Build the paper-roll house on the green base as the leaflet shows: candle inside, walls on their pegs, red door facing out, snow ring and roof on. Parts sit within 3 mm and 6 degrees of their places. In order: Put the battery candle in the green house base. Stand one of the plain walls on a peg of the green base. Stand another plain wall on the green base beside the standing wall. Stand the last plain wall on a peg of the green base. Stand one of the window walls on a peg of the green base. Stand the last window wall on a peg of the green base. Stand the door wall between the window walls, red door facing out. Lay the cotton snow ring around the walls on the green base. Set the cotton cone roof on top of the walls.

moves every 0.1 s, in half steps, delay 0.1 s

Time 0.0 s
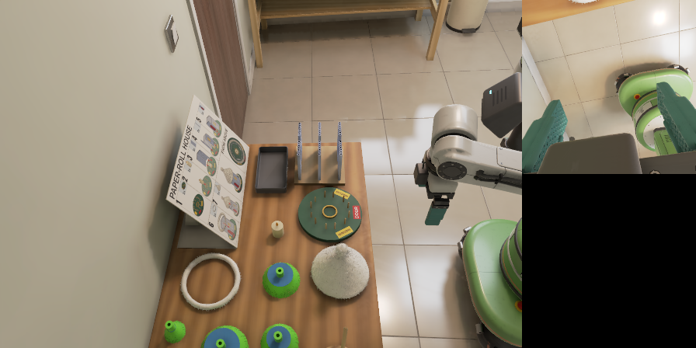C550 R571702385500600500510500600094e646656352

hold
R500494500
R500482500e500482500
R500464500e500464500
R500452500e500454500
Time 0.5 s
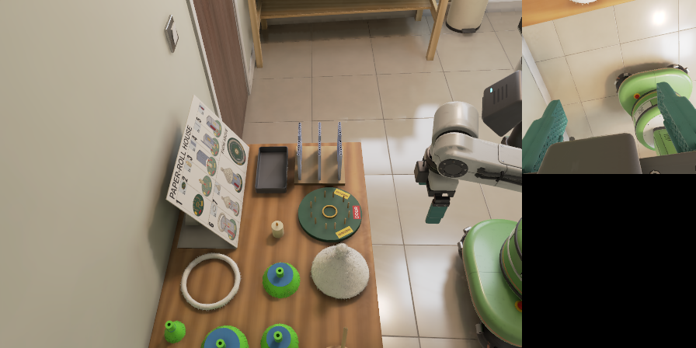C550 R571698385500600500510500600094e646652352

R500446500e500454500
R500452500e500456500
R500456500e500456500
R500460500e500458500
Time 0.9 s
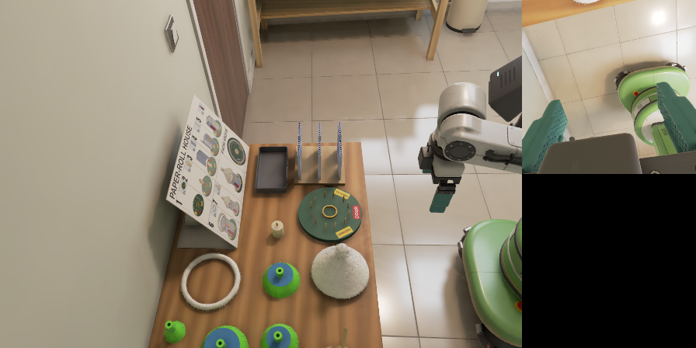C550 R571688385500600500510500600094e646642353

R501468502e502462499
Re501480497
hold
R502500499
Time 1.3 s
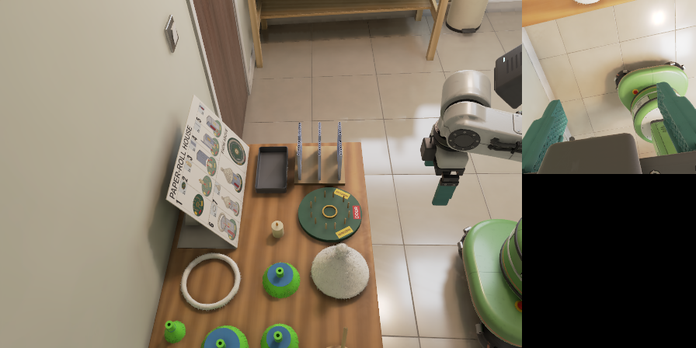C550 R571684385500600500510500600094e646637352

hold
hold
R500498500
B503497500
B508493500
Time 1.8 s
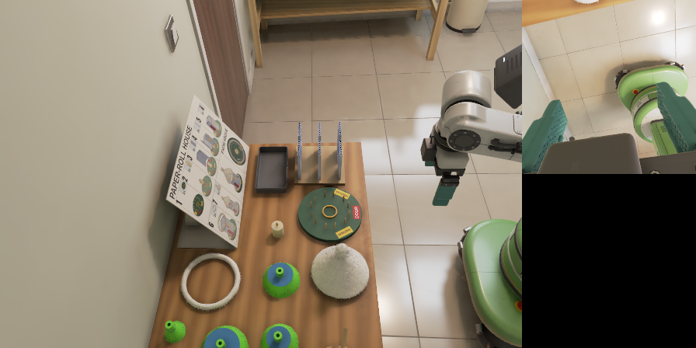C550 R571684385500600500510500600094e646637353

B513487500
B519482500
B524477500
R498500501 B528472500
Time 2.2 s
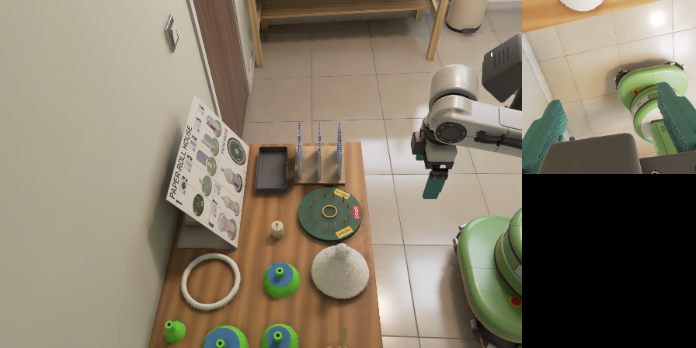C550 R565684392500600500510500600094e639637361

B532469500
B536466500
B539463500
B540462500
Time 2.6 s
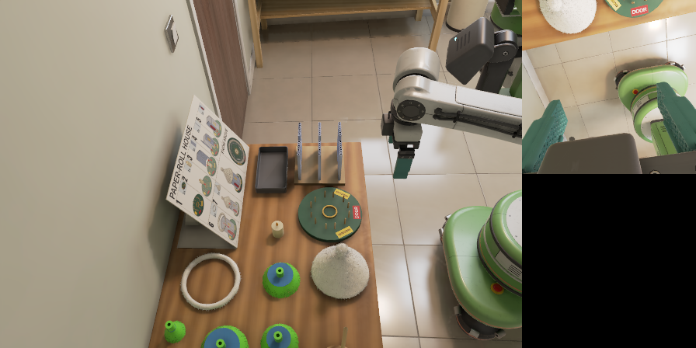C550 R551684408500600500510500600094e624637378

B540461500
B541461500
B540462500
B538463500
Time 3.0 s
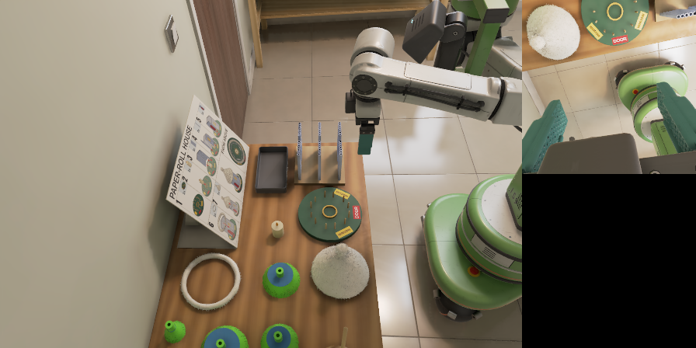C550 R535684427500600500510500600094e608637397

B535465500
B532469500
B529473500
B524477500
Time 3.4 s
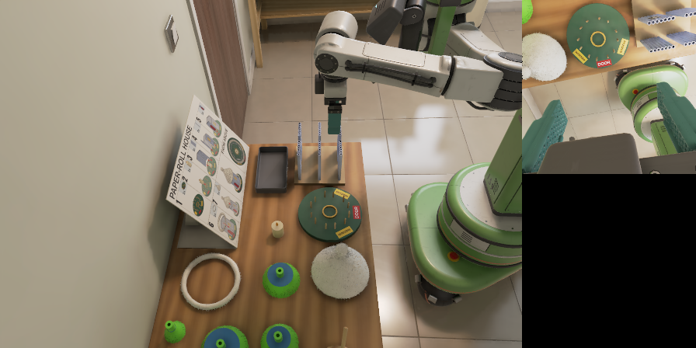C550 R521684444500600500510500600094e595637413

B519482500
B513488500
B507493500
hold
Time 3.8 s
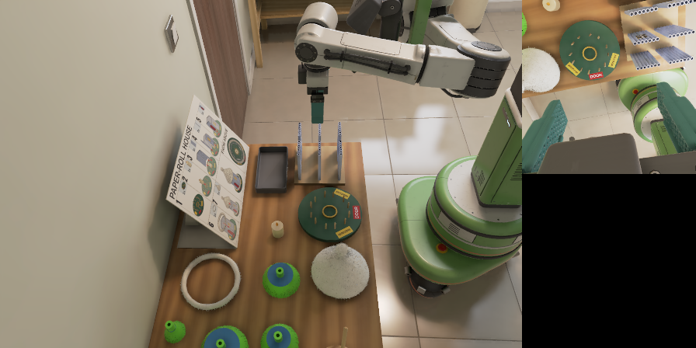C550 R514684452500600500510500600094e589637419

hold
hold
hold
R496514493500500500466
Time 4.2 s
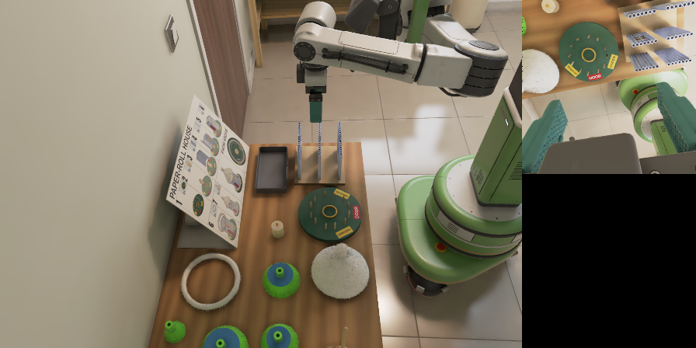C550 R514684452500600500510500600094e589637419

R489534485
R479562473
R472584463e486546490
R467600456e486552490
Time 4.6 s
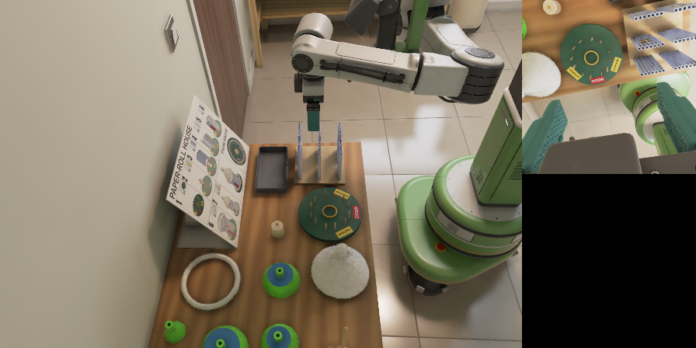C550 R511694447500600500510500600091e587645418

R467604454
R467608454
R468608451e482562495
R468608451e479558498
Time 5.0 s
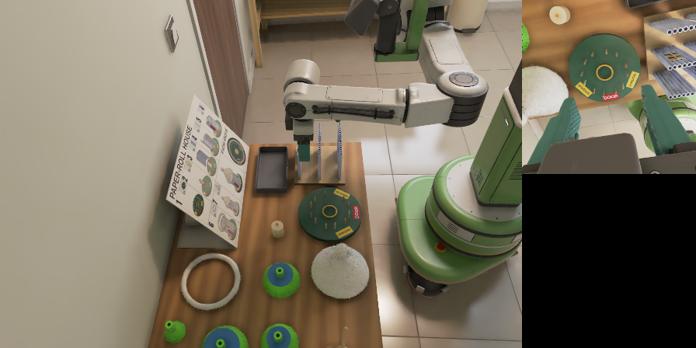C550 R504717437501600501510499600060e583659416

R466608452
R466608452
R466606450e473560506
R467602454e469556509
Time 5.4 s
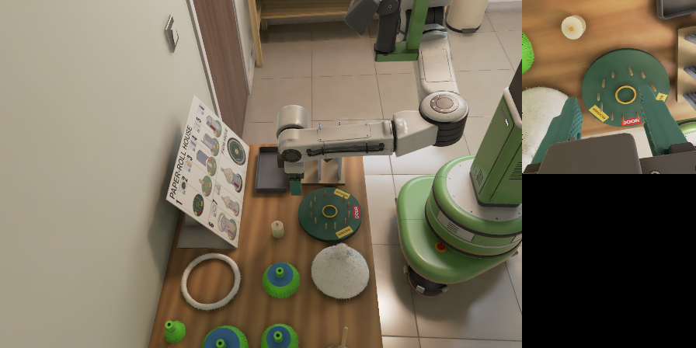C550 R497740427501600501510499600060e577672417

R469594459e468554512
R476572470e472540511
R483548480
R491522490
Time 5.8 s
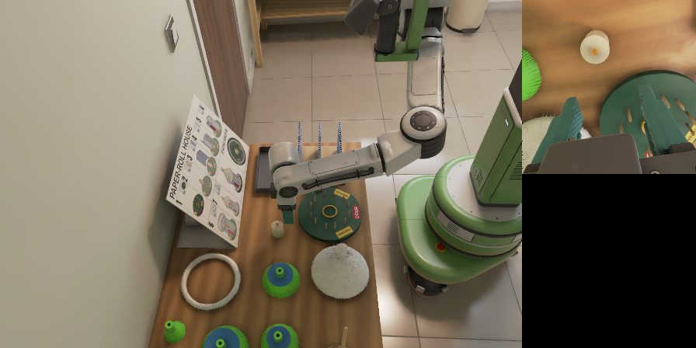C550 R491758419501600500510499600060e571681419

hold
hold
hold
hold
hold
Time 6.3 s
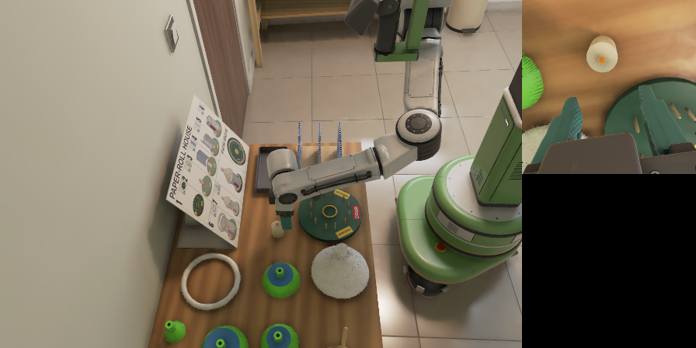C550 R490760418500600500510500600060e570682419

R500498500
hold
R500498500
R500498500
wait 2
R480524502
R459552502
R459570504
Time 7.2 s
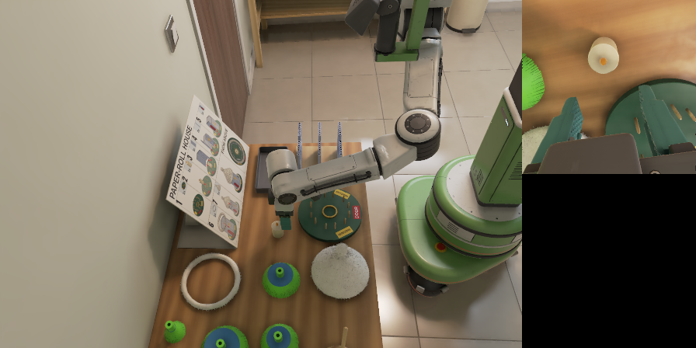C550 R487764418500600500510500600060e565685421

R471568503498500501486
R486552502
R494532502500500500472e488512508
R497514499
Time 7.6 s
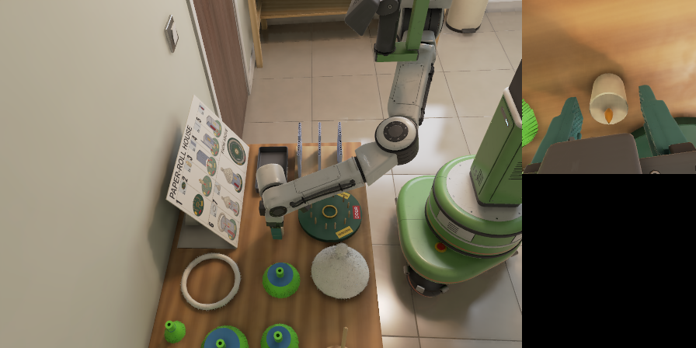C550 R482776419500600500510500600060e560692424

hold
hold
hold
hold
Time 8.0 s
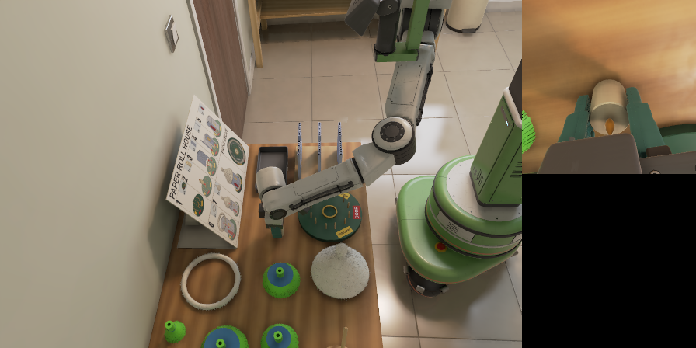C550 R482778419500600500510500600035e559692425

R502496499
R500482500500500500496
R503464501500498500500
R519446509500486500500
R542436514500474500500
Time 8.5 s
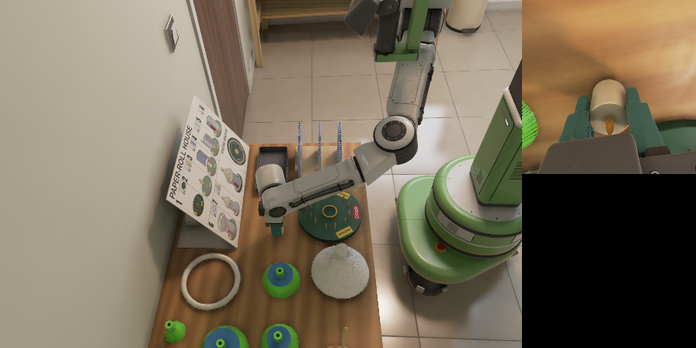C550 R482772419500600500508500600035e562688423

R568440523500458500500e575464473
R591450530500446500500e595468475
R605468537502438499500e604482483
R610482539502436499500e604492491
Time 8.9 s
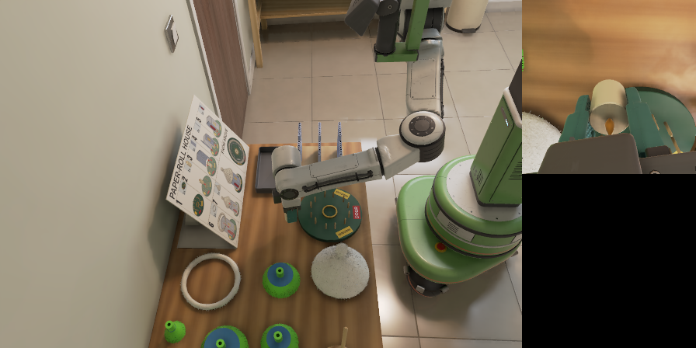C550 R498760424499600499475501597035e581682418

R603498535502444499500
R592508532502456499500
R568514525501470497500
R545512516501484497500
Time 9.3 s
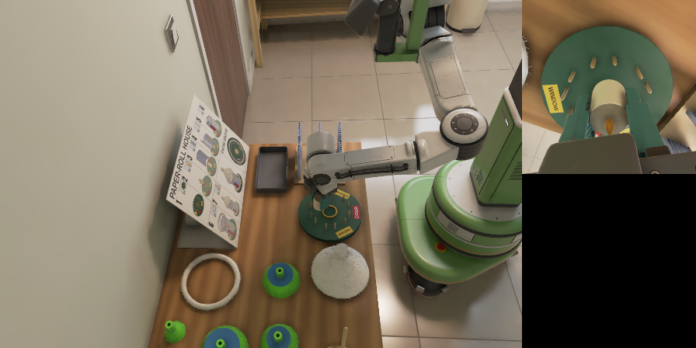C550 R519760432499600500441500580035e600684418

R521508508
R508504504500498500500
hold
hold
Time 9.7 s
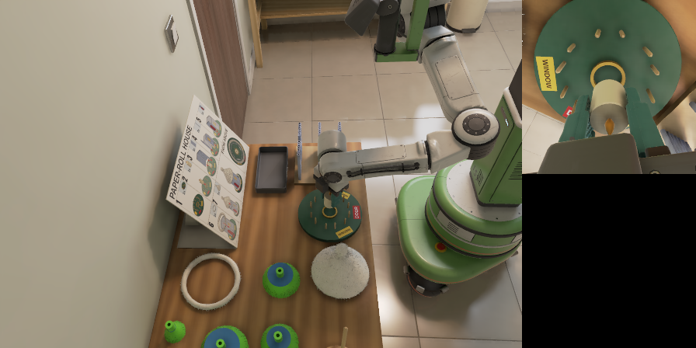C550 R523762433500600500437500577035e602684419

R499520498
R499542496
R499548498e497522505
R500540500e497514503
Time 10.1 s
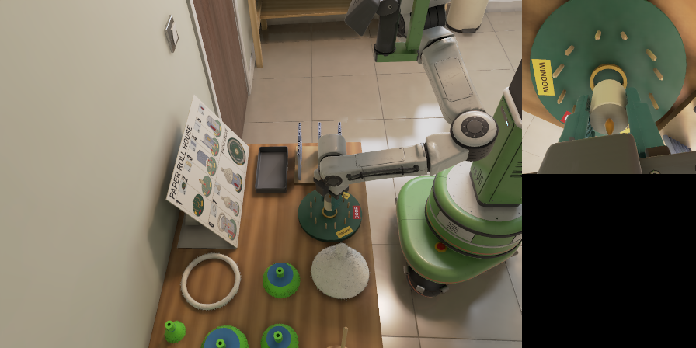C550 R523768433500600500437500577035e601688420

R500528500
R500520500
hold
R500502500
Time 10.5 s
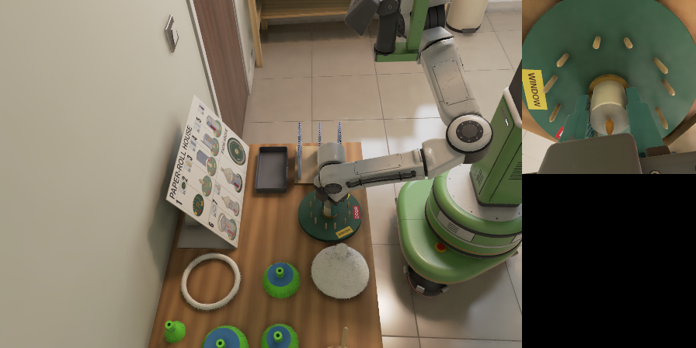C550 R523774433500600500437500577035e601690420

hold
hold
R500502500501500502512
hold
hold
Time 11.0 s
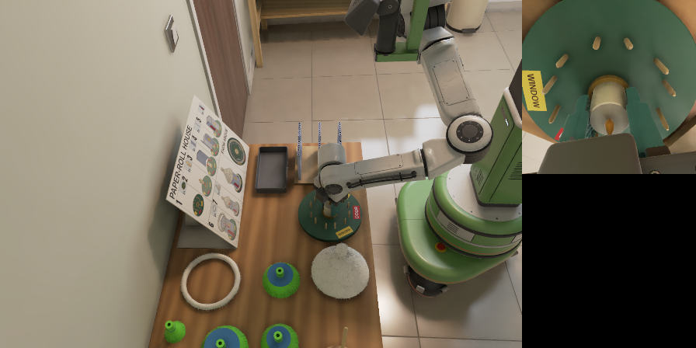C550 R523774433499600500437500577035e601690420

hold
hold
hold
R500486500
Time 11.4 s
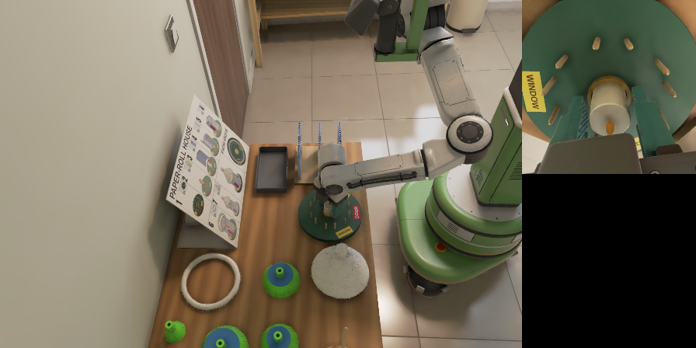C550 R523774433499600500437500577047e601691420

R500466500
R503442503500496500500
R505420509499490498500
R512408526499476498481e512450490
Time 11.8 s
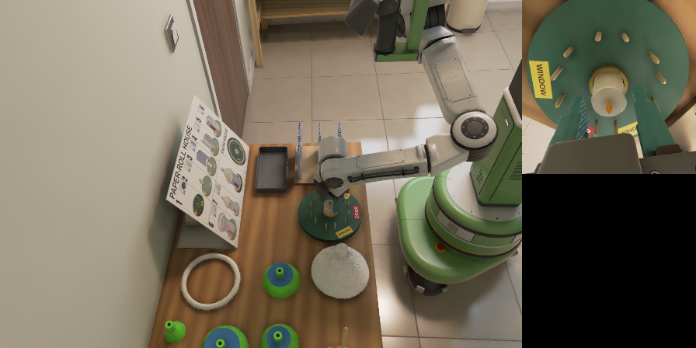C550 R523762433500600500434500575047e603685419

R523408556500456500500
R530422585500442500500
R532444605500434500500
R531464614502436499500e484516501
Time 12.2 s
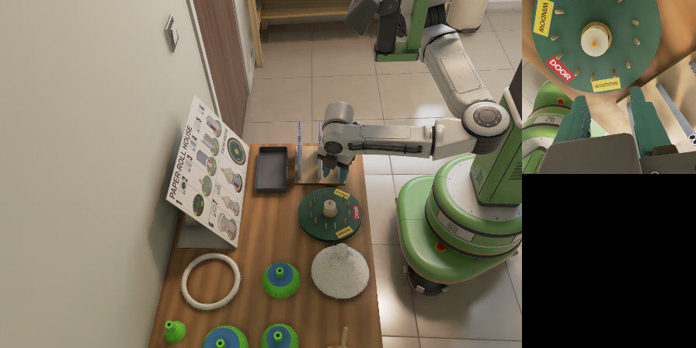C550 R529746450499600499410500544034e605680418

R527480615502442499500e466520498
R524490597502456499500
R519494569502472499500
R514496540502484499500
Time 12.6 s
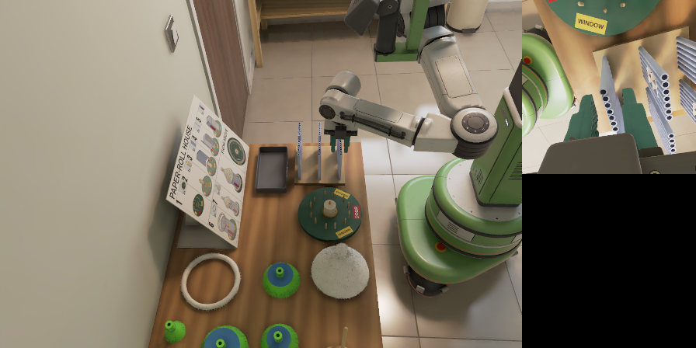C550 R534743470500600499401500512028e599684418

R505498517
hold
R500500500
hold
hold
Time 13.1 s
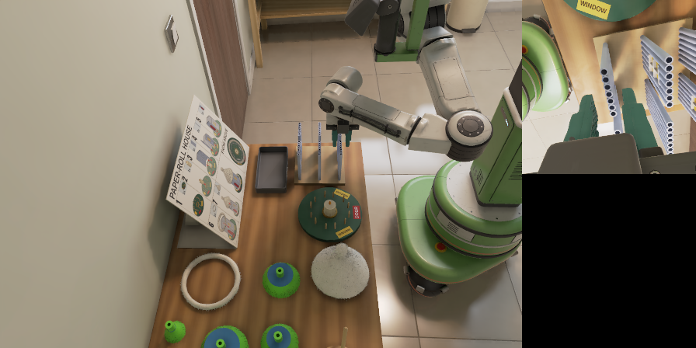C550 R535742472500600500400500510028e598685418

hold
hold
R500500500
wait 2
R500524500
R500550500
R500564500500498500500
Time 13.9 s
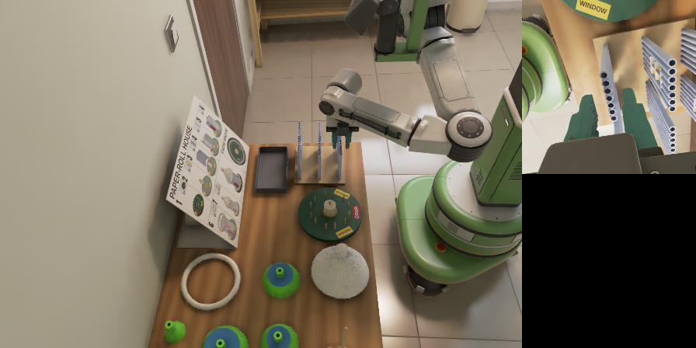C550 R535748472500600500400500510028e599688419

R500564500500498500493
R500550500
R500530500500500500482
R500514500
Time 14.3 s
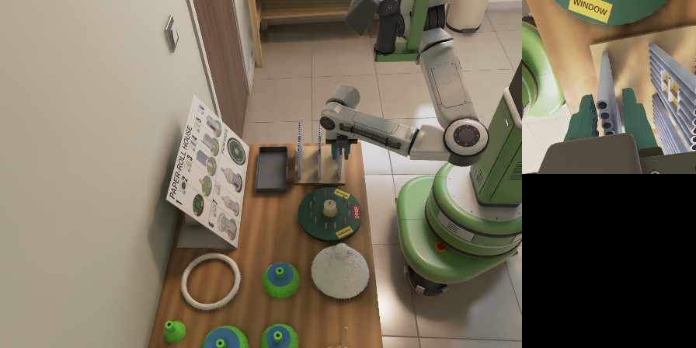C550 R535759472500600500400500509019e600695421

R500504500
hold
R500496500
R500478500e496482493
R500456500
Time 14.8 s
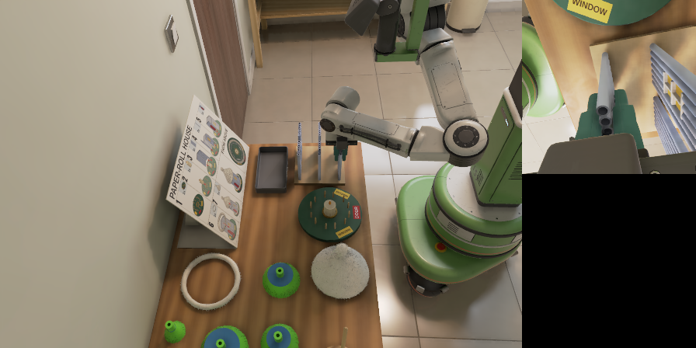C550 R535758472500600500400500509013e600693421

R498436494500494500500
R493424483500486500500
R478422455500470500500
R462430424500452500500
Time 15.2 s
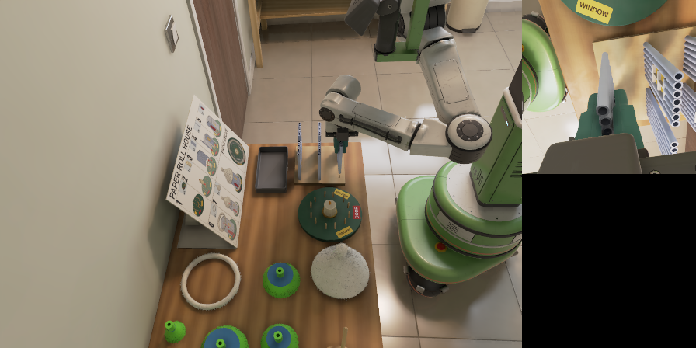C550 R534744469500600500400500501013e599686419

R454452399500436500500e509470495
R449478388500428500500e505482496
R451504381498426501500
R455524382498428501500
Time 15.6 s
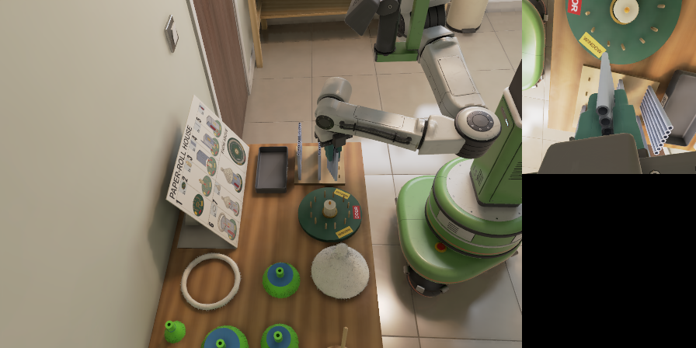C550 R523736448500600501411501455013e600683418

R461538388498436501500e490518503
R469544399498446501500e488514502
R479542425498464501500e490518503
R488534454498480501500e495518504
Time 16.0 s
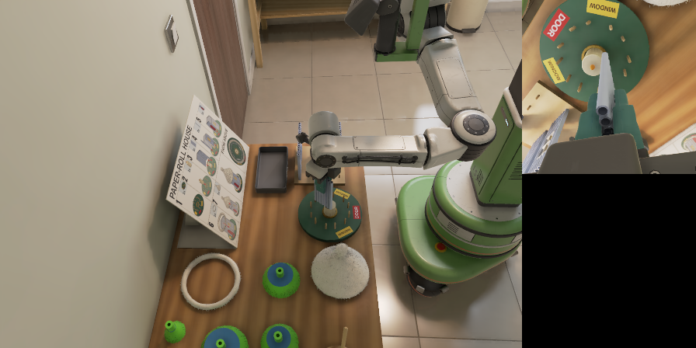C550 R516744425501600501439501421013e598686419

R494520481498490501500
hold
R500502500
hold
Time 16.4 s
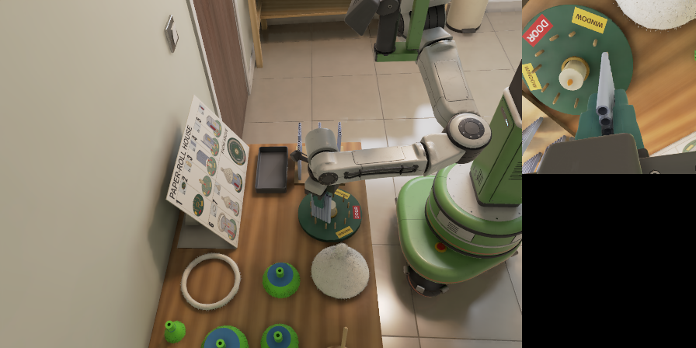C550 R515747421500600500444500417013e597688419

R500502500
R500510500
R500520500
R500532500
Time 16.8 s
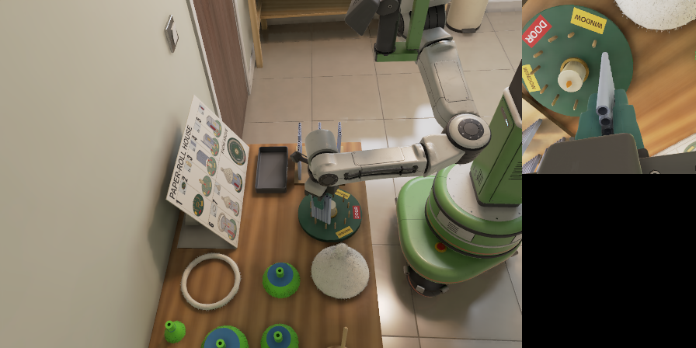C550 R515750421500600500444500417013e597689419

R500542500
R500540500
R500530500
R500516500
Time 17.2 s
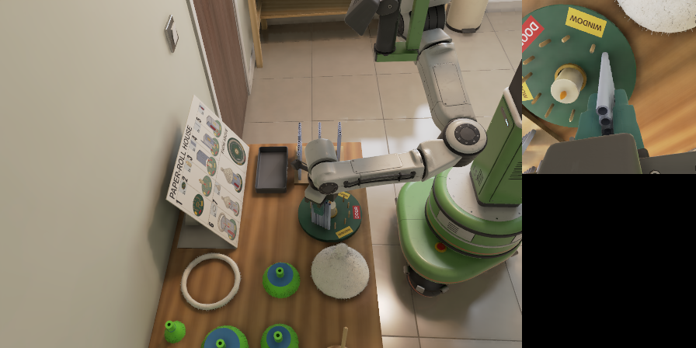C550 R515758421500600500444500417013e597694421

hold
hold
R501502502500502500511
hold
R501502502500500500500
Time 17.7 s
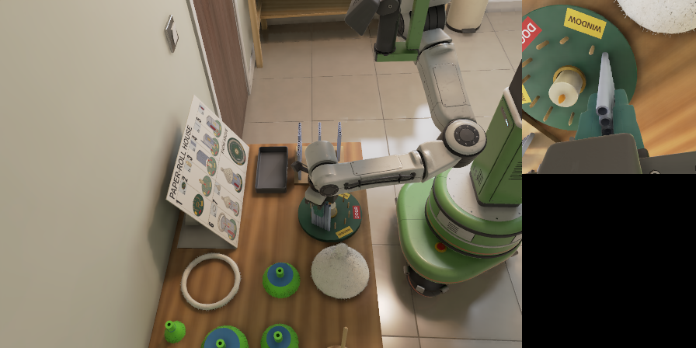C550 R515758421500600500444500417013e597694421

hold
hold
hold
R500486500e501486496
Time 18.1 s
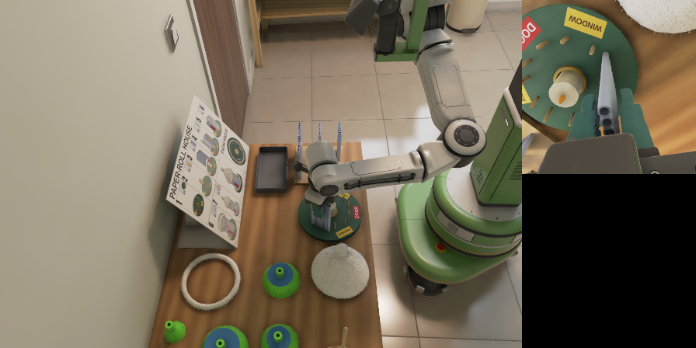C550 R515759421500600500444500417024e597694421

R500464500e500474492
R498442501500502500500
R493428504500508500500
R480424525500520500504
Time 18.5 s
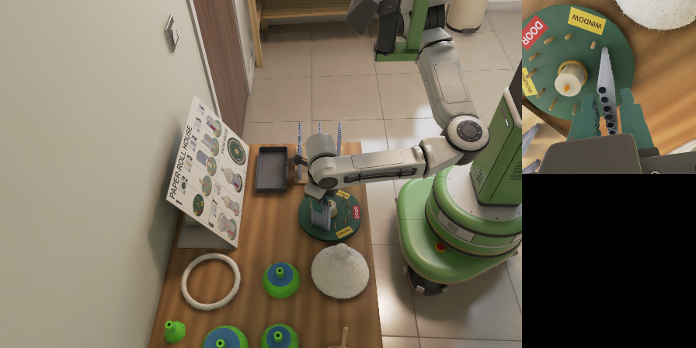C550 R514748421500600500442500419024e597688419

R460428554500536500500e454458487
R450448582500552500500e436464490
R453470607500566500500e430480497
R468494621500574500500e434494502
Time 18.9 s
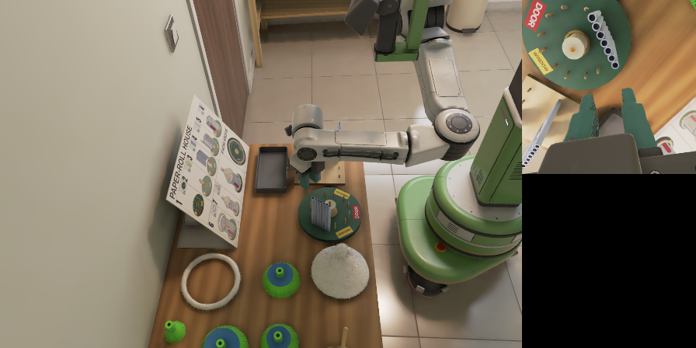C550 R505736438500600500416500445028e585681417

R485514628500576500500e443506505
R497524626502572499500
R502528621502562499500
R502524602500546500500
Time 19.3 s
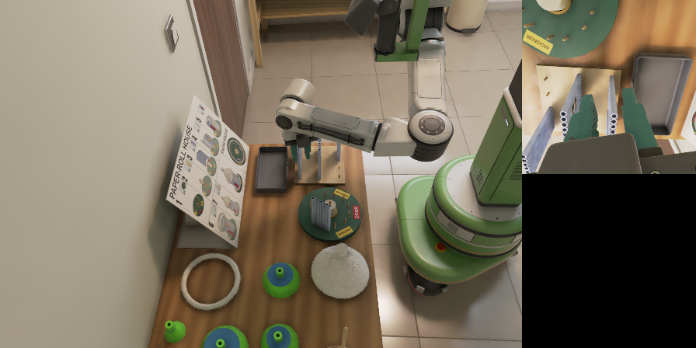C550 R503740464500600500400500495028e572684419

R496514575500530500500e450508513
R493508544502516499500e465500509
Re487500504
hold
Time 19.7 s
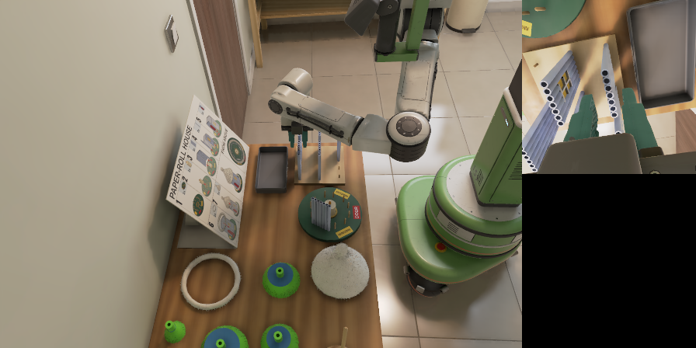C550 R502743475500600500401500510028e564685421

hold
hold
R500524500
R500548500500498500500
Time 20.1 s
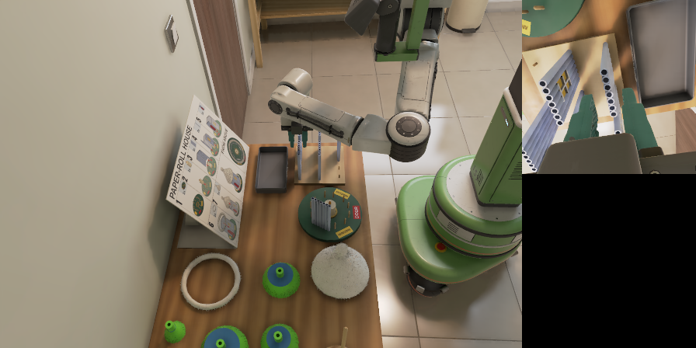C550 R502745475500600500400500510028e565686421

R499564498
R500564500500500500493
R500550500
R502530499498500501482e501508502
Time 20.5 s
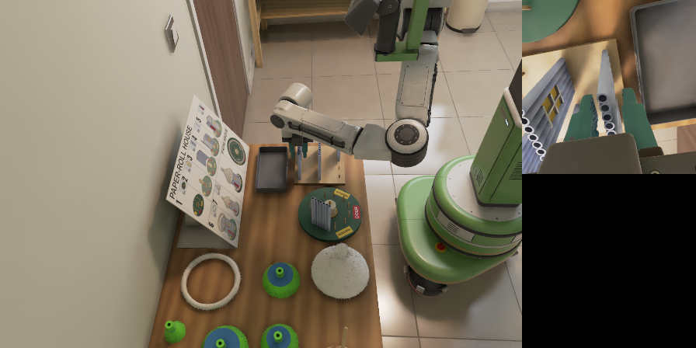C550 R502757475500600500400500509028e566694423

R502512499
hold
hold
hold
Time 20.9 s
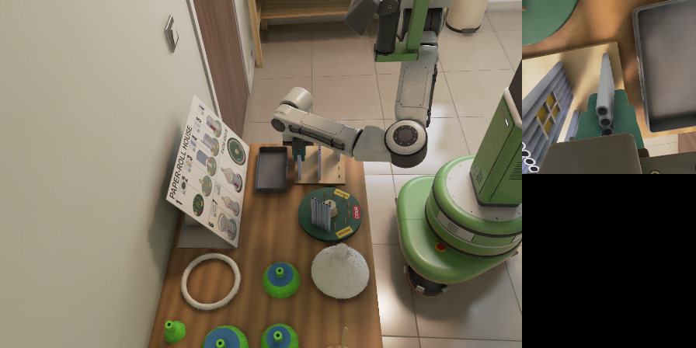C550 R502759475500600499400500509013e566694423

hold
R500496500
R500478500
R500458500
R501438496
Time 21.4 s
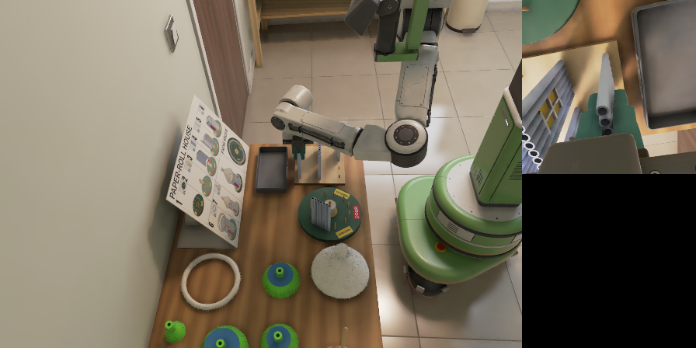C550 R502755475500600499400500509013e566692423

R504428484
R508432451e531454480
R512444417502498499500e554456479
R514460391e575464479
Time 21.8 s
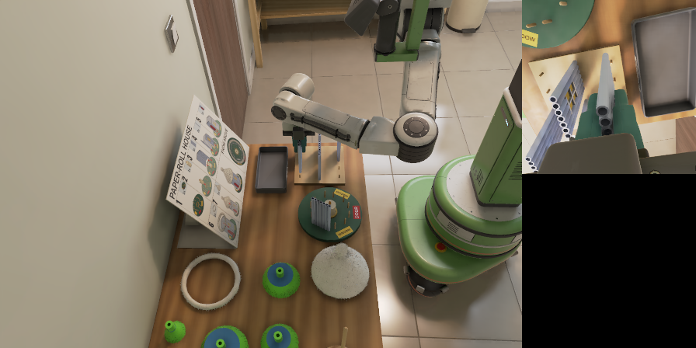C550 R504741465500600500400500508013e572683419

R515478378500498500500e573476486
R513498381e562486491
R511514392
R507524422
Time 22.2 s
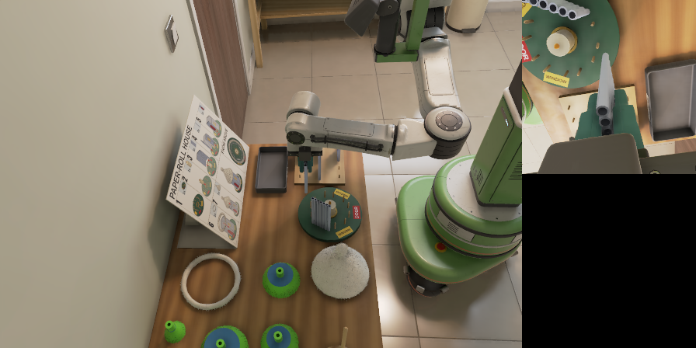C550 R506739440500600500400500508013e586680417

R505528456
R507534481
R511536495
R506522500
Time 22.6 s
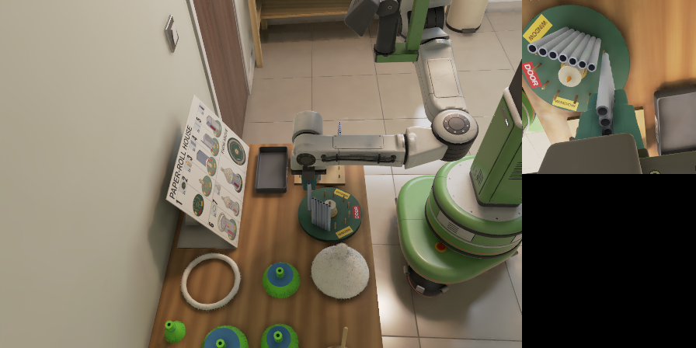C550 R508746434500600500400500508013e589684418

R503506501
R500500500
hold
R500502500
R500510500
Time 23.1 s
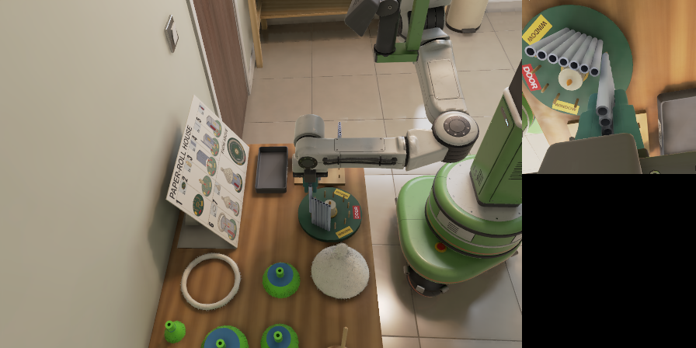C550 R508747434500600500400500508013e589684418

R500520500497500499500
R500534500e497510503
R501544502e499516504
R500540500
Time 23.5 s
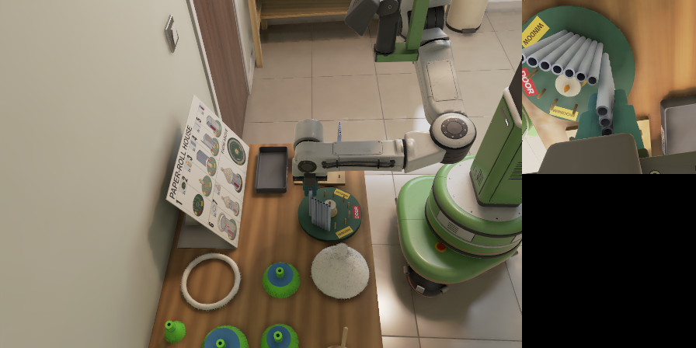C550 R508754434501600499400501508013e589687418

R500530500
hold
R501504502
hold
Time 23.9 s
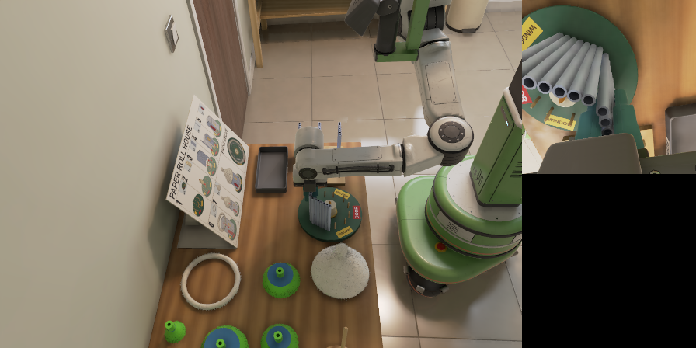C550 R508758434501600499400501508013e589689419

hold
hold
hold
R500502500500500500511
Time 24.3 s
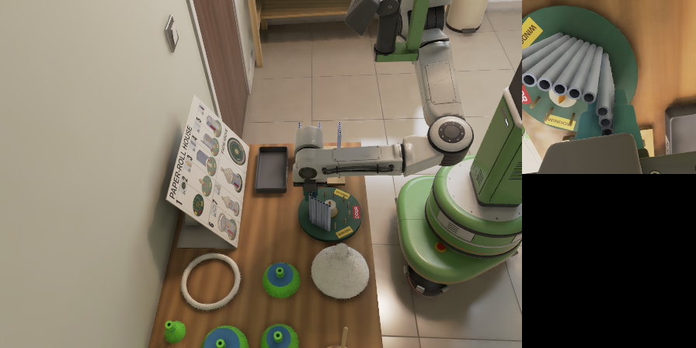C550 R508758434501600499400501508013e588689419

hold
hold
hold
hold
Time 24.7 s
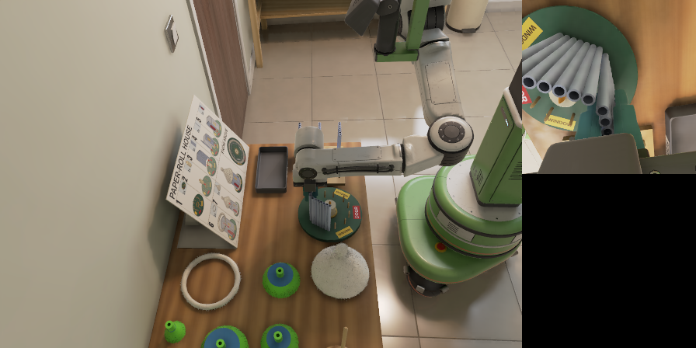C550 R508759434501600499400501508022e588689419

hold
R500488500
R500470500
R501454502
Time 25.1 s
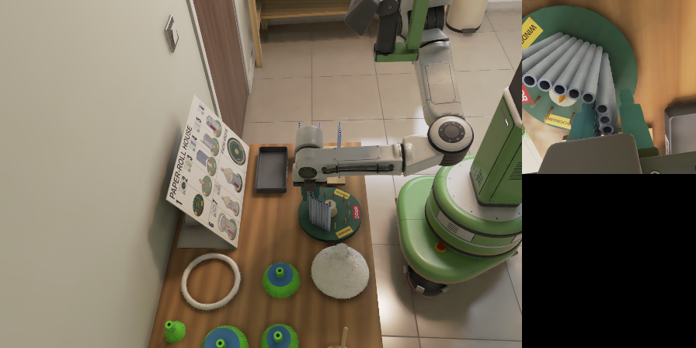C550 R508756434501600499400501508024e589688419

R501444502
R502440514501500502504e502468493
R505446538e496472495
R509456570502500499500e489484497
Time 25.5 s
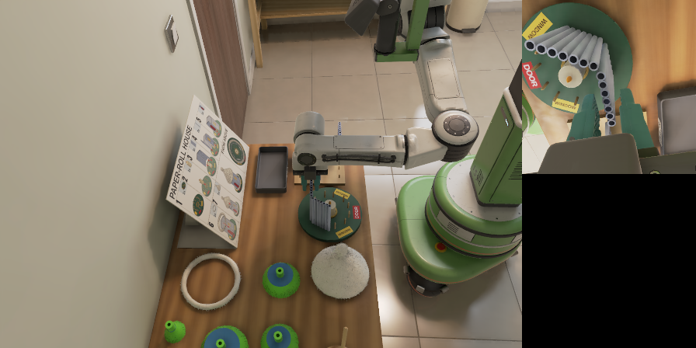C550 R509744438500600499400500507027e589682417

R516470598e479496500
R520484613e473502500
R526496618500502500500e469510501
R530504616e458518507
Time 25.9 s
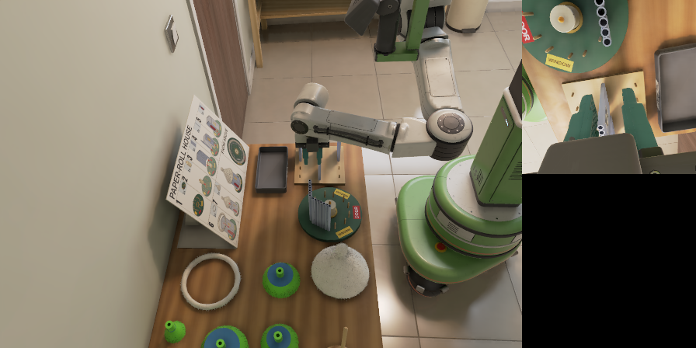C550 R513740460500600499400500508028e583682417

R530510616502502499500e449526512
R527512615e438530515
R525510609e429530520
R519506590e431526521
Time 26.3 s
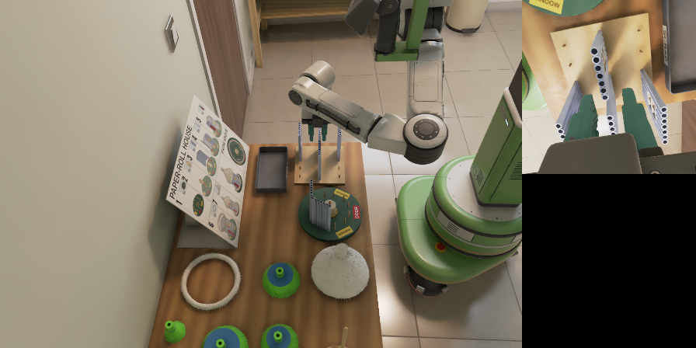C550 R519742485500600499400500509028e570688421

R512504565e445518519
R505502538
R503500516
hold
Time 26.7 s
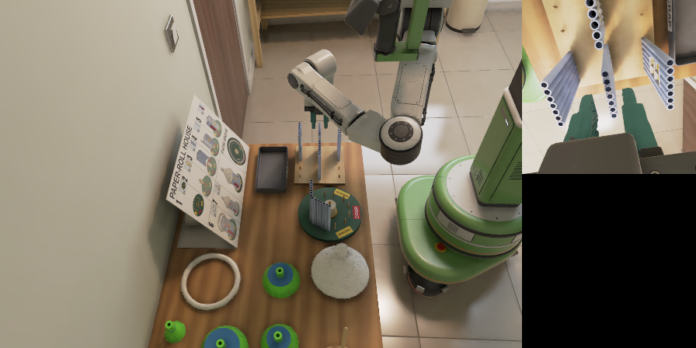C550 R521743494500600500400500509028e562691423

hold
hold
R500524500
R499550498
R499564498
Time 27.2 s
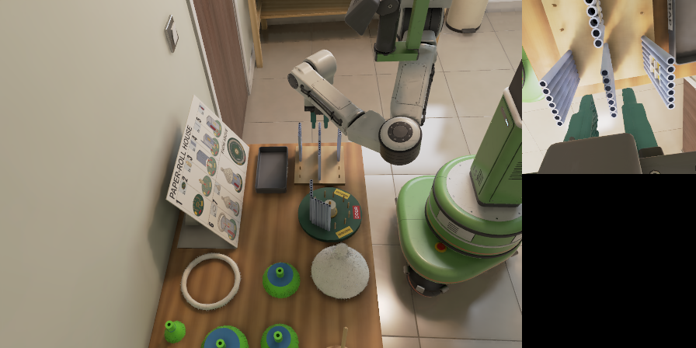C550 R521746495500600500400500509028e563694424

R498564501500500500493
R501548502
R500530500501500502482
hold
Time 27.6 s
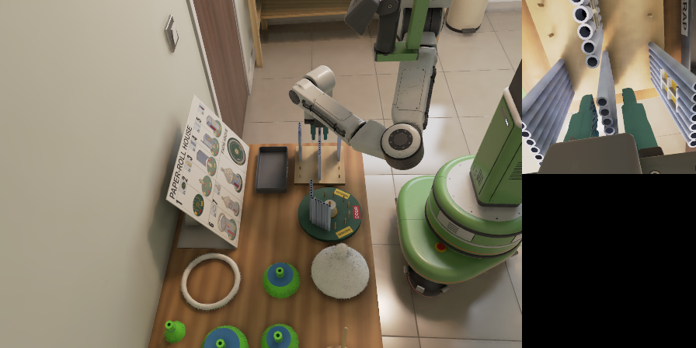C550 R520758495500600500400500509020e566699426

R500504500500500500500
hold
R500498500e495492497
R500480500
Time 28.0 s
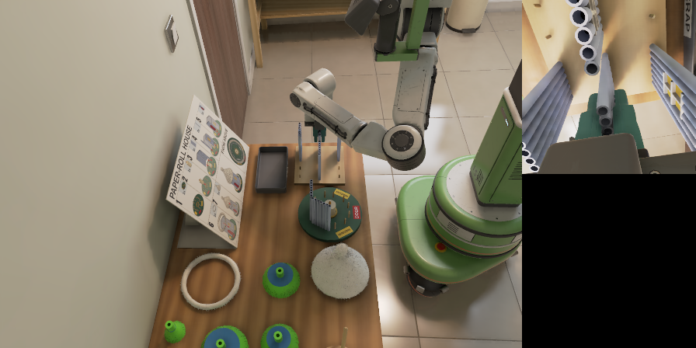C550 R520759494500600500400500509013e566699425

R500458500
R497440499500504500500
R487432493500510500500
R465430475500524500500
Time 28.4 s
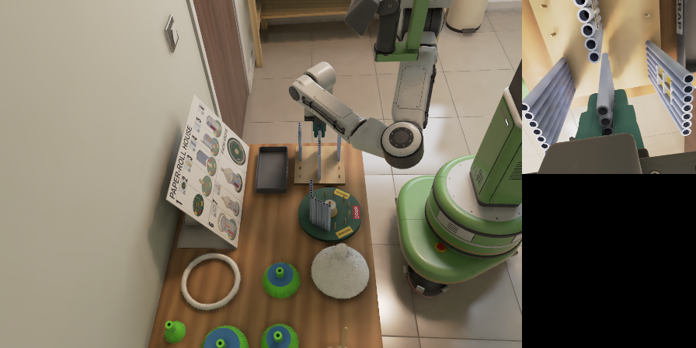C550 R520749494500600500401500511013e563693424

R443436451500540500500
R435448424500554500500
R442462401500564500500e528440481
R465476385500570500500e556450477
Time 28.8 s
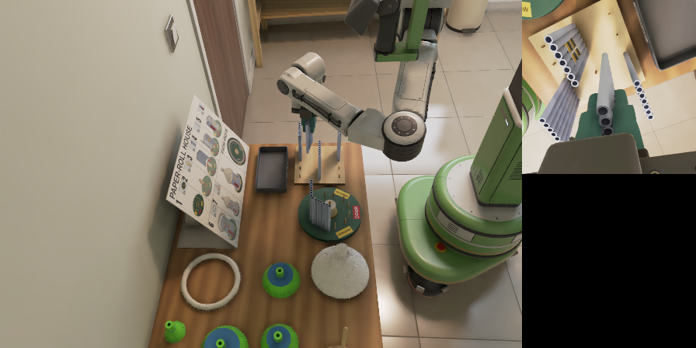C550 R508737481500600500409500542013e565680420

R492490379500570500500e575468479
R525506384500566500500e591486484
R547520395498560501500e600496490
R552534423498544501500e587506496
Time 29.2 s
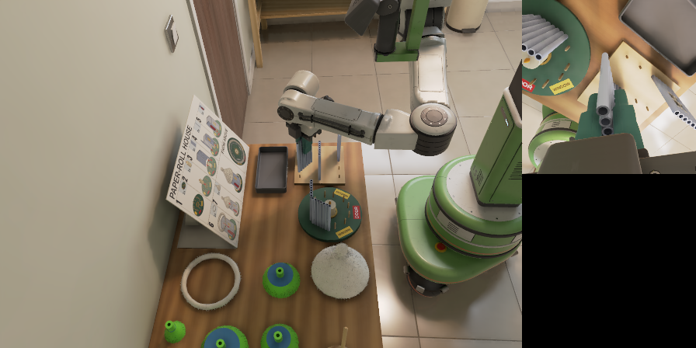C550 R509736456500600501441500580013e584676416

R542544452500528500500e563514501
R525546473500514500500e537518503
R514542485
R505526494
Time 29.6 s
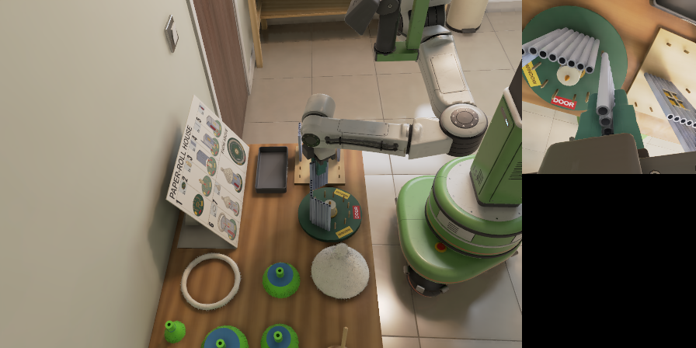C550 R516745447500600500456500590013e593680417

hold
hold
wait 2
R499502498
R499506498498502501500
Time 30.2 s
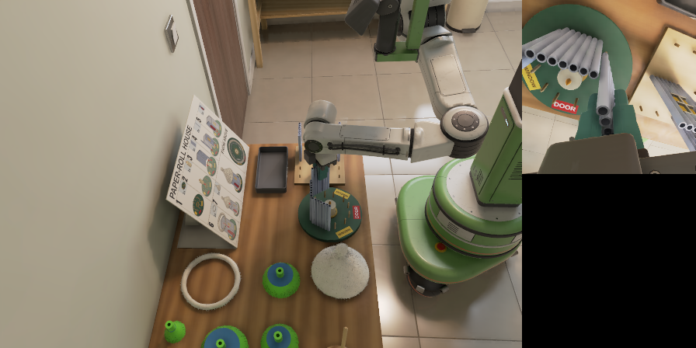C550 R517747446500600500456500590013e594680417

R500512500
R500516500
R500528500
R500540500
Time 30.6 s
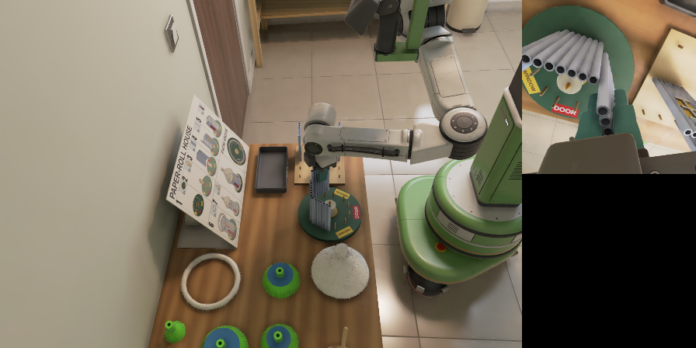C550 R516752446500600499457501590013e593683418

R500540500
R500530500
R500516500
hold
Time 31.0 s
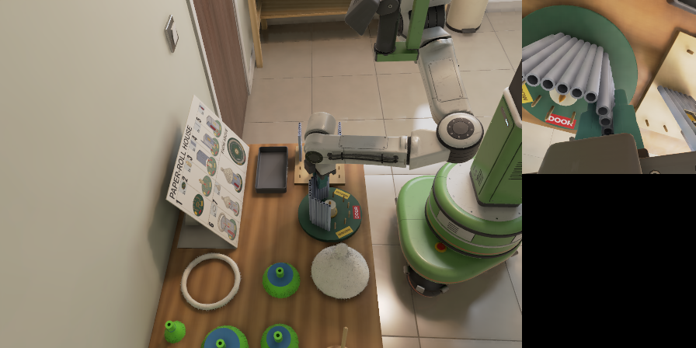C550 R516758446500600499457501590013e593687419

hold
R501502502501500502511
hold
hold
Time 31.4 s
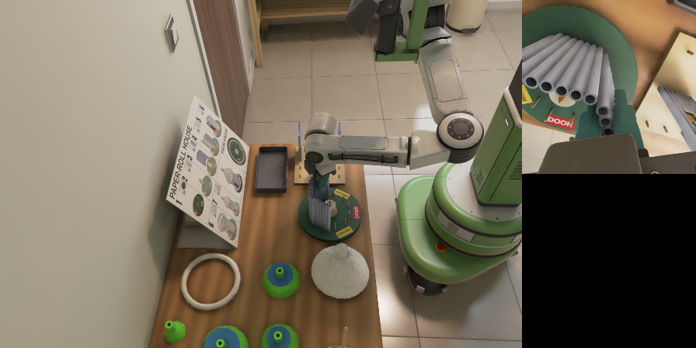C550 R516758446499600499457500590013e594687419

hold
hold
hold
R502486499
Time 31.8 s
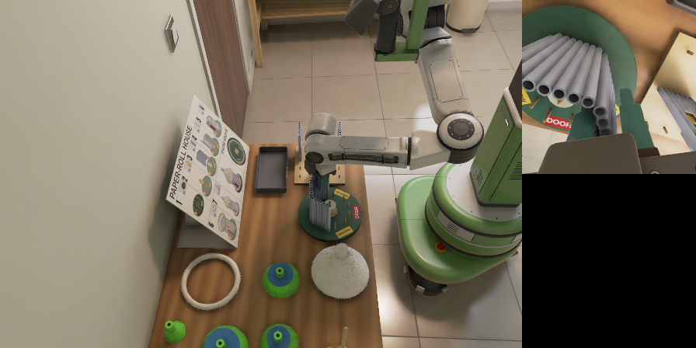C550 R516758446499600500457500590024e594687419

R500464500
R503440501500492500500e500464492
R506418505499478498500e501452489
R514414519500462500504e506462494
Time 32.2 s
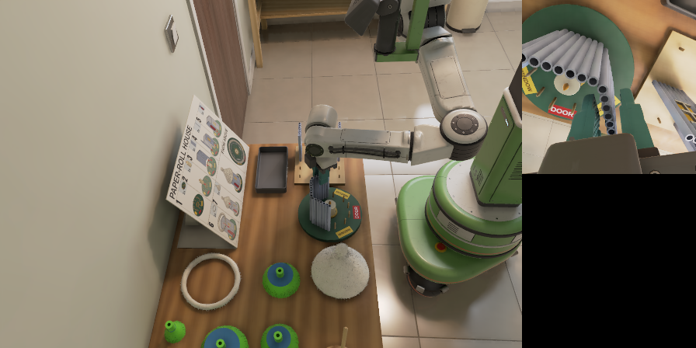C550 R517746446499600499450500587024e594680417

R522432537502444499500e506480498
R521462554502432499500e496498499
R511488568500426500500e473516502
R500508575500426500500e459528502
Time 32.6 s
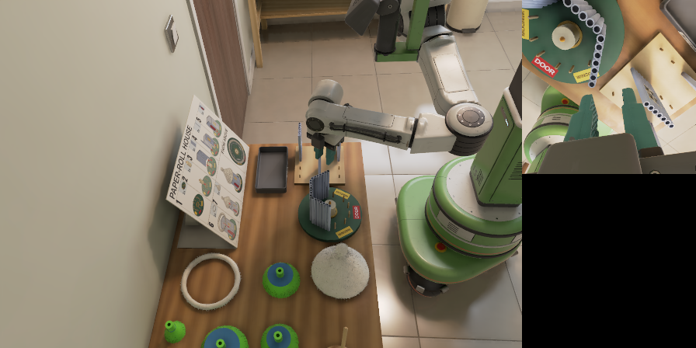C550 R521737457499600499416500555028e593679417

R493522578502428499500
R490526570502438499500
R492522557502456499500
R494514535500476500500
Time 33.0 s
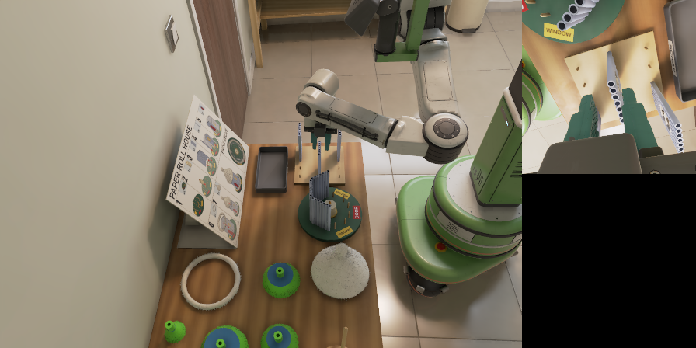C550 R519742472500600500401500513028e582687419

R498506515
hold
hold
hold
R497524499
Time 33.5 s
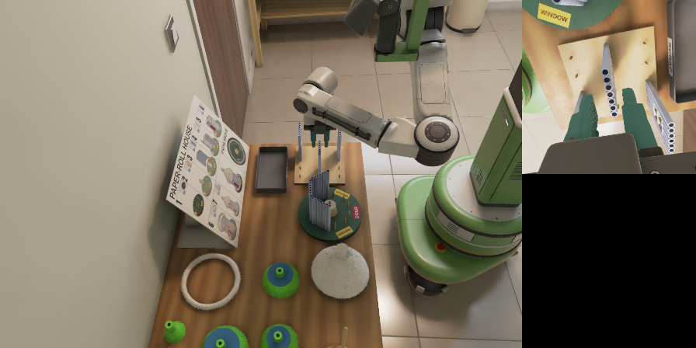C550 R519743474500600500400500510028e580689419

R497548499502498499500
R500564500e509530510
R500564500500500500493e509526508
R500550500
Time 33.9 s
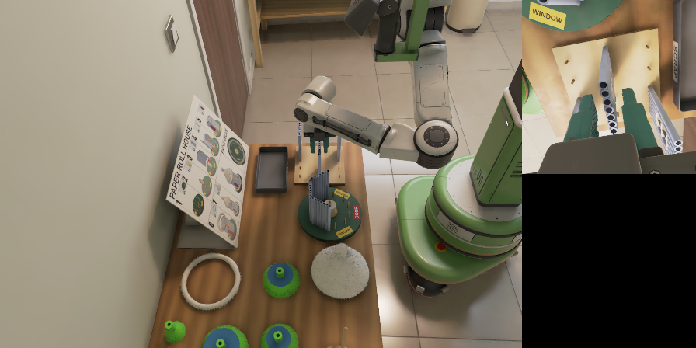C550 R518753474501600500400500509028e582694421

R500530500500500500482
R500512500
hold
hold
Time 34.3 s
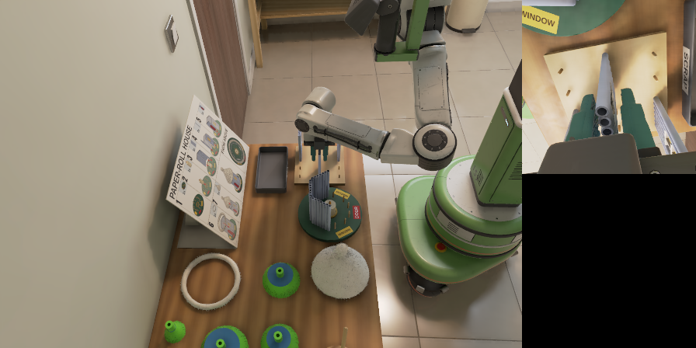C550 R518759473500600500400500509016e583697422

R500500500
hold
R500496500
R500480500
R502462499
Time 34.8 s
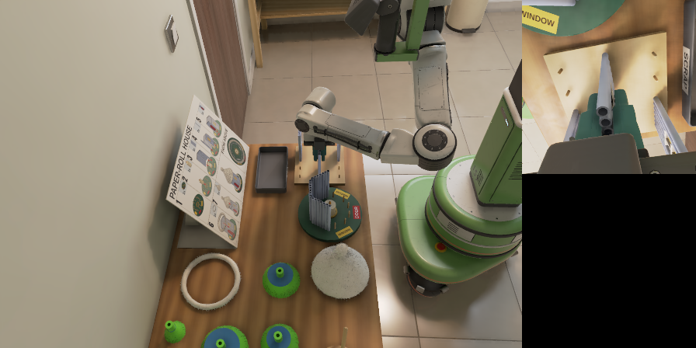C550 R518758473500600500400500509013e582696421

R504446499500502500500
R508436493500508500500
R526438475500520500500e533452484
R547446454500532500500e568442483
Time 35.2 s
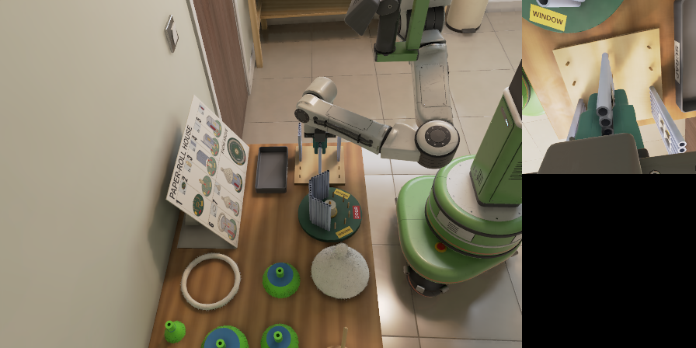C550 R520746472500600500401500513013e585689419

R557456428500544500500
R557466405500556500500
R545480390500564500500
R530492382500568500500
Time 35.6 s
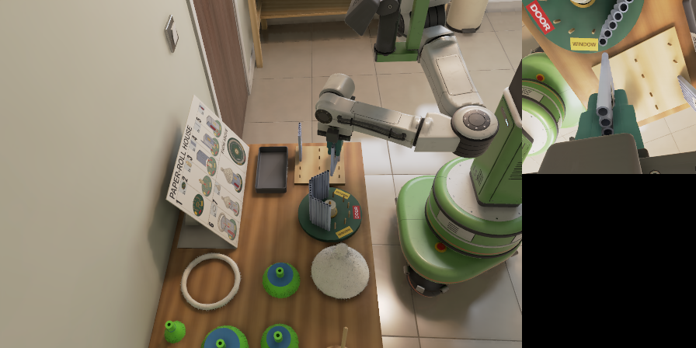C550 R531738455500600500412500547013e608677419

R511504379500568500500e551472509
R497512382498564501500e522476504
R486516393497552499500e499490498
R481518412498538501500e484502496
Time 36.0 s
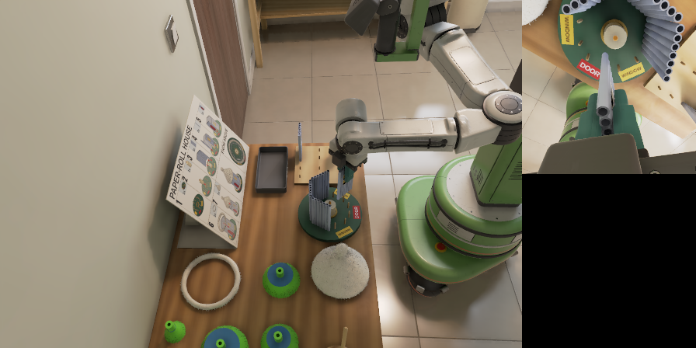C550 R533739430500600500443500582013e615673420

R482520443498522501500
R487520471498512501500
R490526495
R494532506
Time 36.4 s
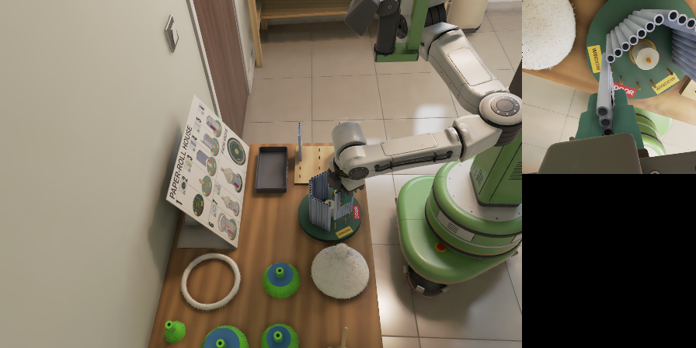C550 R530743419500600500456500590013e612675419

R496522508
hold
hold
hold
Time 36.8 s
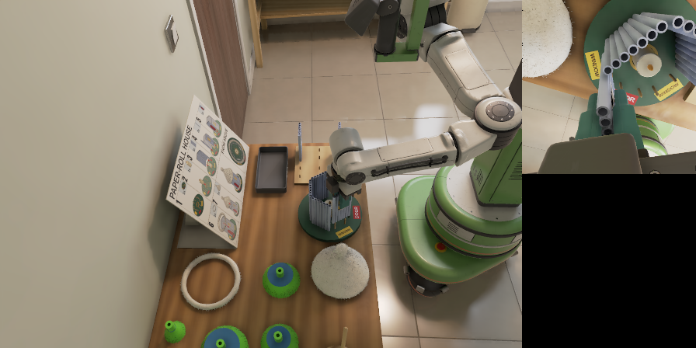C550 R529747420500600500456500590013e611677419

R499508503
R499520503
R498536501
R500544500
R500540500
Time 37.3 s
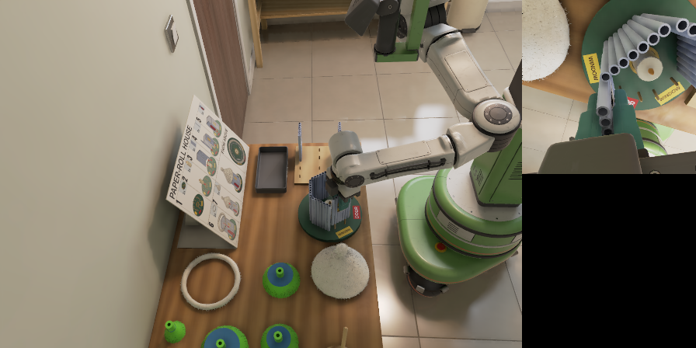C550 R529753420500600500456500590013e611682420

R500528500
R500516500
hold
hold
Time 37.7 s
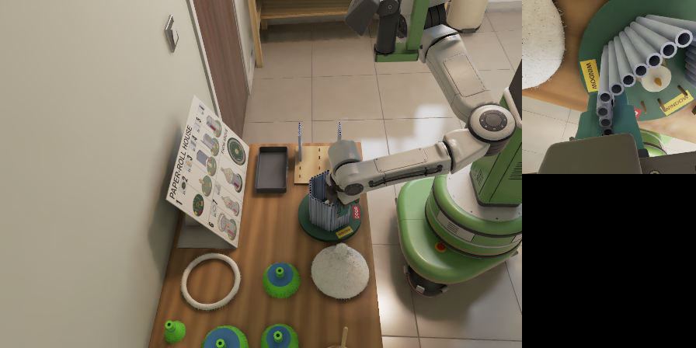C550 R529758420500600500456500590013e610684420

hold
hold
hold
hold
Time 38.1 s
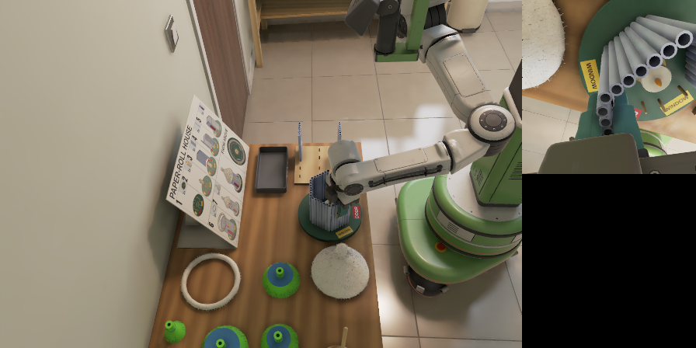C550 R529758420500600500456500590013e610684420

hold
hold
hold
R503502501500500500511
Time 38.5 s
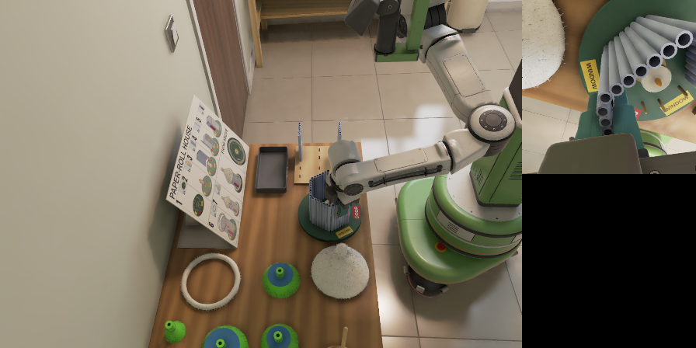C550 R529758420500600500456500590013e610684420

hold
hold
hold
hold
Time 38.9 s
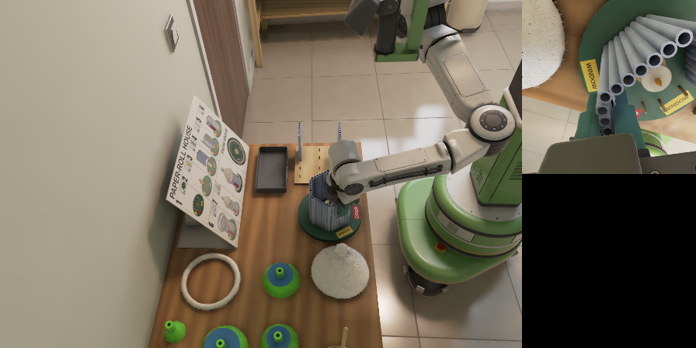C550 R529758420500600500456500590023e610684420

hold
R500486500
R500468500e501476496
R499442503e502462493
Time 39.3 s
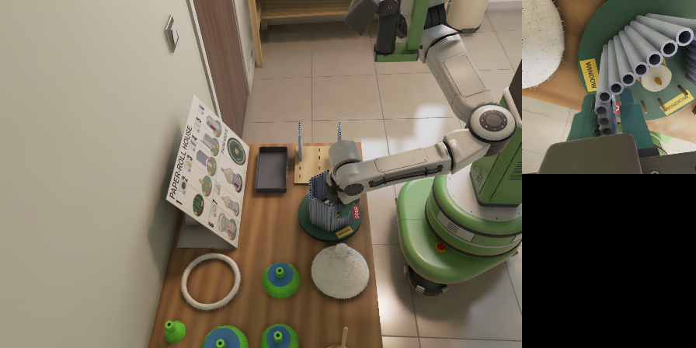C550 R529756420500600500456500590024e611682420

R498418507e504452492
R494412523500498500504e498450492
R489420547502496499500
R482442577502486499500
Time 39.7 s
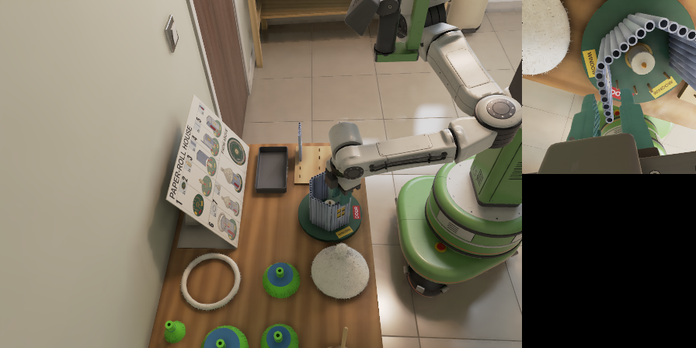C550 R528740424500600500455500589024e610672418

R475464602500470500500
R467486617500458500500e434500489
R462506621500448500500
R457522618500442500500
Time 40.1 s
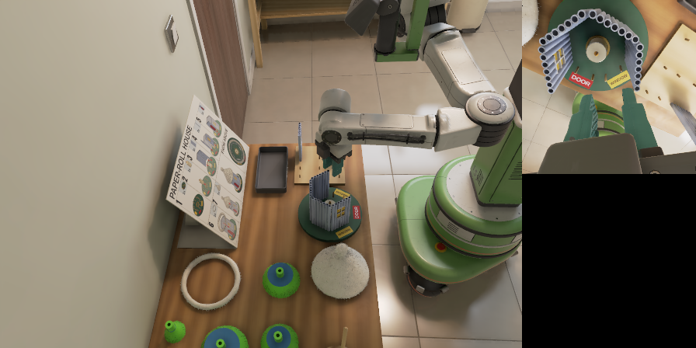C550 R522734446500600499435500576028e597672416

R452530615502440499500
R452530615502440499500
R452526617501440502500e379540523
R456518616501446502500e382534530
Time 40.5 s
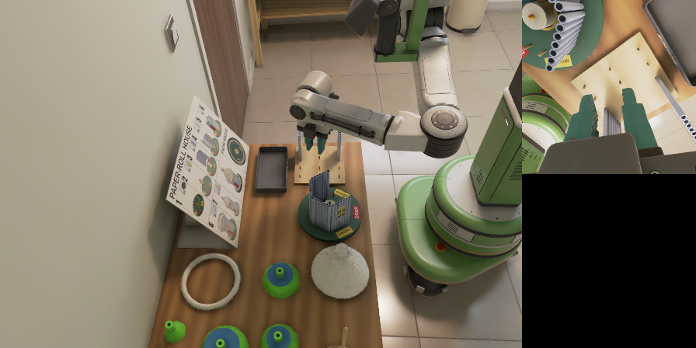C550 R512740471501600500409501541028e572681419

R463510612500454500500e386530537
R473506594500466500500
R483506568501478502500
R492504540503488501500
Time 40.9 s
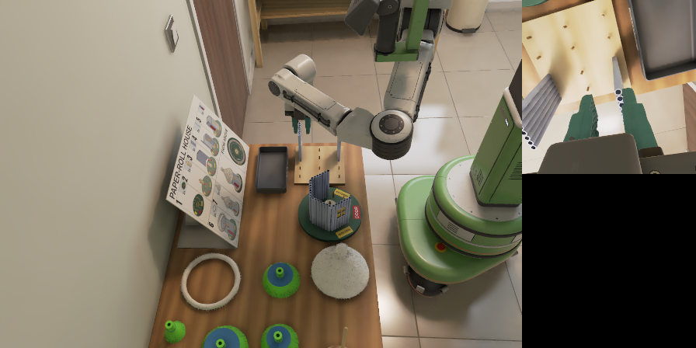C550 R505742493500600499401501512028e551687426

R496502516
hold
hold
R500524500
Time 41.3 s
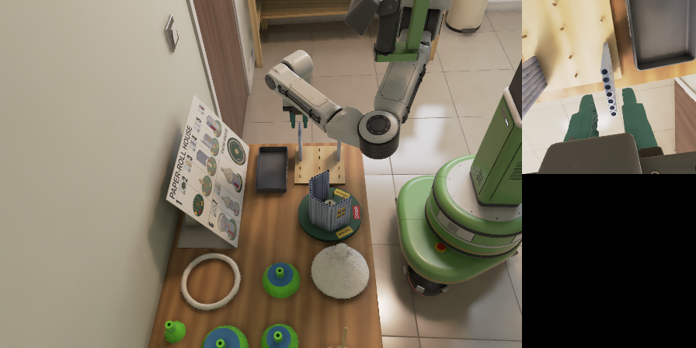C550 R504743496500600500400500509028e550688427

R499548498
R501564497e510528505
R502564499500500500493
R500550500
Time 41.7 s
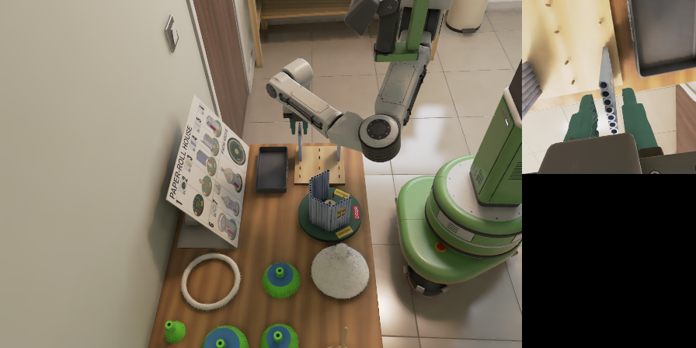C550 R504753496500600500400500509028e552694428

R500530500500500500482
R500512500
hold
hold
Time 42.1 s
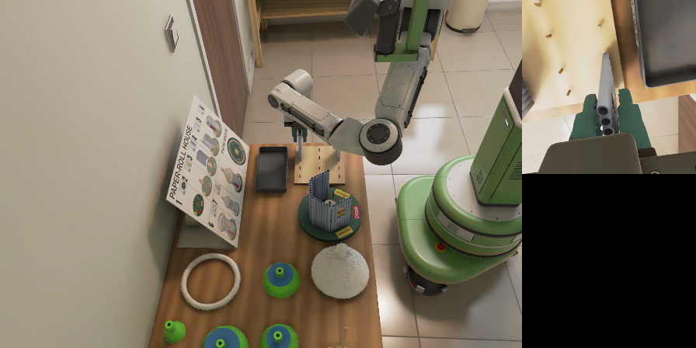C550 R504759496500600500400500509013e553697429

R500496500
R500478500
R502458499
R503438497500494500500e496466489
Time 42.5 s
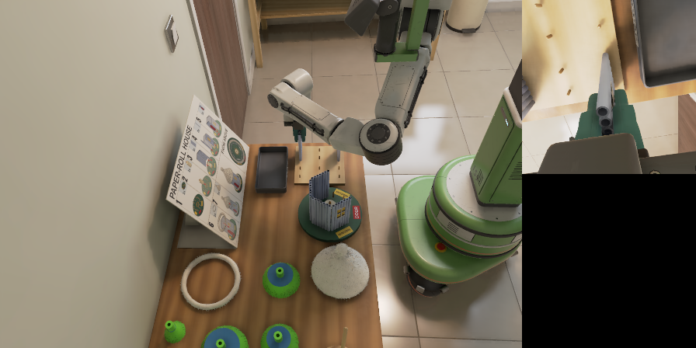C550 R504756496500600500400500509013e552695428

R509428487500488500500
R526428461500474500500
R544438432500458500500
R556452411500444500500
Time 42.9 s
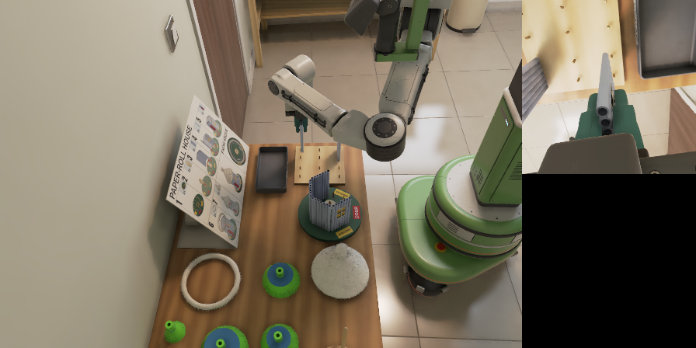C550 R508741490500600500400500495013e561688423

R564466401500434500500e632482466
R568476393499430498500
R569486393499428498500
R563502393500434500500
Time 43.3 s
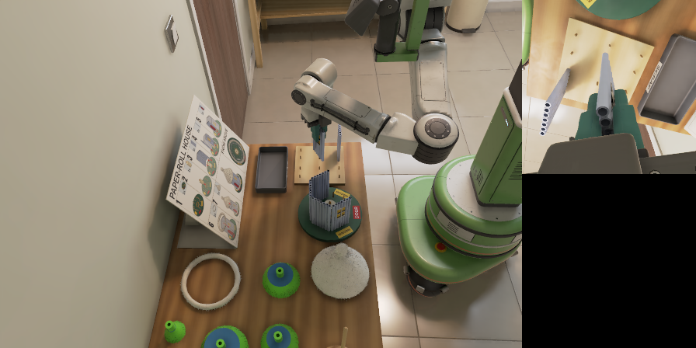C550 R522734468500600500415500448013e591685418

R554516397500442500500e620506515
R535534418499456498500e580508515
R518548442497472499500
R502550466498486501500
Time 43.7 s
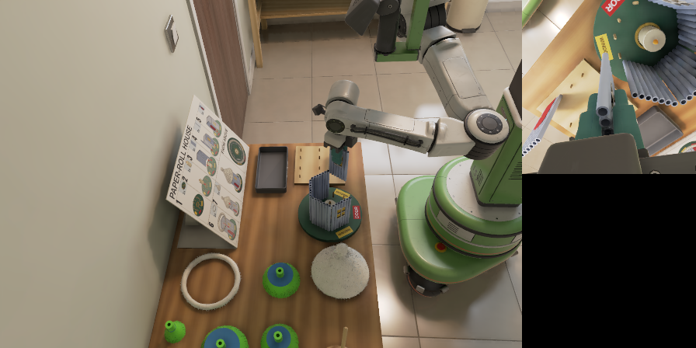C550 R531740449500600500441500419013e610688421

R497544482
R496526493
hold
hold
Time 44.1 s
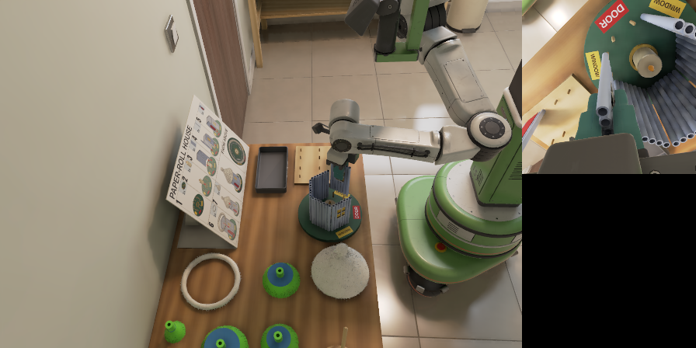C550 R531747445500600500444500417013e611692423

hold
hold
R498510501
R498522501
R498534501499500498500
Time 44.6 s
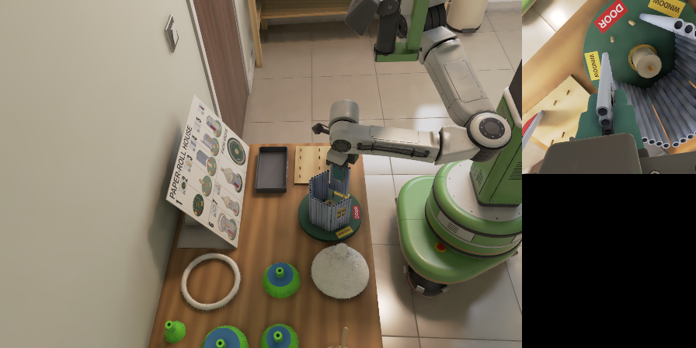C550 R531749445500600500444500417013e611693423

R500542500
R501540502
R503530501
R500516500
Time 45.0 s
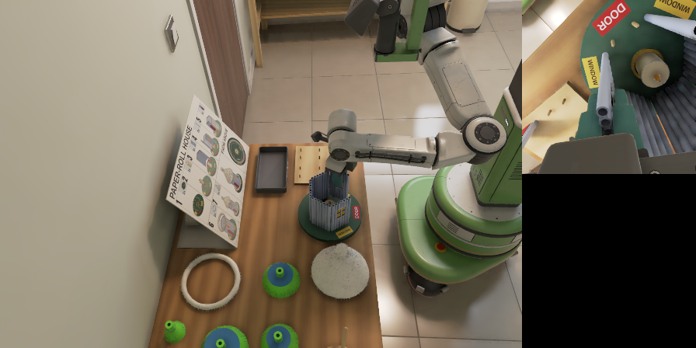C550 R531757445501600500444500417013e611697425

hold
hold
hold
hold
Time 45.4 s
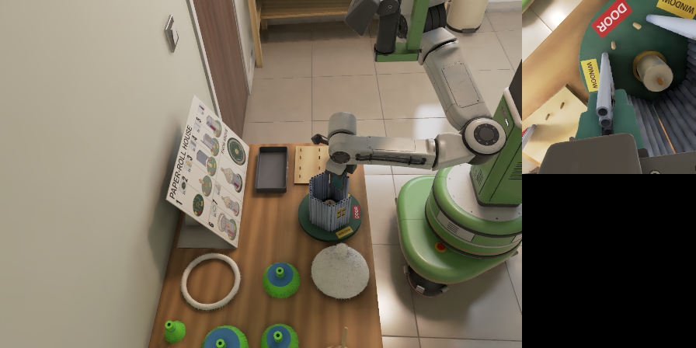C550 R531758445501600500444500417013e611698425

hold
hold
hold
hold
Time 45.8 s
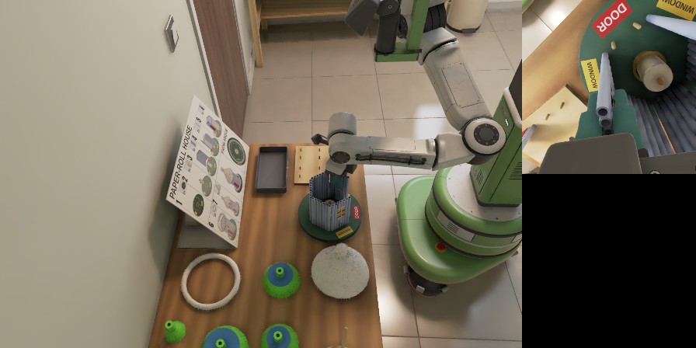C550 R531758445501600500444500417013e611698425

hold
R500502500500500500511
hold
hold
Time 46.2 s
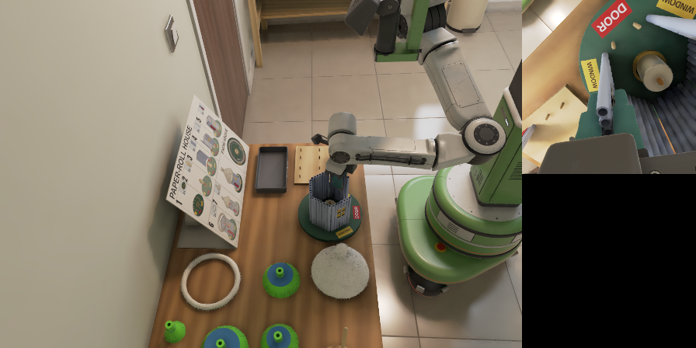C550 R531758445501600500444500417013e611698425

hold
hold
hold
R500486500e498486494
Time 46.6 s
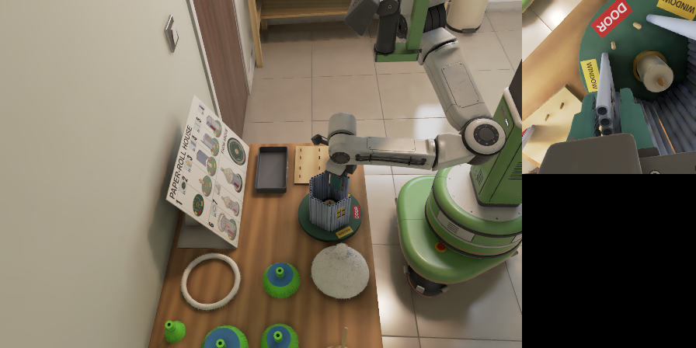C550 R531758445501600500444500417024e611698425

R500466500
R499440503500506500500
R495416506500514500500
R491412519500524500504e477450480
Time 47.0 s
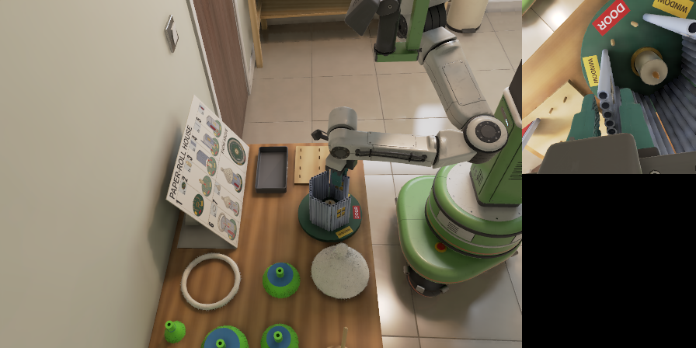C550 R531749445501600499442500419024e609691422

R486428544502534499500e462458480
R488452571502548499500e451472484
R498476597500562500500e442486489
R511492612500570500500e439496492
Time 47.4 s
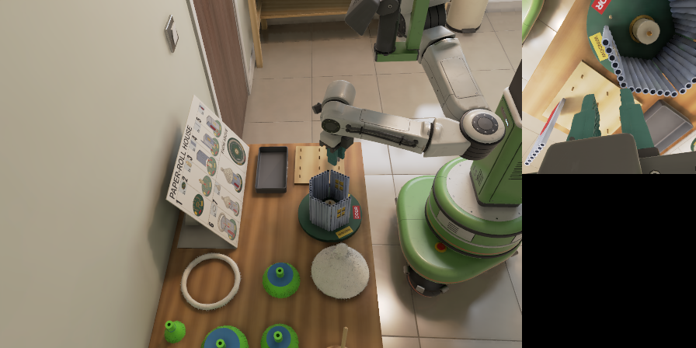C550 R528735457500600500420500440026e599685419

R521506615500574500500e434504495
R528518613500570500500e429512499
R532526610502562499500e421524508
R528528590502548499500e428526512
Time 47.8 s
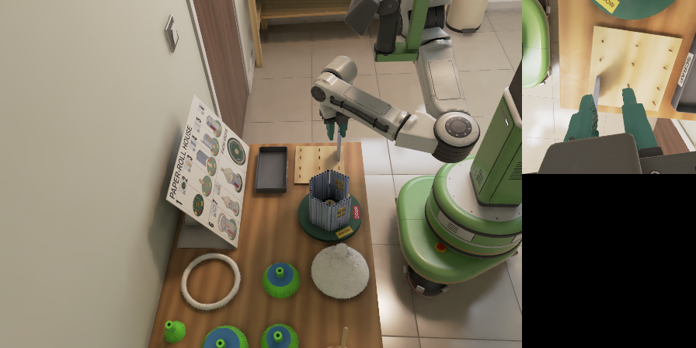C550 R533738481500600499401500488028e583687419

R521526562502532499500
R513518536502516499500
R505508515
hold
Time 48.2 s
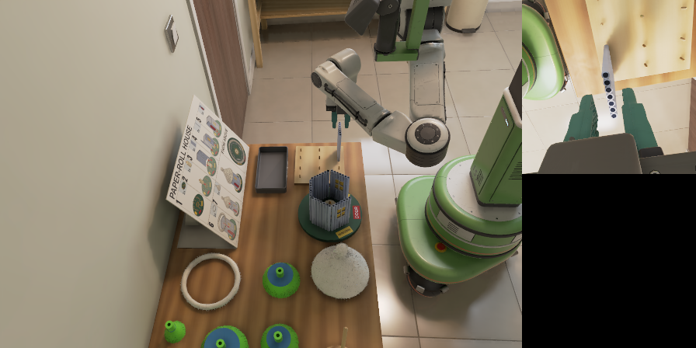C550 R537742493500600500400500509028e576691420

R500500500500500500500
hold
R499512498
R497536499
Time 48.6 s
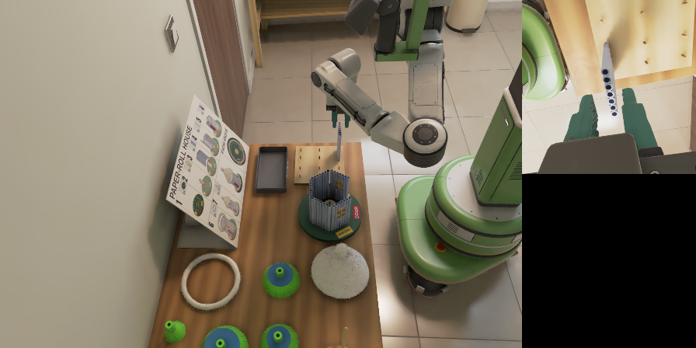C550 R537744493500600500400500509028e576691421

R498556501
R500566500
R502558499500500500493
R500540500
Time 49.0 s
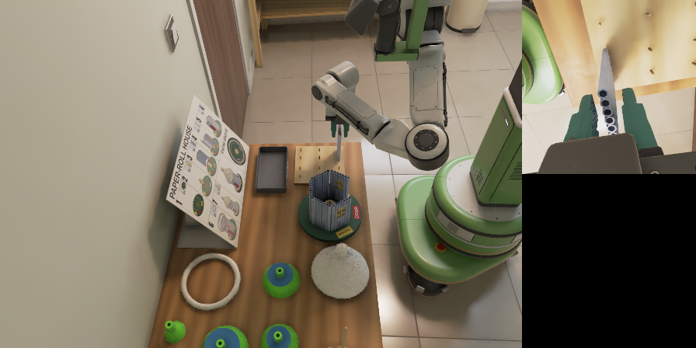C550 R537756493500600500400500509028e580698422

R500520500500500500482e502504499
hold
hold
hold
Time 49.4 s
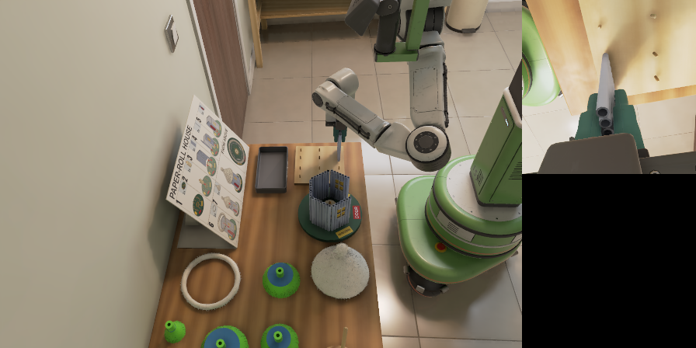C550 R537759493500600500400500509013e580698422

R500488500
R500470500
R500458500
R499456496
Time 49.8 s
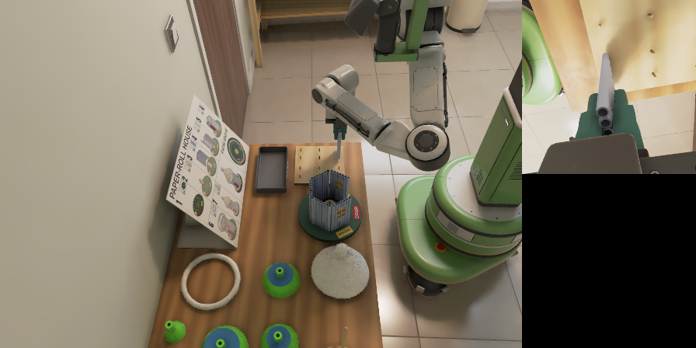C550 R537754493500600500400500509013e579696422

R500462481
R505474455
R510478424500498500500
R517476399e621434486
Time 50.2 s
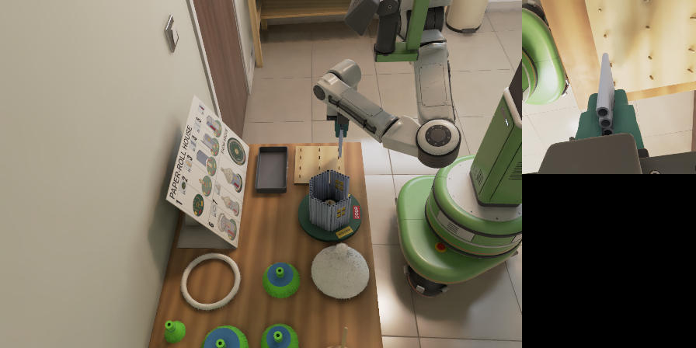C550 R538747483500600500400500509013e589689419

R523472384
R526470381
R526470381498498501500
R522472380
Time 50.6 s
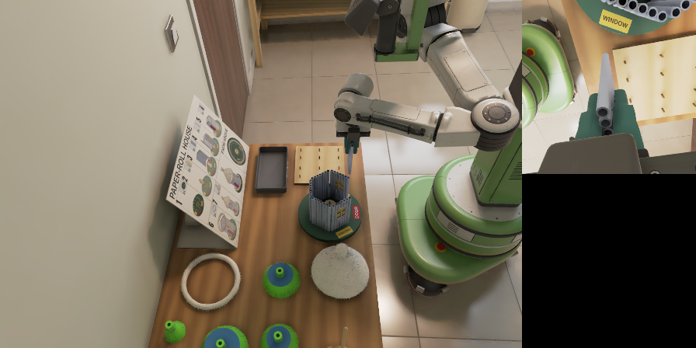C550 R543741458500600500400500508013e616676421

R506480383e557466516
R487494391500500500500e516478505
R475510413
R473524446
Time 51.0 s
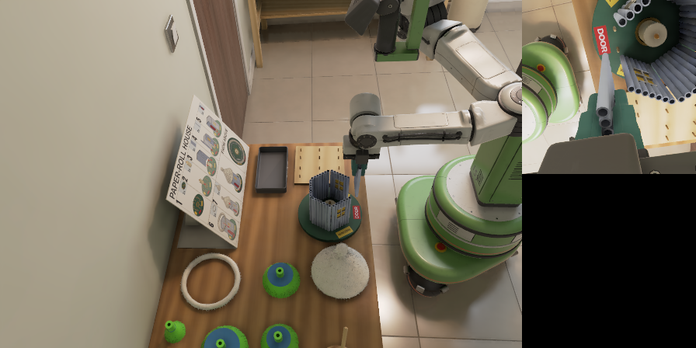C550 R542739435500600500400500507013e623671422

R475534474
R482540491
R489532499
R494514502
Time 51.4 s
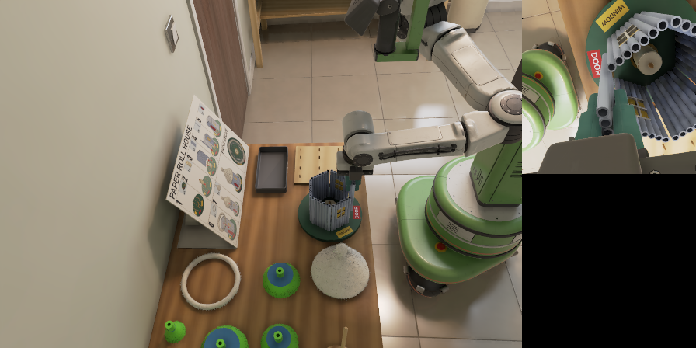C550 R538747432500600500400500508013e619676421

hold
hold
R501510502
R500522500
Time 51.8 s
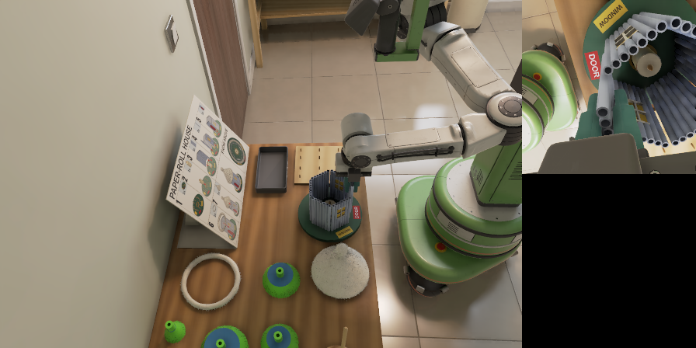C550 R537748432500600500400500507013e618677421

R500536500
R500544500
R500540500e496516501
R500530500
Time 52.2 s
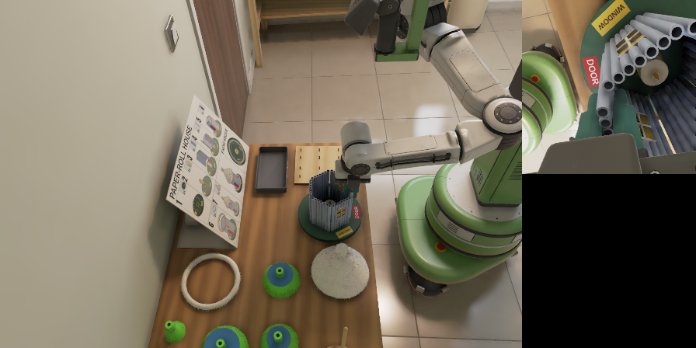C550 R537756432500600500400500507013e618682422

R502514499
R501504502
hold
hold
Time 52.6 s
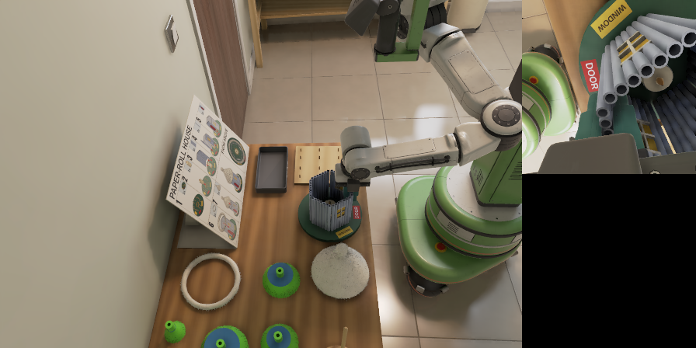C550 R537758432500600500400500507013e618682422

hold
hold
R501500502500500500511
hold
hold
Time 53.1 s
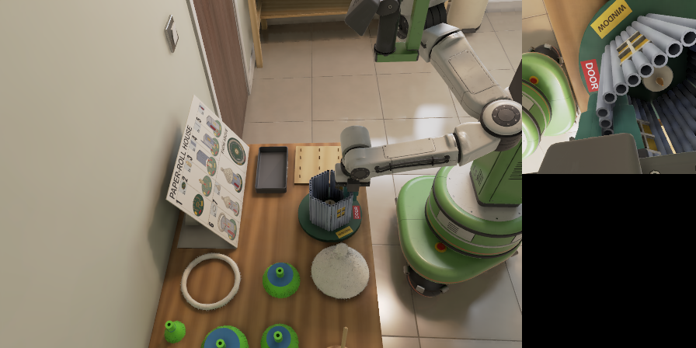C550 R537758432500600500400500507013e618682422

hold
hold
R500500500
hold
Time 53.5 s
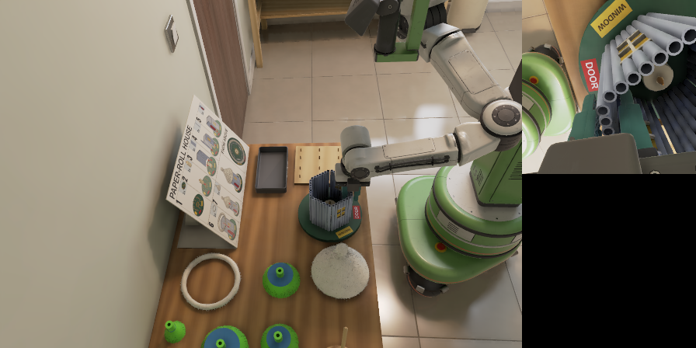C550 R537758432500600500400500507024e618682422

R500484500
R500464500
R497438499500498500500
R492416496501496502500
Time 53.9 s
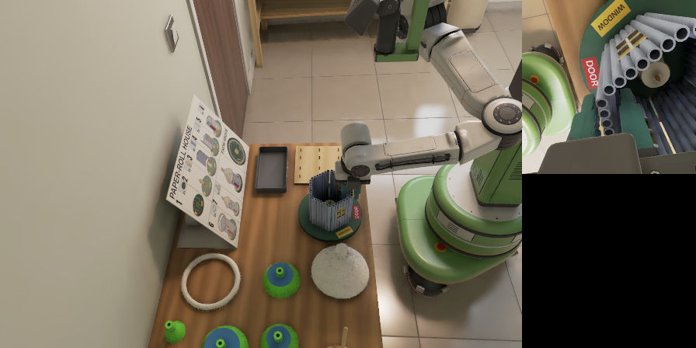C550 R537753432500600500400500507024e618679422

R477418488499494504500
R457438478500492506500e471466488
R427468462500490508500
R403492450500486513500
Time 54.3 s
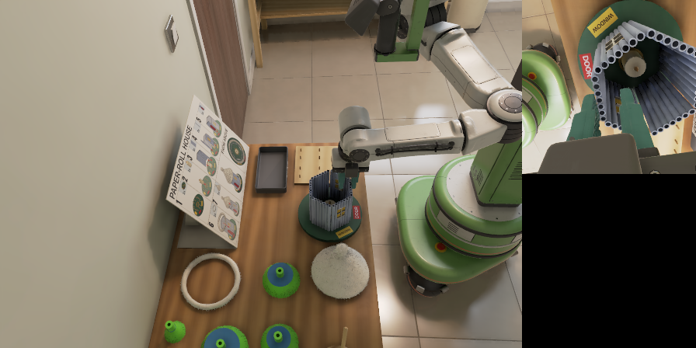C550 R530738428496600500400496502024e613672419

R389516446499482517500
R385532446500480519500e424534492
R384542450498478520500e419534496
R383548454496478520500
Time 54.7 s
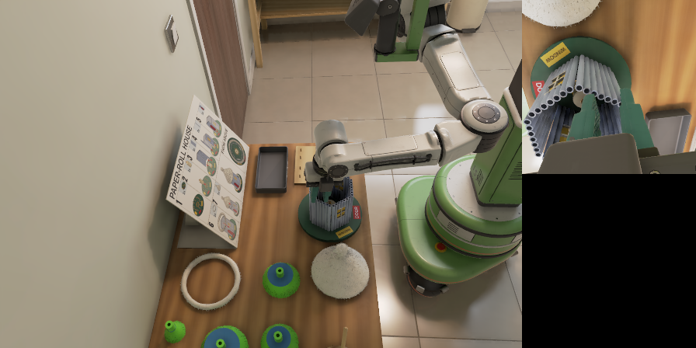C550 R507742417485599499402485489024e596679417

R381550459496478520500
R382550463495478518500e414540512
R382552463493478519500e409534516
R383554461493480517500e407534523
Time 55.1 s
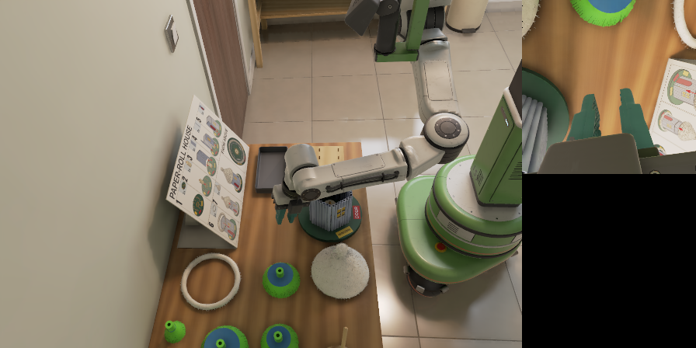C550 R481752408473596493408472474024e577688419

R390554461494482514500e404534530
R395552459494486514500e404528536
R418544465493490511500
R444532475495492506500
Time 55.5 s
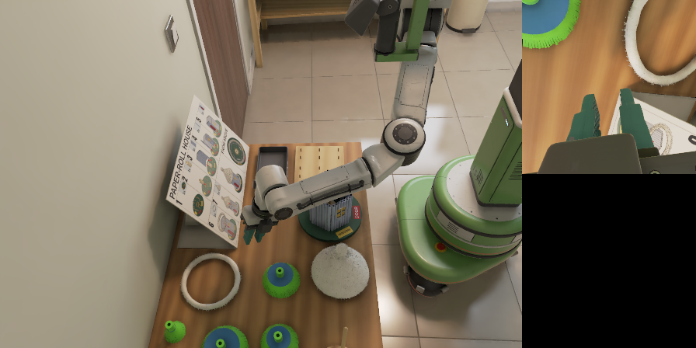C550 R458763399465592486415462464024e556693426

R471518486497496505500
hold
R499502498498500501500
hold
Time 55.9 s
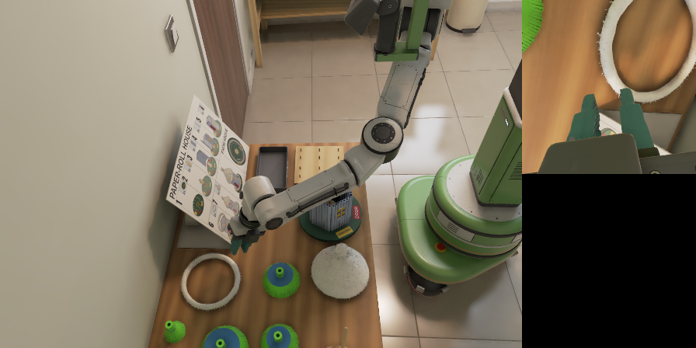C550 R453767397463591483417459462024e552695429

hold
R500512485
R497528470
R492540467
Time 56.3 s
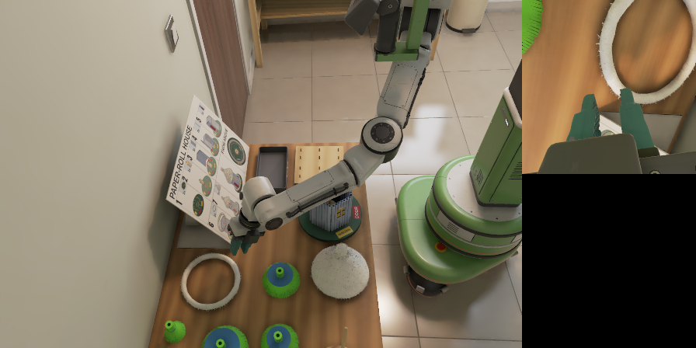C550 R453769395463591483417460462024e550696430

R487540473
R488540483
R488534489
R490524495
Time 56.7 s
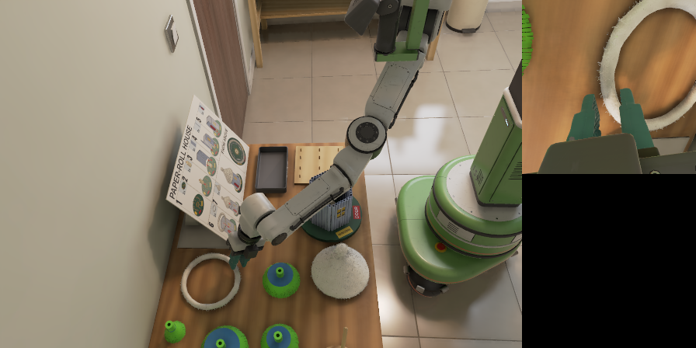C550 R450777390463592483417460462024e541699437

R493516498500500500488
hold
R497504499
hold
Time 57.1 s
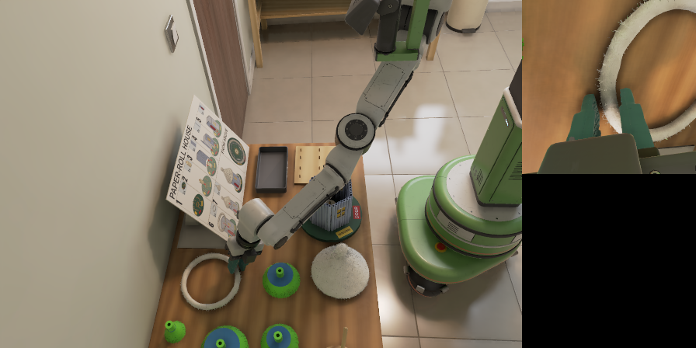C550 R449780389464592484416460462024e537700439

hold
hold
hold
R500492500498500501493
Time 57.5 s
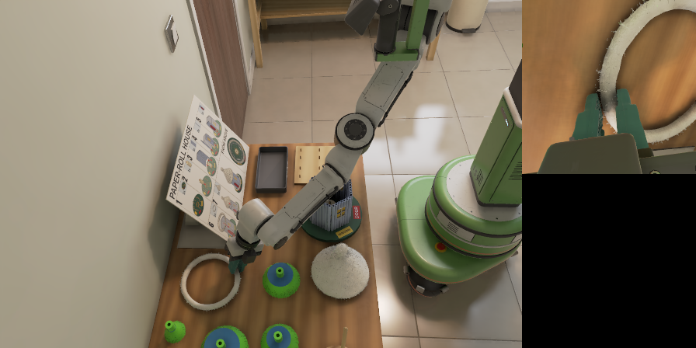C550 R449780389463592483417460462018e537700440

R500476500498500501504
R505452496501506502500
R514438491502512499500
R532430482502522499500
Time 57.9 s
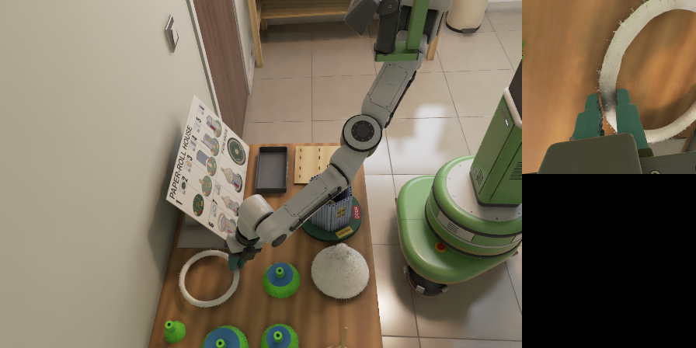C550 R450772388462591485415459466018e543697434

R554424477500532500500e575474450
R576428481500542500500
R587434490502550499500
R594442505502552499500
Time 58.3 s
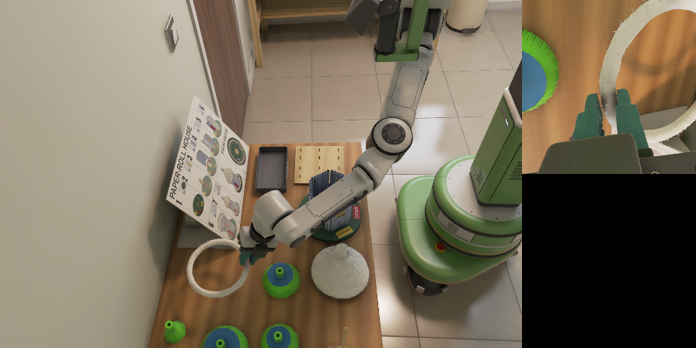C550 R465757384460591496409459492018e561693424

R596446514500554500500
R596454525500556500500e588494481
R594462534502558499500e582492487
R594466540502556499500e575496492
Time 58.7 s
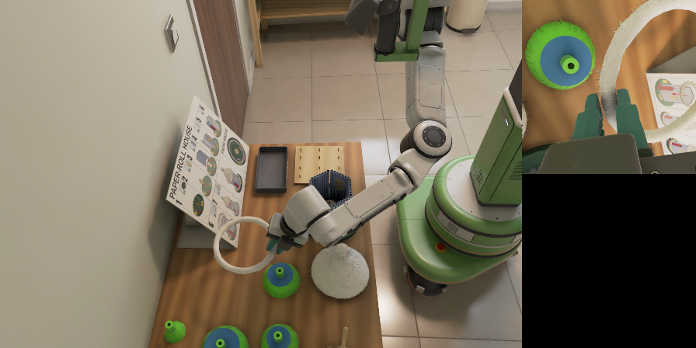C550 R485746389461591512413459529018e581692420

R593470544502556499500e572498497
R596472552502556499500e573498500
R599476555501556497500e573498505
R602482559501554497500e574500509
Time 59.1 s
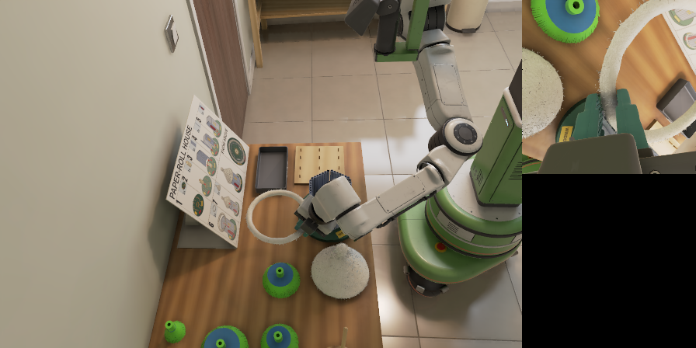C550 R506740399469592526432460561018e598692420

R600486561502552499500e575502512
R595492557502544499500
R584498549502534499500
R566504536502524499500
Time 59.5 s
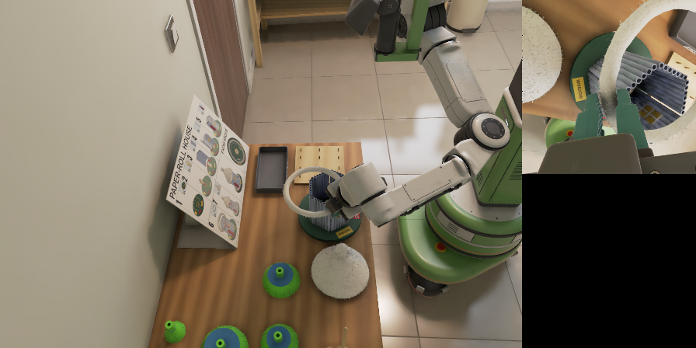C550 R525738411479592535454460579018e613693424

R545508524502516499500
R525508513
hold
R503500501
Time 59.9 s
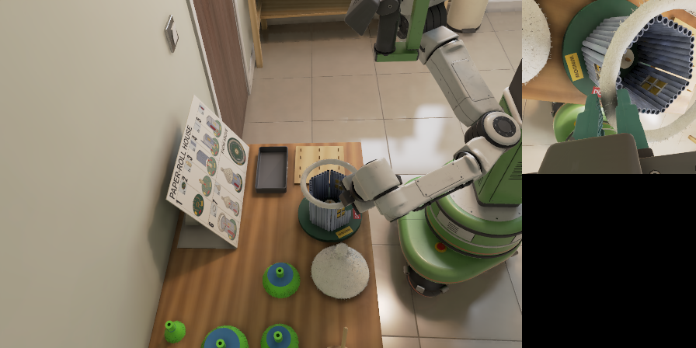C550 R532740414482591537460459582018e618695426

hold
hold
R500508500
R500522500499500498500
R499538498e499510503
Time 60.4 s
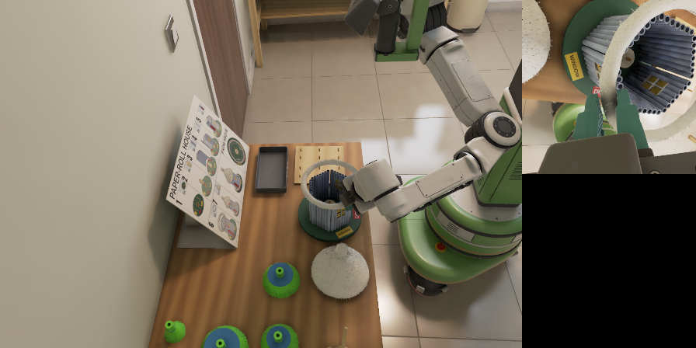C550 R532742415482591537460459582018e618696426

R499550498e500518506
R500564500e499526511
R500576500
R501582502
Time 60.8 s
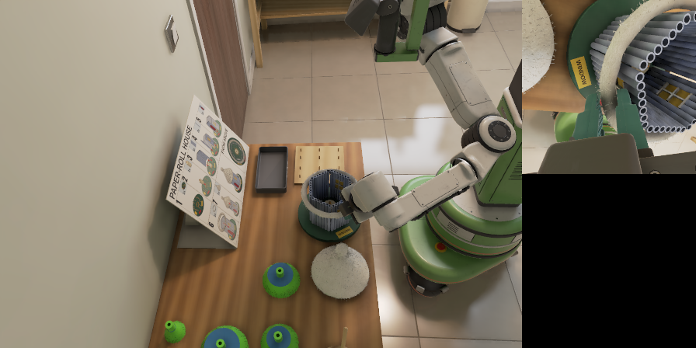C550 R532755414483591537460460582018e617701428

R501580502
R500572500
R501562502
R499548503
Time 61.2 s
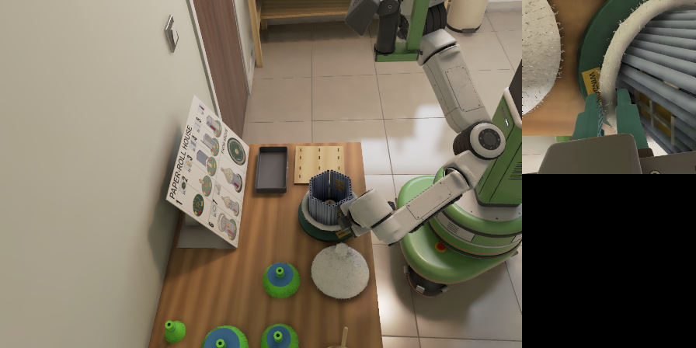C550 R532771415483591537460459582018e615709431

R498532501e497508503
R500516500
hold
hold
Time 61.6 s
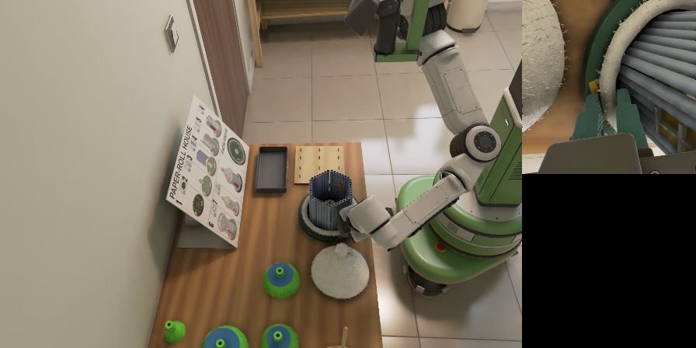C550 R532776415483592536460460582018e614710432

hold
hold
hold
hold
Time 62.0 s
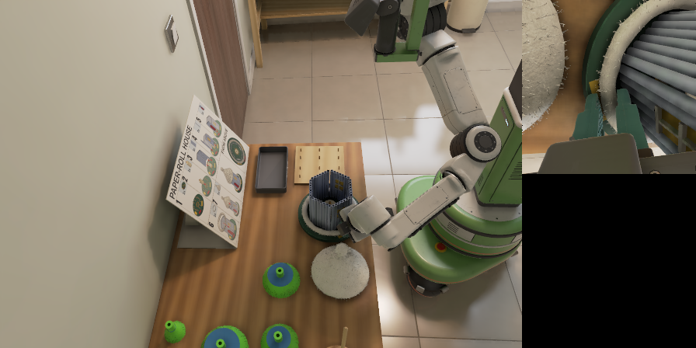C550 R532776415483592536460460582018e614710432

R500500500
R500500500500500500510
hold
R502496499
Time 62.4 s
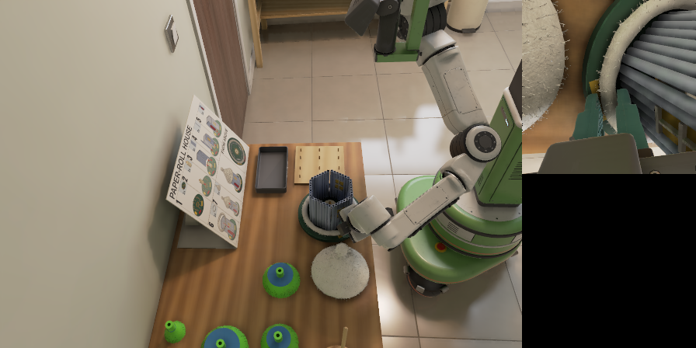C550 R532776415483592536460460582018e614710432

R505484494
R505464488
R510440478500500500491
R513422475
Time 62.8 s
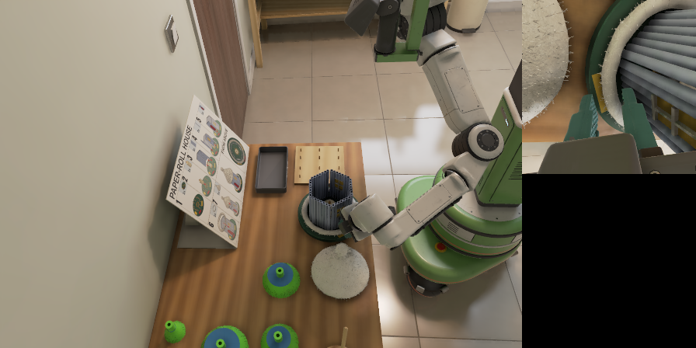C550 R533769412483592536460460582028e615707430

R512414477e514456483
R509420482e512456484
R505438490e507468489
R501462496501500502500e502482493
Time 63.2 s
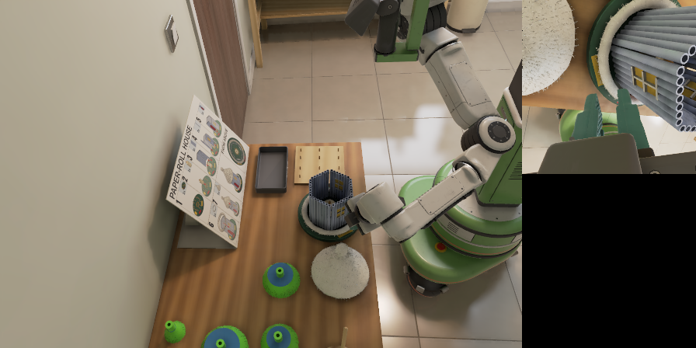C550 R535752408483592536460460582019e618698427

R499482498
hold
hold
hold
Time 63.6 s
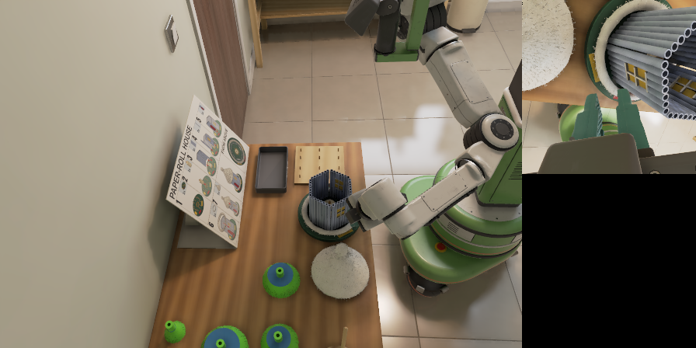C550 R535750408482591536460459582019e618697427

hold
hold
hold
R499494490497500497537
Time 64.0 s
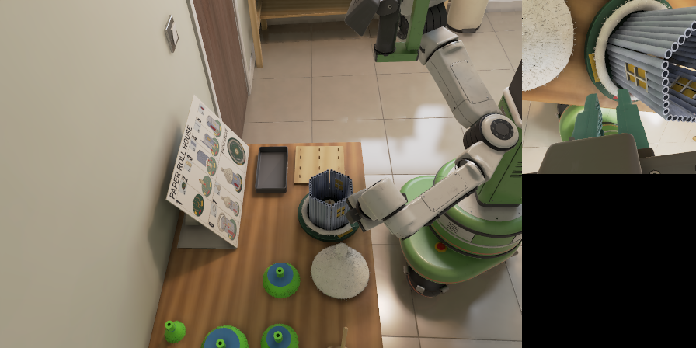C550 R535750408482591536460459582019e618697427

R497486476492500494500
R495472458480502489500
R494462441468504485500
R491454431459504483500
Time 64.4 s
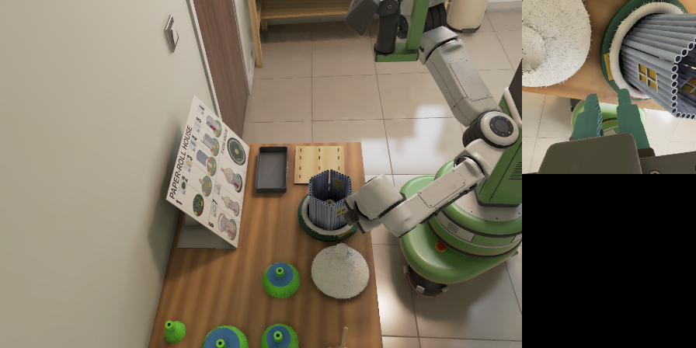C550 R534745399490597523459474587028e614689423

R493452431459502483500e473424475
R495462443469502487500e480442483
R498476459481502491500
R498488480
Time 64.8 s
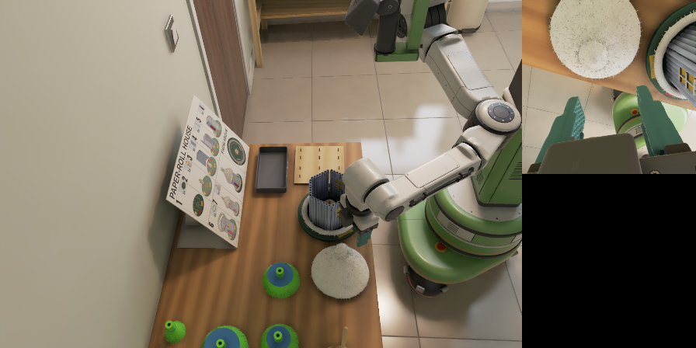C550 R533737387500600501459499591056e609678419

hold
hold
hold
hold
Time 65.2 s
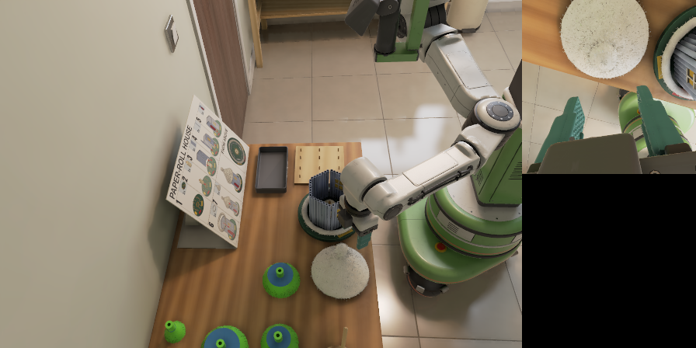C550 R533736386500600500459500591056e609677419

hold
hold
hold
hold
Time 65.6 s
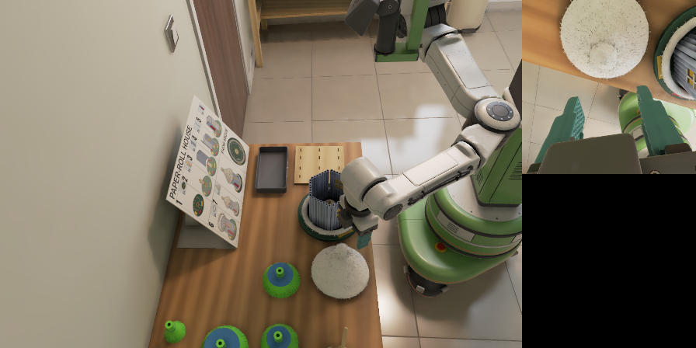C550 R533736386500600500459500591056e609677419

R481520491
R461540483
R460554485
R474554489500500500487
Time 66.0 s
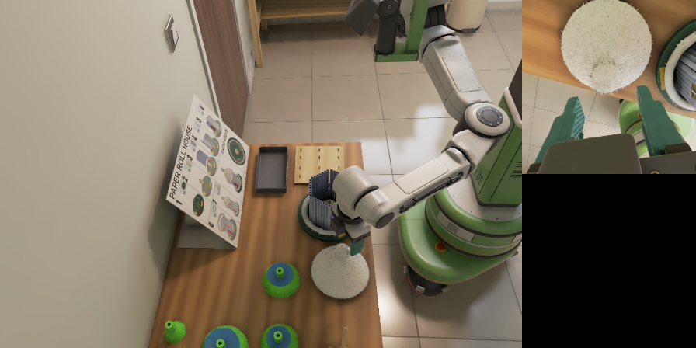C550 R527744384500600500459500591056e602681418

R486542494
R493526498498500501471
hold
R500502500
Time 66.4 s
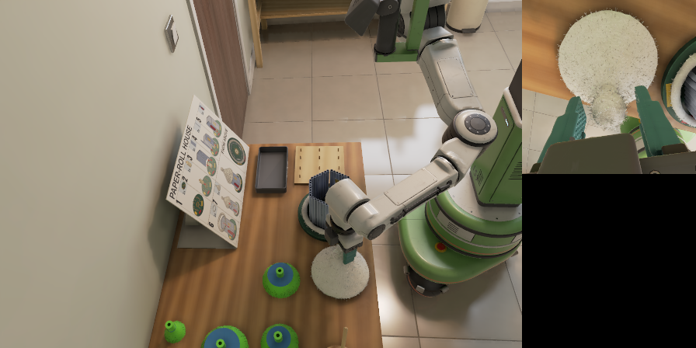C550 R525750383500600500459500591043e599685418

hold
hold
hold
R500496500
R500482500500500500496e499484496
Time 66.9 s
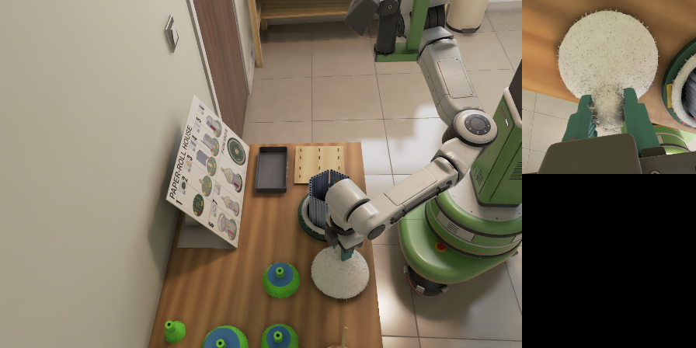C550 R525750383500600500459500591030e599685418

R501460502e503474495
R503430503e506464494
R509406508e515450493
R514392519e519442494
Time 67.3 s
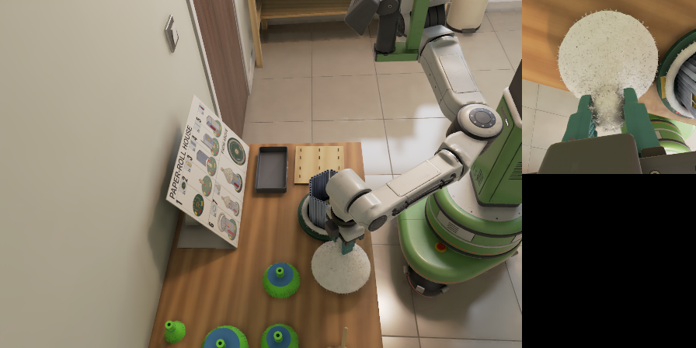C550 R526736383500600499459500591030e601677417

R518388530e527442498
R516394545
R511404564
R498424582
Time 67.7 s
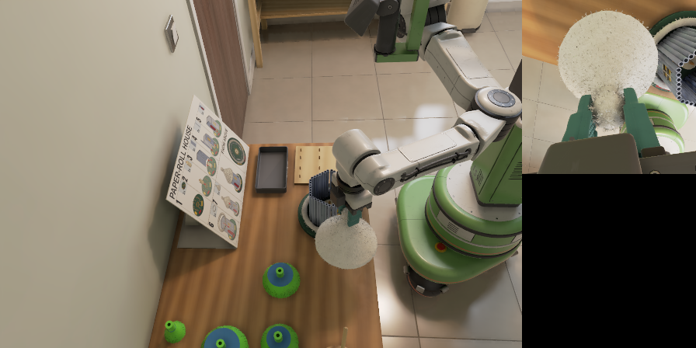C550 R529714393500600499459501591030e607666417

R488446598
R481472608
R477490614e485470498
R478506611e485462498
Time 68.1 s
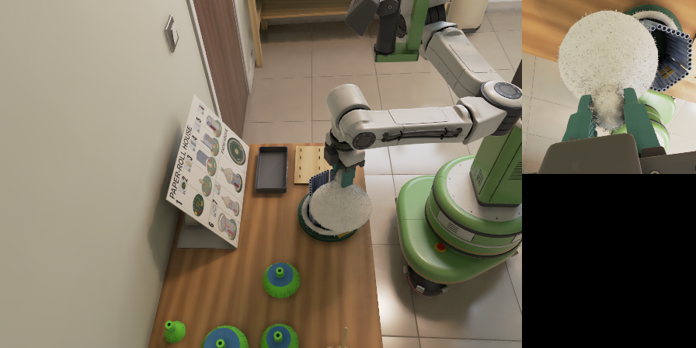C550 R525706415500600499459501591030e607661417

R484516603e480480498
R489522579
R495518552
R499510525
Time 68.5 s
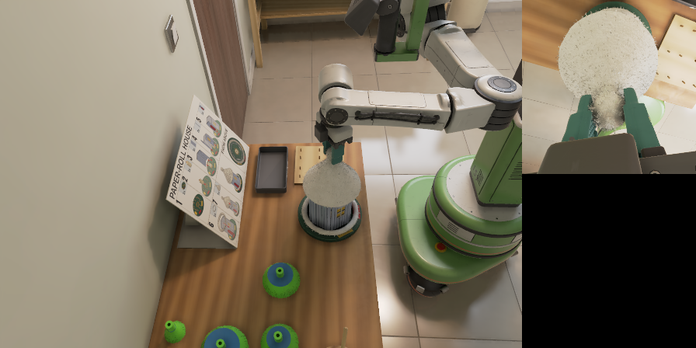C550 R523710432500600499459501591030e604660417

hold
R498500501
hold
hold
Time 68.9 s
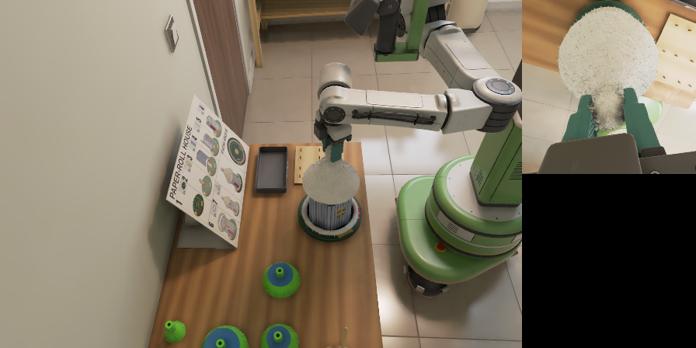C550 R523710433500600500459500591030e603660417

hold
R500514500
R500526500502500499500
R500528500
R500522500
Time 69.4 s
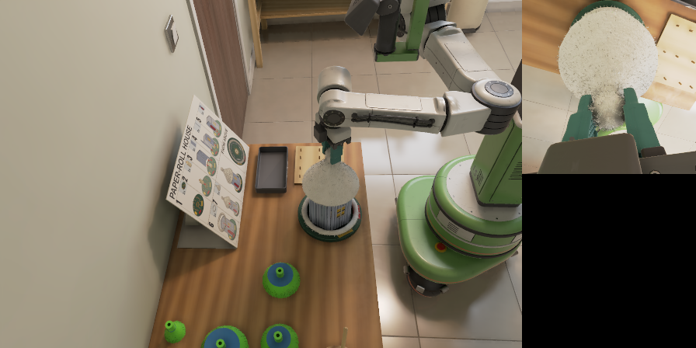C550 R523714433500600500459500591030e603663417

R500514500
hold
hold
R502502499500500500513
hold
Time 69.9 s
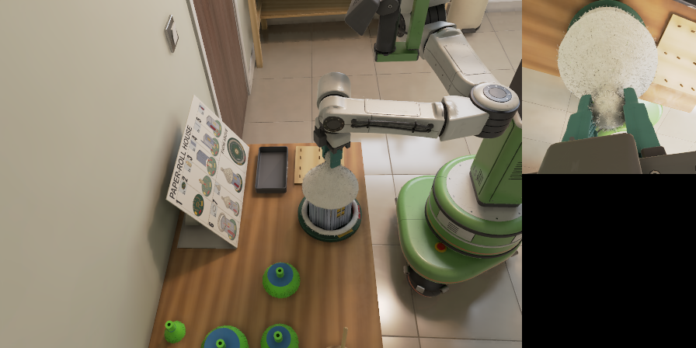C550 R523716433500600501459499591030e603664417

hold
hold
hold
hold
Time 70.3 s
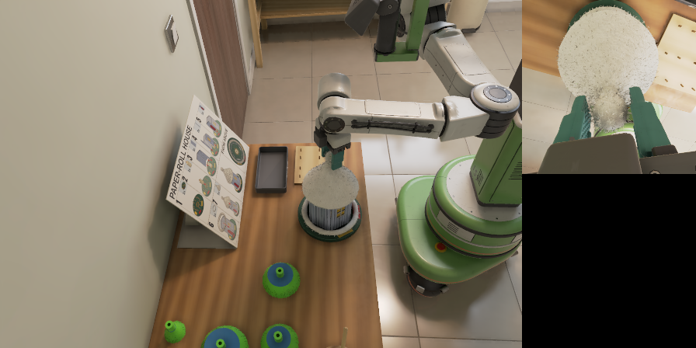C550 R523716433500600501459499591043e603664417

R501490502
R501472502e498478501
R500462500e498470501
R503462495
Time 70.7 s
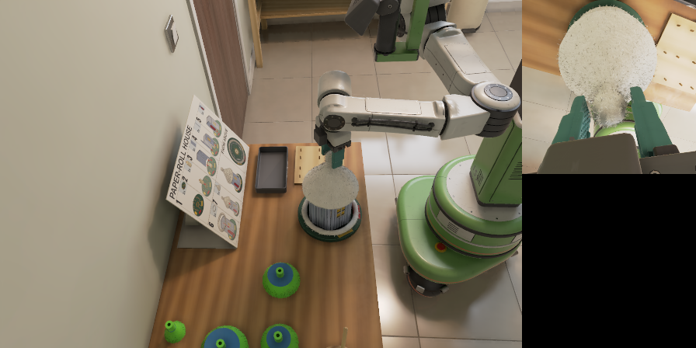C550 R523713433500600500459500591043e603661417

R512462486500506500540
R525460471500516500540
R542464452500530500540
R559470434500546500540
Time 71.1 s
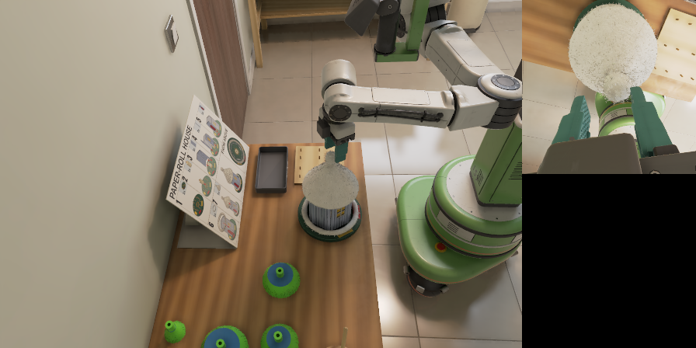C550 R527704429500600500467500594048e609657418

R565480426498552501540e564500518
R561496427498548501532e556500518
R549502437500538500500e545498516
R535502451499524498500e533482513
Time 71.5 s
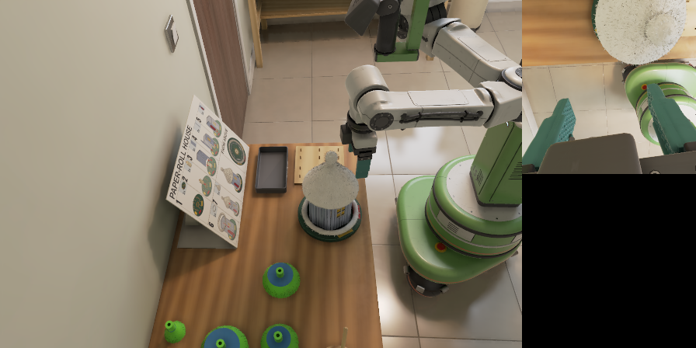C550 R540702413500600500501500600084e621658422

R520500471497512499500e518474509
Re510484505
R502498499500502500500
hold
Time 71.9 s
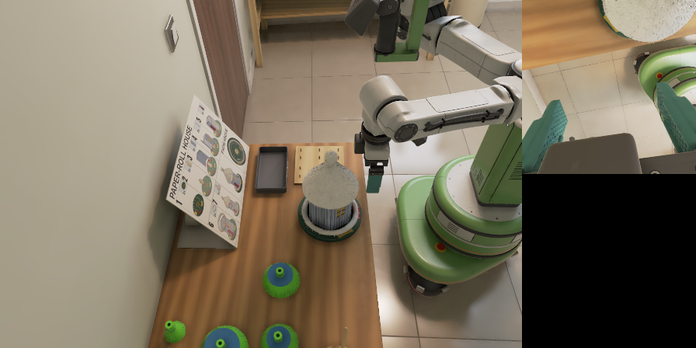C550 R543702408500600500510500600094e624654423

R500500500
hold
hold
hold
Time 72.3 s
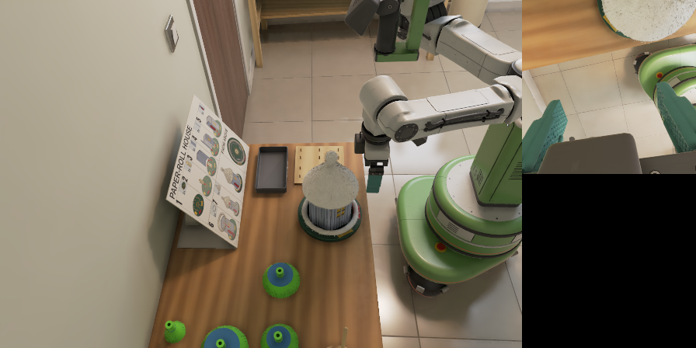C550 R543702408500600500510500599094e624654423

hold
hold
hold
hold
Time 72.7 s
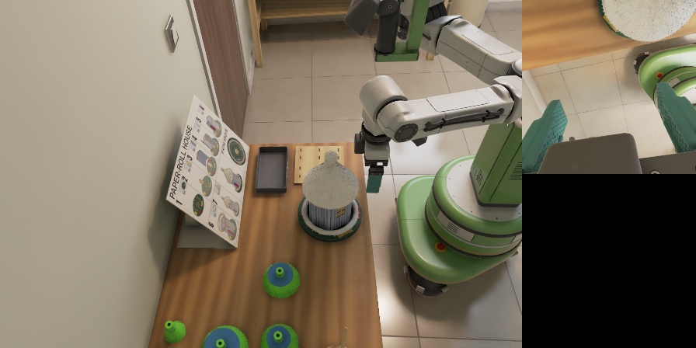C550 R543702408500600500510500599094e624654423

hold
hold
R500500500
done
